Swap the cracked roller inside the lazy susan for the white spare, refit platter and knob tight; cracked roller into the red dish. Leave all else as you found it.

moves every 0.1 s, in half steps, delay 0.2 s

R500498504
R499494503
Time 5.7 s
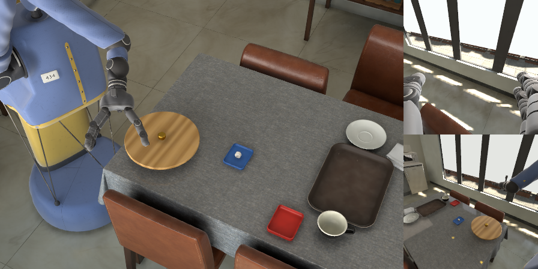C549 R426831528503536407400504498152t500408677i515590678m485590678e349721606

R501486502e503492497
R501478502e505482496
R502468504e507470497
R500460504e505462496
R500450504e500456496
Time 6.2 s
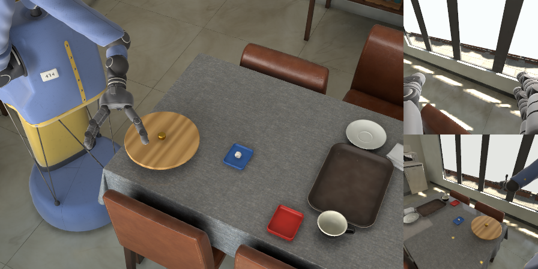C549 R426828528503536407400504498152t500408677i515590678m485590678e349719606

R499442503e494454496
R501444502e497456497
R501446502e499456498
R502452504e503458497
R500456504e505460496
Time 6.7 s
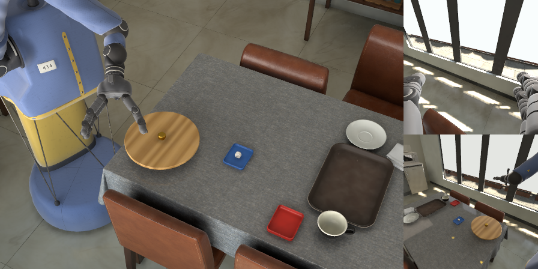C549 R426815528503536407400504498152t500408677i515590678m485590678e348707606

R500456504e505460496
R500454504e504460498
R502454504e504460498
R502458504e505462496
R501460502e505462496
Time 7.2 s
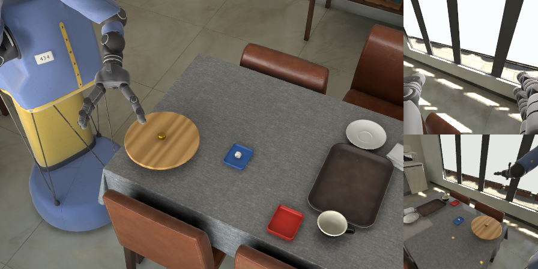C549 R426804528503536407400504498152t500408677i515590678m485590678e348696606

R499456503e503460497
R500452504e503458497
R500450504e503458497
R500454504e503458497
R502456504e505460496
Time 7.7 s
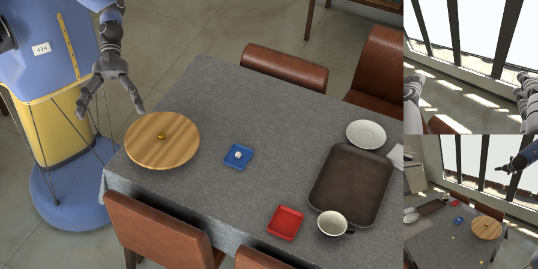C549 R426793528503536407400504498152t500408677i515590678m485590678e348685606

R502458504e505460496
R501456502e505460496
R499454503e503458497
R500454504e505458496
R500456504e505458496
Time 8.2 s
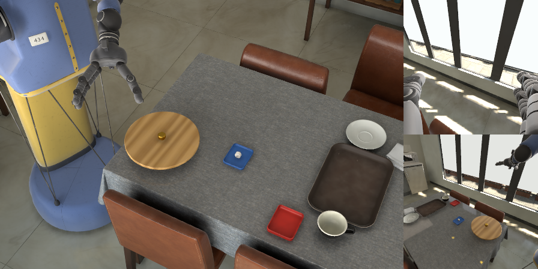C549 R426783528503536407400504498152t500408677i515590678m485590678e348674606

R502458504e508460494
R502466504e511466495
R500478504e509478496
R500488504e505492496
hold
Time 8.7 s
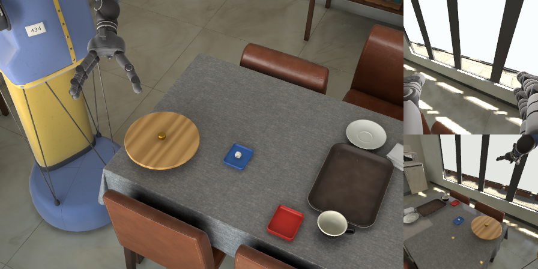C549 R426772528503536407400504498152t500408677i515590678m485590678e349663606

hold
hold
hold
R502498508503498492500t500506500i500494500m500494500
R500502513507498481500t500512500i500488500m500488500
R498504519511496466500t500511500i500489500m500489500
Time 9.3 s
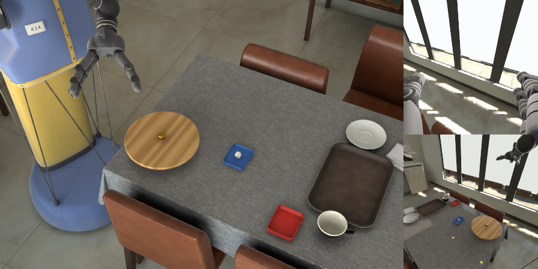C549 R426771528503536407400505498152t500409677i515590678m485590678e349661606

R497508526517494455500t500509499i500491499m500491499
R496510530524494443500t500504502i500497501m500497501e408486435
R497514537532494432500t500497500i500499500m500499500e392492418
R499516540541494426500t500500499i500499500m500499500e379502400
R499516540546494428500t500502498e370516386
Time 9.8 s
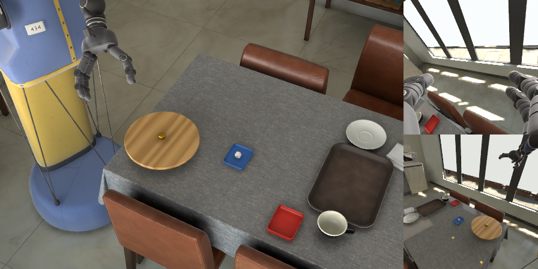C549 R426774533523544413410543498131t500422678i515576679m485576679e335659596

R499516540553498434500t500510501i500494501m500494501e367532379
R499516540556498441500t500501500i500500499m500500499e370546375
R501516539562500447500t500499500i500501499m500501499e371562373
R501516541566502452500e374576371
R501518541571506458500e379590373
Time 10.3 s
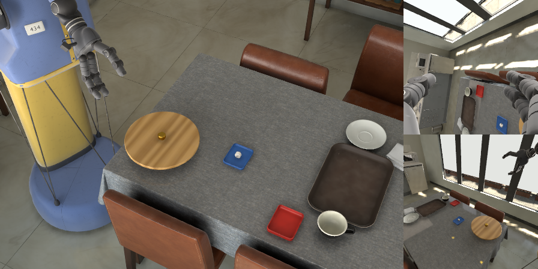C549 R426780543553555436448581527124t500426677i515572679m485572679e304663570

R501518541576508465500e385598379
R502520543581510471500e396602389
R503518545583512479500e413602403
R506520546585514489500e434594418
R506520546585516498500
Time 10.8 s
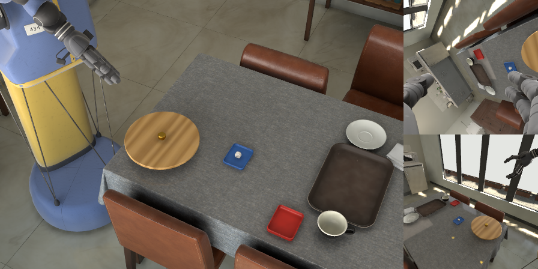C549 R426785554569566471479557579128t500424677i515574678m485574678e278682542

R507520548583522508500
R507522548581524518500e498556453
R508524551576528526500e520540462
R506526552573530534500e535534466
R506526552566534542500e554522473
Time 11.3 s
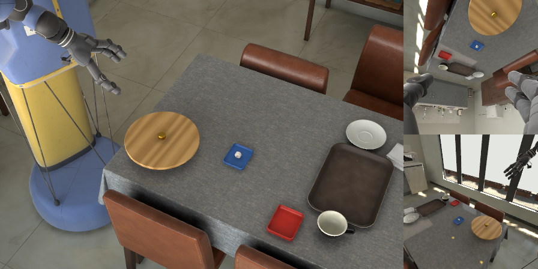C549 R427792567563577509499489599128t500424677i515574678m485574678e271699527

R508524551558536548500e568514480
R509522549546532547500e570510485
R507520543537528542500e565512488
R504514531526522532500e548510489
R501510522517516523500e532508492
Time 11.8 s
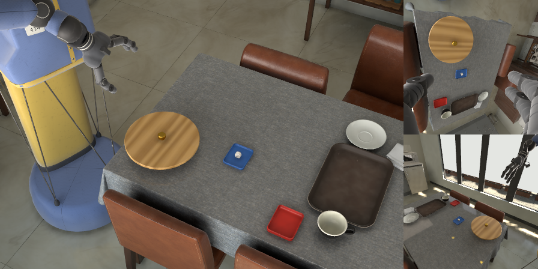C549 R428798579539586534541451577128t500424677i515574678m485574678e286703522

R502504514509508514500e520506495
hold
hold
hold
hold
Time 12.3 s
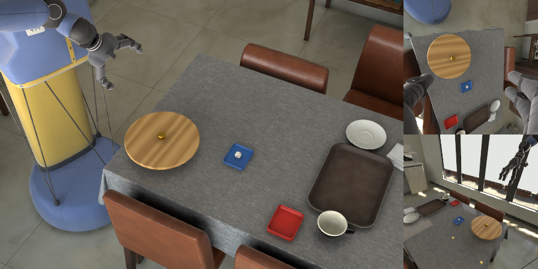C549 R428800583530587540556450566128t500424677i515574678m485574678e294704521

hold
R501498506
R502496508
hold
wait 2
B500499501
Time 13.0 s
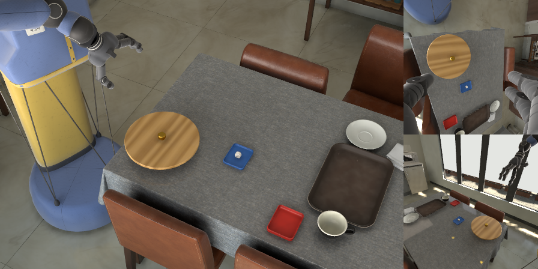C549 R428800584529587540556450567128t500424677i515574678m485574678e294704521

B499496511
B498490527
B498483543
B498477556
B497474565
B497472569
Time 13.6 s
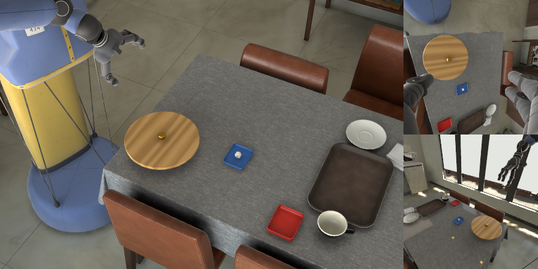C549 R432800589527587542551450570128t500424677i515574678m485574678e302704517

B497473567
B497477559
B498482546
B499488529
hold
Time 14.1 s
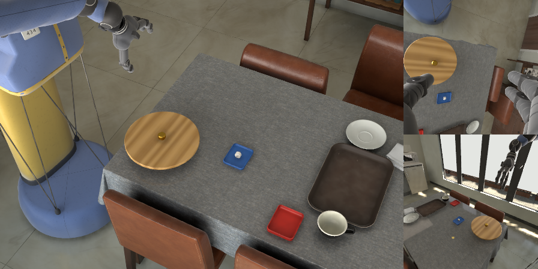C549 R439800605517587547535450579128t500424677i515574678m485574678e331704508

hold
hold
hold
hold
R500512500497504499500t500502500i500498500m500498500
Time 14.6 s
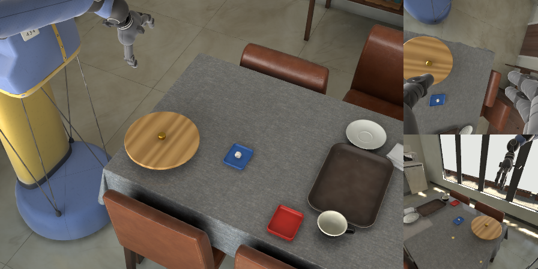C549 R441800612514587548529450582128t500424677i515574678m485574678e337704507

R502528499494510501500t500511500i500489500m500489500
R504552498490516502500t500512500i500487500m500487500
R505574496487522501500t500509500i500487500m500487500e529502511
R507600492483530501500t500505500i500487500m500487500e545502517
R508614490480536505500t500504500i500487500m500487500e565506525
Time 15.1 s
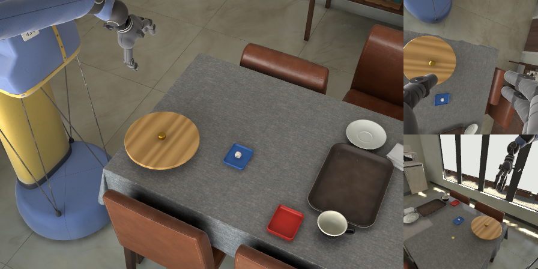C549 R441806611516589544535454582110t500433677i515565678m485565678e339704507

R510626489479538507500t500506499i500487500m500487500e586512533
R512630488479538507500t500508499i500489500m500489500e598518541
R511628486481538511500t500509500i500495500m500495500e604528544
R509630487482540513500t500510500i500496500m500496500e610538546
R511630486483540516500t500506500i500500501m500500501e614552546
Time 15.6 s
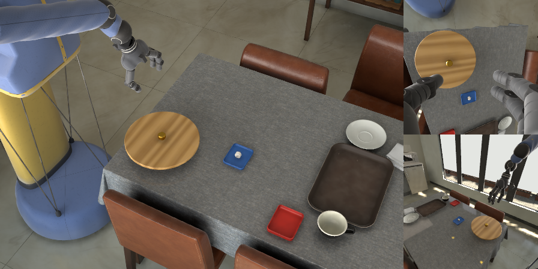C549 R444836607521595523560469574082t500442676i515546678m485546678e358706515

R512630483486538517500t500507500i500493500m500493500e611564544
R513630485489536518500t500503500i500499500m500499500e601574537
R510626484491536518500i500499500m500499500e591584531
R509610487494532516500t500503500i500502500m500502500e574580523
R508588490495526513500e558570515
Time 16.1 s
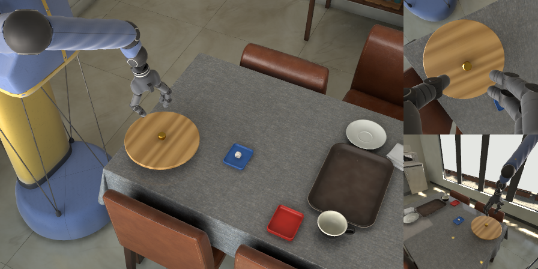C549 R447871602511599505585488552065t500453676i515541678m485541678e386720527

R506562493497518508500e539556508
R503540497498512505500e524538504
R502518499499506503500
hold
R499498503
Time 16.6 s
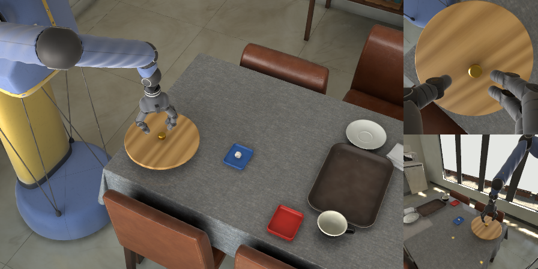C549 R449892599500600500594500533064t500456676i515543678m485543678e399735531

hold
R499498503500502500500t500504500i500496500m500496500
R502500504500506500500t500512500i500488500m500488500
R503504505500512500500i500488500m500488500
R504510509500520500500t500502500i500498500m500498500e506540484
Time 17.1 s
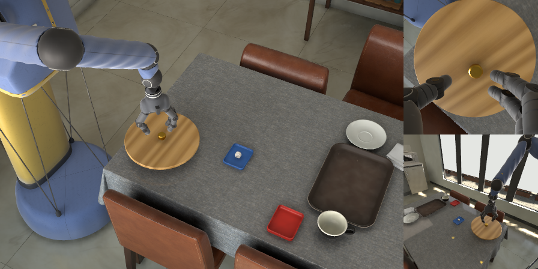C549 R449893599500600500595500532064t500456676i515543678m485542678e400736531

R505514511500524500500t500512497i500491498m500491498e506560475
R506520508500524500500t500502500i500498500m500498500e505554478
R505526506499522498500t500512497i500490498m500490498
R503528507499514498500t500498502i500500501m500500501
R501528506500508500500t500507499i500494499m500494499
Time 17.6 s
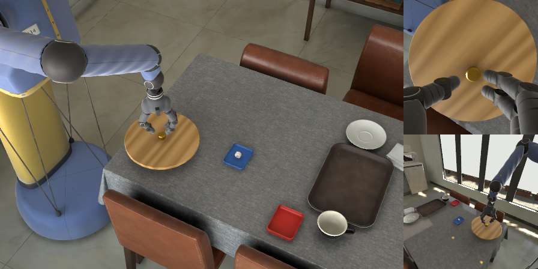C549 R450896600500600500599500515035t500471675i515529677m485529677e401745527

R499524503t500496502i500503501m500503501
R499522503
R501514502t500495501
R499508503
R499502503
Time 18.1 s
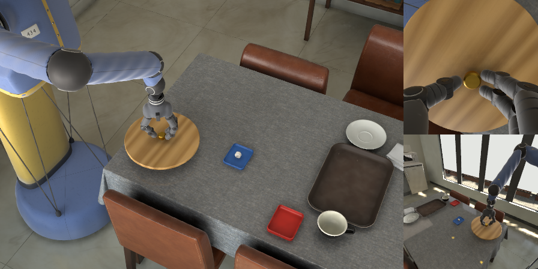C549 R451903601500600500600500508033t500472676i515527678m485527678e403752527

hold
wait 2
Rt500508500i500492500m500495500
Rt500510500i500490500m500490500
Rt500507498i500495499m500494499
Rt500514494i500489496m500488496
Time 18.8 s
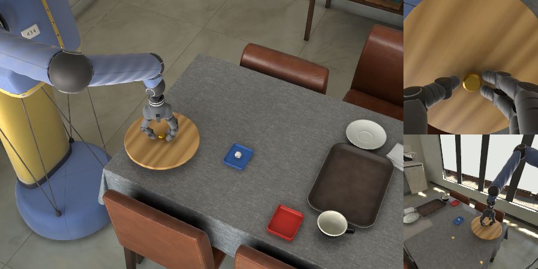C549 R451905601500600500600500508034t500471676i515527678m485528678e404753527

Rt500523489i500482492m500483493
Rt500518493i500485495m500488496
R499496503499498498500t500518493i500484495m500488496
hold
R501496502500494500500
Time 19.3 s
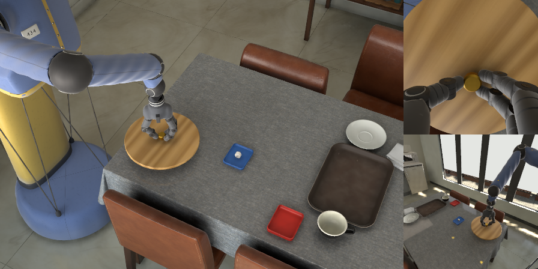C549 R451905601500600500600500508020t500478675i515522677m485520677e404753527

R501496502498488501500
R501496502498478501500t500519492i500483494m500487495e504490509
R501496502500466500500t500522491i500481493m500485495
R501496502500444500500t500525489i500479492m500483494e503480512
R500496500497418499500t500526488i500479491m500482493
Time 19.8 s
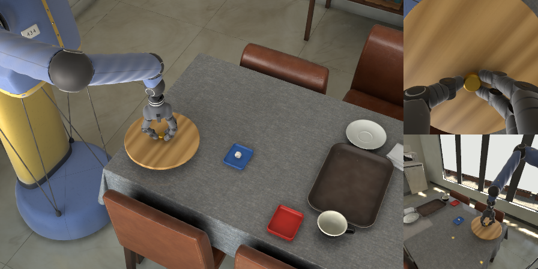C549 R451905601500600500599500517020t500478675i515522677m485520677e404752528

R501496502497402499500e508466527
R501496502498398501500t500525489i500480492m500483493
R501494502498398501500e508470527
R501494502498396501500t500526488i500479492m500482493e509468529
R501494502497398499500e509466533
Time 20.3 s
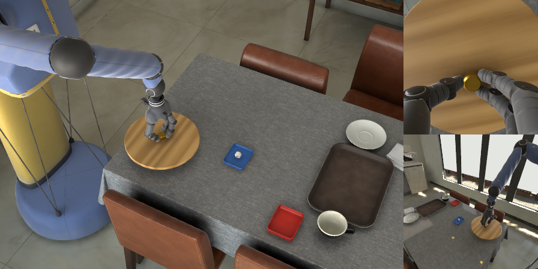C549 R451905601500600500564500577019t500478675i515521677m485519677e405745533

R499494503497398499500e507464534
R499494503497398499500
R499494503498396501500e508468536
R499494503498396501500
R499494503497392499500e511468543
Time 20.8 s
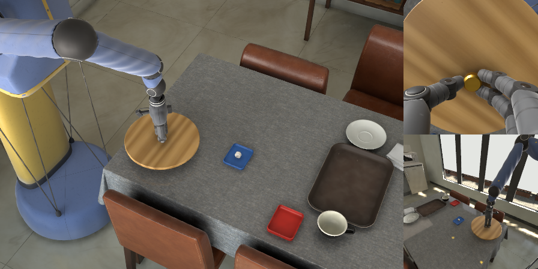C549 R452905601500600500486500599019t500478675i515521677m485520677e408736542

R499494503497392499500
R499494503497394499500e511468548
R498494501497394499500
R498494501497394499500e508470551
R498494501497396499500
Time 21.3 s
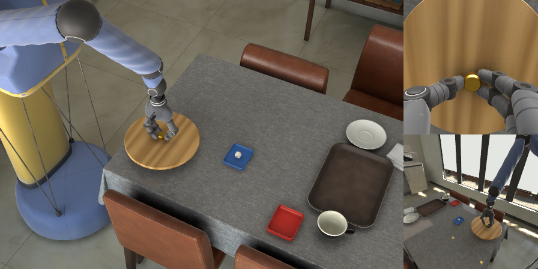C549 R452905601500600500407500538019t500478675i515521677m485519677e410728553

R498494501497398499500
R498494501497398499500e503492516
R497494499499398498500e500498500
R497494499499402498500e498500496
R497494499499404498500e498502496
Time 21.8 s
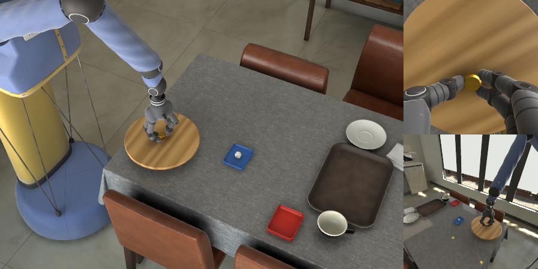C549 R452905602500600500415500447019t500478675i515521677m485519677e412722564

R498494501497402499500e499504494
R500494500497402499500e498504492
R500494500499404498500e499502494
R500494500499404498500e499502494
R500494500497402499500e499502494
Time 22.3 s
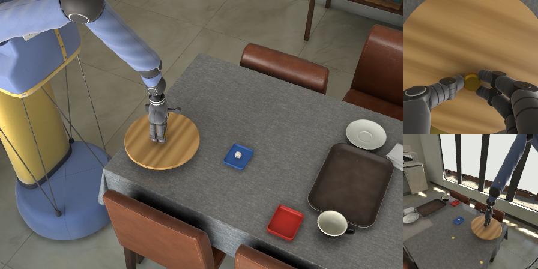C549 R451905602500600500487500401019t500478675i515521677m485519677e412722564

R500494500497402499500e499506494
R500494500498406501500e499504494
R500494500500436500500
R503494501500472500500
hold
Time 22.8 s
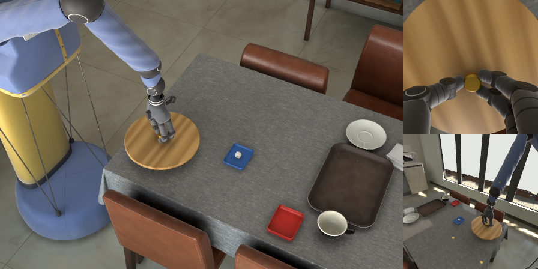C549 R451905601500600500568500426019t500478675i515521677m485519677e412722564

hold
R499498503500500500500
hold
hold
hold
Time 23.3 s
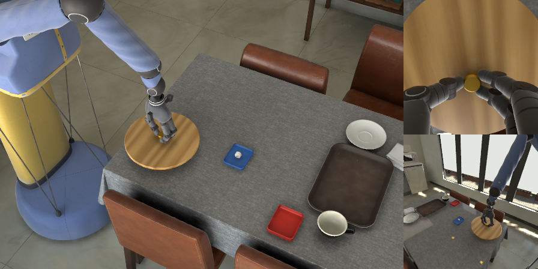C549 R451905601500600500577500436019t500478675i515521677m485519677e412722564

Rt500525489i500480492m500483494
R501496502500504500500t500512495i500490496m500492497e500510485
R501494502499512498500t500499500i500500501m500500501e495514469
R502494504499522498500t500498500i500502500m500501500e492528449
R502496504500536500500t500498500i500503500m500503500e489544428
R502498504502560499500i500503499m500503499e487554420
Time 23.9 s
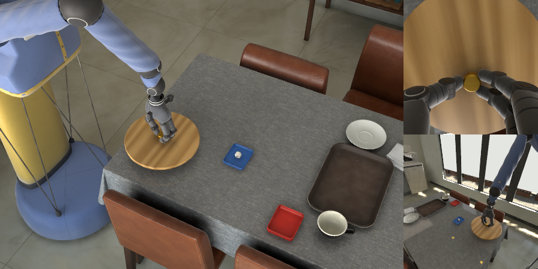C549 R451905601500600500574500433021t500477676i515521678m485520677e411723561

R501498502502582499500t500499500e489558428
R501498502501596502500i500501500e485570421
R502500504501600502500t500500499
R499500503500602500500
R500498504500602500500
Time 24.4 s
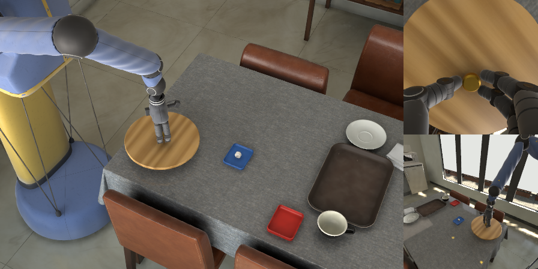C549 R451904602500600500525500403028t500474676i515525677m485523677e408735543

R499498503500602500500
R501500502500602500500t500500501i500501500m500501500e494536472
R502498499500602500500t500499501m500502501
R501498502500604500500
R501498502502604499500m500502501e492538473
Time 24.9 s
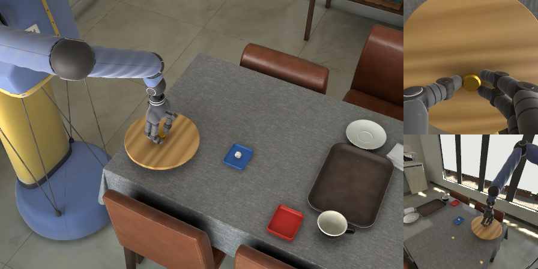C549 R452905601500600500431500428029t500474676i515525678m485524677e405747532

R499500503502602499500t500499500i500501500
R500498500500602500500
R498500501501602502500m500501500e495540480
R499498503500602500500
R497498503500604500500e493536481
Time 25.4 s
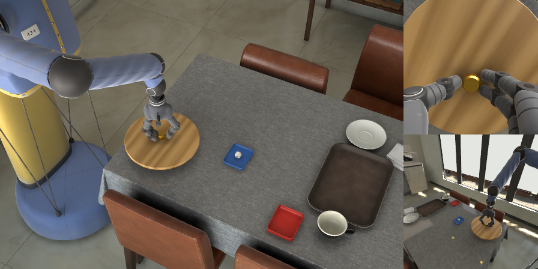C549 R452905601500600500400500503031t500473676i515527678m485526678e403756525

R498498501502604499500
R498498501502602499500e492536482
R498498501500602500500
R497498503501602502500e493532485
R497500503503602501500
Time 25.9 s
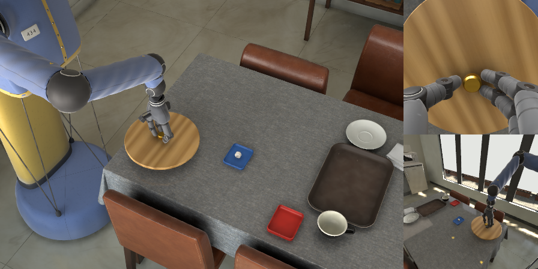C549 R452904601501600500451500587032t500472676i515527678m485527678e401765520

R499498503500602500500e493532485
R497498503500600500500e496520491
R497498503500594500500e498506496
R497498503500592500500
R499496503500596500500e496524491
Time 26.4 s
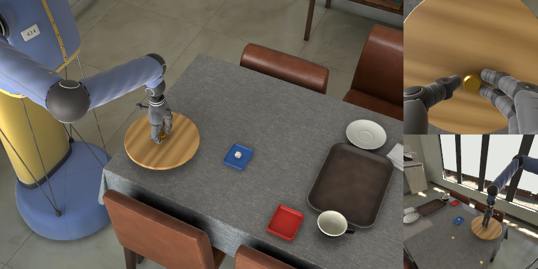C549 R451905601500600500539500592032t500472676i515527678m485527678e400772517

R497500503502600499500
R500500504502600499500e492530488
R499500503500596500500
R500496504500566500500
R500496504500530500500
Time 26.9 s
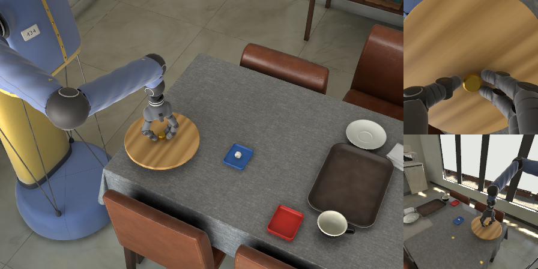C549 R451905601500600500596500529032t500472676i515527678m485527678e399778515

R499498503500506500500
hold
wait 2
R499498503500496500500t500504500i500496500m500495500
R499498503500494500500
R499498503500490500500
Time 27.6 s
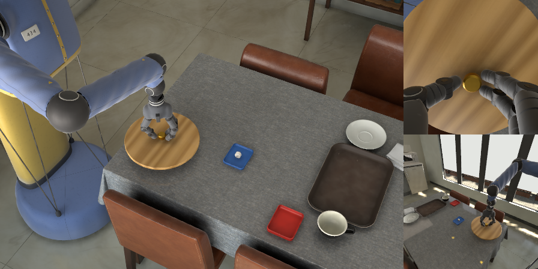C549 R451905601500600500600500508032t500472676i515527678m485527678e398780515

R501498502500486500500t500504500i500496500m500499500
R500498500500474500500t500499501m500501500e502488504
R500496500498458501500t500499500i500500501m500499500
R501496502497432499500t500510496i500493497m500491497
R499498503499410498500t500522491i500484494m500483494
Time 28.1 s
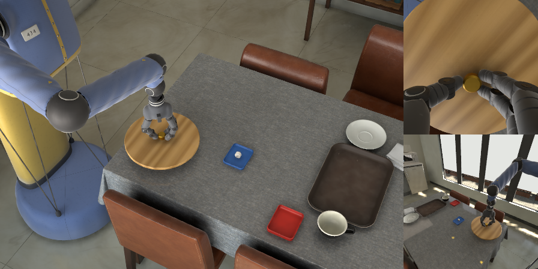C549 R451905601500600500598500520025t500476677i515522678m485523678e399779515

R500498500500400500500t500529487i500478491m500478491e503474507
R500496500498400501500
R501496502498398501500i500479492
R502496504498398501500e505472511
R502496504497398499500
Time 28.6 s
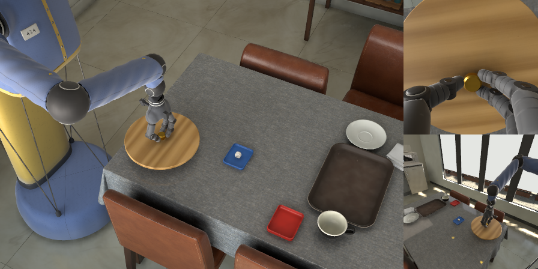C549 R451905601500600500556500583020t500479675i515521677m485520677e400772517

R500496504497400499500e507468515
R500496504498398501500
R500496504498398501500e508468516
R500496504498398501500
R499496503497398499500
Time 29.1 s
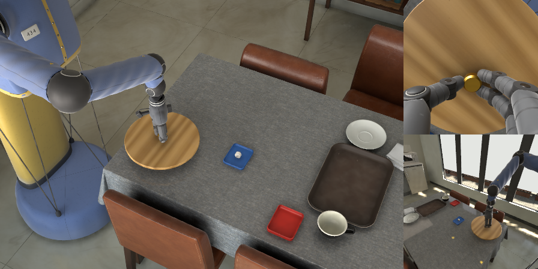C549 R452905601500600500469500595019t500478676i515521677m485520677e401764521

R499496503497398499500e506466517
R497496503497398499500
R498496505497398499500e507464521
R497496503497400499500
R497496503497400499500
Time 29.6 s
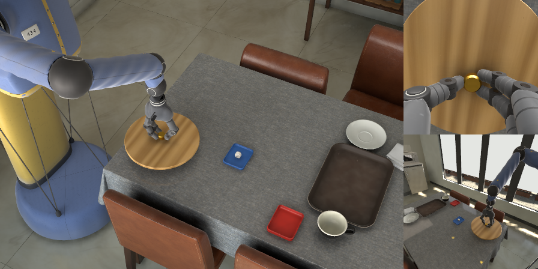C549 R452905601500600500405500532019t500478676i515520677m485520677e403756526

R497496503497400499500e507464525
R497496503497398499500
R496496502498398501500
R498494501500398500500e505468524
R498494501499400498500
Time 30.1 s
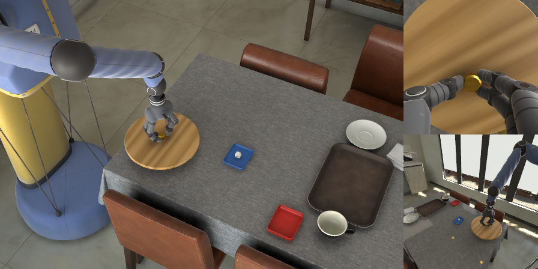C549 R452905602500600500417500445019t500478676i515520677m485520677e406746533

R498494501499396498500
R498494501497394499500
R498494501497394499500e507466534
R498494501499394498500
R498494501500394500500e506466537
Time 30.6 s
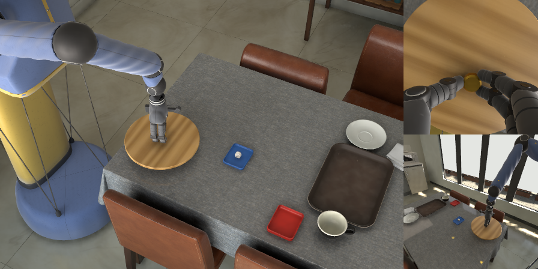C549 R451905602500600500495500400019t500478676i515520677m485520677e408738541

R500494500500396500500
R500494500499424498500
R500494500499464498500
hold
hold
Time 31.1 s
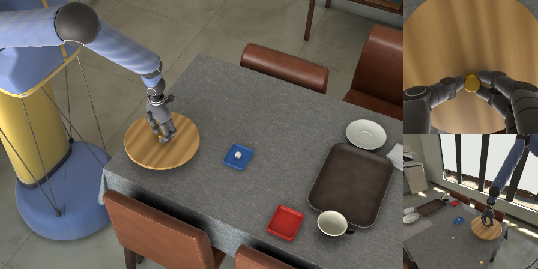C549 R451905602500600500574500433019t500478676i515520677m485520677e409730550

R499498503500500500500
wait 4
R501496502500504500500t500514495i500489497m500490497e498512486
R501494502500512500500t500499500i500499500m500499500e496524471
R501496502500524500500t500499500i500501500m500501500e492538455
R501496502500536500500t500498500i500503500m500502500e488554440
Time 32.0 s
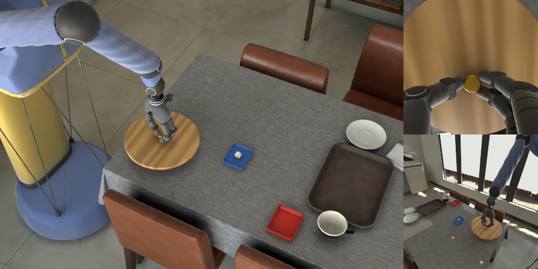C549 R451905602500600500576500435020t500478676i515521678m485520677e409730550

R501498502500562500500t500498499i500503499m500503499e487566433
R501498502502588499500
R502498504502600499500
R500498504500604500500i500501500m500501500e495536474
R502498504500604500500
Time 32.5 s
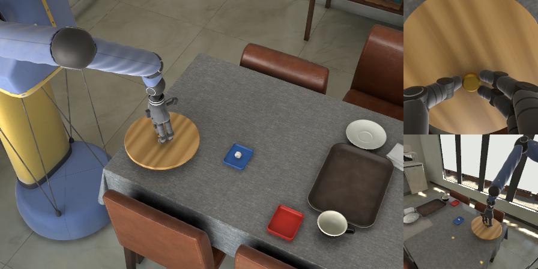C549 R451904601500600500548500413027t500474676i515524677m485523677e406742536

R502500504501602502500
R501498502503602501500e493536475
R501498502502604499500t500499501i500502501m500502501
R501498502500604500500
R501498502500602500500t500499501m500502501
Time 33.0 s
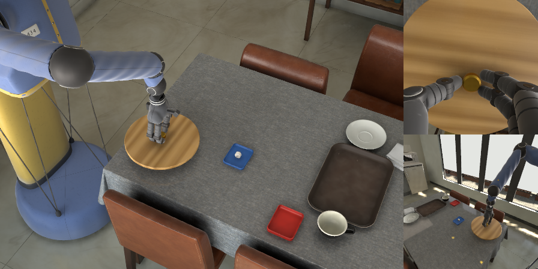C549 R452904601500600501451500413028t500474675i515525677m485524676e404751529

R500500500500602500500e496538482
R498500501500604500500t500499500
R499498503500602500500e494534483
R498498501500602500500
R498498501502604499500m500501500e492536484
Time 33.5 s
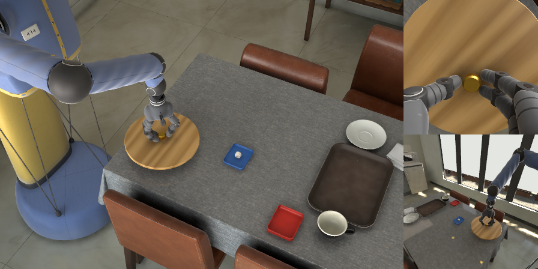C549 R452904601500600500401500488032t500472676i515526678m485526678e402760523

R498498501502602499500
R498498501501602502500
R499500503501600502500e493532485
R499498503500598500500
R497498503500592500500e498514496
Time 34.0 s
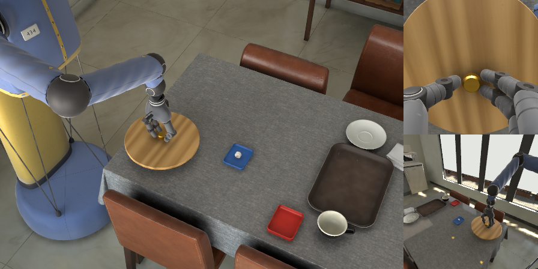C549 R452904601500600500431500572033t500472676i515526678m485527678e400769518

R497498503500594500500e497508495
R497498503502600499500
R497498503502604499500e493528490
R496500502500602500500
R499498503500602500500
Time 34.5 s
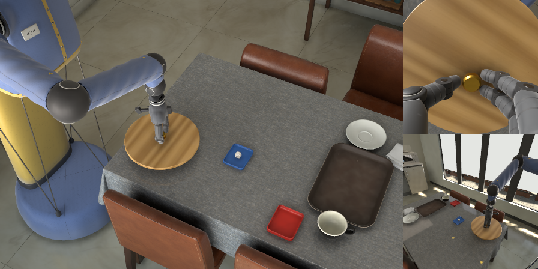C549 R452904601501600500512500599033t500472676i515526678m485527678e399774517

R499498503502600499500e494528492
R499498503502600499500
R499496503502598499500
R498500505501594502500
R500498504501564502500
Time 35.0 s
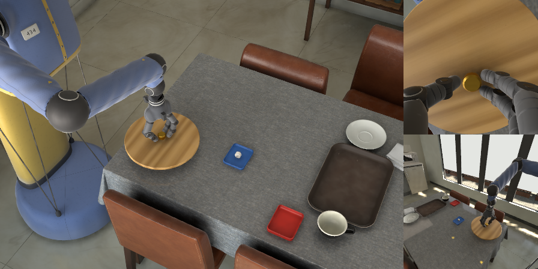C549 R451904601501600500586499551033t500472676i515526678m485527678e398780515

R500498504e499502498
hold
hold
R499498503499496498500t500503500i500497500m500498500e500490500
R501498502499494498500t500504500i500495500m500496500e503478505
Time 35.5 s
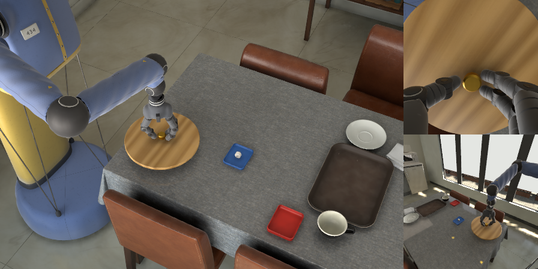C549 R451904601500600500600500508033t500472676i515526678m485527678e398784514

R501496502500492500500t500504500i500495500e505472506
R499498503500486500500t500504500i500495500m500496500e502476504
R501492502500474500500t500499500i500499500m500496500
R496502502498456501500t500501500i500499500m500500501
R500496500498432501500t500511496i500491497m500493498e505478506
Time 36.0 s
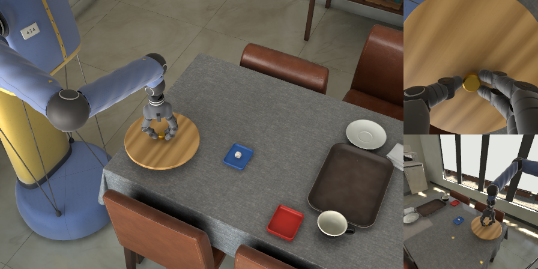C549 R451904601501600500599499515025t500475677i515522678m485523678e399778515

R498498501498410501500t500521492i500483494m500486495
R501496502500406500500t500528487i500476490m500479491
R501496502500408500500t500526488
R501496502497408499500t500526488i500478491
R501496502497404499500
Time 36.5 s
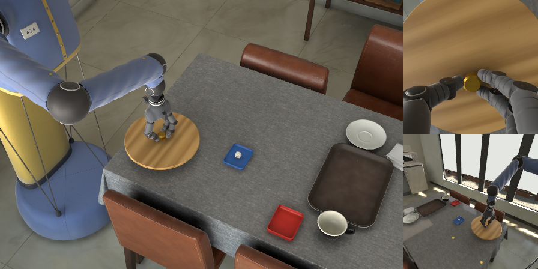C549 R451904601500600500571500570020t500478676i515520678m485520677e400773517

R501496502498400501500m500481493
R501496502498398501500
R501496502497398499500
R500496504497398499500e506470513
R500496504498398501500t500525489i500479492
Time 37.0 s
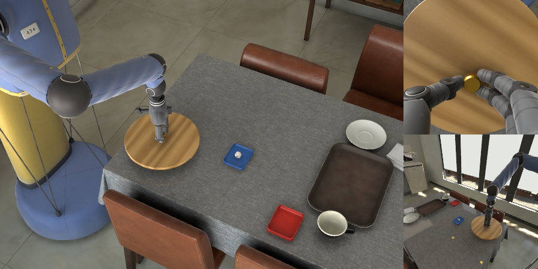C549 R452904601500600500492500600020t500478676i515520678m485520677e401768519

R500496504498398501500e509468520
R499496503497398499500m500482493
R499496503499398498500t500525489e506466517
R499496503499398498500i500480492
R499496503497398499500m500483493
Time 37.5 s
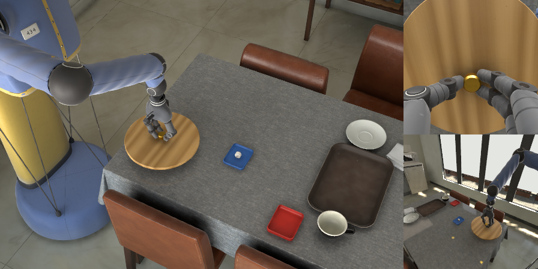C549 R452904601500600500416500554020t500478676i515520678m485520677e403760523

R499496503497398499500e508468523
R499494503497398499500
R497494503499398498500
R497494503499398498500e505464524
R499494503498398501500
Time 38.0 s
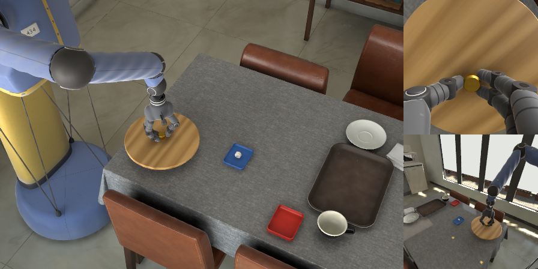C549 R452904601500600500406500466020t500478676i515520678m485520677e405751529

R499494503497398499500
R499494503499396498500
R498494501500394500500e505466526
R498494501498394501500
R498494501497394499500
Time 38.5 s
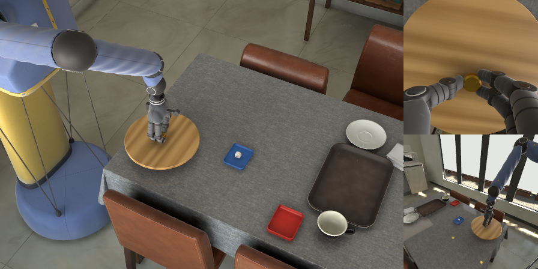C549 R452904602500600500470500404020t500478676i515520678m485520677e407742536

R498494501499394498500e504466533
R498494501500394500500
R498494501498412501500
R500494500500454500500
R500494500500486500500
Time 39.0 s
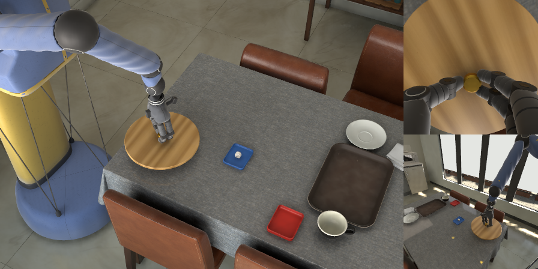C549 R451904602500600500561500421020t500478676i515520678m485520677e409732546

hold
hold
R499498503500500500500
hold
hold
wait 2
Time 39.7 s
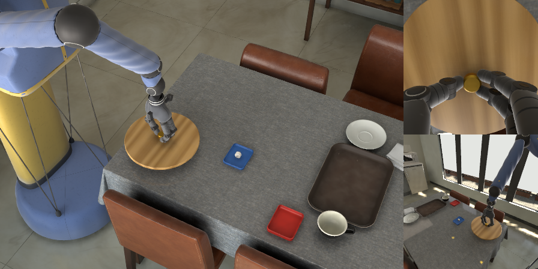C549 R451905602500600500577500436020t500478676i515520678m485520677e409731548

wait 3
R501496502500504500500t500519493i500485495m500487496e499512487
R501494502500510500500t500506498i500495499m500496499e495522474
R501494502500522500500t500499500i500501500m500501500e492536459
R501496502500538500500t500498500i500502500m500502500
R501496502500564500500t500498499i500503499m500503499
R500498504500588500500t500498499i500503499m500503499
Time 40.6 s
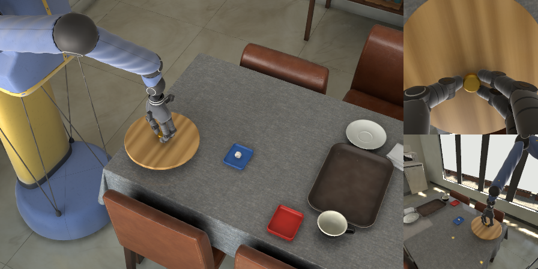C549 R451904602500600500571500430022t500476676i515521678m485521678e408734544

R500498504500600500500
R501498502500604500500i500502500m500502500e494540468
R501500502502604499500t500499501i500502501m500502501
R502500504502602499500i500502501e494538472
R501500502500604500500
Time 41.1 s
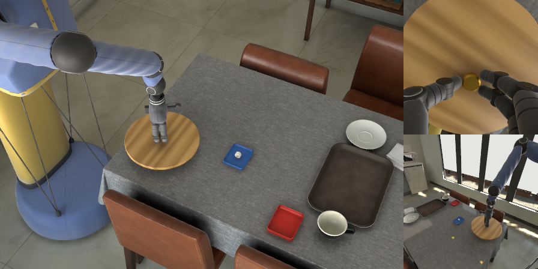C549 R451904601500600500494500400029t500473676i515525677m485525677e406743535

R501496502500604500500i500501500m500501500
R499498503503602501500e490536474
R501498502502602499500
R501498502500602500500t500499500
R500498500500604500500e495540480
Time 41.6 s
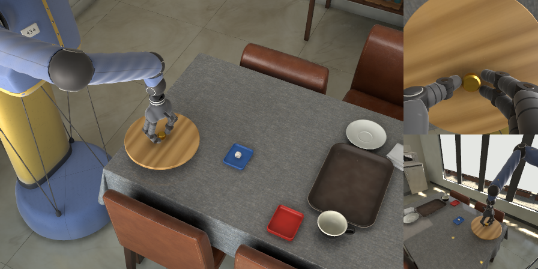C549 R452904601500600501416500445032t500472677i515527678m485526678e404752528

R498498501500602500500
R497500503500602500500e493534479
R498500501502604499500
R500498500502604499500e492536484
R498498501501602502500
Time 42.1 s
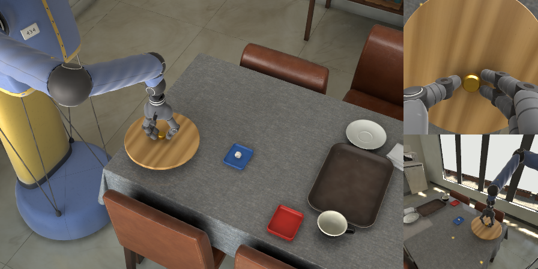C549 R452904601501600500406501535033t500471677i515527678m485527678e402761522

R497498503501602502500
R497500503500604500500e493534485
R498498501500604500500
R499498503500596500500
R499498503502562499500e494520492
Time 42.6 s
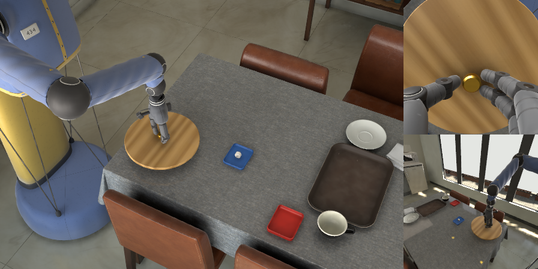C549 R451904601500600500473500596033t500471677i515527678m485527678e400770518

hold
hold
hold
R499498503500496500500t500504500i500496500m500497500
R499498503500494500500t500505500i500495500m500496500
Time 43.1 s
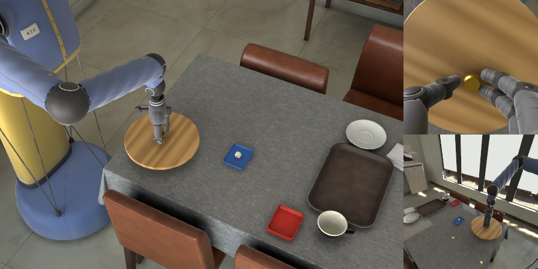C549 R451904601500600500509500600033t500471677i515527678m485527678e399773517

R499498503498492501500t500505500i500495500
R499496503498486501500t500505500i500495500m500496500
R501496502500472500500t500500499i500499500m500496501
R501498502500456500500t500505498i500496498m500497499
R501498502498432501500t500516494i500488495m500490496
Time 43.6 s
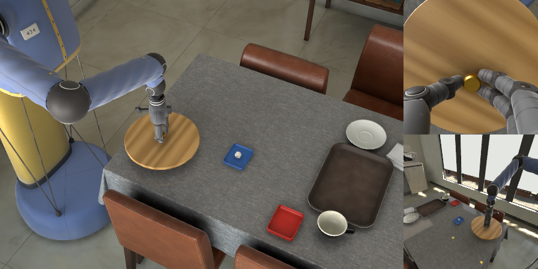C549 R451904601500600500500500600024t500476677i515522679m485523678e400773517

R499498503497412499500t500526489i500480492m500483493e508476512
R500496504499402498500t500528487i500478491m500480492
R500496504500398500500t500528487i500478492m500480492e507470515
R500496504498398501500
R500496504497398499500i500479492e508468518
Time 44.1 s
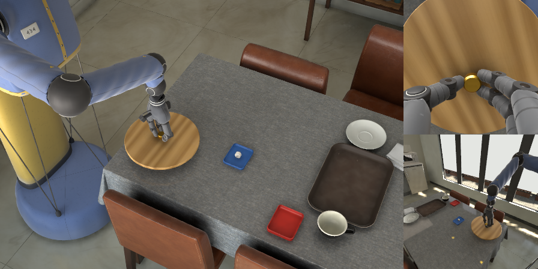C549 R452904601500600500436500576020t500478676i515520677m485521677e401768519

R497496503497398499500t500526488
R497496503500398500500e505468515
R497496503500398500500i500480492m500482493
R497496503498398501500
R497496503497400499500e507468521
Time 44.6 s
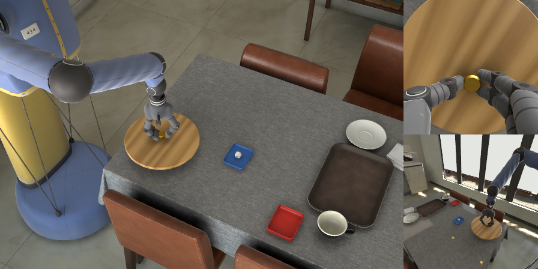C549 R452904601500600500400500504020t500478676i515520677m485520677e403759524

R497496503497398499500
R496494502500398500500
R496494502500398500500e504464522
R496494502497398499500
R496492502497400499500
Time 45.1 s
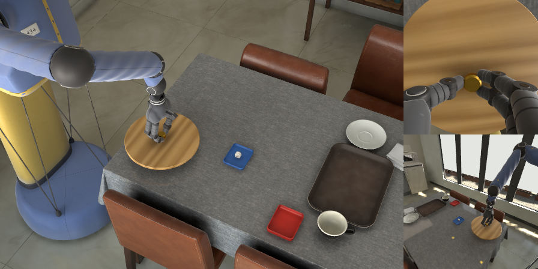C549 R452904602500600500444500417020t500478676i515520677m485520677e405751529

R498492501498400501500t500525489
R498492501498398501500e505466526
R497490499499398498500e504462529
R498490501499398498500
R498494501498406501500
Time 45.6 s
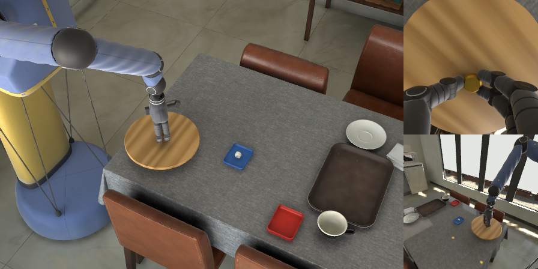C549 R451904602500600500532500405020t500478676i515520678m485521677e407741537

R500496500498440501500i500481493
R501498502
hold
hold
hold
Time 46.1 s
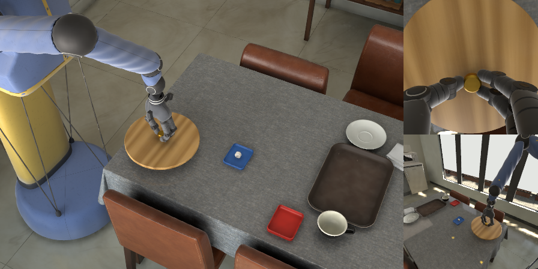C549 R451903602500600500577500436020t500478676i515520678m485521677e408734543

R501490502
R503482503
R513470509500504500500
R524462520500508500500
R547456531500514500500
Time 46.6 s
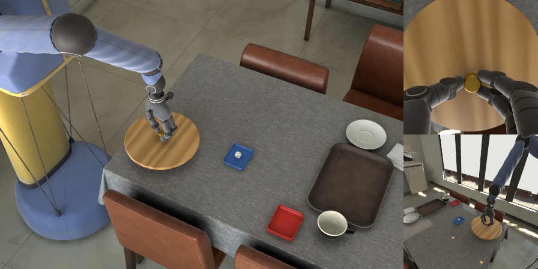C549 R452902601500600500576500435020t500478676i515520678m485521677e407733542

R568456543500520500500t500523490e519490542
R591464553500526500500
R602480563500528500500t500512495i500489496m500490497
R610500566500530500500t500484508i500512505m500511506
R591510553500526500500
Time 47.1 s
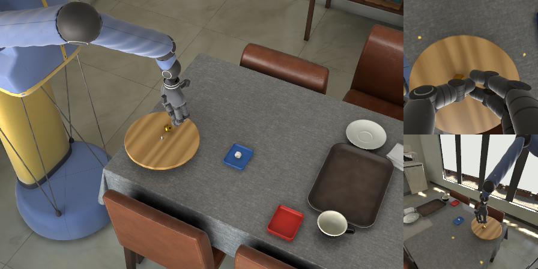C549 R468892611500600500564500423000t500496669i515507673m485507672e410730551

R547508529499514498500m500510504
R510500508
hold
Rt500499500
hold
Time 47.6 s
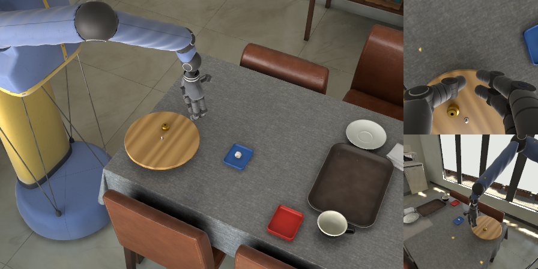C549 R483893620500600500552500415015t500480677i515518678m485518678e419737561

Rt500498500i500502500m500501500
R499496503500504500500t500490500i500510500m500510500
R494494501501512497500t500483500i500517500m500517500
R488490499503524492500
R485488496504534489500
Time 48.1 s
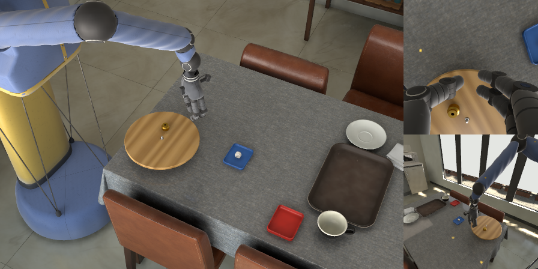C549 R483893620500600500551500414028t500474677i515524678m485524678e418737561

R480486494507546486500
R476484496510554484500
R474484492515560484500
R474486492517562485500
R472492493520562486500e461526425
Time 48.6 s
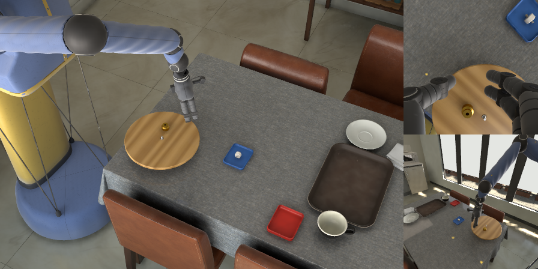C549 R479890619511599503520501402051t500463677i515536678m485536678e413739548

R473492495522562485500
R473492495525560488500
R474494492529558491500
R473498490532558492500
R474500492534558493500e444556418
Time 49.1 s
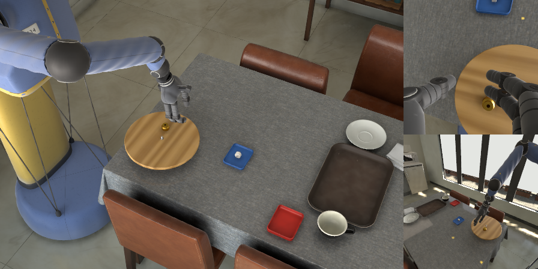C549 R472887616528595511462522410051t500463677i515536678m485536678e403745529

R475500494538556496500e438556418
R475500494541554499500
R474502492542552500500
R476502491543550502500
R476506491545548506500
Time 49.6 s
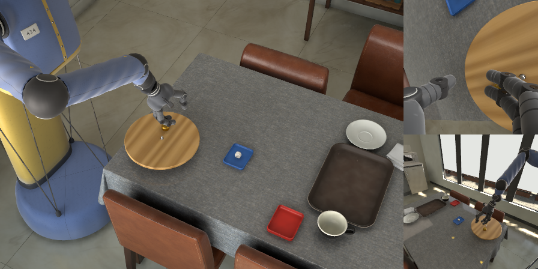C549 R466888614540588524426547452051t500463677i515536678m485536678e389759509

R477506493546546509500e419576434
R477508493547544511500e418574441
R477508493550544512500e415578445
R476512491551542516500e410580449
R478510490550540519500
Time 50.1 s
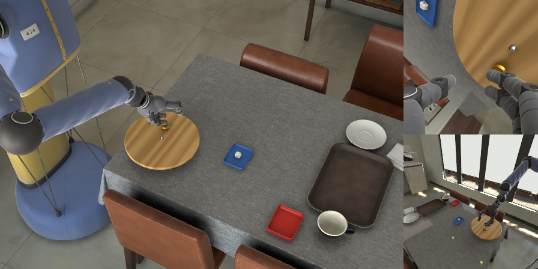C549 R461889611547579539412548508051t500463677i515536678m485536678e370777492

R478516490549538521500
R479514492550534523500
R478518490551532525500
R479518492550530527500e428558478
R481518493546528527500e440552486
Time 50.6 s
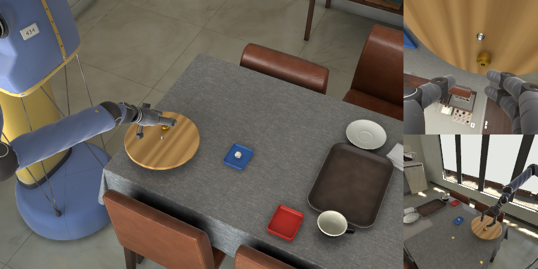C549 R455893609548568555417516554051t500463677i515536678m485536678e350796482

R485514496540522524500e451542490
R488512497528516518500
R492508497518510511500
R496502502511504506500
hold
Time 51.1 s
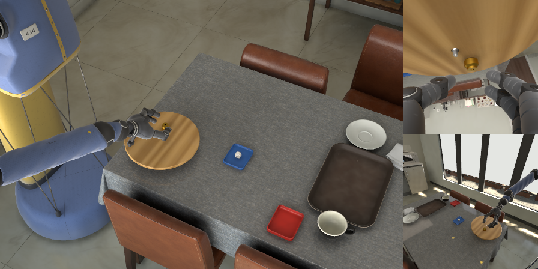C549 R451897607547558566431477569051t500463677i515536678m485536678e337808479

R497500503500500500500
hold
R499498503t500502500i500499500m500498500
R503500505t500504499i500497499m500497499
R504504509t500501500i500499500m500499500
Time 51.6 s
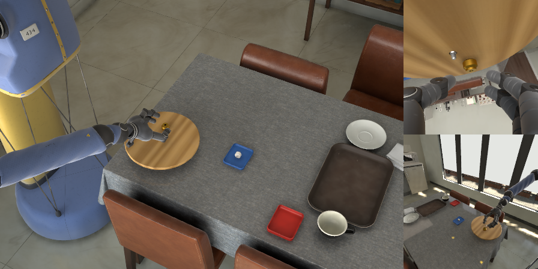C549 R451897607547557567433474569051t500463677i515536678m485536678e335809479

R507510515t500505499i500496499m500496499
R508514518t500500501i500500501m500500501
R511518519t500504499i500497500m500497500
R510522517t500499500i500500501m500500501
R507522515t500499500
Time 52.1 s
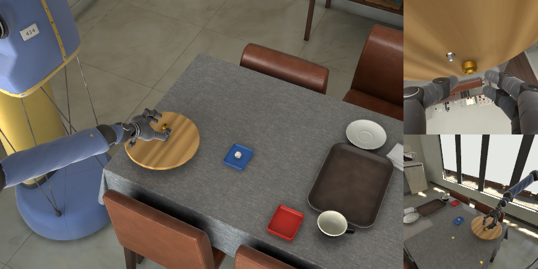C549 R452899610547557568432474569044t500467676i515533677m485533678e338811480

R502520510m500501500
R502514504
R501508502
R499506503
Rt500498501
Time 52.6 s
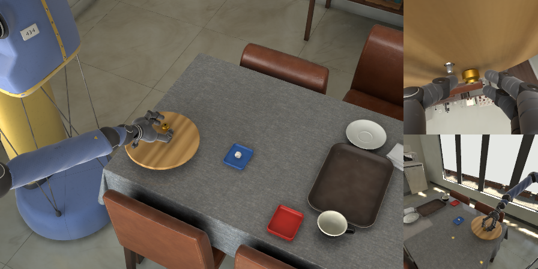C549 R454905612548556567432474569044t500467676i515533678m485533678e341816482

hold
Rt500497501
Rt500499501i500498500m500498500
Rt500508501i500489500m500490500
Rt500510501i500487500m500488500
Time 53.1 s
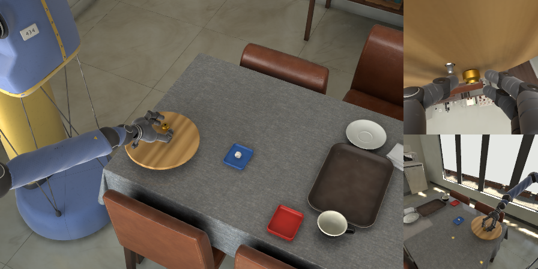C549 R454905612548556567432475569043t500468676i515533678m485533678e341816482

Rt500504501i500497500m500496500
Rt500504499i500496499m500496499
Rt500508497i500493497m500494498
Rt500513495i500489496m500490497
R499498503
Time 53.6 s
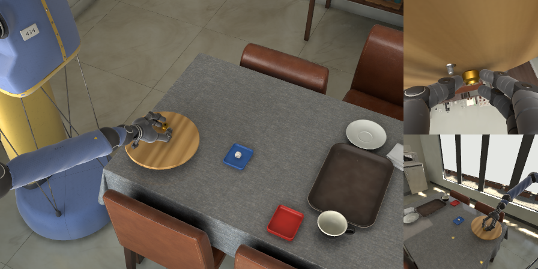C549 R454905612548556567432475569025t500476676i515524678m485523678e341816482

R499492503t500511496i500488496m500494498
R499480503497500499500e498484496
R499470503497500497500t500505499i500490498m500502501e497478495
R497460503491498491500t500502500i500492498m500505502e497472495
R496456506482496484500
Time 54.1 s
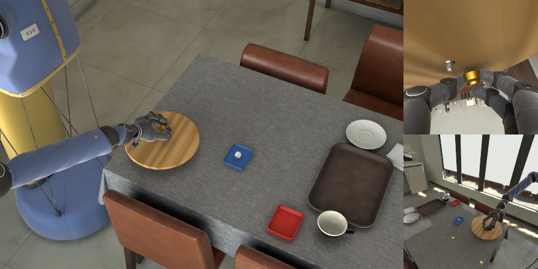C549 R454903612548557567432475569017t500479675i515524678m485513675e341815482

R498452505471496476500t500505498i500491497m500501500
R497454508461494467500t500507497m500499499
R495460509453492465500t500509497i500490497m500497499
R495462509446490463500t500510497i500489497e524472504
R496470511443488467500t500510496i500487496m500496499e540468510
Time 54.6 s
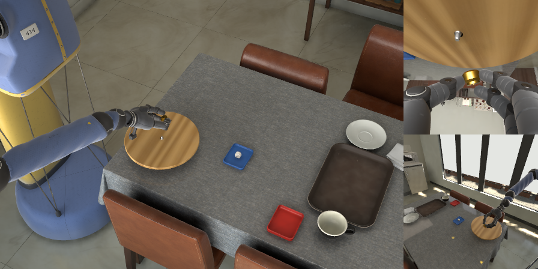C549 R453893613558560555427506569019t500479676i515523678m485516676e342808480

R496476511440486470500e552468518
R496482511437486474500t500510496i500485495m500497499e565464521
R498484510435486479500t500510497i500484495e583456532
R496488511436486486500e601446546
R497492512436486490500e615448559
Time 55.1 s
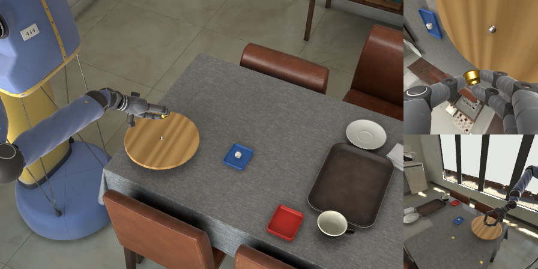C549 R453887613569564534429553546016t500480675i515524679m485512675e353799484

R499496512442488494500
R501498511451490499500
R499504507457492502500
R499502507460492503500
R499504507459490506500e624416625
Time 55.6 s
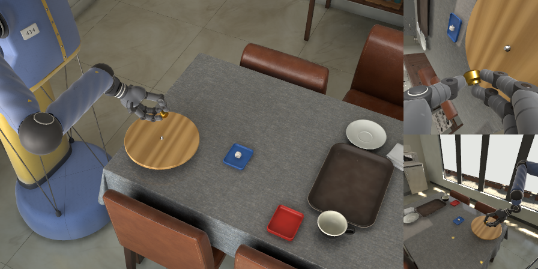C549 R453886615574567508432574500015t500481676i515524679m485512674e381786499

R501506506458490509500
R501508506459492510500
R501512506455490512500
R501516506450488516500
R501520506446486521500e579464653
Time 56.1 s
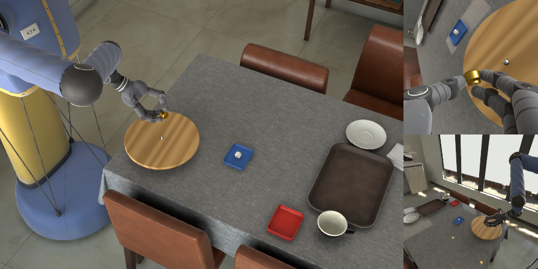C549 R452887615571570491431565468015t500481676i515524679m485511674e409768529

R499528507444484526500e568472651
R500534509446482527500e556466655
R501538506456486525500e542458648
R500536504467490520500i500483494m500499500e529468621
R499532503478494515500e518494573
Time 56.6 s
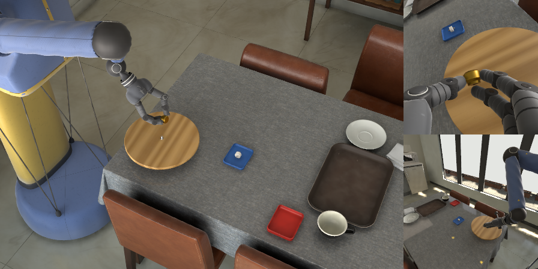C549 R452895616561573469431530434015t500481676i515524679m485511674e427758566

R499524503489498510500
R498516501
R498508501
R498502501500500500500
Rt500508497
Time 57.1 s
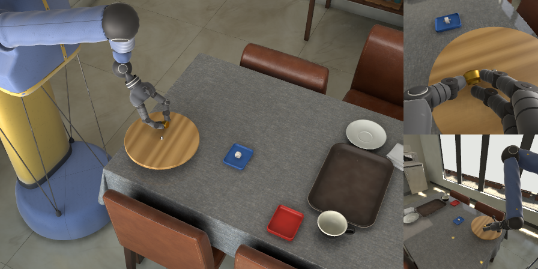C549 R452902616556574462432515428014t500481676i515524679m485511674e431756584

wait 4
R498498501
hold
hold
hold
R498498501
R498502501
R498504501
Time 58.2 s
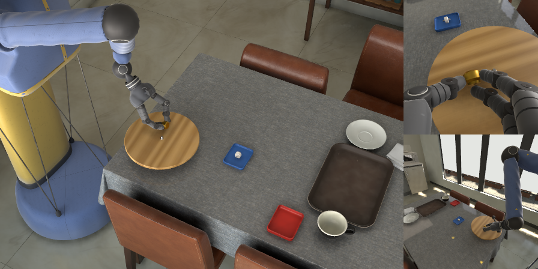C549 R452902616556574462432515428014t500480676i515524679m485511674e431756584

R499506503
R499508503
R498508501
R498508501
R499496503
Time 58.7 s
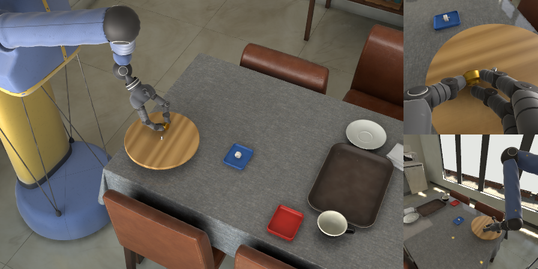C549 R452904616556574462432515428014t500480676i515524679m485510674e432758584

Rt500509497i500483494m500503502
hold
hold
Rm500500501
hold
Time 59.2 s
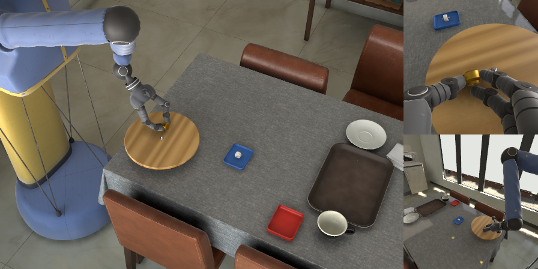C549 R452904616556574462432515428015t500480676i515523678m485511675e432758584

R498500501t500506498i500489497m500499500
Rt500501500i500497500m500501500
R498498501501502497500t500499500i500501500m500502500
Rt500498499i500502499m500504500
R499498503502502499500t500497499i500503499m500505500
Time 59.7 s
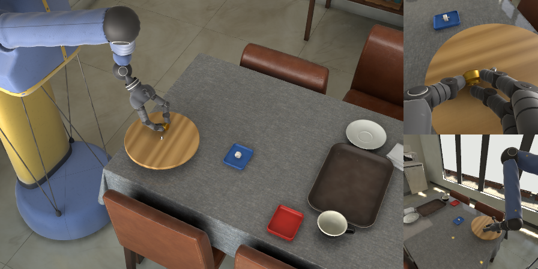C549 R452904616556574462432515428016t500479677i515524679m485510674e432758584

R499498503502502499500t500495500i500505500m500509501
R499496503t500489501i500509500m500520503
R498492501498498501500t500490501i500506500m500524504
R498488501496496502500m500525504
R498480501m500521503
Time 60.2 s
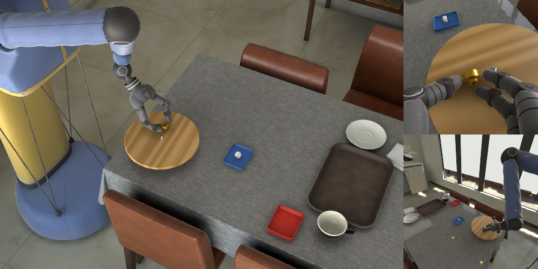C549 R452904616556574462431517430033t500470676i515531678m485520675e432758584

R499474503m500515502
R499468503m500501501e492462502
R497470503m500492500e491454515
R499476503m500490500e492456521
R499484503m500493499e493468514
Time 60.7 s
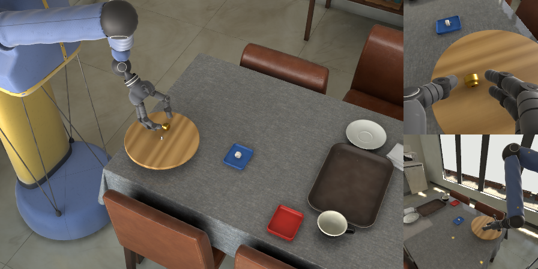C549 R452898616556573462432515428049t500466677i515533678m485542679e431753584

Re496484502
R498496501m500498500
Rm500499500
hold
R499496503502500499500t500496500i500503500m500503500
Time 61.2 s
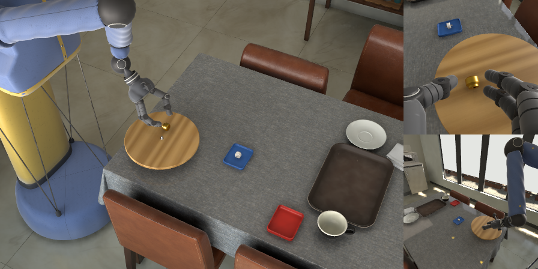C549 R452895616556573462432515428045t500466677i515533678m485534678e429746589

R499494503507502497500
R500492500515506495500
R499488498527512492500t500499500m500501500
R500484496536516488500e467482396
R499480494546520485500e454478382
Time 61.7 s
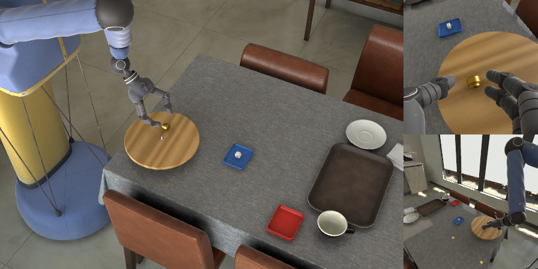C549 R452895616557575466430522432051t500462677i515536678m485536678e428745584

R500478496551522485500e443488357
R501480497550522490500
R500484496549520493500
R502486495548522495500
R502486495550522499500
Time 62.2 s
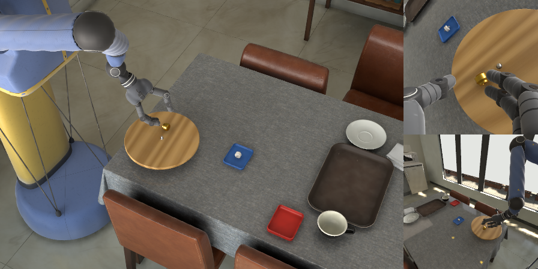C549 R453891615560579486423551461051t500462677i515536678m485536678e418742556

R502486499552522502500e396554343
R503488497554526508500e391556354
R504488498559530513500e387560365
R503490497559530517500e394560386
R505490496557532522500e403550404
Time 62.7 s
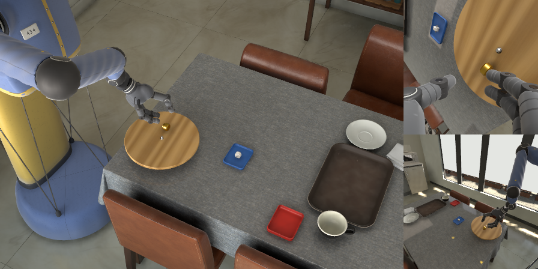C549 R454888614557582508418557505051t500462677i515536678m485536678e397752519

R505490497555534528500e420542427
R506492499550534532500
R507494497545536536500
R505496497543536540500
R505498497537536542500e479518483
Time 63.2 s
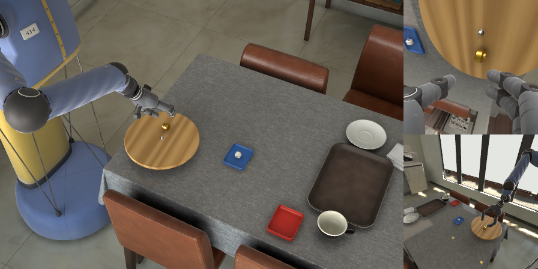C549 R455886613543585531418523552051t500462677i515536678m485536678e377762499

R505498497533538547500
R506498499524540548500
R508500498519540551500
R506504499515540551500
R506504499510542550500e532508521
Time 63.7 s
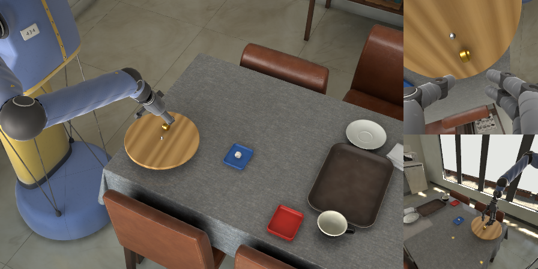C549 R455886612522587543443475578051t500462677i515536678m485536678e374766496

R506504499504544551500
R507506501497544550500
R507510501492546550500
R507510501487546548500
R505512502482548546500e558498548
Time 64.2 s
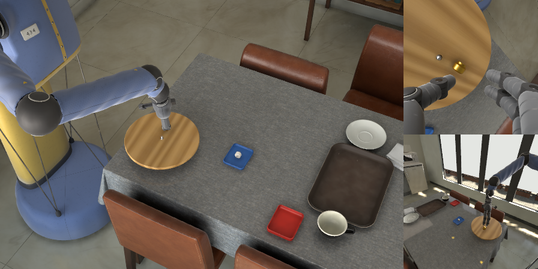C549 R457888611498590543493457590051t500462677i515536678m485536678e383768502

R505514502477548541500e561500556
R505518502474548539500e557502553
R505520502472548535500e556508555
R503520503473544528500e548510551
R503518503475538523500e544510548
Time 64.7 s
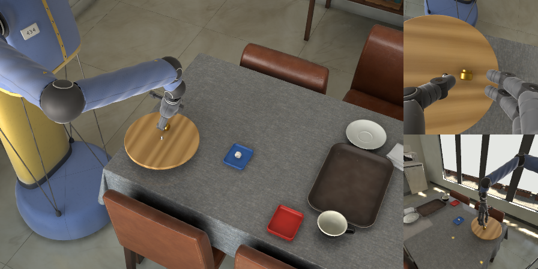C549 R458892611480593532546481586051t500462677i515536678m485536678e397769514

R501514502481528516500e535502541
R501506502485518511500e526488532
R498504501492510506500
R501498502
hold
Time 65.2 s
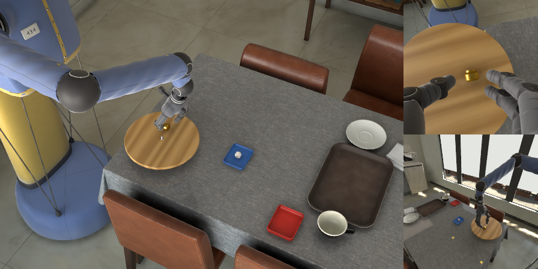C549 R458896611471593522569504572051t500462677i515536678m485536678e406770525

hold
R499502503t500503500i500497500m500497500
R499508503t500504499i500497499m500497499
R498514505t500511497i500491498m500491498
R498518505499498498500t500504499i500497499m500497499
R497522503t500498501i500501501m500501501
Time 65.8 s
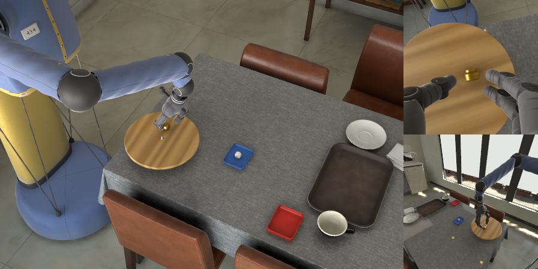C549 R458897610471593522570505571047t500465677i515534678m485534678e407770526

R497524503i500503501
R499522503e505514506
R502516504e505508506
R502508504
R499504503
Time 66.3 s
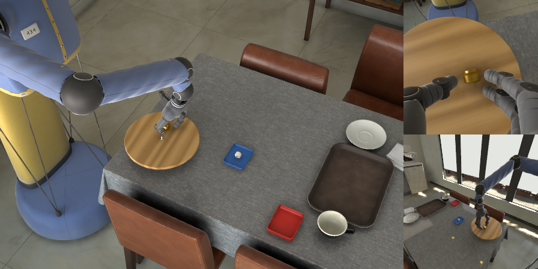C549 R458903611472594521569505572044t500466676i515532678m485533678e408774526

hold
R496504502
hold
Rm500502501
Rt500504500i500496500m500497501
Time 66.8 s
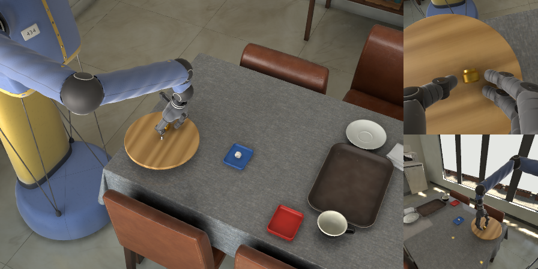C549 R458904611472594521569504572044t500466677i515533678m485532678e408774526

Rt500512500i500488500m500489501
Rt500512500i500488500
Rt500503500i500498500m500492500
Rt500502499i500498499m500497499
Rt500507497i500494497m500496498
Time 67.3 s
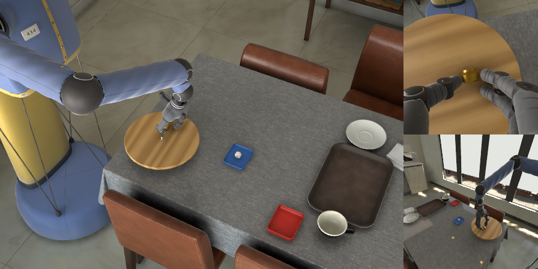C549 R458904611473594522569503572027t500475677i515524678m485526678e408774526

Rt500512496i500490497m500492497
Rt500511496m500492498
Rt500511496i500489497m500494498
R499496503t500510497i500487497
R501490502m500498500
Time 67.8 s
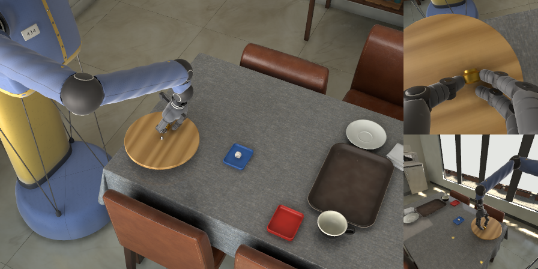C549 R458904611472594521569504572020t500479675i515524678m485518676e408774526

R502478504502500499500t500507498i500487496m500500501
R507466506505500497500t500502500i500490497m500503502
R520456510513500494500t500501500i500491497m500504502
R535450519521498488500t500503499i500491497m500503501
R551450525529498478500t500506498i500491497m500501500e460512452
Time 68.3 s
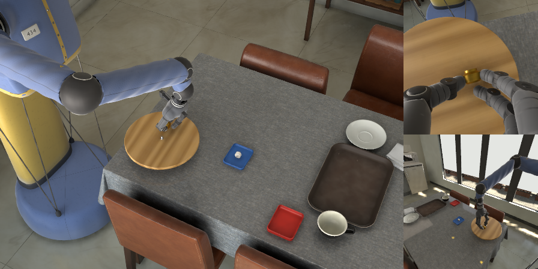C549 R459901611473593523569503572019t500479676i515525679m485516676e407773525

R565456532536498468500t500508497i500491497m500498499e451530441
R571470533537498456500t500509497i500490497m500497499e442550432
R572482537532500445500t500510496i500488496m500497498
R570494536522504439500t500511496i500487496m500497499
R563506537510506436500
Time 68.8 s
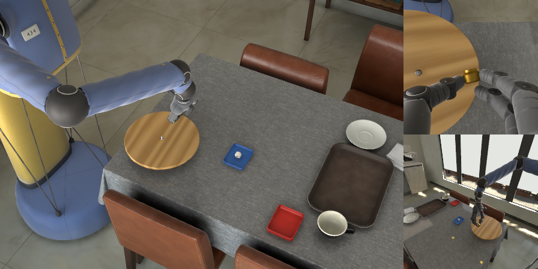C549 R473890618492588546564469570019t500478676i515524678m485517676e397777514

R561514536498510435500t500511496i500486496m500498500
R557520538488512435500i500485495e487558491
R554526535476514438500e510550511
R552532536467514443500e532546531
R550538536459516449500e553546553
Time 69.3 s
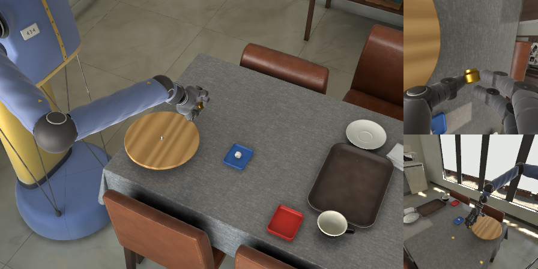C549 R491892627540577550540436566017t500480676i515524678m485514675e389792506

R549546535453518456500e573540576
R546550534447520463500
R543554531446522470500
R536552530452518478500
R526550523459516484500e563546603
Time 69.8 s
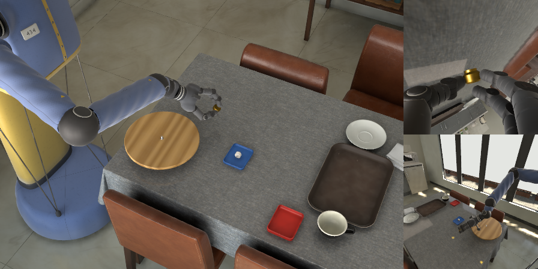C549 R506903634574565517524450583017t500480676i515524678m485513675e404801522

R517542514473512488500
R510532511484508494500
R503522505492504497500
R500512504
hold
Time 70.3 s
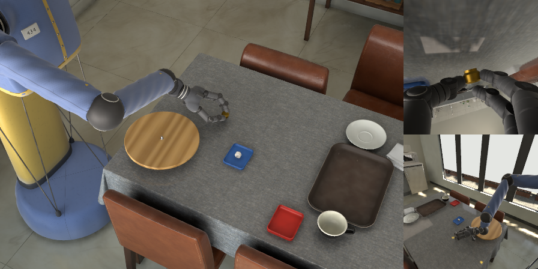C549 R513915638583555490529473592017t500480676i515524678m485513675e417811543

R499500503
hold
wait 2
R499500503
R499504503
R499506503
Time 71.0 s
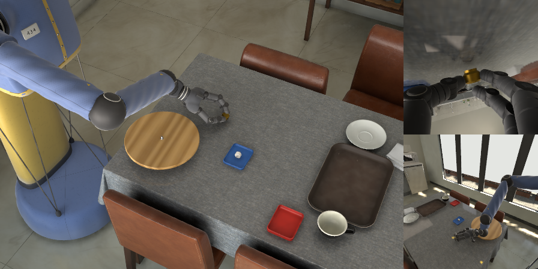C549 R513916639583555489529474592017t500480676i515524678m485513675e418812545

R498508501
R498508501
R499508503
R499508503t500510497i500483495m500499500
R499496503
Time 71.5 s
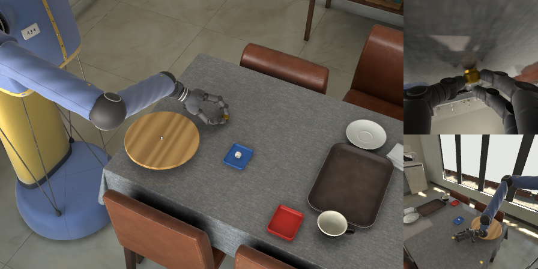C549 R513919639583555489529474592017t500480676i515524678m485513675e418813546

hold
R501494502
Rt500511496i500483494m500499500
hold
hold
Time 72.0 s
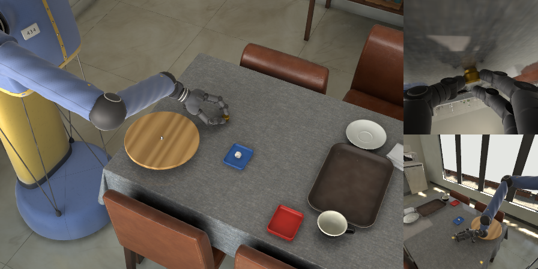C549 R513919639583555489529474592016t500480676i515523679m485513675e418813545

Rt500506498i500491497
R499498503500502500500t500499500i500499500
R499498503502502499500t500498500i500501500m500502500
Rt500497500i500503500m500504500
R501496502502502499500t500497500i500504500m500505501
R499496503503502501500t500493500i500507499m500511501
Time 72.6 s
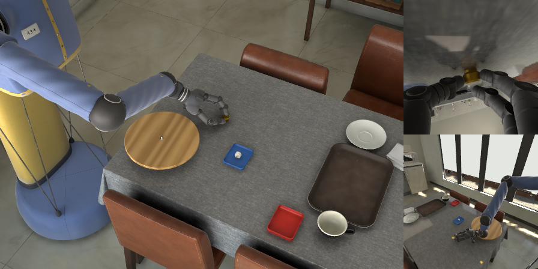C549 R513919639583555489530473591019t500477676i515525679m485513675e418814545

R499492503498500501500t500490500i500507499m500515502
R501486502496496500500m500514502
R501480502t500495500
R501472502m500505501
R499470503e495498494
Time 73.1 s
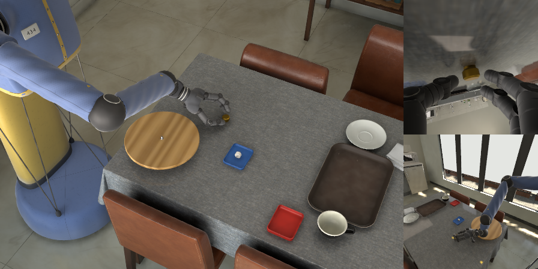C549 R513917639583555489529474592042t500467676i515533678m485529677e418814545

R497472503e496498495
R497476503e497498497
R499484503e498498496
R501490502
hold
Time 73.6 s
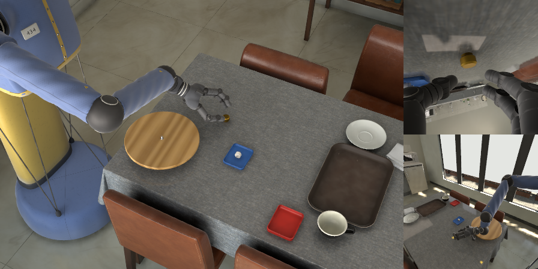C549 R513911639583555489529474592045t500466676i515533678m485532678e417812543

hold
R500490504t500496500i500504500m500505500
R499480503498500501500t500487500i500512500m500513500
R496466500499498503500t500487500i500512500m500513500
R489454496498496505500i500509500e488492479
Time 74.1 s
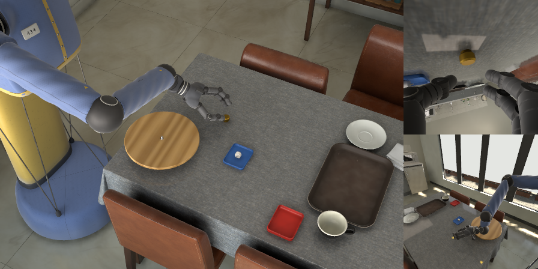C549 R513909639583555489529474592050t500463677i515535678m485535678e416812542

R480434490493490510500e483480468
R468422484491484515500e479464459
R450416473488478521500e475442446
R436414461485470525500e463418435
R420420451480464523500e451406423
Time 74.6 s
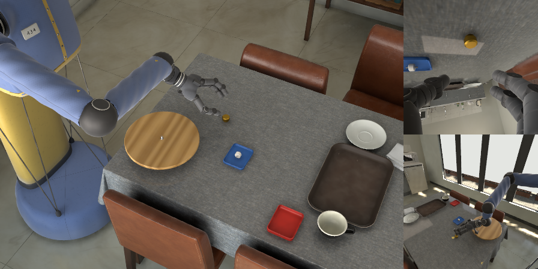C549 R508894636579561494522480595072t500452676i515546678m485546678e413809535

R411430446476460520500e440408418
R402444442475456514500e420422407
R400454441475454507500e402446402
R394470439476454500500e385472395
R400474441477458493500e376486399
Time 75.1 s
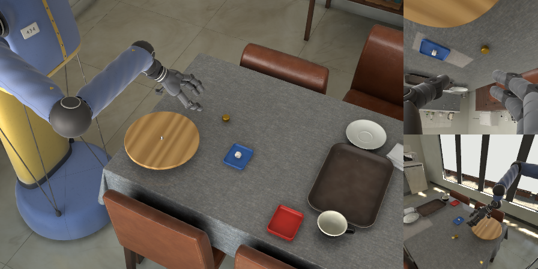C549 R486877621569572507490501599072t500452676i515546678m485546678e399787515

R404488445478462490500e370494406
R413496450481466487500e364516415
R416500453484468483500e348540414
R419512454485472483500
R424508454485474483500
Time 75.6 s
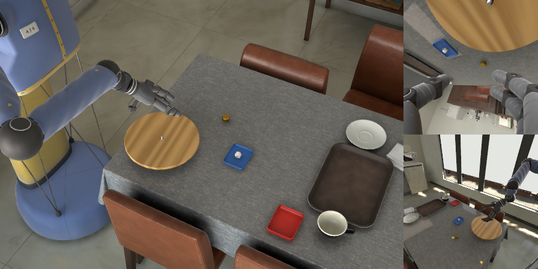C549 R462873607571568517458522588072t500452676i515546678m485546678e369782491

R425516457486474480500
R428522458487476477500
R426526455487478477500e306584471
R424532456486480475500e310572484
R424538456487480473500e311564497
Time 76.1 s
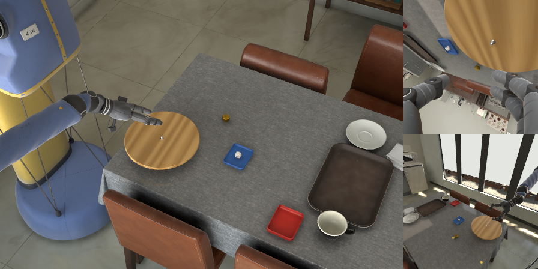C549 R442877595577559526445541573072t500452676i515546678m485546678e328801476

R421546453487482471500e316556508
R423552452487482471500
R426560455487484471500
R432566459489488472500
R440566466491490476500
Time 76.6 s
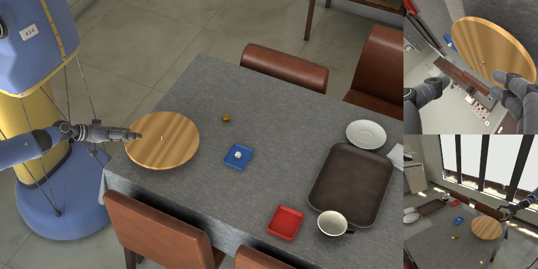C549 R423888583583544533445561557072t500452676i515546678m485546678e285815475

R452560474491492480500
R462552480493494485500e469510510
R474538488496496491500
R483522492497498493500
R492512497
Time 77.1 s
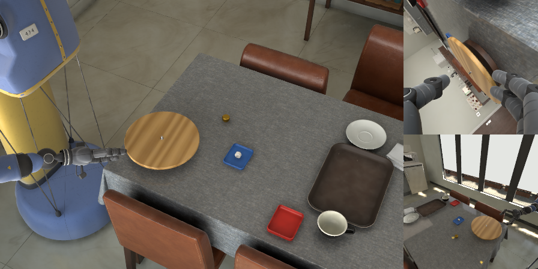C549 R411902575587531537453574548072t500452676i515546678m485546678e267820479

R496502500
R499498503
hold
hold
hold
hold
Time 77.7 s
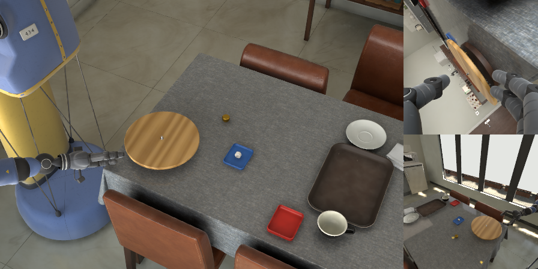C549 R409905574588530537455576547072t500452676i515546678m485546678e266821479

R502498504
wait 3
Rt500516500i500514500m500514500
Rt500517502
Rt500529493
Rt500532488
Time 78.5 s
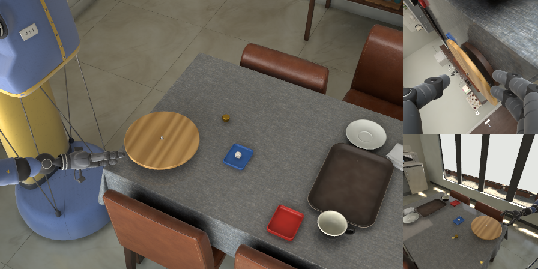C549 R409905574588530537454575547071t500455677i515549678m485549678e266821479

Rt500530485m500502500
Rt500526484
Rt500521486
Rt500518488
Rt500516489
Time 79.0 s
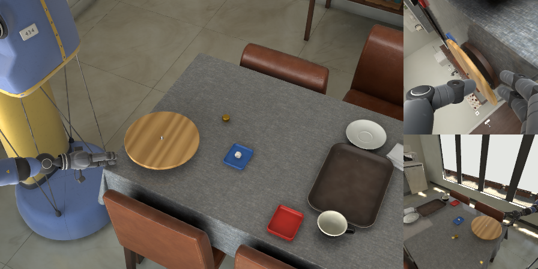C549 R409905574588530537454575547037t500501662i515560678m485560678e266821479

Rt500515489
Rt500510491
Rt500506492
hold
R501496506497498497500t500499496
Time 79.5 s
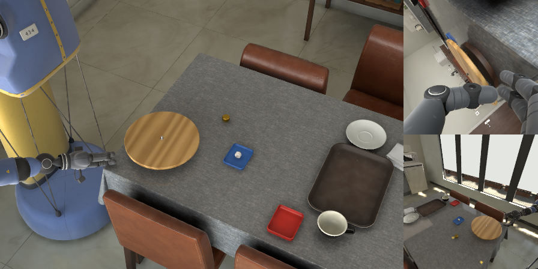C549 R409905574588530537454575547011t500527643i515560678m485560678e266821479

R502496510490498493500
R505494515484496490500t500498497
R505492520476494487500t500500496
R507490525469492481500t500500495
R510490531463490477500
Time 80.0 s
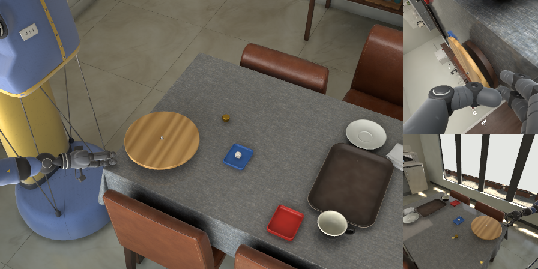C549 R410904576589528537457580542010t500527636i515560678m485560678e267822479

R511490533460488476500t500500498
R511490533460488476500e527518501
R509490529466490478500t500501501
R509490524472492482500t500501502
R503494516481494487500t500500501
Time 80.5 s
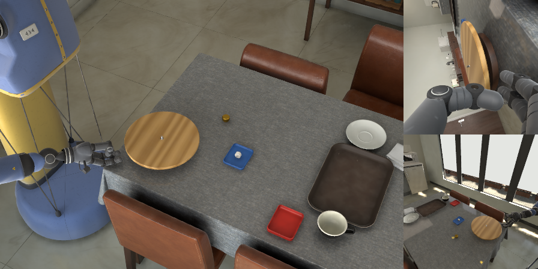C549 R412902582590523537470594514010t500528631i515560678m485560678e273828480

R501494513488496492500t500499497
R502498508494498496500
R500498504497500499500
hold
R499498503
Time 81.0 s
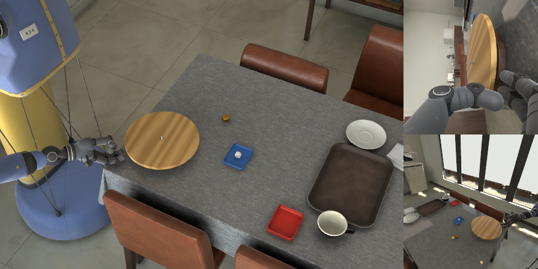C549 R414901587590519539483598493010t500527630i515560678m485560678e276831480

Rt500500501
R504498505
R510498507t500501502
R519498509
R527498512502500499500t500501502
R535498514t500500501
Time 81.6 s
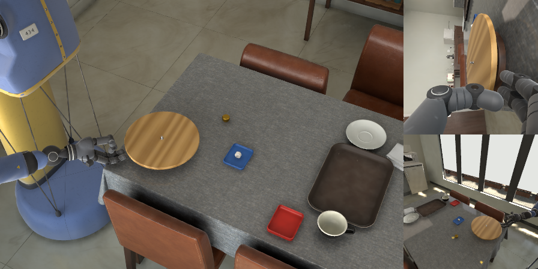C549 R414901587590519538483598493010t500528630i515560678m485560678e277831480

R540498519t500499498
R545496521t500499497
R545496521e548512500
R540496519501500502500
R532496516
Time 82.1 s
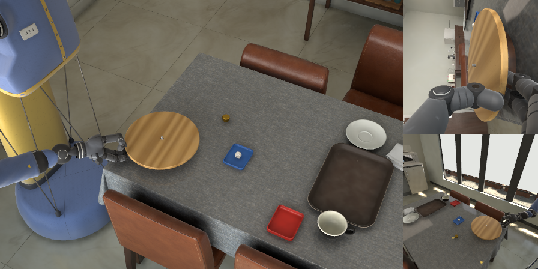C549 R424901591590518539483598494011t500528630i515561678m485561678e286836481

R523498511m500499500
R515498509t500500501i500499500m500498500
R507498506t500500502i500498500m500497501
R502496504t500501502
Rt500501502
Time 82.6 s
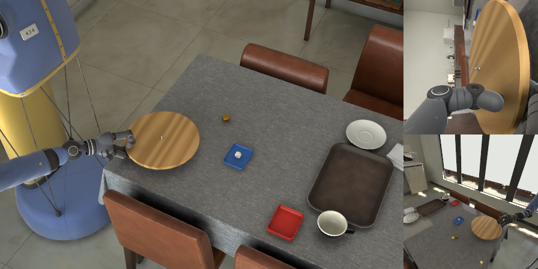C549 R432901594590519539482598494011t500527629i515561678m485561678e294839481

hold
Rt500499498i500487501m500487500
Rt500499497i500479500m500479500
Rm500481499
Rt500499496i500485499
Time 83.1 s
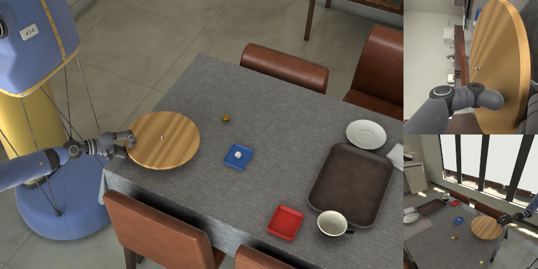C549 R432901594590519539482598494007t500528631i515558678m485558679e295839481

R502496504499500498500t500499496
Rt500500495
Rt500502493
Rt500504490
hold
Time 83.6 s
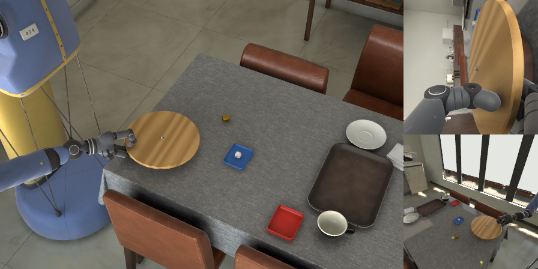C549 R432901594590520539481598494005t500523629i515551678m485550678e295839481

hold
hold
hold
R499494503
hold
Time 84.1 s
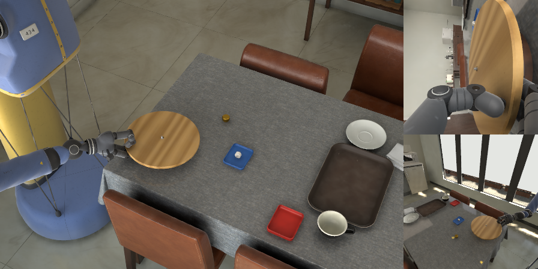C549 R432901594590520538481598494003t500525621i515551678m485550678e295839481

hold
hold
R499490503
R499486503500500496500
R498478501501500493500
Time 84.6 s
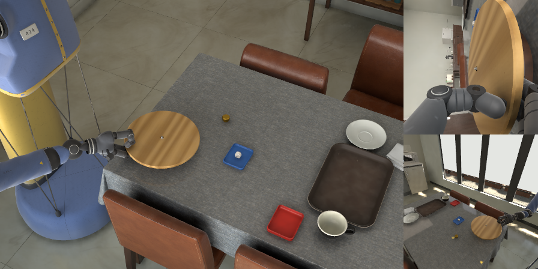C549 R432901594590520538481598493002t500526620i515551678m485550678e295838481

R496470502500500491500
R496462502500500491500
R497462503500498491500
R499468503
R499478503e498490496
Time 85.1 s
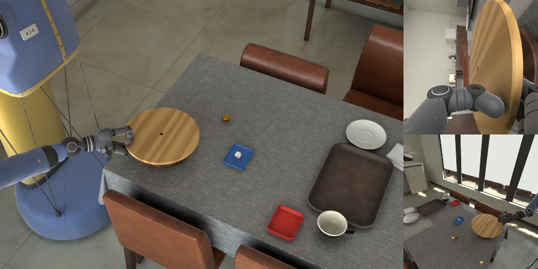C549 R431895594591517538485599493003t500525621i515551678m485551679e293837481

R500486504
R500494504503500497500
hold
hold
hold
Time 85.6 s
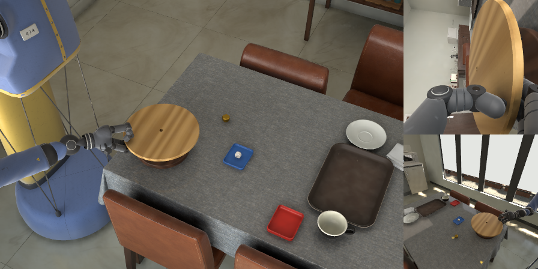C549 R431892594591516539486599493003t500526620i515551678m485551679e293835480

hold
hold
hold
hold
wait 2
R511494506500498496500
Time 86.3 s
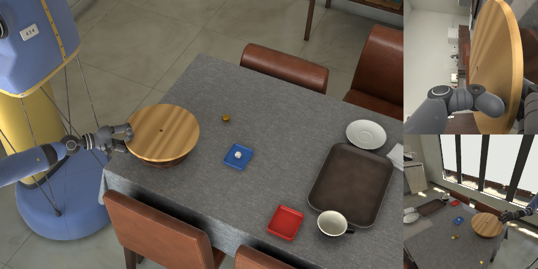C549 R431892594591516539486599494003t500525621i515551678m485551679e293835480

R525492511500494496500
R548490518502486495500
R566488524503480497500
R587486530501476497500e586478495
R600484535499472498500
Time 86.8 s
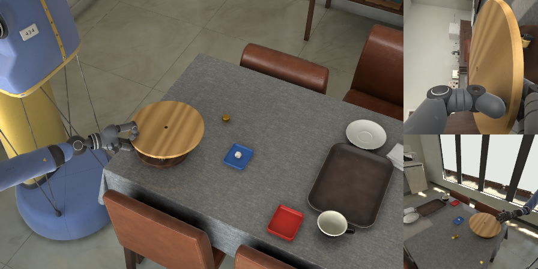C549 R438891596588514545488599493002t500526620i515551678m485551679e298835480

R611484539499468498500
R612488541497468499500
R612488541496468502500e627466516
R612488541495470503500e630464524
R612488543495470503500
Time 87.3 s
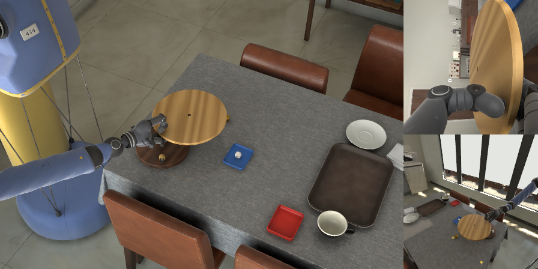C549 R465889607573515566490599489003t500525621i515551678m485551679e325830481

R609494544495472503500
R610498546493472503500
R605506546491472504500
R598514545491474504500
R590520542490478502500
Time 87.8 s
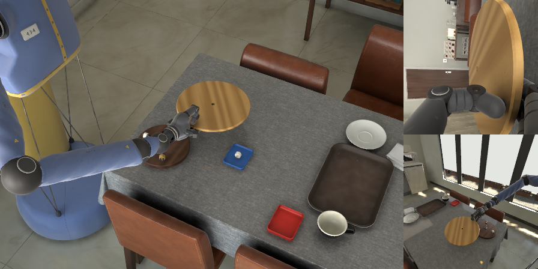C549 R493889618552522582489598481003t500526620i515551679m485551679e360822491

R571528533492484502500
R553528524494488501500
R529528515496494502500
R513524509e527508525
R503518503502500499500e510510513
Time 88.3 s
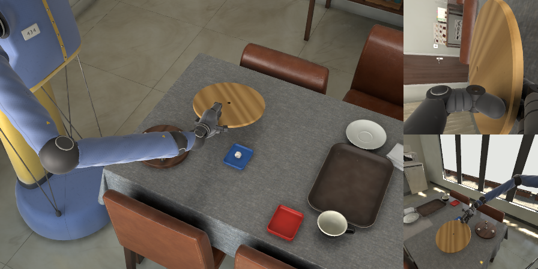C549 R512896627537530588490595472003t500525620i515551679m485551679e385819507

R501510502e504514509
Re500516504
hold
hold
hold
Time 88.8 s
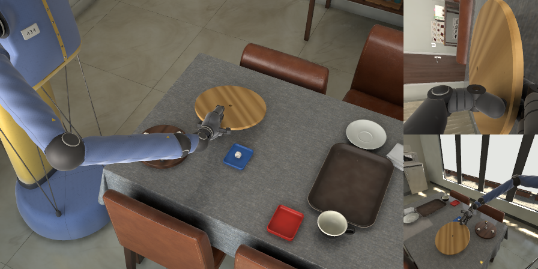C549 R513901628536530588490595471003t500526620i515551679m485551679e389819511

R499498503
R499502503503500501500
R497508503
R497512503
R497514503502500499500
R499512503
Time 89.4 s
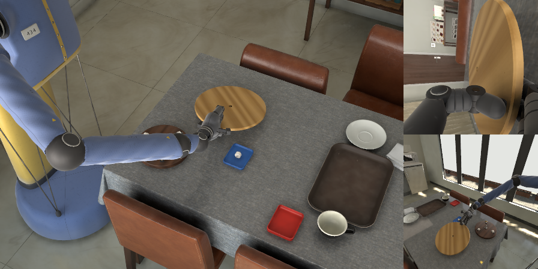C549 R513901628536531588489595471003t500526620i515551679m485551679e389820511

R499508503501500502500
R499504503
R501498502502500499500
R501498502
hold
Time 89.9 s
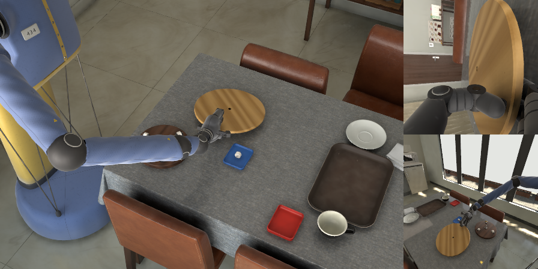C549 R512905628535532588488595471003t500526621i515551679m485551679e390821512

R499496503
Rt500497511i500500501m500499500
Rt500488525i500499500m500499500
Rt500487525i500499500m500499500
Rt500483524m500499500
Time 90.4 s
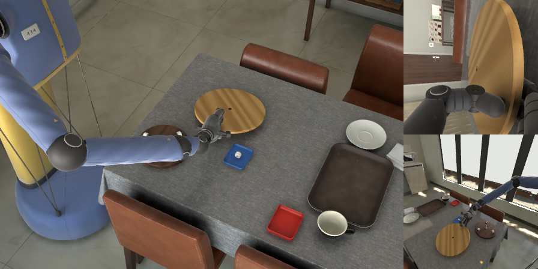C549 R513906628535532588488595471003t500526621i515552679m485551679e390822512

Rt500479522
Rt500484515
Rt500491508
hold
Rt500496506
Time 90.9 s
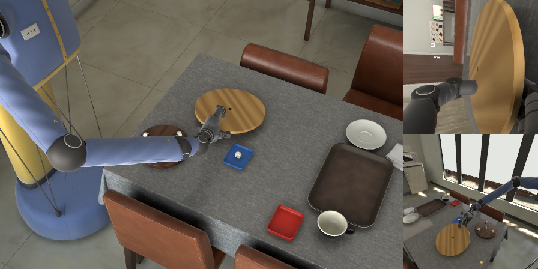C549 R513906628535531588488595472032t500498662i515553679m485553679e389823512

hold
hold
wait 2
R499500503
R498502501
R496506495
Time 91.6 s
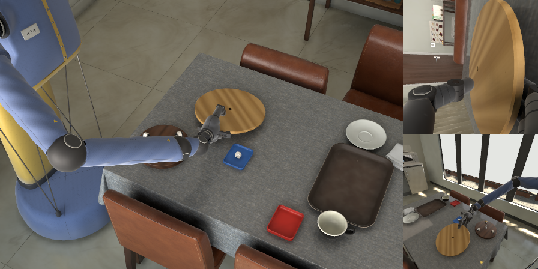C549 R513906628535530588488595472037t500494669i515553679m485553679e389823512

R493506490
R489504481
R486504475496500502500t500496505
R487502471
R490498478t500496505
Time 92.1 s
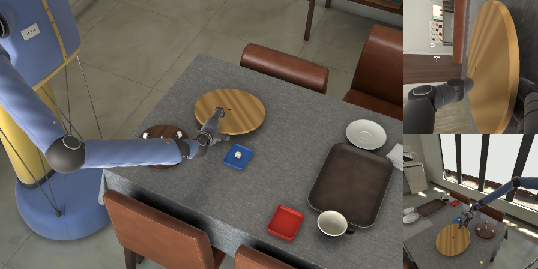C549 R511907626535530588488595472035t500494669i515551679m485551679e388823511

R495498489
Rt500498502
Rt500499501
R498498501t500476501i500487499m500487499
R495498494t500467500i500495499m500495499
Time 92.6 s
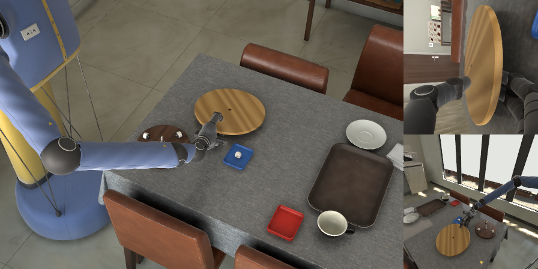C549 R509908621535532588488595471040t500489676i515551679m485551679e386822509

R492496482t500468500i500503499m500503499
R486496469t500478500i500508500
R481496458502500499500t500489500m500505500
R476494449i500502500
R475486446
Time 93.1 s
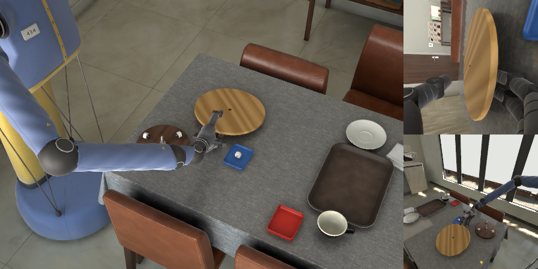C549 R508908617535532588488595470074t500452677i515549678m485549678e384821507

R478470453
R479456464502500504500
R479444474503502512500
R473438479504504522500
R465442481504504533500
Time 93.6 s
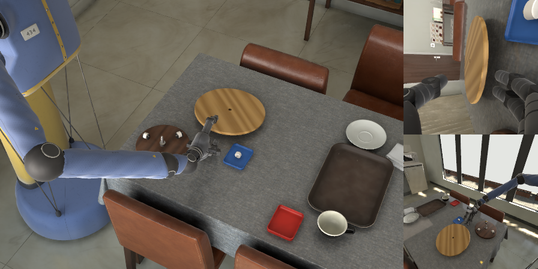C549 R502903604536531588487595472081t500448677i515551678m485551678e375817499

R453454480506508546500
R444468475506512557500
R438480471505514564500
R436492470504514566500e474464481
R434500471502516567500e480466485
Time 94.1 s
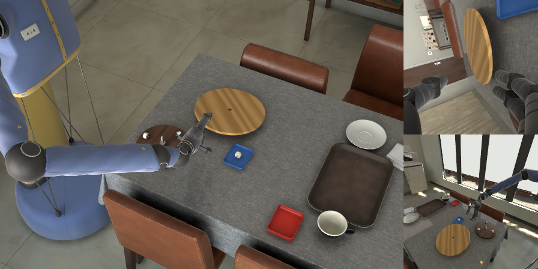C549 R492890597531539587454586478081t500448677i515551678m485551678e366806491

R434508471500520566500e474470486
R434514471499522564500
R431524470497524565500
R433528469496526563500
R433536469493526561500
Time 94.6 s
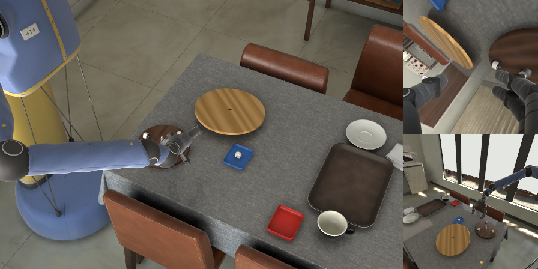C549 R477891589520551584415551490081t500448677i515551678m485551678e358798486

R436542472491526557500
R443542478492524550500
R454538482492522541500
R467530486494514529500
R481518491495508518500
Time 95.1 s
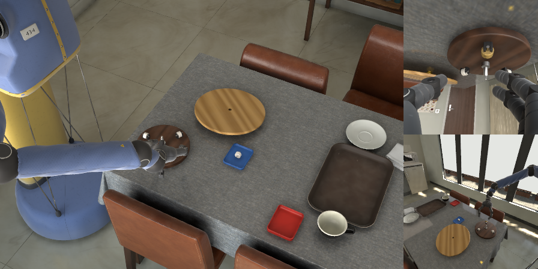C549 R458901580509563577401497514081t500448677i515551678m485551678e351798483

R492508497497504508500
hold
hold
R499502507500498500500t500501500i500498500m500498500
R498506510t500510500i500490500m500490500
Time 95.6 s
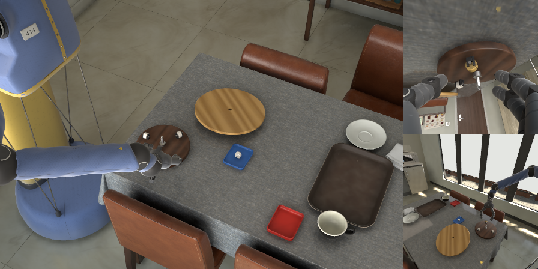C549 R453906577505567574404483522081t500448677i515551678m485551678e351799483

R497510512500498500500t500512500i500488500m500488500
R498512514500498500500t500512500i500488500m500488500e518504505
R499518516500496500500t500512500i500488500m500488500
R499518516t500512500i500488500m500488500
R497518512t500508498i500494499m500494499
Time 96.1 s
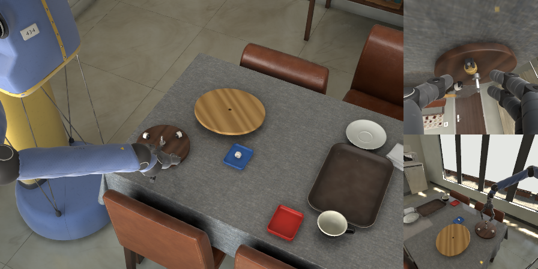C549 R453908579504567575404483521062t500457677i515542678m485541678e353800483

R497514508t500503500i500498500m500498500
R498510505t500506498i500495499m500496499
R500504504498500501500t500515495i500488497m500489497
Rt500502500i500498500m500498500
Rt500494502i500503501m500502501
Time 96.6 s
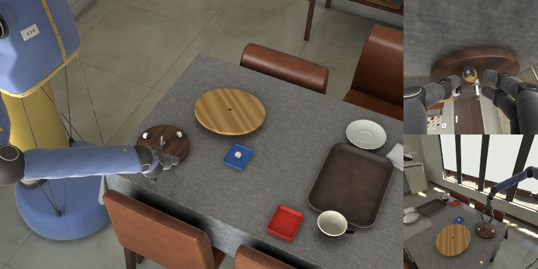C549 R453913582503566575403482519036t500471676i515530678m485529678e355802485

Ri500505502m500505502
R499498503
Rt500503501i500497501m500497501
Rt500511500i500488500m500489500
Rt500512500i500488500m500488500
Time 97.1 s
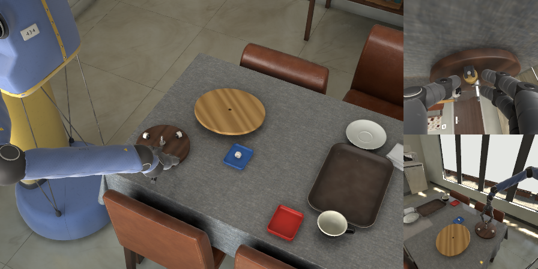C549 R453913582503567574404482519035t500471676i515528678m485528678e355802485

Rt500503499i500497499m500497499
Rt500505498i500495498m500496498
Rt500510495i500491496m500494497
Rt500512495i500489496m500492497
R499494503t500511496i500488496m500493498
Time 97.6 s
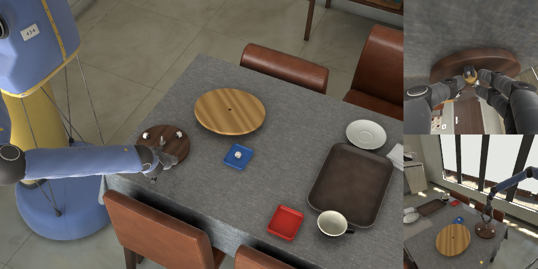C549 R453913582503567574404482519017t500479676i515520678m485518677e355802485

R499488503
R498478501m500498500
R500472500i500487496
R511464495500504500500i500486495m500499500
R525460486500510500500
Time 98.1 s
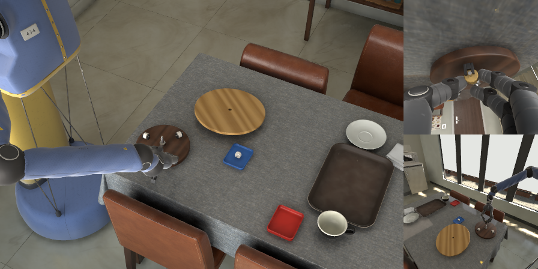C549 R453911582503567574404482519010t500483675i515520678m485509674e355801484

R542460472500516500500
R556466459500522500500
R575472443502532499500e489508494
R588476433502538499500
R595482430500540500500
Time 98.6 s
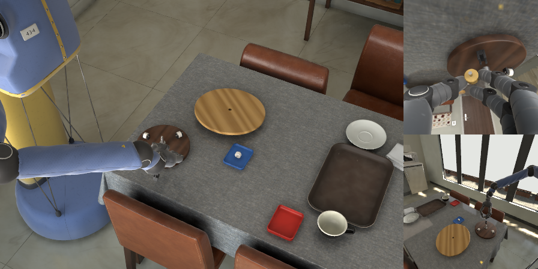C549 R461903576510567574406482530009t500483675i515521678m485509675e352799483

R599486428499542498500
R599490428499544498500e506524504
R598492426499544498500e510522507
R601494427499544498500e518526511
R601500427499544498500e525530515
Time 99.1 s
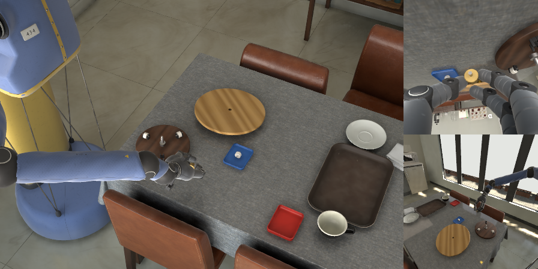C549 R486899557535567566422481560009t500483675i515521678m485509674e351802483

R601502429499544498500e531530519
R601504429499544498500e537532523
R600506430497542499500t500509497i500485494e541528527
R601508429497544499500e550530532
R600510430497544497500e556532536
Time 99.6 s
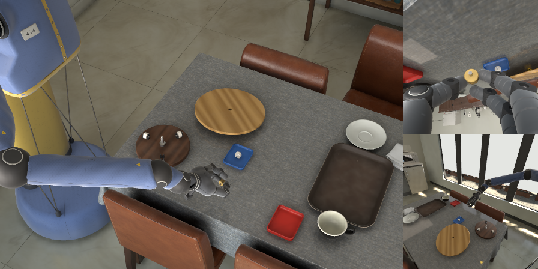C549 R514900538556567549449481584009t500483675i515521678m485508674e359808487

R600516430497544497500e564530543
R599518432499544498500
R596518436499542498500
R582520444497536499500
R568516456497530499500
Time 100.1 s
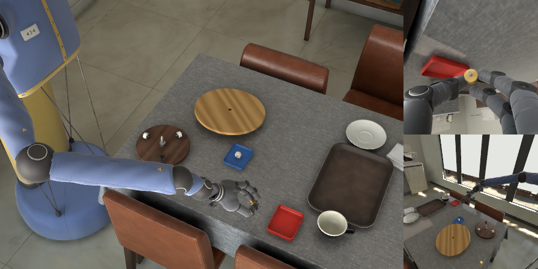C549 R538903520569567528479481596009t500483675i515520678m485508674e374814497

R547512469497522499500
R530506479497516497500
R514502491
R504500498497504499500
hold
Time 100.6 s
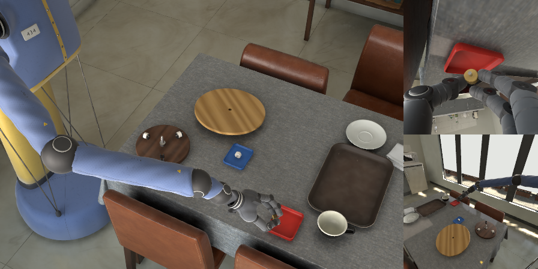C549 R557908507574567509505481598009t500483675i515520678m485508674e387819509

hold
R506498508
R514502511
R525508515
R530512517
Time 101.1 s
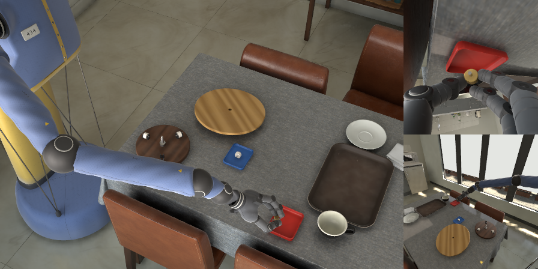C549 R558909507574567507507482598009t500483675i515520678m485508674e388820510

R530518517
R525522517
R516524510
R507520506
R499514503
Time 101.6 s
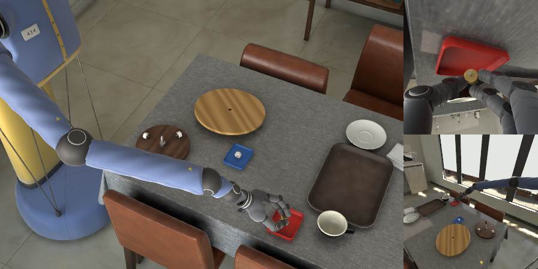C549 R564913510574567508506482598009t500483675i515520678m485508674e396823519

R497508503
R498502501t500509497i500484494
hold
hold
hold
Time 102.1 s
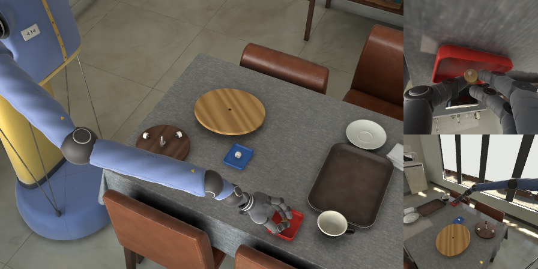C549 R566918511574566507506482598009t500482675i515520678m485508674e398825522

hold
hold
R497496503
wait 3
R497496503500502500500t500505498i500492497
Rt500501500i500499500
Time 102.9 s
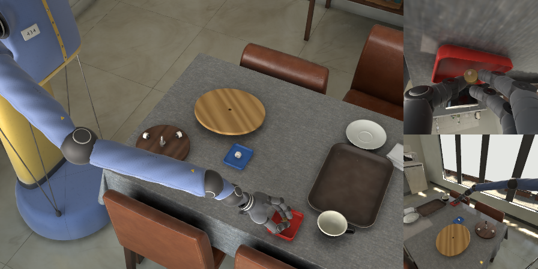C549 R566918511574567507507482598009t500482676i515520678m485508674e398825522

R499496503503502501500t500498500i500501500m500502500
R499496503t500497500i500502500m500503500
R499496503503502501500t500496499i500503499m500505500
Rt500492500i500508499m500512501
R497490503497498499500t500492501i500506500m500514503
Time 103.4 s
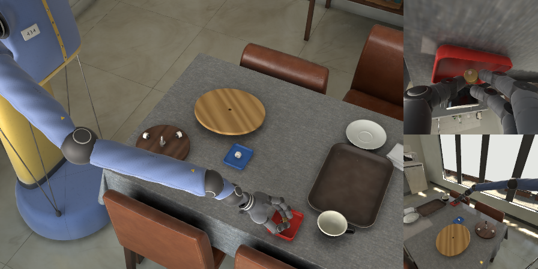C549 R566918511574567507508481598015t500480676i515522679m485510674e398825522

R497484503496496500500i500503500m500512503
R496474506496496500500m500508502
R492466517498494501500
R481458531500490500500t500499500e487476477
R471454547500482500500e479472468
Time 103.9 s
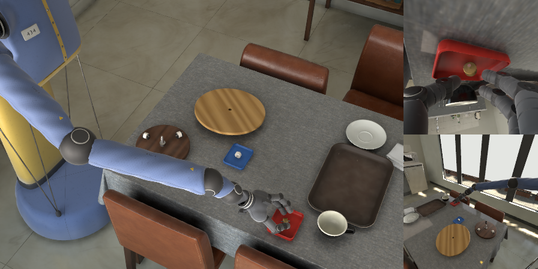C549 R566915511574567507506482598033t500471677i515528678m485526677e397824520

R458458566500474500500e470476463
R448464583500468500500e467478462
R442470598501462502500
R437480606501458502500
R434488610501456502500
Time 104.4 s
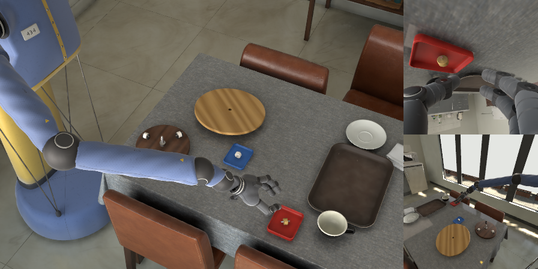C549 R556904527571567521487483598035t500471677i515528678m485527678e388816509

R433494613501456502500
R434500610501456502500
R433508613503456501500e499492498
R436516609503456501500
R438520604501458502500
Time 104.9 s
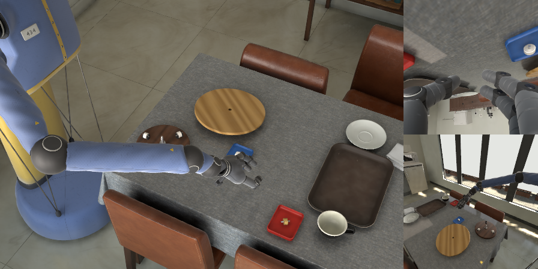C549 R538902554559567545452483586035t500471677i515528678m485527678e381812503

R445522591501464502500
R456518576501470502500
R468516555501478502500
R479510536500486500500
R489504518500492500500
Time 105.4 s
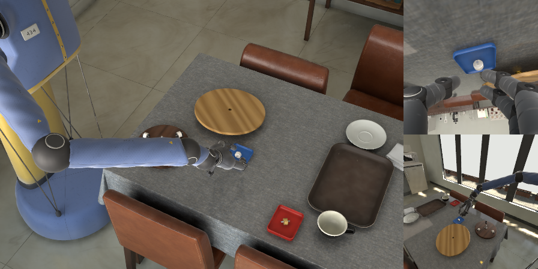C549 R523908577542567561429483568035t500471677i515528678m485527678e383811503

R497500508
hold
R499498503
R499498503
R503500507
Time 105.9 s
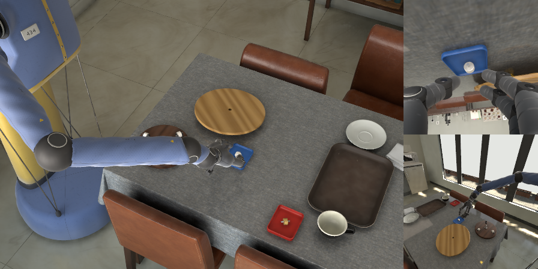C549 R521909580539567563426483564035t500470677i515528678m485527678e384812504

R508504512
R514510520
R516518526
R518524529500502500500
R517526527
R514522520
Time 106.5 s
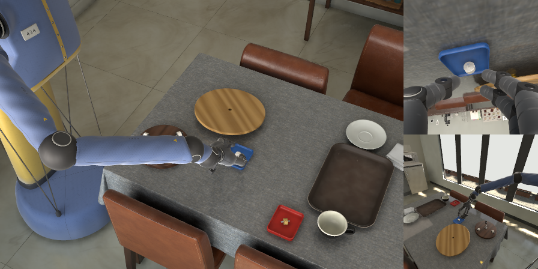C549 R524911584539567563425482564035t500470677i515528678m485527678e387814507

R509518514
R503514507
R500508504
R501502502
hold
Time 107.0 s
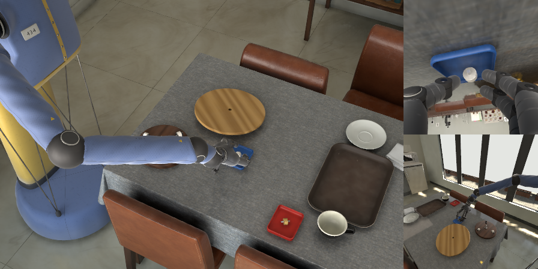C549 R527918588539567563426482565035t500471677i515528678m485527678e391818512

hold
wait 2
Rt500504500i500496500m500497500
Rt500512500i500488500m500489500
Rt500512500
Rt500502500i500498500m500499500
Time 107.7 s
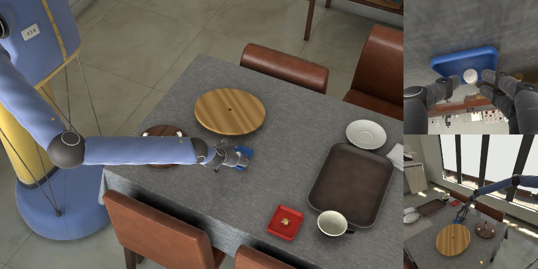C549 R527918588539567563426482565031t500473677i515526678m485526678e391818512

Rt500505498i500495498m500497499
Rt500510496i500491497m500494498
R499498503t500507498i500494498m500495499
R499494503t500505498i500492498m500497499
R499488503t500503499i500493498m500501500
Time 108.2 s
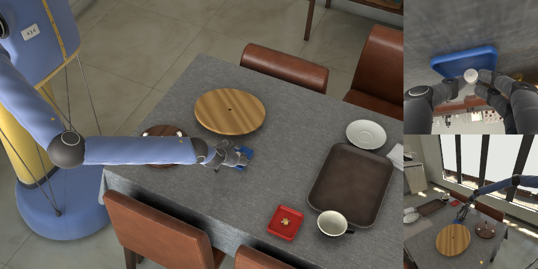C549 R527918588539567563426482565013t500482676i515521678m485516677e391818512

R499478503t500502499i500494498e502486499
R497470503
R487460501500498500500t500504499i500493498m500499500
R474452501500494500500
R454446497500490500500
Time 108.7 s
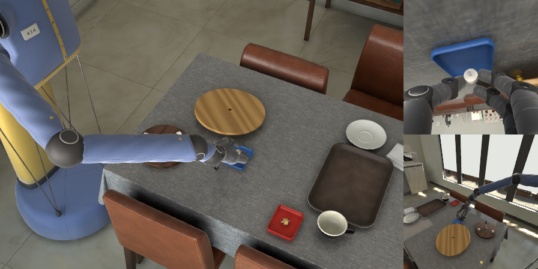C549 R527914588540567563426482565014t500481676i515520678m485516676e390816511

R434448500500486500500
R412450495500482500500t500506498i500492498m500499500
R392454495501476502500t500507497i500491497m500498499
R380464494501474502500t500508497i500490497m500497499e443460454
R378474493501474502500t500509496i500488496m500497499e440460457
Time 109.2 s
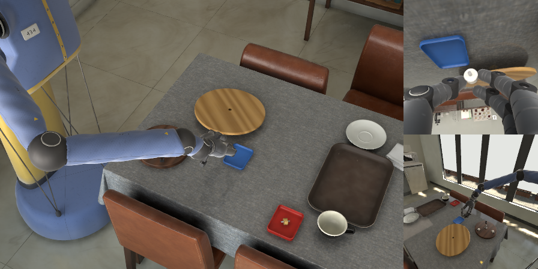C549 R510901587533567567419483557013t500482676i515520678m485514676e381807501

R374486494501472502500t500510496i500487496m500497499
R374494494501472502500t500511496m500497499
R374508494501472502500i500486495
R378516495501472502500i500485495m500498500
R394526494501476502500
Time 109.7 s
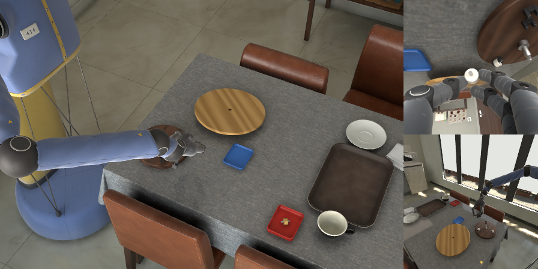C549 R478897584518567572409483538009t500484675i515521679m485510675e364798489

R408532496501480502500e474498486
R433534498501484502500e490500493
R456530500501488502500
R477522502i500483494m500499499
R489516501t500506499i500486496m500502501
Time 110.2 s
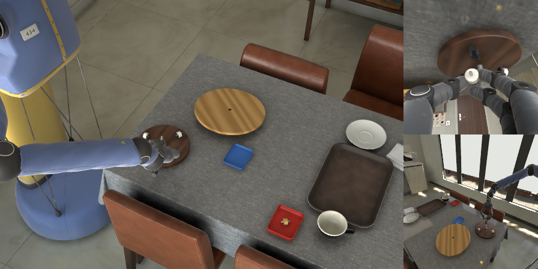C549 R456903582506567574404483523008t500484675i515521679m485509675e354796484

Rt500502500i500489497m500505502
Rt500503499
Ri500491497
R500498504498500501500
Ri500492497
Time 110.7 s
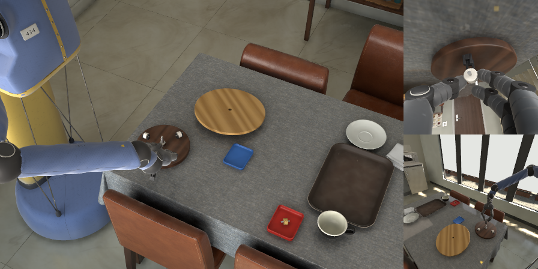C549 R453907582503566575404483520012t500481677i515520679m485513676e354797484

R499498503t500506498
R498500501
R499504503i500491497
R499512503498502501500
R501516502
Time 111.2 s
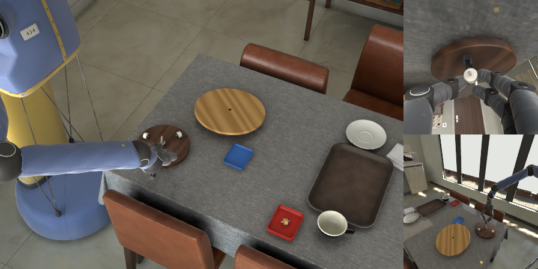C549 R452908582503567574404482520012t500482677i515520679m485513677e354797484

R501518502497502499500
R501516502
R499512503
R499506503
R499502503
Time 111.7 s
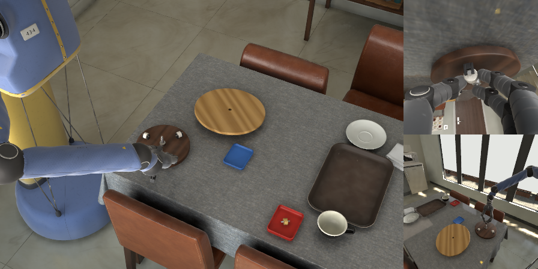C549 R453912582504568574404483521012t500482677i515520679m485513677e355800484

hold
hold
Rt500504499i500493498
R499498503501502502500t500501499i500498499
Rt500499500i500501500m500501500
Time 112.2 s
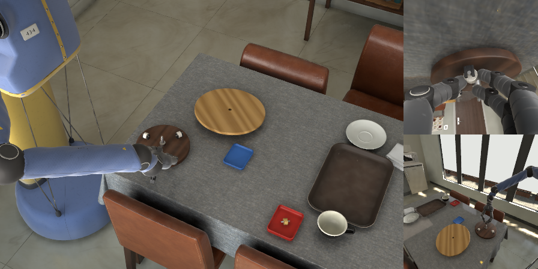C549 R453913582504568573404483521012t500482677i515520679m485513677e355800485

R499496503499502503500t500498500i500502500m500503500
R499496503499502503500t500497500i500503500m500504500
Rt500496500i500504500m500505500
R499494503499500498500t500489500i500511500m500513501
R501486502500496496500t500482499i500517499m500521501
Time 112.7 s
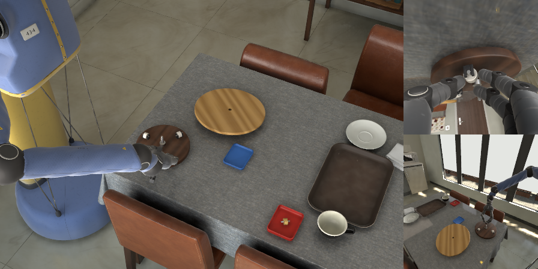C549 R453913582504568573405481523019t500478677i515523679m485516677e355800484

R502474504500496496500t500481500i500517499m500522501
R507466506502496495500
R516456510503492488500i500505500
R526450514503486479500
R541448523505480467500e513486505
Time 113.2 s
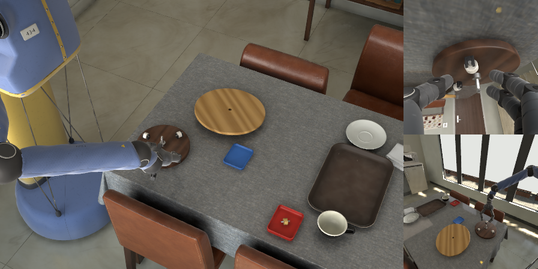C549 R454908582505567574403485520062t500457677i515542678m485540678e354799484

R553454528507476457500e517496508
R562462533510474449500m500501500e520504510
R566468533510474445500
R570476536508474441500
R568484537507476439500
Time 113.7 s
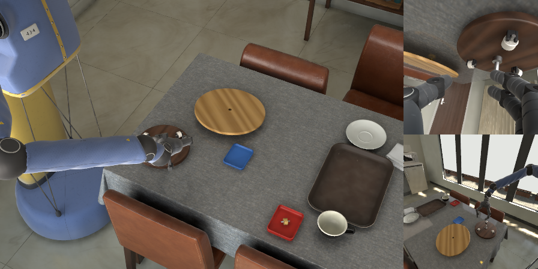C549 R465897588511560579401514503064t500456677i515543678m485542678e358796485

R567494535505478438500
R567500535503480435500
R567506535501482436500
R567512535499486436500
R567520535497488437500
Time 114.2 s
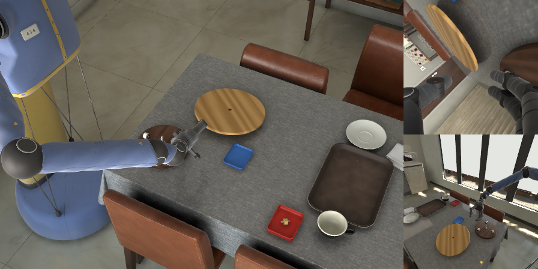C549 R485894598522545586428568483064t500456677i515543678m485542678e366802490

R562526533497490437500
R553528528497492446500
R542528525497494455500
R531520519497498466500
R519514513499500478500
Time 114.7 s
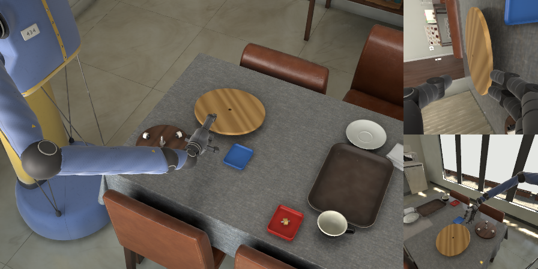C549 R501899606532532589474593476064t500456677i515543678m485542678e375813498

R510504507499500489500
hold
hold
hold
hold
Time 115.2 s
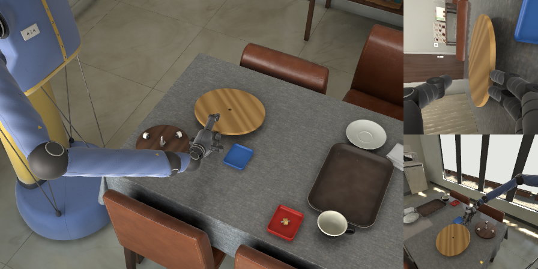C549 R505902608535528589487596475064t500456677i515543678m485542678e378819502

hold
R501500502
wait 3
Rt500508501i500511501m500511501
Rt500513499
Rt500516496i500511500m500511500
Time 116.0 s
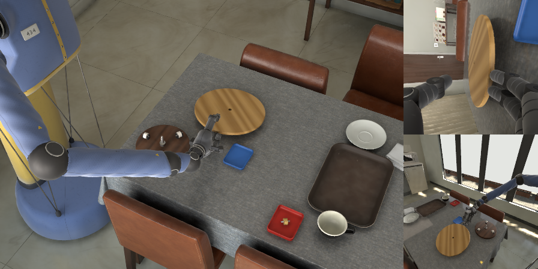C549 R505902608535528589487596475064t500456677i515543678m485543678e378819502

Rt500516496i500511500m500511500
Rt500516494i500510499m500511499
Rt500515494i500509499m500509500
Rt500515493i500505499
Rt500514492m500502500
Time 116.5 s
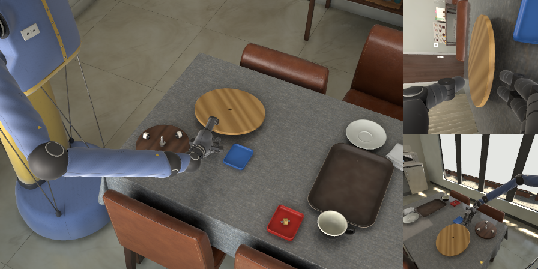C549 R505902608535528589487596475059t500478673i515560679m485560679e378819502

Rt500514492
Rt500512492
Rt500510494
Rt500509495
R500498504t500517489
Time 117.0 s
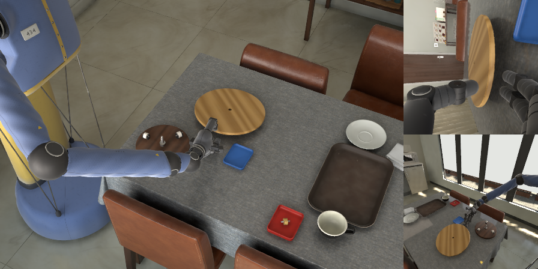C549 R505902608535528589487596475041t500501661i515564678m485564678e378819502

R502498508t500516489
R503498512t500516488
R506500517t500512489
R508500523501502502500t500507491e515506513
R512502532t500503494
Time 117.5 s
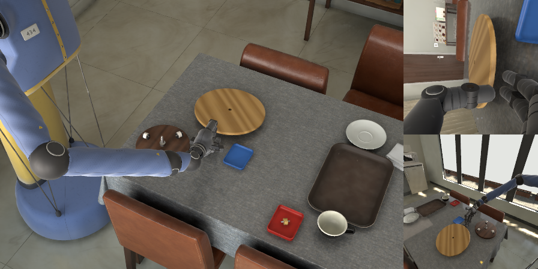C549 R506902609535528589487596475017t500525644i515564678m485564678e379819502

R514502540t500500496
R515504546t500499497
R518504544t500499497
R518504544t500499496
R517504543t500500496
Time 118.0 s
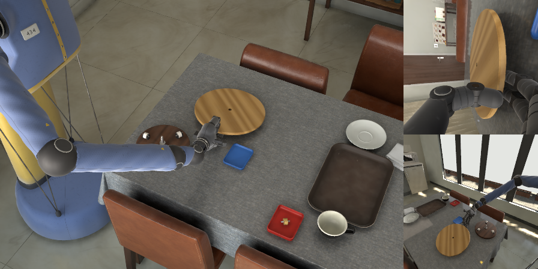C549 R509904618535528589486596476013t500529635i515564678m485564678e384821507

R513502538t500500496
R511502533
R507500525
R505500515t500500501
R502498510
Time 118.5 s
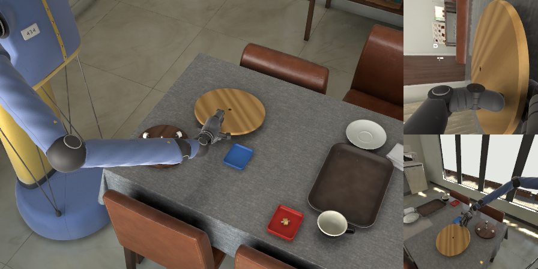C549 R513905627535528589486596476013t500529629i515564678m485564678e389823512

hold
Rt500500497m500500499
R499498503m500499499
Rt500499497i500488500m500489500
Ri500480500m500479500
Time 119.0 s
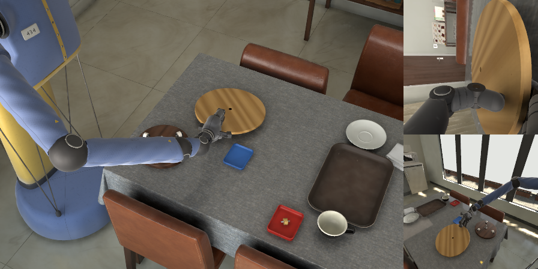C549 R514905629535528589486596475014t500529629i515564678m485565678e390824513

Ri500479499m500479499
Rt500500501i500479498m500479498
Rt500501499i500479498m500479498
Rt500501497i500479498m500479498
Rt500502496
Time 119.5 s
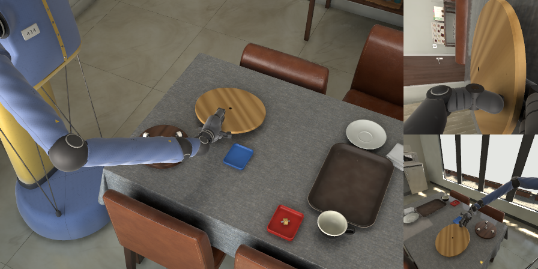C549 R514906629535528589486596475005t500526627i515553678m485553678e390824513

Rt500503497
hold
hold
hold
hold
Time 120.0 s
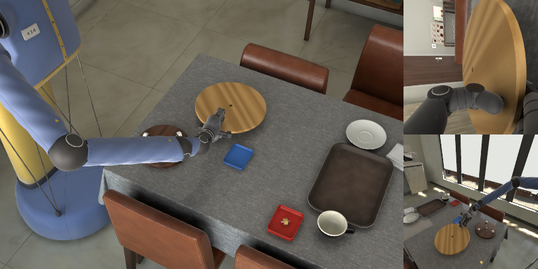C549 R514905629535529589486596474000t500526626i515546678m485546678e390823513

R499494503
R499492503
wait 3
R499492503
R499486503501498497500
R499478503
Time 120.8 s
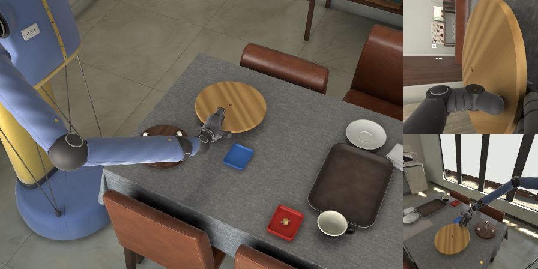C549 R514905629535529589486596474000t500526624i515546678m485547678e390823513

R499472503500498496500
R498466501504500494500
R497466499506500493500
R497476499
R498482501505498496500
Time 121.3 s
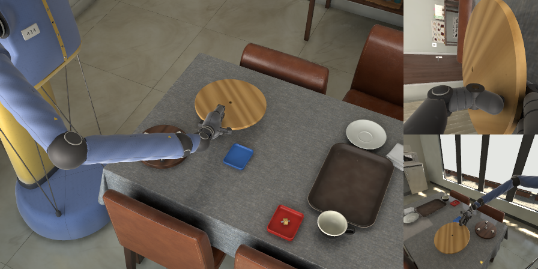C549 R513901629535530589488596473000t500526626i515546678m485547678e390820512

hold
R499494503505500497500
hold
hold
hold
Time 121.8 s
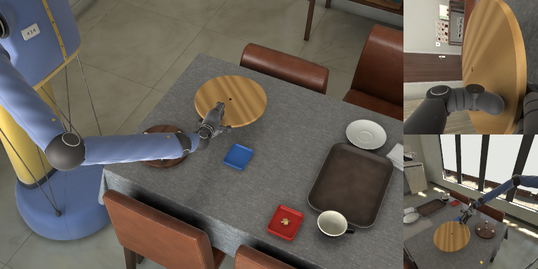C549 R513897629535526590491596475000t500526625i515546678m485546678e389819511

Rt500503504
R499498503t500502499
Rt500501494
Rt500500495
Rt500500495
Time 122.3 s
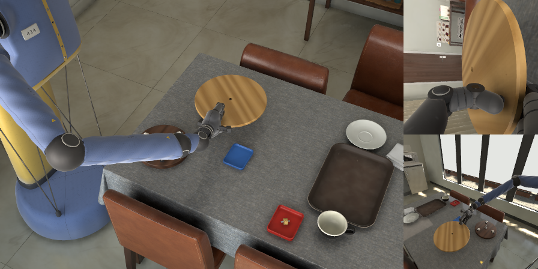C549 R513897629535526590491597476000t500526626i515546678m485546678e389820511

Rt500500494
hold
R494494501502502499500
R485492496504504498500
R468486488504508498500
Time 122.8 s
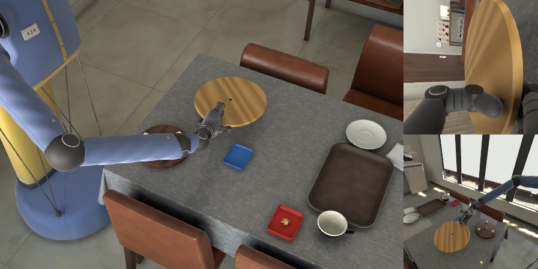C549 R513897629535526590491597476000t500523620i515545678m485545677e389820511

R451482481505512497500
R432476472505518497500
R414474467507522497500e405498434
R404474463507526497500e394500432
R399478463507526497500e386512438
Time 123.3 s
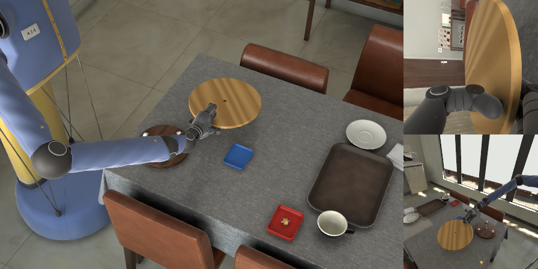C549 R506895625542525587489597477000t500523619i515545678m485545677e378820502

R396488462505526497500e377524444
R396490460504528498500
R395494463504528498500
R394496465504528498500
R394498465504528498500e384520472
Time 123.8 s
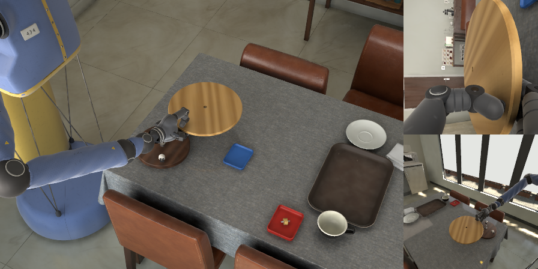C549 R478890613564523573485597482000t500523618i515544678m485544677e348820485

R393498464504528498500e382518478
R396498466504528498500
R399502467502528499500
R407506470502526499500
R422510474502524499500
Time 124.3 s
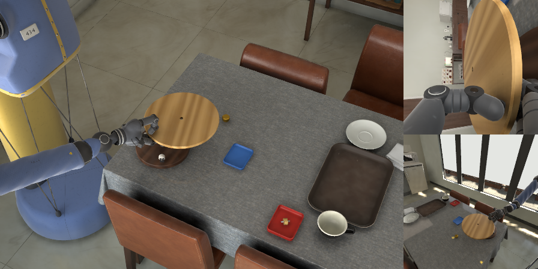C549 R452890602580524555480597487000t500523618i515544678m485544677e318824478

R444514484501518497500
R465516490501512497500e466516503
R479512497e482510504
R493510499e490508502
R499506503e495508503
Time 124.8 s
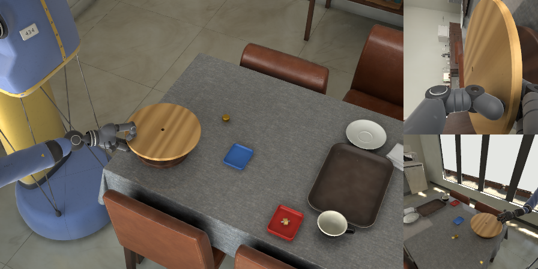C549 R434894595589525539477597490000t500523618i515544678m485544677e299830478

Re495506503
hold
hold
R499496503500502496500
hold
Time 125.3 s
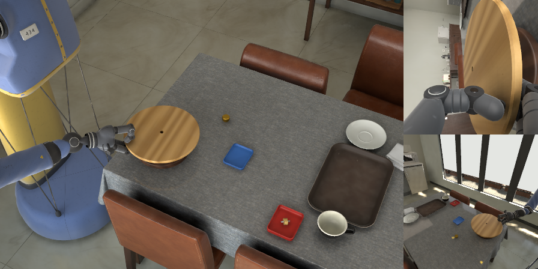C549 R433896595589525538477597491000t500523617i515544678m485544677e299831479

hold
R499494503
R499496503
R498500501
R497506499502498495500
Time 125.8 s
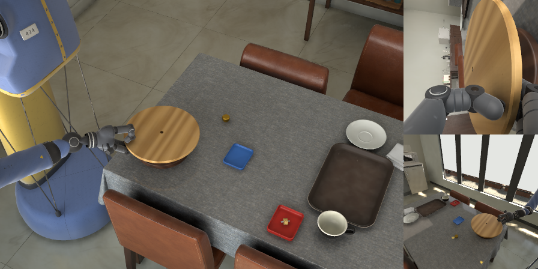C549 R433896595589525538477597491000t500523618i515544678m485544677e299832479

R496510500
R496514502502500495500
R498516501503500497500
R501516502
R501514502500500500500
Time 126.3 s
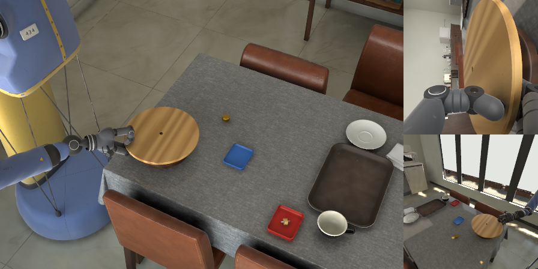C549 R432898594589523538479597491000t500523617i515544678m485544677e298834479

R500510504
R499504503
R499500503499500498500
hold
hold
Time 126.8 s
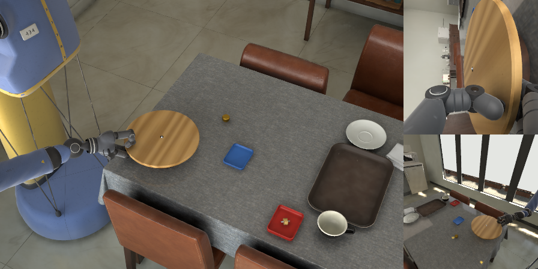C549 R432902594589524538478597491000t500523618i515544678m485544677e298835480

hold
hold
Rt500493522i500499500m500499500
Rt500489525i500499500m500499500
Rt500487524i500499500m500499500
Rt500482523
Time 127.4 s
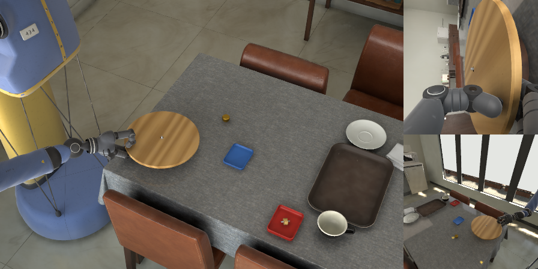C549 R432903594589525538477597491003t500521628i515546678m485546678e299835480

R499498503t500480521
hold
Rt500494508
hold
Rt500498506
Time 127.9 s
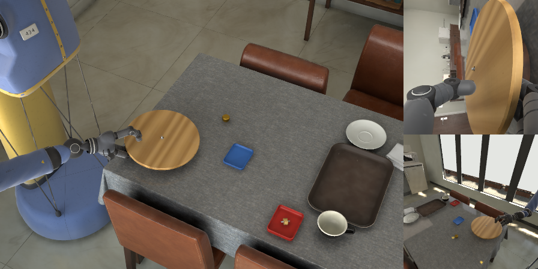C549 R432902594589523538478597491028t500495661i515547678m485545678e298836480

Rt500496507
Rt500498505
hold
hold
R496498502
R491500500
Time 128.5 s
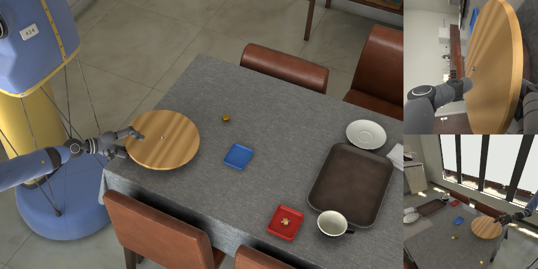C549 R432902594589523538478597491031t500493670i515547678m485545678e298836480

R483502497
R474504492
R468506488e472482493
R466506489t500497503e468482493
R474502492
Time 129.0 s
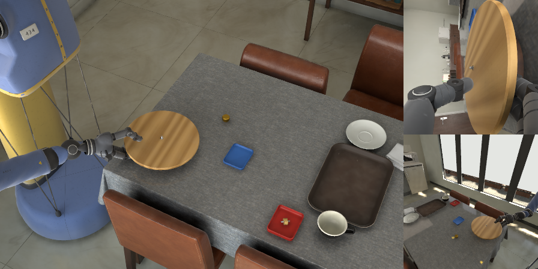C549 R429903593589523538478597491031t500493670i515547678m485545678e295835480

R480500494501500502500
hold
R496498500t500499500
R499498503498500501500i500499500
hold
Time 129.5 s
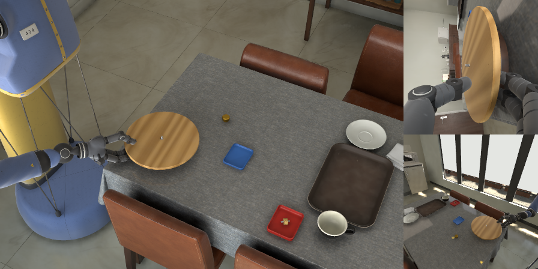C549 R423905590589524538478597492033t500490673i515546678m485546678e290833479

Ri500499500
R499498503
R493498499m500499500
R483498497t500499500i500501500m500501500
R469498490t500498500i500503500m500503500
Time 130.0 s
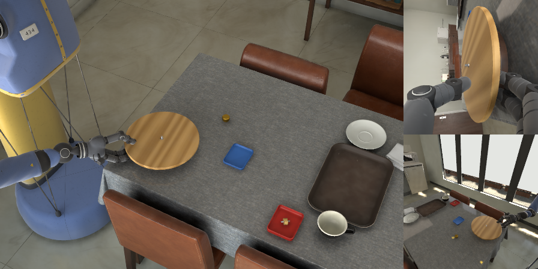C549 R423905590589524538477597491034t500489673i515545678m485545678e290833479

R458496484t500496500i500504500m500504500
R449492480t500490501i500506500m500506500
R447482480t500473503i500512500m500512500
R458468484498500501500t500471503i500508500m500508500
R476452491496498502500t500478502i500502500m500503500e455452494
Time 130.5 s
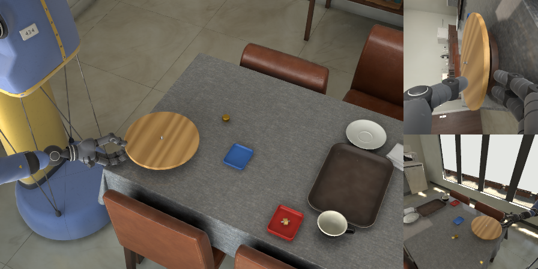C549 R413904586589525538477597491047t500481674i515550678m485550678e280829479

R507438501491498504500i500497499m500497500e487454491
R540434510484498508500t500495500i500494500m500494500
R573438525473496513500t500498500i500493500m500493500
R590450538466492516500i500493500m500493500
R593462545462490518500i500494500m500494500e628482485
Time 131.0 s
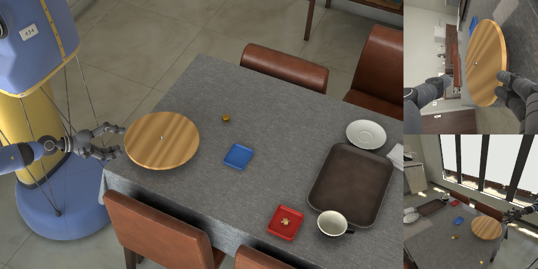C549 R414891585588531537474595482076t500454677i515552678m485553678e274819477

R586474548462490518500e632494494
R577480548462490518500e640496502
R569484545466490518500e653472506
R564490543471490518500e658460513
R560492545473490517500e660456521
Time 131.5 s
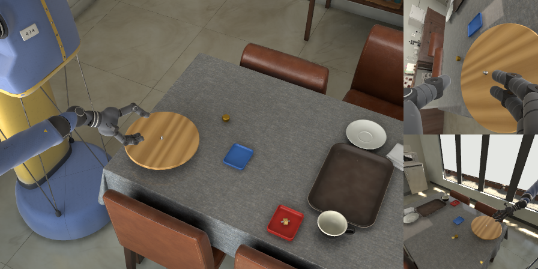C549 R436885596579554529465579450070t500453677i515546678m485546678e307817475

R562496544473488517500
R565498540473486519500
R568500541473486522500
R568502541473486522500
R573504543473484522500
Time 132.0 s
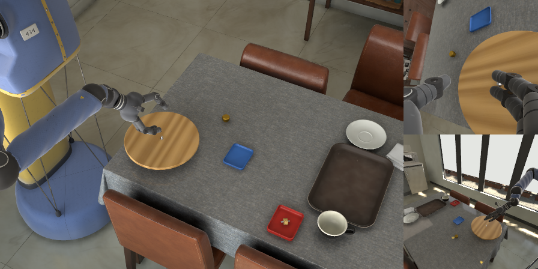C549 R453884606568570523462560429070t500454677i515546678m485546678e349805483

R579510543473482523500e641428587
R585514545474480525500e635430596
R590518547473478528500e626446605
R594520551473476528500e620462616
R594524551478474528500e610472619
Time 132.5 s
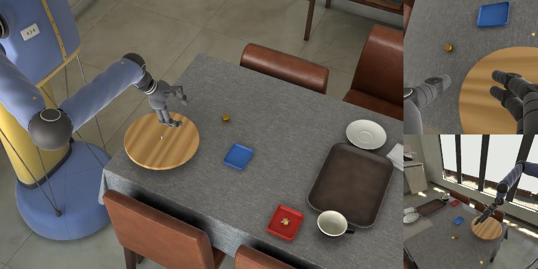C549 R473888616549586514466534412070t500454677i515546678m485546678e387786504

R593532548480474529500e597486618
R596526546481472526500e595492628
R587538546484474527500e583504627
R585540545488476526500e577514632
R579544538489476523500e568520632
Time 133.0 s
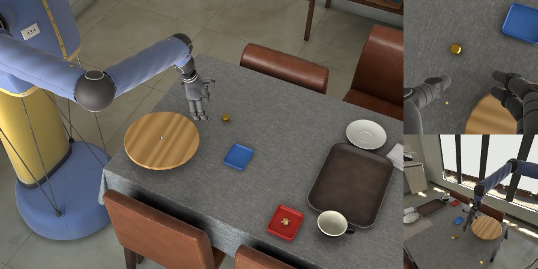C549 R496896629523597506484510402070t500453677i515546678m485546678e415780535

R576538535490476520500
R563538532493480519500
R545532526495486513500
R528518513496492506500
R511506506
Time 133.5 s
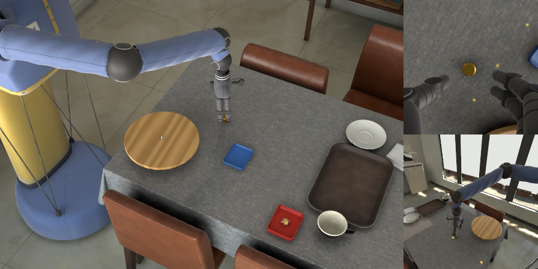C549 R515907638501600502502502400070t500453677i515546678m485546678e431784570

hold
hold
hold
hold
R498498501
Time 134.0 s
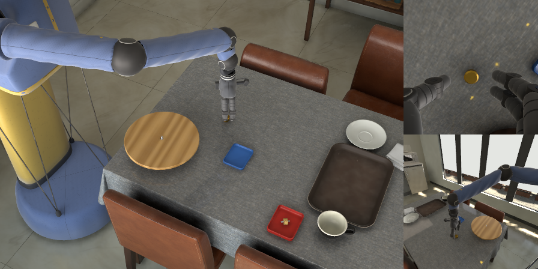C549 R517909639500600501505501400070t500454677i515546678m485546678e434785579

R497498499
hold
R497498499
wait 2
R495504503t500507500i500493500m500493500
R493510503t500512500i500488500m500488500
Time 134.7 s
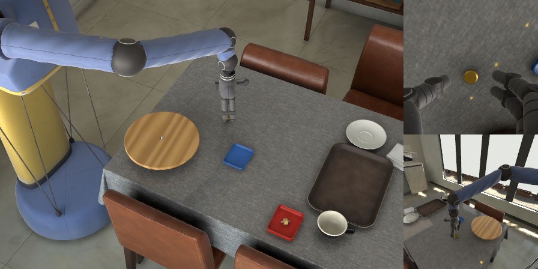C549 R517909639500600501505501400070t500454677i515546678m485546678e434785578

R492516502t500512500i500488500m500488500
R494520501498500501500t500506500i500493500m500493500
R492526502t500508498i500494499m500494499
R493528503t500503500i500497500m500497500
R496526502t500506499i500495499m500495499
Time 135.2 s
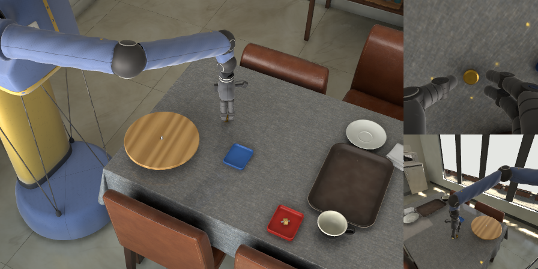C549 R516913639500600500505500400046t500466677i515534678m485534678e434788579

R498518501t500516496i500487497m500487497
R498512501t500503500i500497500m500498500
R498508501t500495501i500502501
Rt500490503i500505502m500505502
Rt500495502i500503501
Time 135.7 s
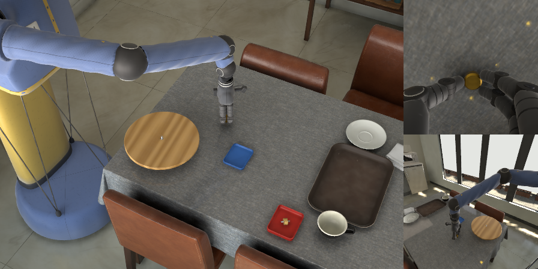C549 R515919640499600500505500400024t500478674i515525677m485524676e434791580

hold
Rt500501500
Rt500505499i500495500m500496500
Rt500506499m500495500
Rt500506500i500494500m500495500
Rt500505500i500494500m500495500
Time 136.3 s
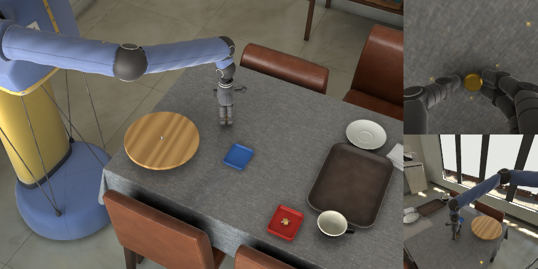C549 R515920640500600500505500400033t500472677i515527678m485527678e434792580

Rt500505500i500498500m500495500
Rt500504498i500496498m500497499
Rt500513495i500489496m500491497
Rt500519492i500484494m500487495
R498496501m500487495
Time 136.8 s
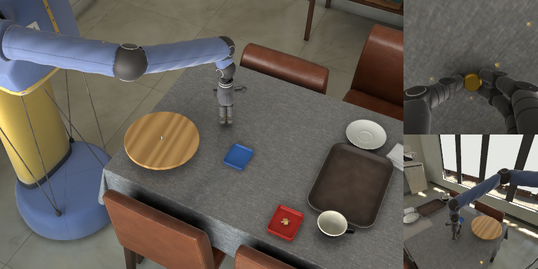C549 R515920640500600500505500400023t500477676i515523678m485522678e434792580

R497490499i500484494m500487495
R495480498t500519493i500483494m500486495
R487464495500498500500
R475452489500494500500t500519492
R457436478501492497500t500520492i500482494m500485495
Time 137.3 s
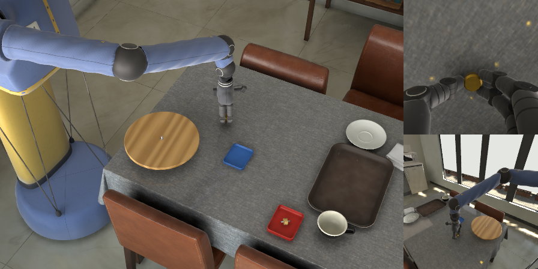C549 R515918639500600500505500400021t500479676i515522678m485521677e434791579

R438426467502490499500t500522491i500480493m500483494
R422422455500488500500t500524489i500478492m500481493
R408428450501484502500t500525488i500477491
R398436446501482502500i500478492
R391444440499482503500t500524489
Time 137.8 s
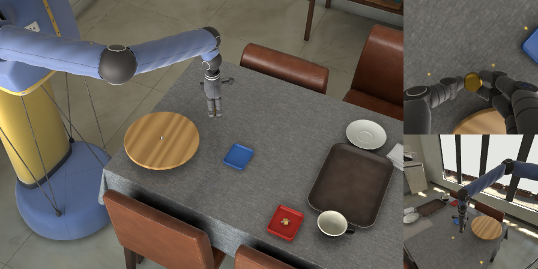C549 R501901631502600500514500401020t500479676i515522678m485520677e428778562

R388456439500482504500
R386468438500480504500
R386484438500480504500
R389498441500480504500
R401508449500484504500
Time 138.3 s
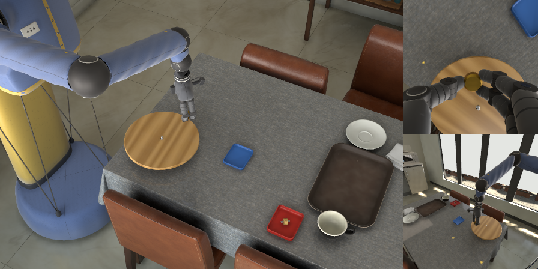C549 R476890616502600500528499404020t500479676i515522678m485520677e413766535

R422512459499486503500
R445514471499490503500
R463512482499494503500
R481506493
R493500499501498502500
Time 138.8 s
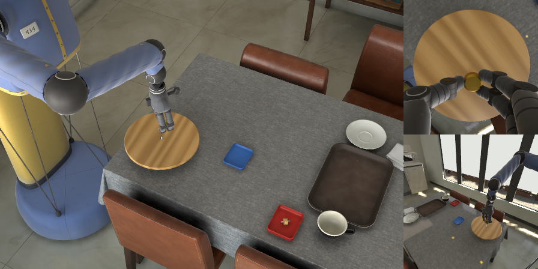C549 R453892603501600500542500409020t500479676i515522678m485520677e400765518

hold
hold
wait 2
R502496504
hold
hold
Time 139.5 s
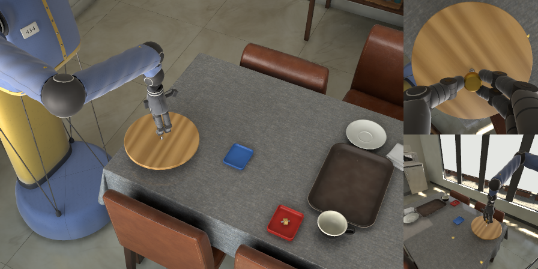C549 R451893602500600501543500410020t500479676i515522678m485520677e398765516

R500498504
hold
hold
R498502501
R498510501
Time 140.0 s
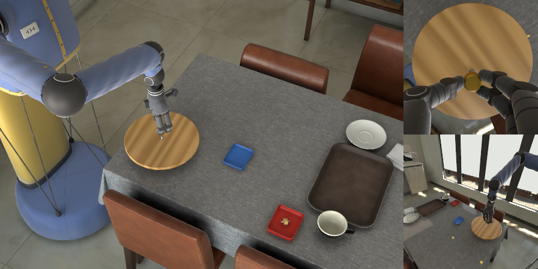C549 R451892602500600501543500410020t500479676i515522678m485520677e398765517

R498518501
R499524503
R497528503
R497530503497500499500
R498526501
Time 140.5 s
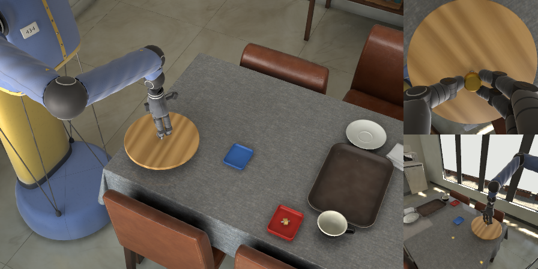C549 R451897602500600501543501410020t500479676i515522678m485520677e399768517

R499522503
R497514503t500523490m500482493
R497510503
R499504503
R499502503
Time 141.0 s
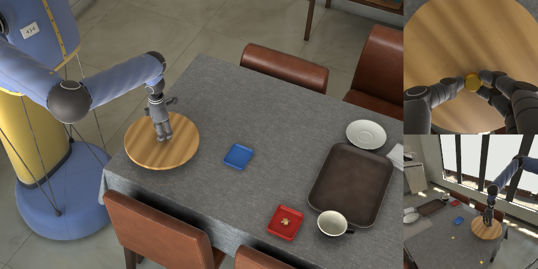C549 R451903602500600500543500410020t500479676i515522678m485520677e400773517

hold
hold
R499500503502542499500
R502500504502584499500e493526490
R502502504503602501500
R502502504503604501500
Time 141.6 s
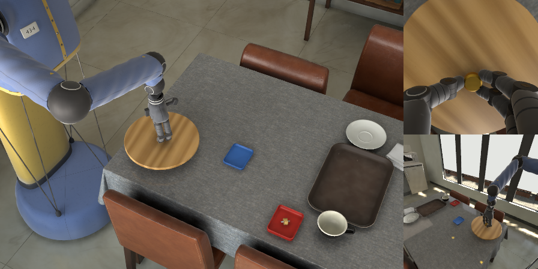C549 R451904602501600499533499406020t500479676i515522678m485520677e400774517

R502500504502604499500
R501502502502604499500
R503502501502606499500e497528493
R503500501503604501500
R503502501502604499500
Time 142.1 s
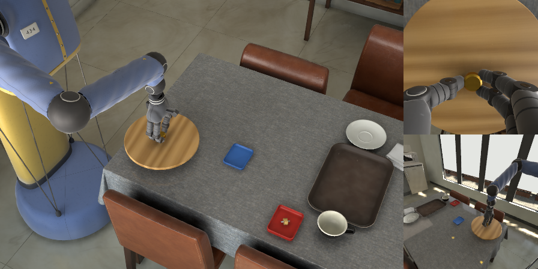C549 R452904602501600500445500417020t500479676i515522678m485520677e399782515

R502502499502604499500
R500502500502604499500e492526493
R499502498502606499500
R499500498500606500500
R499502498500600500500
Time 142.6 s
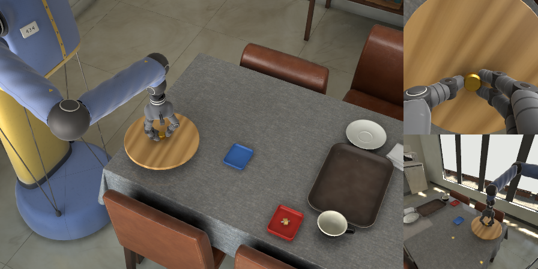C549 R452904602500600500400500494020t500478676i515522678m485520677e398788514

R499502498502598499500e496494495
R497500499501596497500e499480498
R497502499499596498500
R497502499500596500500
R496502500502596499500e493518494
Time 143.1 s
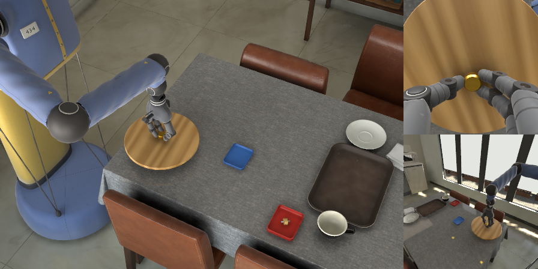C549 R452904601500600500428500569020t500479676i515522678m485520677e397789513

R496502500502594499500e499482498
R496502500500594500500
R494502501500596500500e497508497
R494500501502598499500
R494502501502596499500e494522496
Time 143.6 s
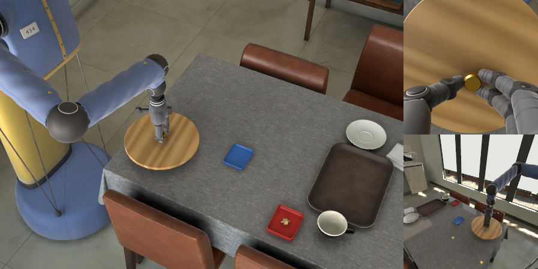C549 R452904600500600500514500599020t500478676i515522678m485520677e397789513

R495502503500592500500e503490503
R495500503500592500500e507478506
R495502504500596500500
R495502504502600499500e493524494
R495502504502600499500
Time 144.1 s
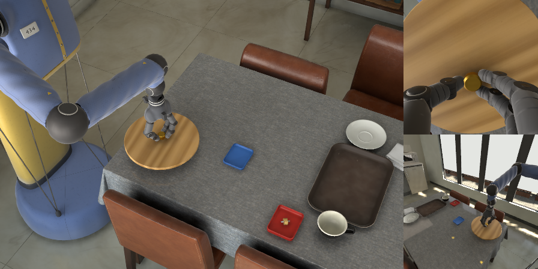C549 R451904600501600500584500555020t500479676i515522678m485520677e396789513

R495502504500586500500
R497502503500552500500e497514499
hold
hold
hold
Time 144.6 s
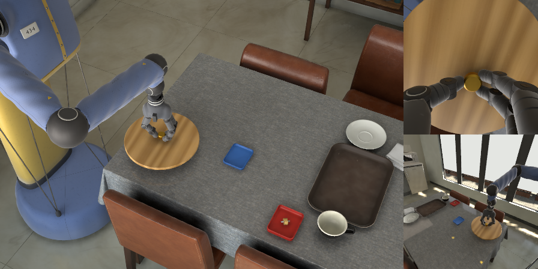C549 R451904601501600500598499482020t500479676i515522678m485520677e396794512

R499498503500500500500
hold
Rt500523490i500479492m500483494
hold
R499498503
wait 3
R499500503500496500500t500520492i500482494m500486495e499490498
R497502503498490501500t500508497i500492498m500494498e503484501
R497502503498478501500t500499500i500501500m500501500
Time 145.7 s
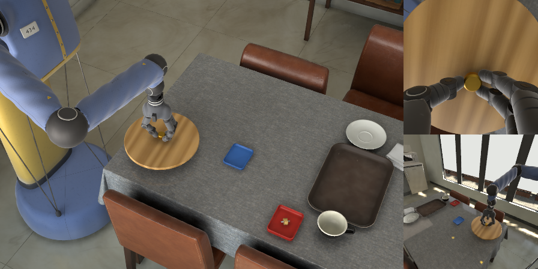C549 R451904601501600500598499481020t500479676i515522678m485520677e395794512

R499502503499462503500t500498500i500501500m500502500e503490503
R498502501499438503500t500497500i500502500m500503500
R498500501498414501500t500496500i500502500m500503500
R498498501500404500500t500497500e503478501
R498496501500402500500i500501499m500501500
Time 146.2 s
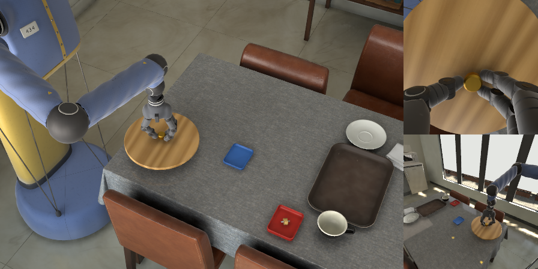C549 R451905601500600500600500509025t500476676i515525678m485523678e397789513

R501496502498402501500
R501498502498402501500
R501498502498400501500e503476503
R501496502500400500500
R501496502498402501500e504472505
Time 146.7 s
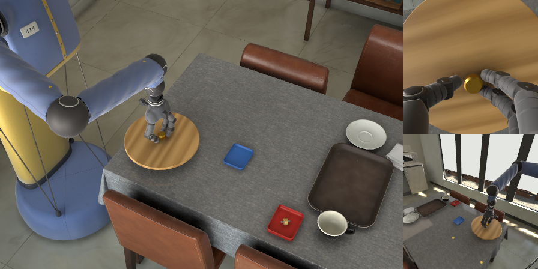C549 R451905601500600500557500582031t500473676i515527678m485526678e398784514

R503496501497400499500m500499499
R501498502497398499500e506470508
R502498504500398500500
R502496504498398501500
R500498504498398501500m500501501e507472510
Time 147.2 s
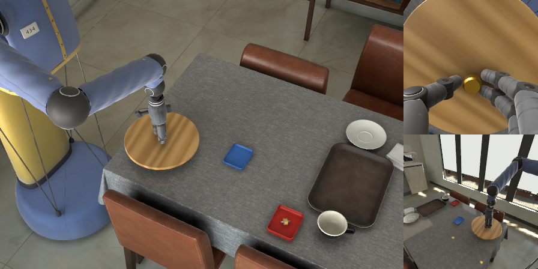C549 R451905600500600499479501598030t500473676i515527678m485525677e399776516

R499498503498398501500t500499500
R500498504500396500500
R499498503500398500500e506472513
R502496504497396499500
R500496504497396499500
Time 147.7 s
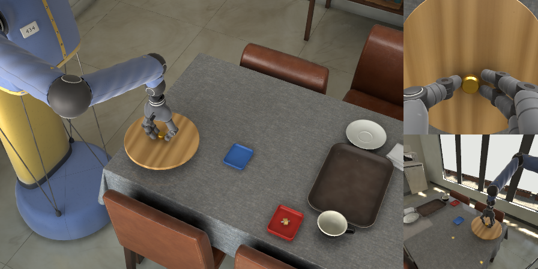C549 R451905601500600500406500534032t500472676i515527678m485526678e401769519

R498498505498398501500e508472516
R499496503500398500500
R497496503500398500500e506470517
R497496503498398501500
R497498503498396501500
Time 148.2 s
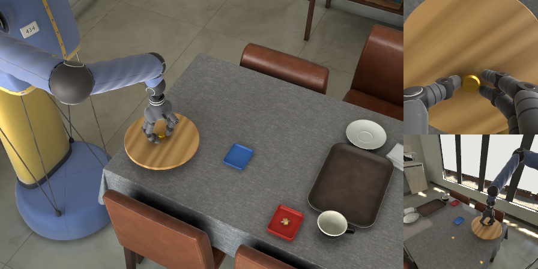C549 R451905601500600500417500444032t500472676i515527678m485526678e403759524

R499498503500398500500e507470521
R498498501500396500500
R499496503500396500500m500501500
R497498503498398501500
R498496501497404499500e508468527
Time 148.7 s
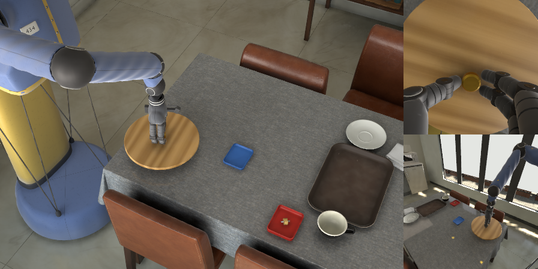C549 R451905601500600500495500400032t500472676i515527678m485526678e405750529

R499496503499440498500t500499500
R498498501500476500500
hold
hold
R499498503500504500500t500503500i500497500m500496500
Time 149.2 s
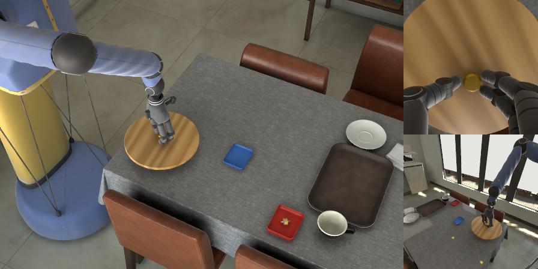C549 R451905601500600500557499418033t500472676i515527678m485527678e407744534

R500496504500506500500t500504500i500496500m500495500
R500496504500510500500
R501498502500514500500t500504500i500496500m500495500
R501498502500526500500t500504500i500501500
R499498503500544500500t500503499i500498499m500498499
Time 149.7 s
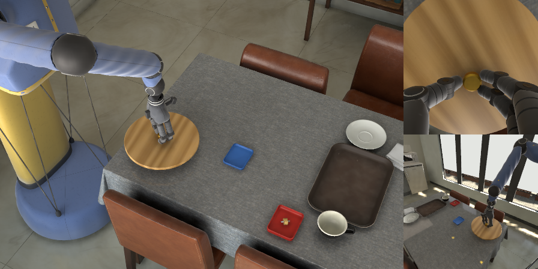C549 R451905601500600500553500415027t500475676i515524678m485523678e407744534

R499500503500570500500t500512496i500491497m500492497e496526482
R501500502500590500500t500520492i500484495m500486495
R503498501500598500500t500525488i500481493m500483493
R503498501502602499500t500527487i500480493m500482493e490538474
R502498499502602499500m500484493
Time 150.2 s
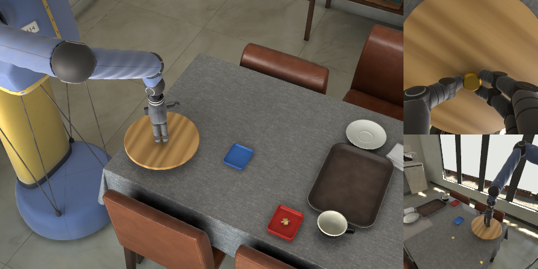C549 R451905602500600500507500400020t500477676i515522677m485518677e406749530

R502498499500602500500
R501498497500602500500e493536479
R501498497500602500500
R500498496500602500500
R498498496500602500500e491536480
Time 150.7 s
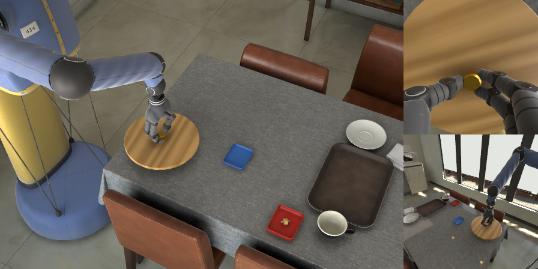C549 R451905602500600500432500427019t500477676i515521677m485517676e404758524

R498498496500602500500
R497498497500602500500e488532479
R496498495500600500500
R495498498500602500500e490534483
R493498499500602500500
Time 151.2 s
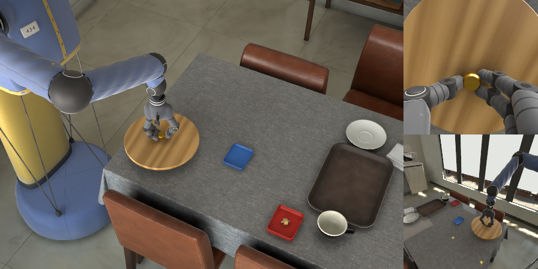C549 R452905601500600500402500519019t500477676i515521677m485517676e402767520

R493500499502602499500e488532484
R494500501502600499500
R492498502500600500500
R492498502500602500500e494534492
R491500504500602500500e494532492
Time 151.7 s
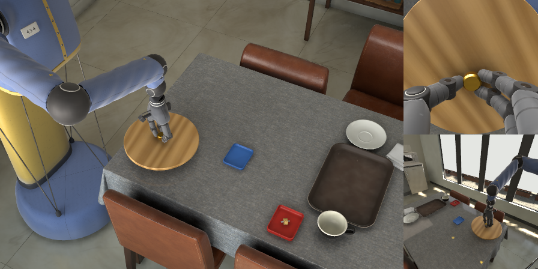C549 R452905600500600500455500590019t500478676i515521677m485517676e399775516

R492500506500600500500
R492500506502602499500
R493500508502602499500e494528492
R493498508503600501500e498522496
R494498511501602502500e500526500
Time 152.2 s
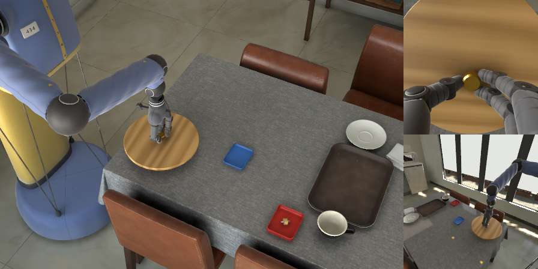C549 R451905600501600500545500590019t500478676i515521677m485517677e397783513

R494500511500600500500e497532497
R496500511502600499500e497532499
R497500512502602499500e497530499
R499498512502582499500e497526499
R501498511500544500500e501516502
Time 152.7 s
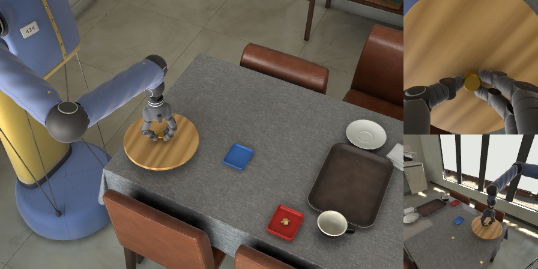C549 R451905600500600500598500519019t500478675i515522677m485517677e396789512

Re500506500
hold
hold
R499498503500500500500
hold
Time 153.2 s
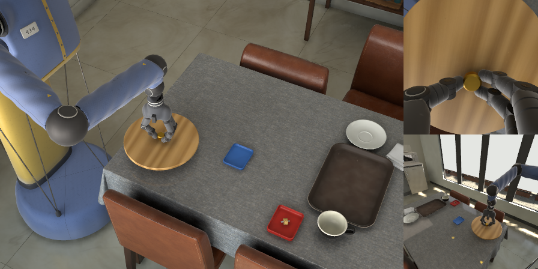C549 R450905600500600499598499481019t500478675i515522677m485518677e396792512

hold
Ri500479492m500484494
R499498503500500500500
hold
hold
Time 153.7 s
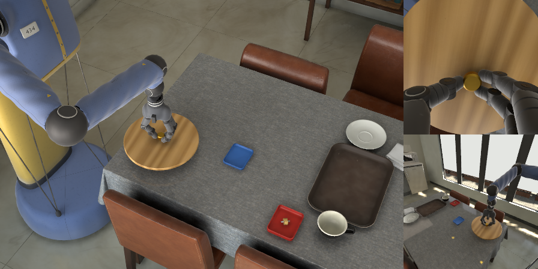C549 R450905600501600499598499480019t500478675i515522677m485518677e396792512

hold
R501498506500494500500t500520491i500484494m500488495e503490503
R500498509500488500500t500507498i500494499m500496499e507480506
R501498511500476500500t500499500i500501500m500501500e508486507
R502498508501462502500t500498500i500502500m500502500e503488503
R501500506499438503500t500497500i500503500m500503500
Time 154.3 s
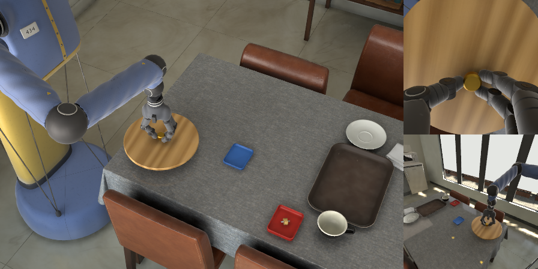C549 R450905600501600500599499485021t500478676i515523678m485519677e396789512

R500500504498414501500
R500496504500402500500i500501500
R499498503500402500500
R500498500498400501500m500499499e503472503
R501498502497400499500
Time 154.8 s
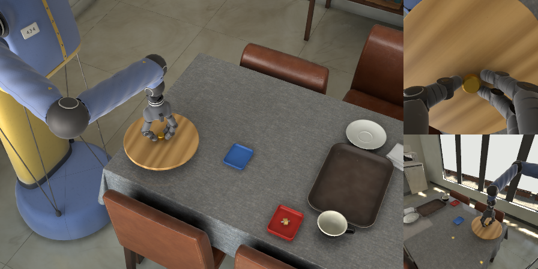C549 R451905601500600500587500550028t500474676i515526678m485522677e397785513

R501496502498402501500e504472505
R501496502498400501500
R501498502498398501500e504472505
R501500502500396500500
R501496502500396500500e503468507
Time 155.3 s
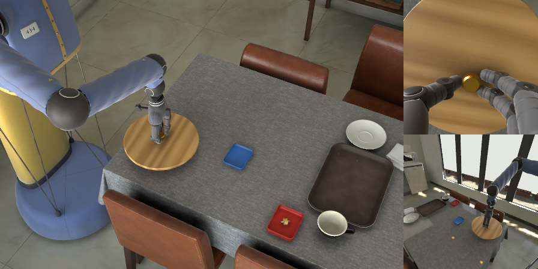C549 R451905600500600499515501599028t500474676i515526678m485522676e399778515

R502498504498396501500
R502496504497396499500
R500496504497396499500e508470512
R499496503498398501500
R502496504498396501500
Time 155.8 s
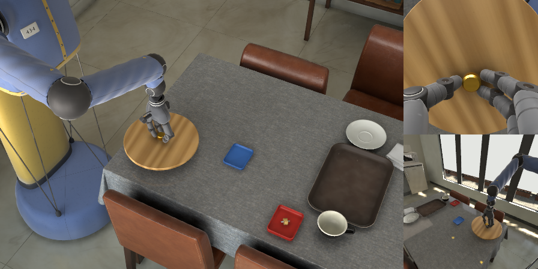C549 R451905601500600500429500571028t500474676i515526678m485522676e401770518

R499500503500398500500e503472512
R500498504500398500500t500501500
R499496503498398501500
R499496503498398501500m500500501e508468516
R499496503500398500500
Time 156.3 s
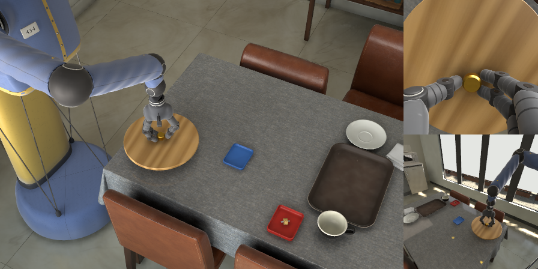C549 R451905601500600500401500485027t500474676i515526678m485522676e403762522

R498496505500396500500e507466519
R497498503497398499500m500499500
R497498503497396499500
R499496503500398500500e506468522
R499496503500398500500m500499499
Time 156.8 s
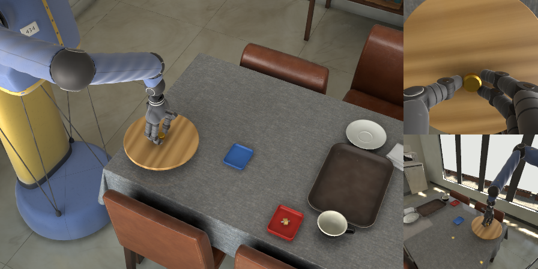C549 R451905601500600499452500412027t500474676i515526678m485522677e405752528

R501496502498398501500
R499498503498398501500m500498499
R499498503500408500500e507470525
R498498501500442500500
R499496503
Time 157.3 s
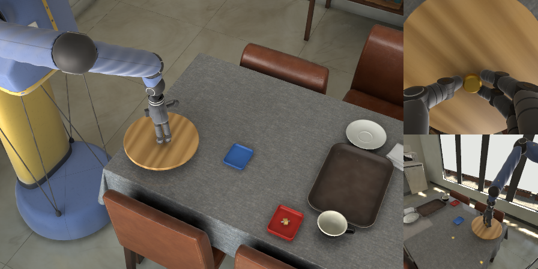C549 R451905601500600500542500409027t500475676i515526678m485522677e407743535

hold
hold
R499498503500504500500t500503501i500496501m500502501
R499498503500506500500
R499498503500510500500t500499500i500495500m500502501
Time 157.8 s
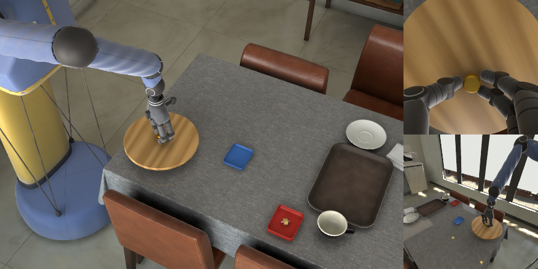C549 R451905601500600500556500417027t500475676i515526678m485522677e408740537

R501498502500514500500t500504498i500496498m500497499
R502500504500526500500t500515494i500489496m500489497e491542467
R500498504500544500500t500518494i500488496m500487496e488556455
R498498501500568500500t500518493i500487495m500486495
R501500502500588500500t500521491i500484494m500482494
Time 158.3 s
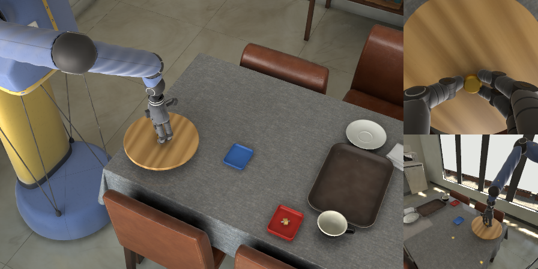C549 R451905601500600500542500409021t500478675i515521677m485523677e407743535

R501498502500600500500t500524489i500482493m500481493
R499498503500602500500t500527488i500480492m500479492e490536474
R499500503500604500500t500526488
R498500501500604500500
R498498501502602499500e489538476
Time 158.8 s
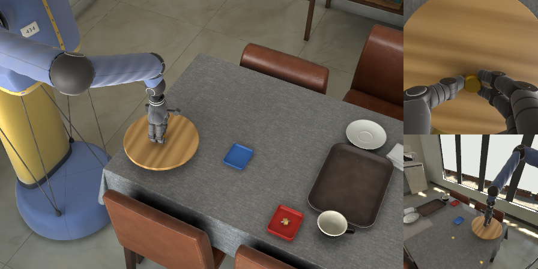C549 R451905601500600500463500407020t500479675i515520677m485522677e404754527

R496500502502600499500
R497500503500602500500
R497500503500602500500e495536485
R497500503502602499500
R497500503502602499500e493534485
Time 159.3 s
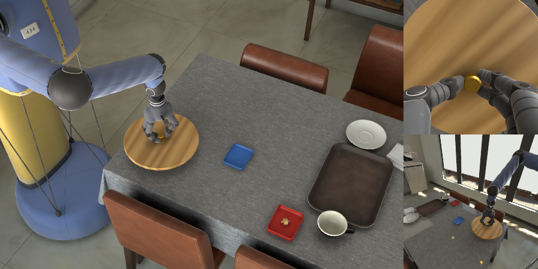C549 R452905601500600500404500473019t500479675i515520677m485522677e402764521

R497500503502602499500
R497500503500596500500
R498500505502594499500e493522490
R498500505502592499500e496508495
R498500505502596499500
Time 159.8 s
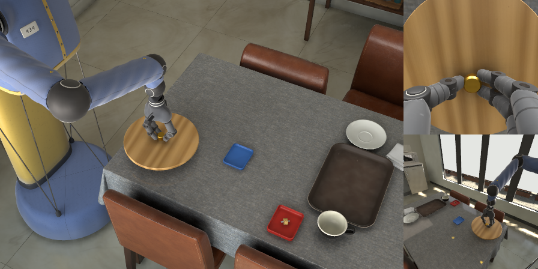C549 R451905600500600499419501559019t500479676i515520677m485522677e400772517

R498500505503600501500e493528490
R498500505503602501500
R499500507500602500500
R499500507500600500500e497532493
R499500507502600499500
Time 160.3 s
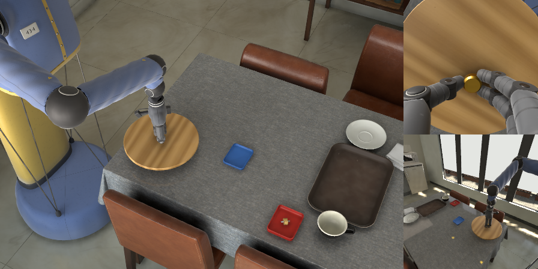C549 R451905600500600500495500600019t500479675i515520677m485522677e399776515

R499500507502602499500
R501500506502604499500e493532490
R501500506502604499500
R501500506502602499500
R501500506502600499500e492524493
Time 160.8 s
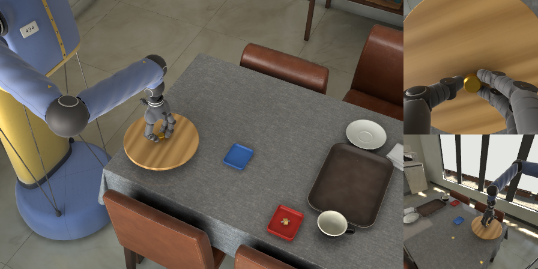C549 R450905600500600500576500565019t500479675i515520677m485522677e398784514

R501500506502602499500
R500500504499594498500
R502500504499556498500
R502500504500520500500
hold
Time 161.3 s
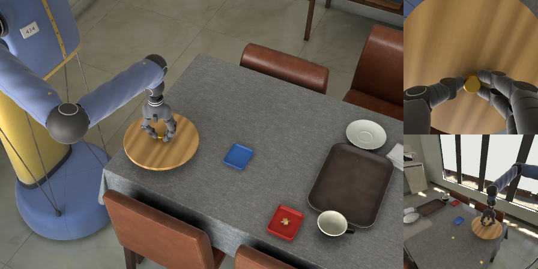C549 R450905601500600499599500484019t500479675i515520677m485522677e397790513

Ri500481493m500478491
R499498503500500500500
hold
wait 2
R501500502499494498500t500521491i500485494m500482493e500492500
R501500502499488498500t500508497i500494498m500493498e503482503
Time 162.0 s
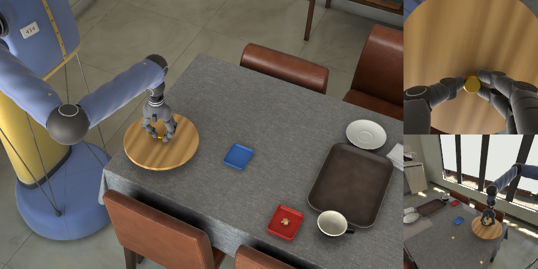C549 R450905601499600500598501480019t500479675i515520677m485522677e396791513

R501500502499478498500t500499500i500501500m500501500
R501500502500464500500t500498500i500502500m500502500
R501500502500436500500t500498500i500503500m500503500e503482501
R501500502498412501500t500498500m500503500
R500496500497400499500i500502500m500502500
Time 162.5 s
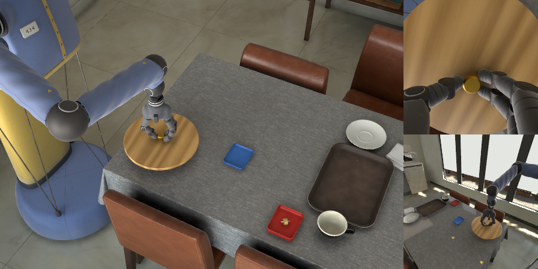C549 R450905601500600500600500496024t500476676i515522677m485523678e397788513

R501496502499398498500m500501500
R501496502500400500500m500499500e501476502
R498498501498400501500
R501496502498400501500t500501499e505472506
R501498502498400501500
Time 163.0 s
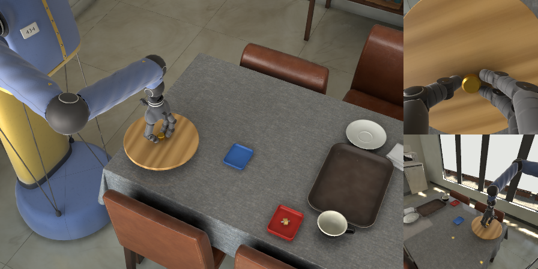C549 R451905601500600500562500578029t500474676i515524678m485525677e398782514

R501498502498402501500e505472506
R501498502498400501500
R502496504498398501500e507470510
R502498504497400499500
R502496504499400498500e505470511
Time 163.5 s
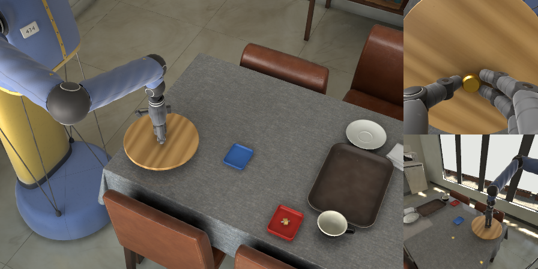C549 R451905600500600500485500599028t500474675i515524678m485525677e400774517

R499498503500400500500t500501500
R500496504498400501500
R500498504498400501500e510470517
R500498504498400501500
R499496503500400500500
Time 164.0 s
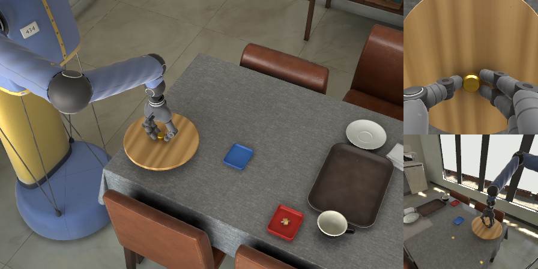C549 R451905601500600500409500541028t500474675i515524678m485525677e402766520

R499498503500400500500e505472515
R499498503500400500500
R500496504497398499500
R497496503497396499500t500499500i500501500m500501500e508466523
R498496505498396501500
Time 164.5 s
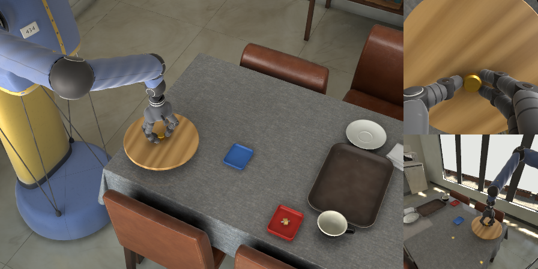C549 R451905601500600500408500462028t500475675i515524678m485525677e404757525

R497498503498394501500t500499501i500501500
R498498501500394500500t500499501i500501500e506468523
R499498503500400500500m500501500
R501496502500434500500t500499500i500501500
R499498503500472500500t500499500
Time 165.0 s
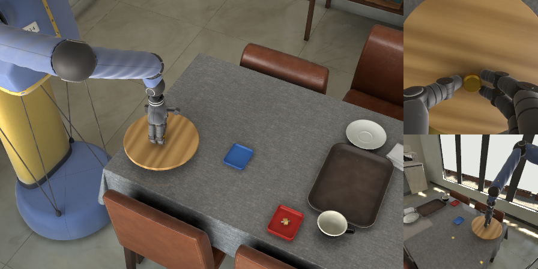C549 R451905601500600500487500401030t500473676i515526678m485526678e406747532

hold
hold
R499496503500504500500t500503500i500498500m500498500e498512492
R499496503500506500500t500504500i500496500m500496500e497526484
R499498503500510500500t500504500e494532478
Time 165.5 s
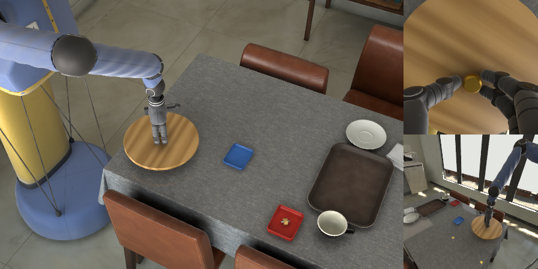C549 R451905601500600500507500400032t500472676i515526678m485526678e407745534

R499500503500514500500t500504500i500496500m500496500e494532478
R499500503500526500500t500499500i500496500m500496500
R501498502500542500500t500504499i500497499m500497499
R502498504500568500500t500516494i500490496m500489496
R500498504500590500500t500527488i500483493m500481492
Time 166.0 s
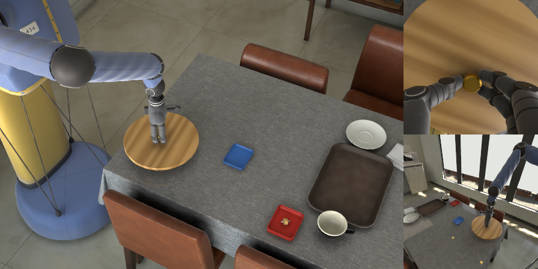C549 R451905601500600500492500400024t500475677i515522678m485522678e405750529

R499498503500600500500t500527487i500480492m500478491
R498498501500602500500t500527487i500479492m500477491e493538481
R498498501502602499500
R499498503502602499500e492534482
R496498502500602500500
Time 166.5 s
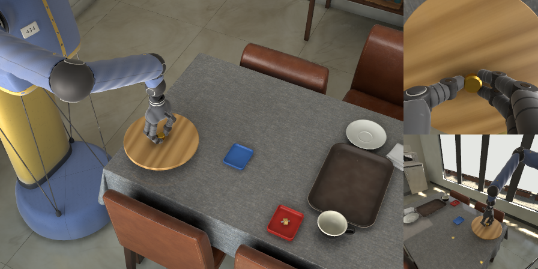C549 R452905601500600500421500438020t500479675i515520677m485522677e404759524

R497498503500600500500
R497498503502602499500e489536481
R497498503502602499500
R497498503502600499500
R497498503503602501500e491534485
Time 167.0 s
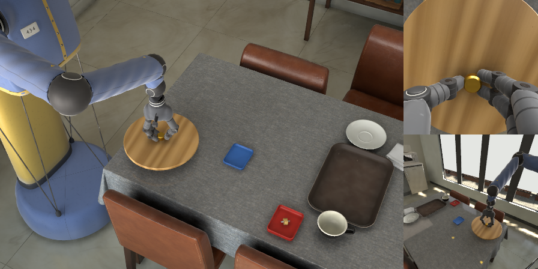C549 R452905600501600500403501525019t500479675i515520677m485521677e401767520

R498498505503600501500
R498498505500582500500e498510496
R498498505500556500500e504498505
R499498507500540500500
R499498507500536500500
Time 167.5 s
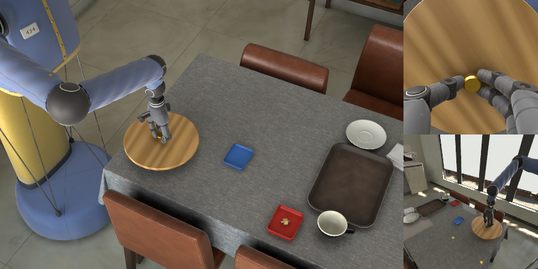C549 R451905600500600500453500588019t500479675i515520677m485521677e400774517

R498498505502536499500
R498498505502538499500
R499498507500538500500
R499498507500536500500e500508500
R499498507500536500500
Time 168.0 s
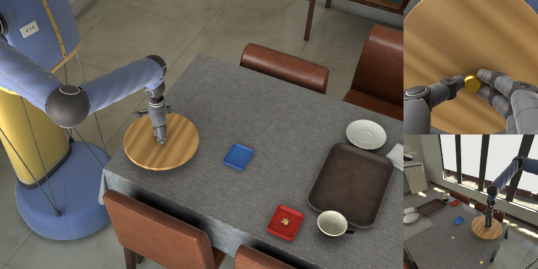C549 R451905600500600500485500599019t500479675i515520677m485521677e399776516

R499498507502536499500
R501498506502530499500
R500498504502522499500
R501498506500516500500
R499498503500496500500
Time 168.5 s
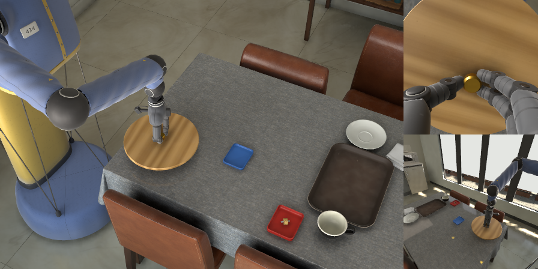C549 R451905600500600500514500599019t500479675i515519677m485521677e399778515

hold
hold
hold
hold
R500498504500508500500
R499498503500518500500
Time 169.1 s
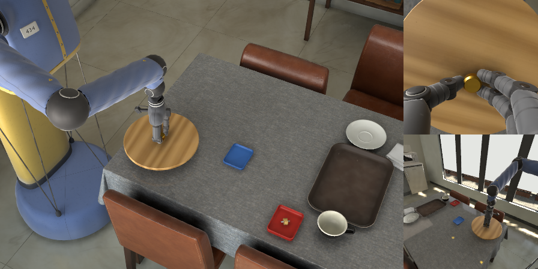C549 R451905600500600500514500599019t500479675i515520677m485521677e399778515

R499498503500524500500
R499500503500524500500
R499500503500524500500
R501500502499524498500
R502500504499516498500t500527488i500483493
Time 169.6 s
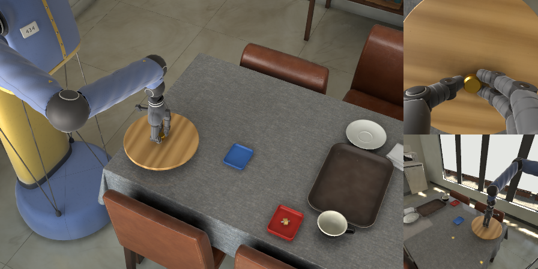C549 R450905600500600500529500596019t500479675i515519677m485522677e399779515

hold
hold
R503500501500508500500
R503500501500514500500
R503500501500518500500e499500498
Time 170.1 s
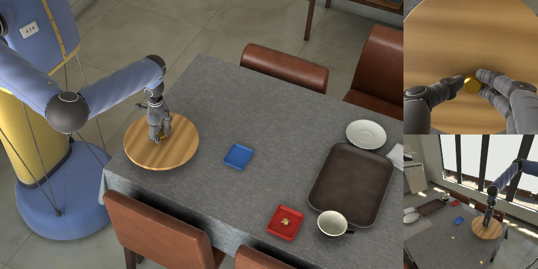C549 R450905600500600500536500593019t500479676i515518677m485522677e398781514

R504500500500518500500
R504500500500518500500t500526488i500486494m500476490
R503500501500516500500
hold
R503500501497506499500
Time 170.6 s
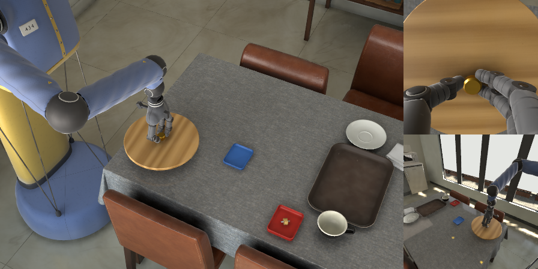C549 R450905600500600500548500588018t500479675i515517676m485523677e398781514

hold
Rt500526488m500474490
R499498503500500500500
hold
hold
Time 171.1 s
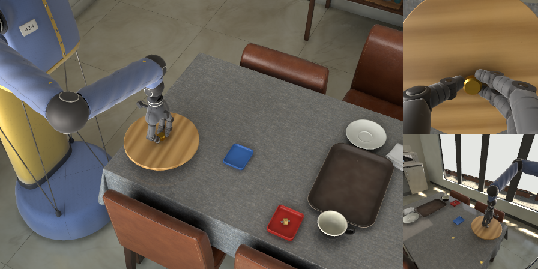C549 R450906600500600499550500587018t500479675i515516676m485523677e398781515

hold
R499498503500500500500
hold
hold
hold
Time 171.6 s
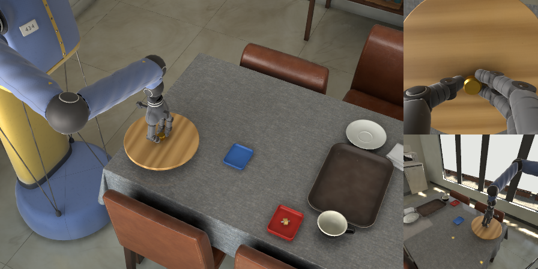C549 R450905600501600500548500588018t500479675i515516676m485523677e398781514

Rt500525488i500488495m500475490
R501498502500508500500t500513495i500494498m500488496
R504500500500512500500t500499500i500501500m500500501
Rt500498500i500502500m500501500
R504498500498506501500t500497500i500503500m500502500
R504492500498500501500t500497500i500503500m500503500e503486503
R502484499500496500500t500491500i500511501m500509500e502470504
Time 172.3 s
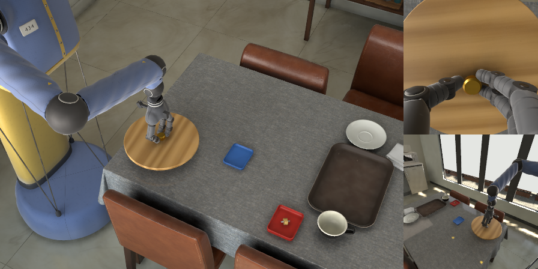C549 R450906600500600500552500585023t500476676i515518676m485525678e398782514

R495470498501494497500t500483501i500523501m500516500e489466490
R488460497503494492500t500477501i500530501m500522500e473472475
R477450493508496483500t500477500i500525500m500521500
R465446487511498477500t500485500i500514500
R454448482513500472500m500506500
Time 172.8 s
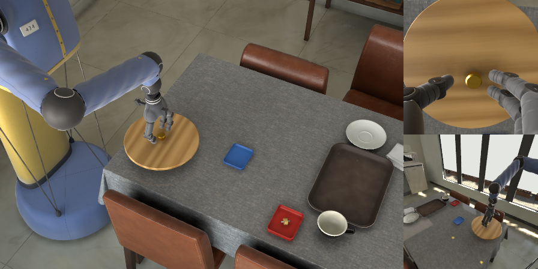C549 R449899600504600501549497587067t500455677i515545678m485545678e396775513

R451454481515500466500m500502500
R450460481517500466500
R451464481517502466500
R454466482516502468500e348538425
R455468483516502468500e342544430
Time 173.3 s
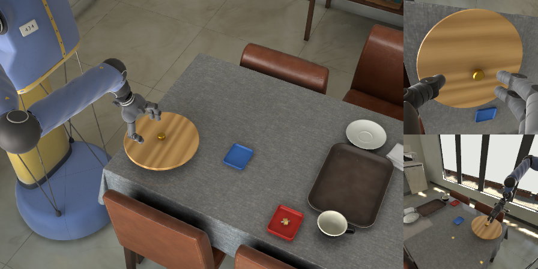C549 R438888594531594514544473585087t500445677i515554678m485554678e369775492

R456468485516502468500
R455468483516502468500
R457470483514502469500
R457472483514502469500
R462474485513500472500
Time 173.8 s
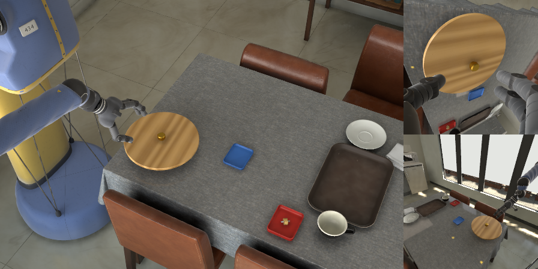C549 R427879590555579525536450579087t500444677i515554678m485554678e331786476

R470480487511500477500
R483486492509500485500
R495494498505500491500
hold
hold
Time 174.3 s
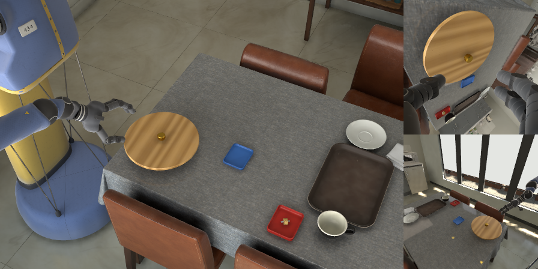C549 R420874586569565531526437574087t500444677i515554678m485554678e296797472

hold
hold
hold
hold
hold
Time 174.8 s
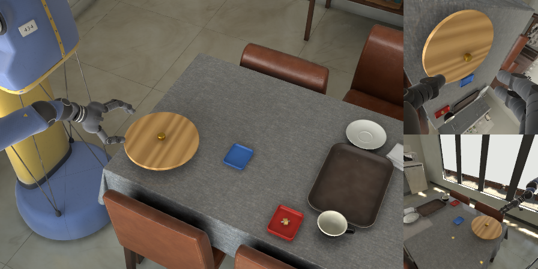C549 R420874586570564532525437573087t500444677i515554678m485554678e294798472

hold
hold
hold
hold
hold
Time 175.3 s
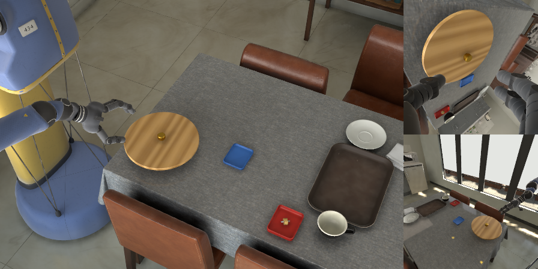C549 R420874586570564532525437573087t500444677i515554678m485554678e294798472

hold
hold
hold
hold
hold
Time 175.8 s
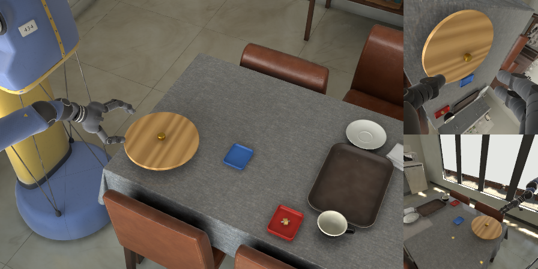C549 R420874586570564532525437573087t500444677i515554678m485554678e294798472

done
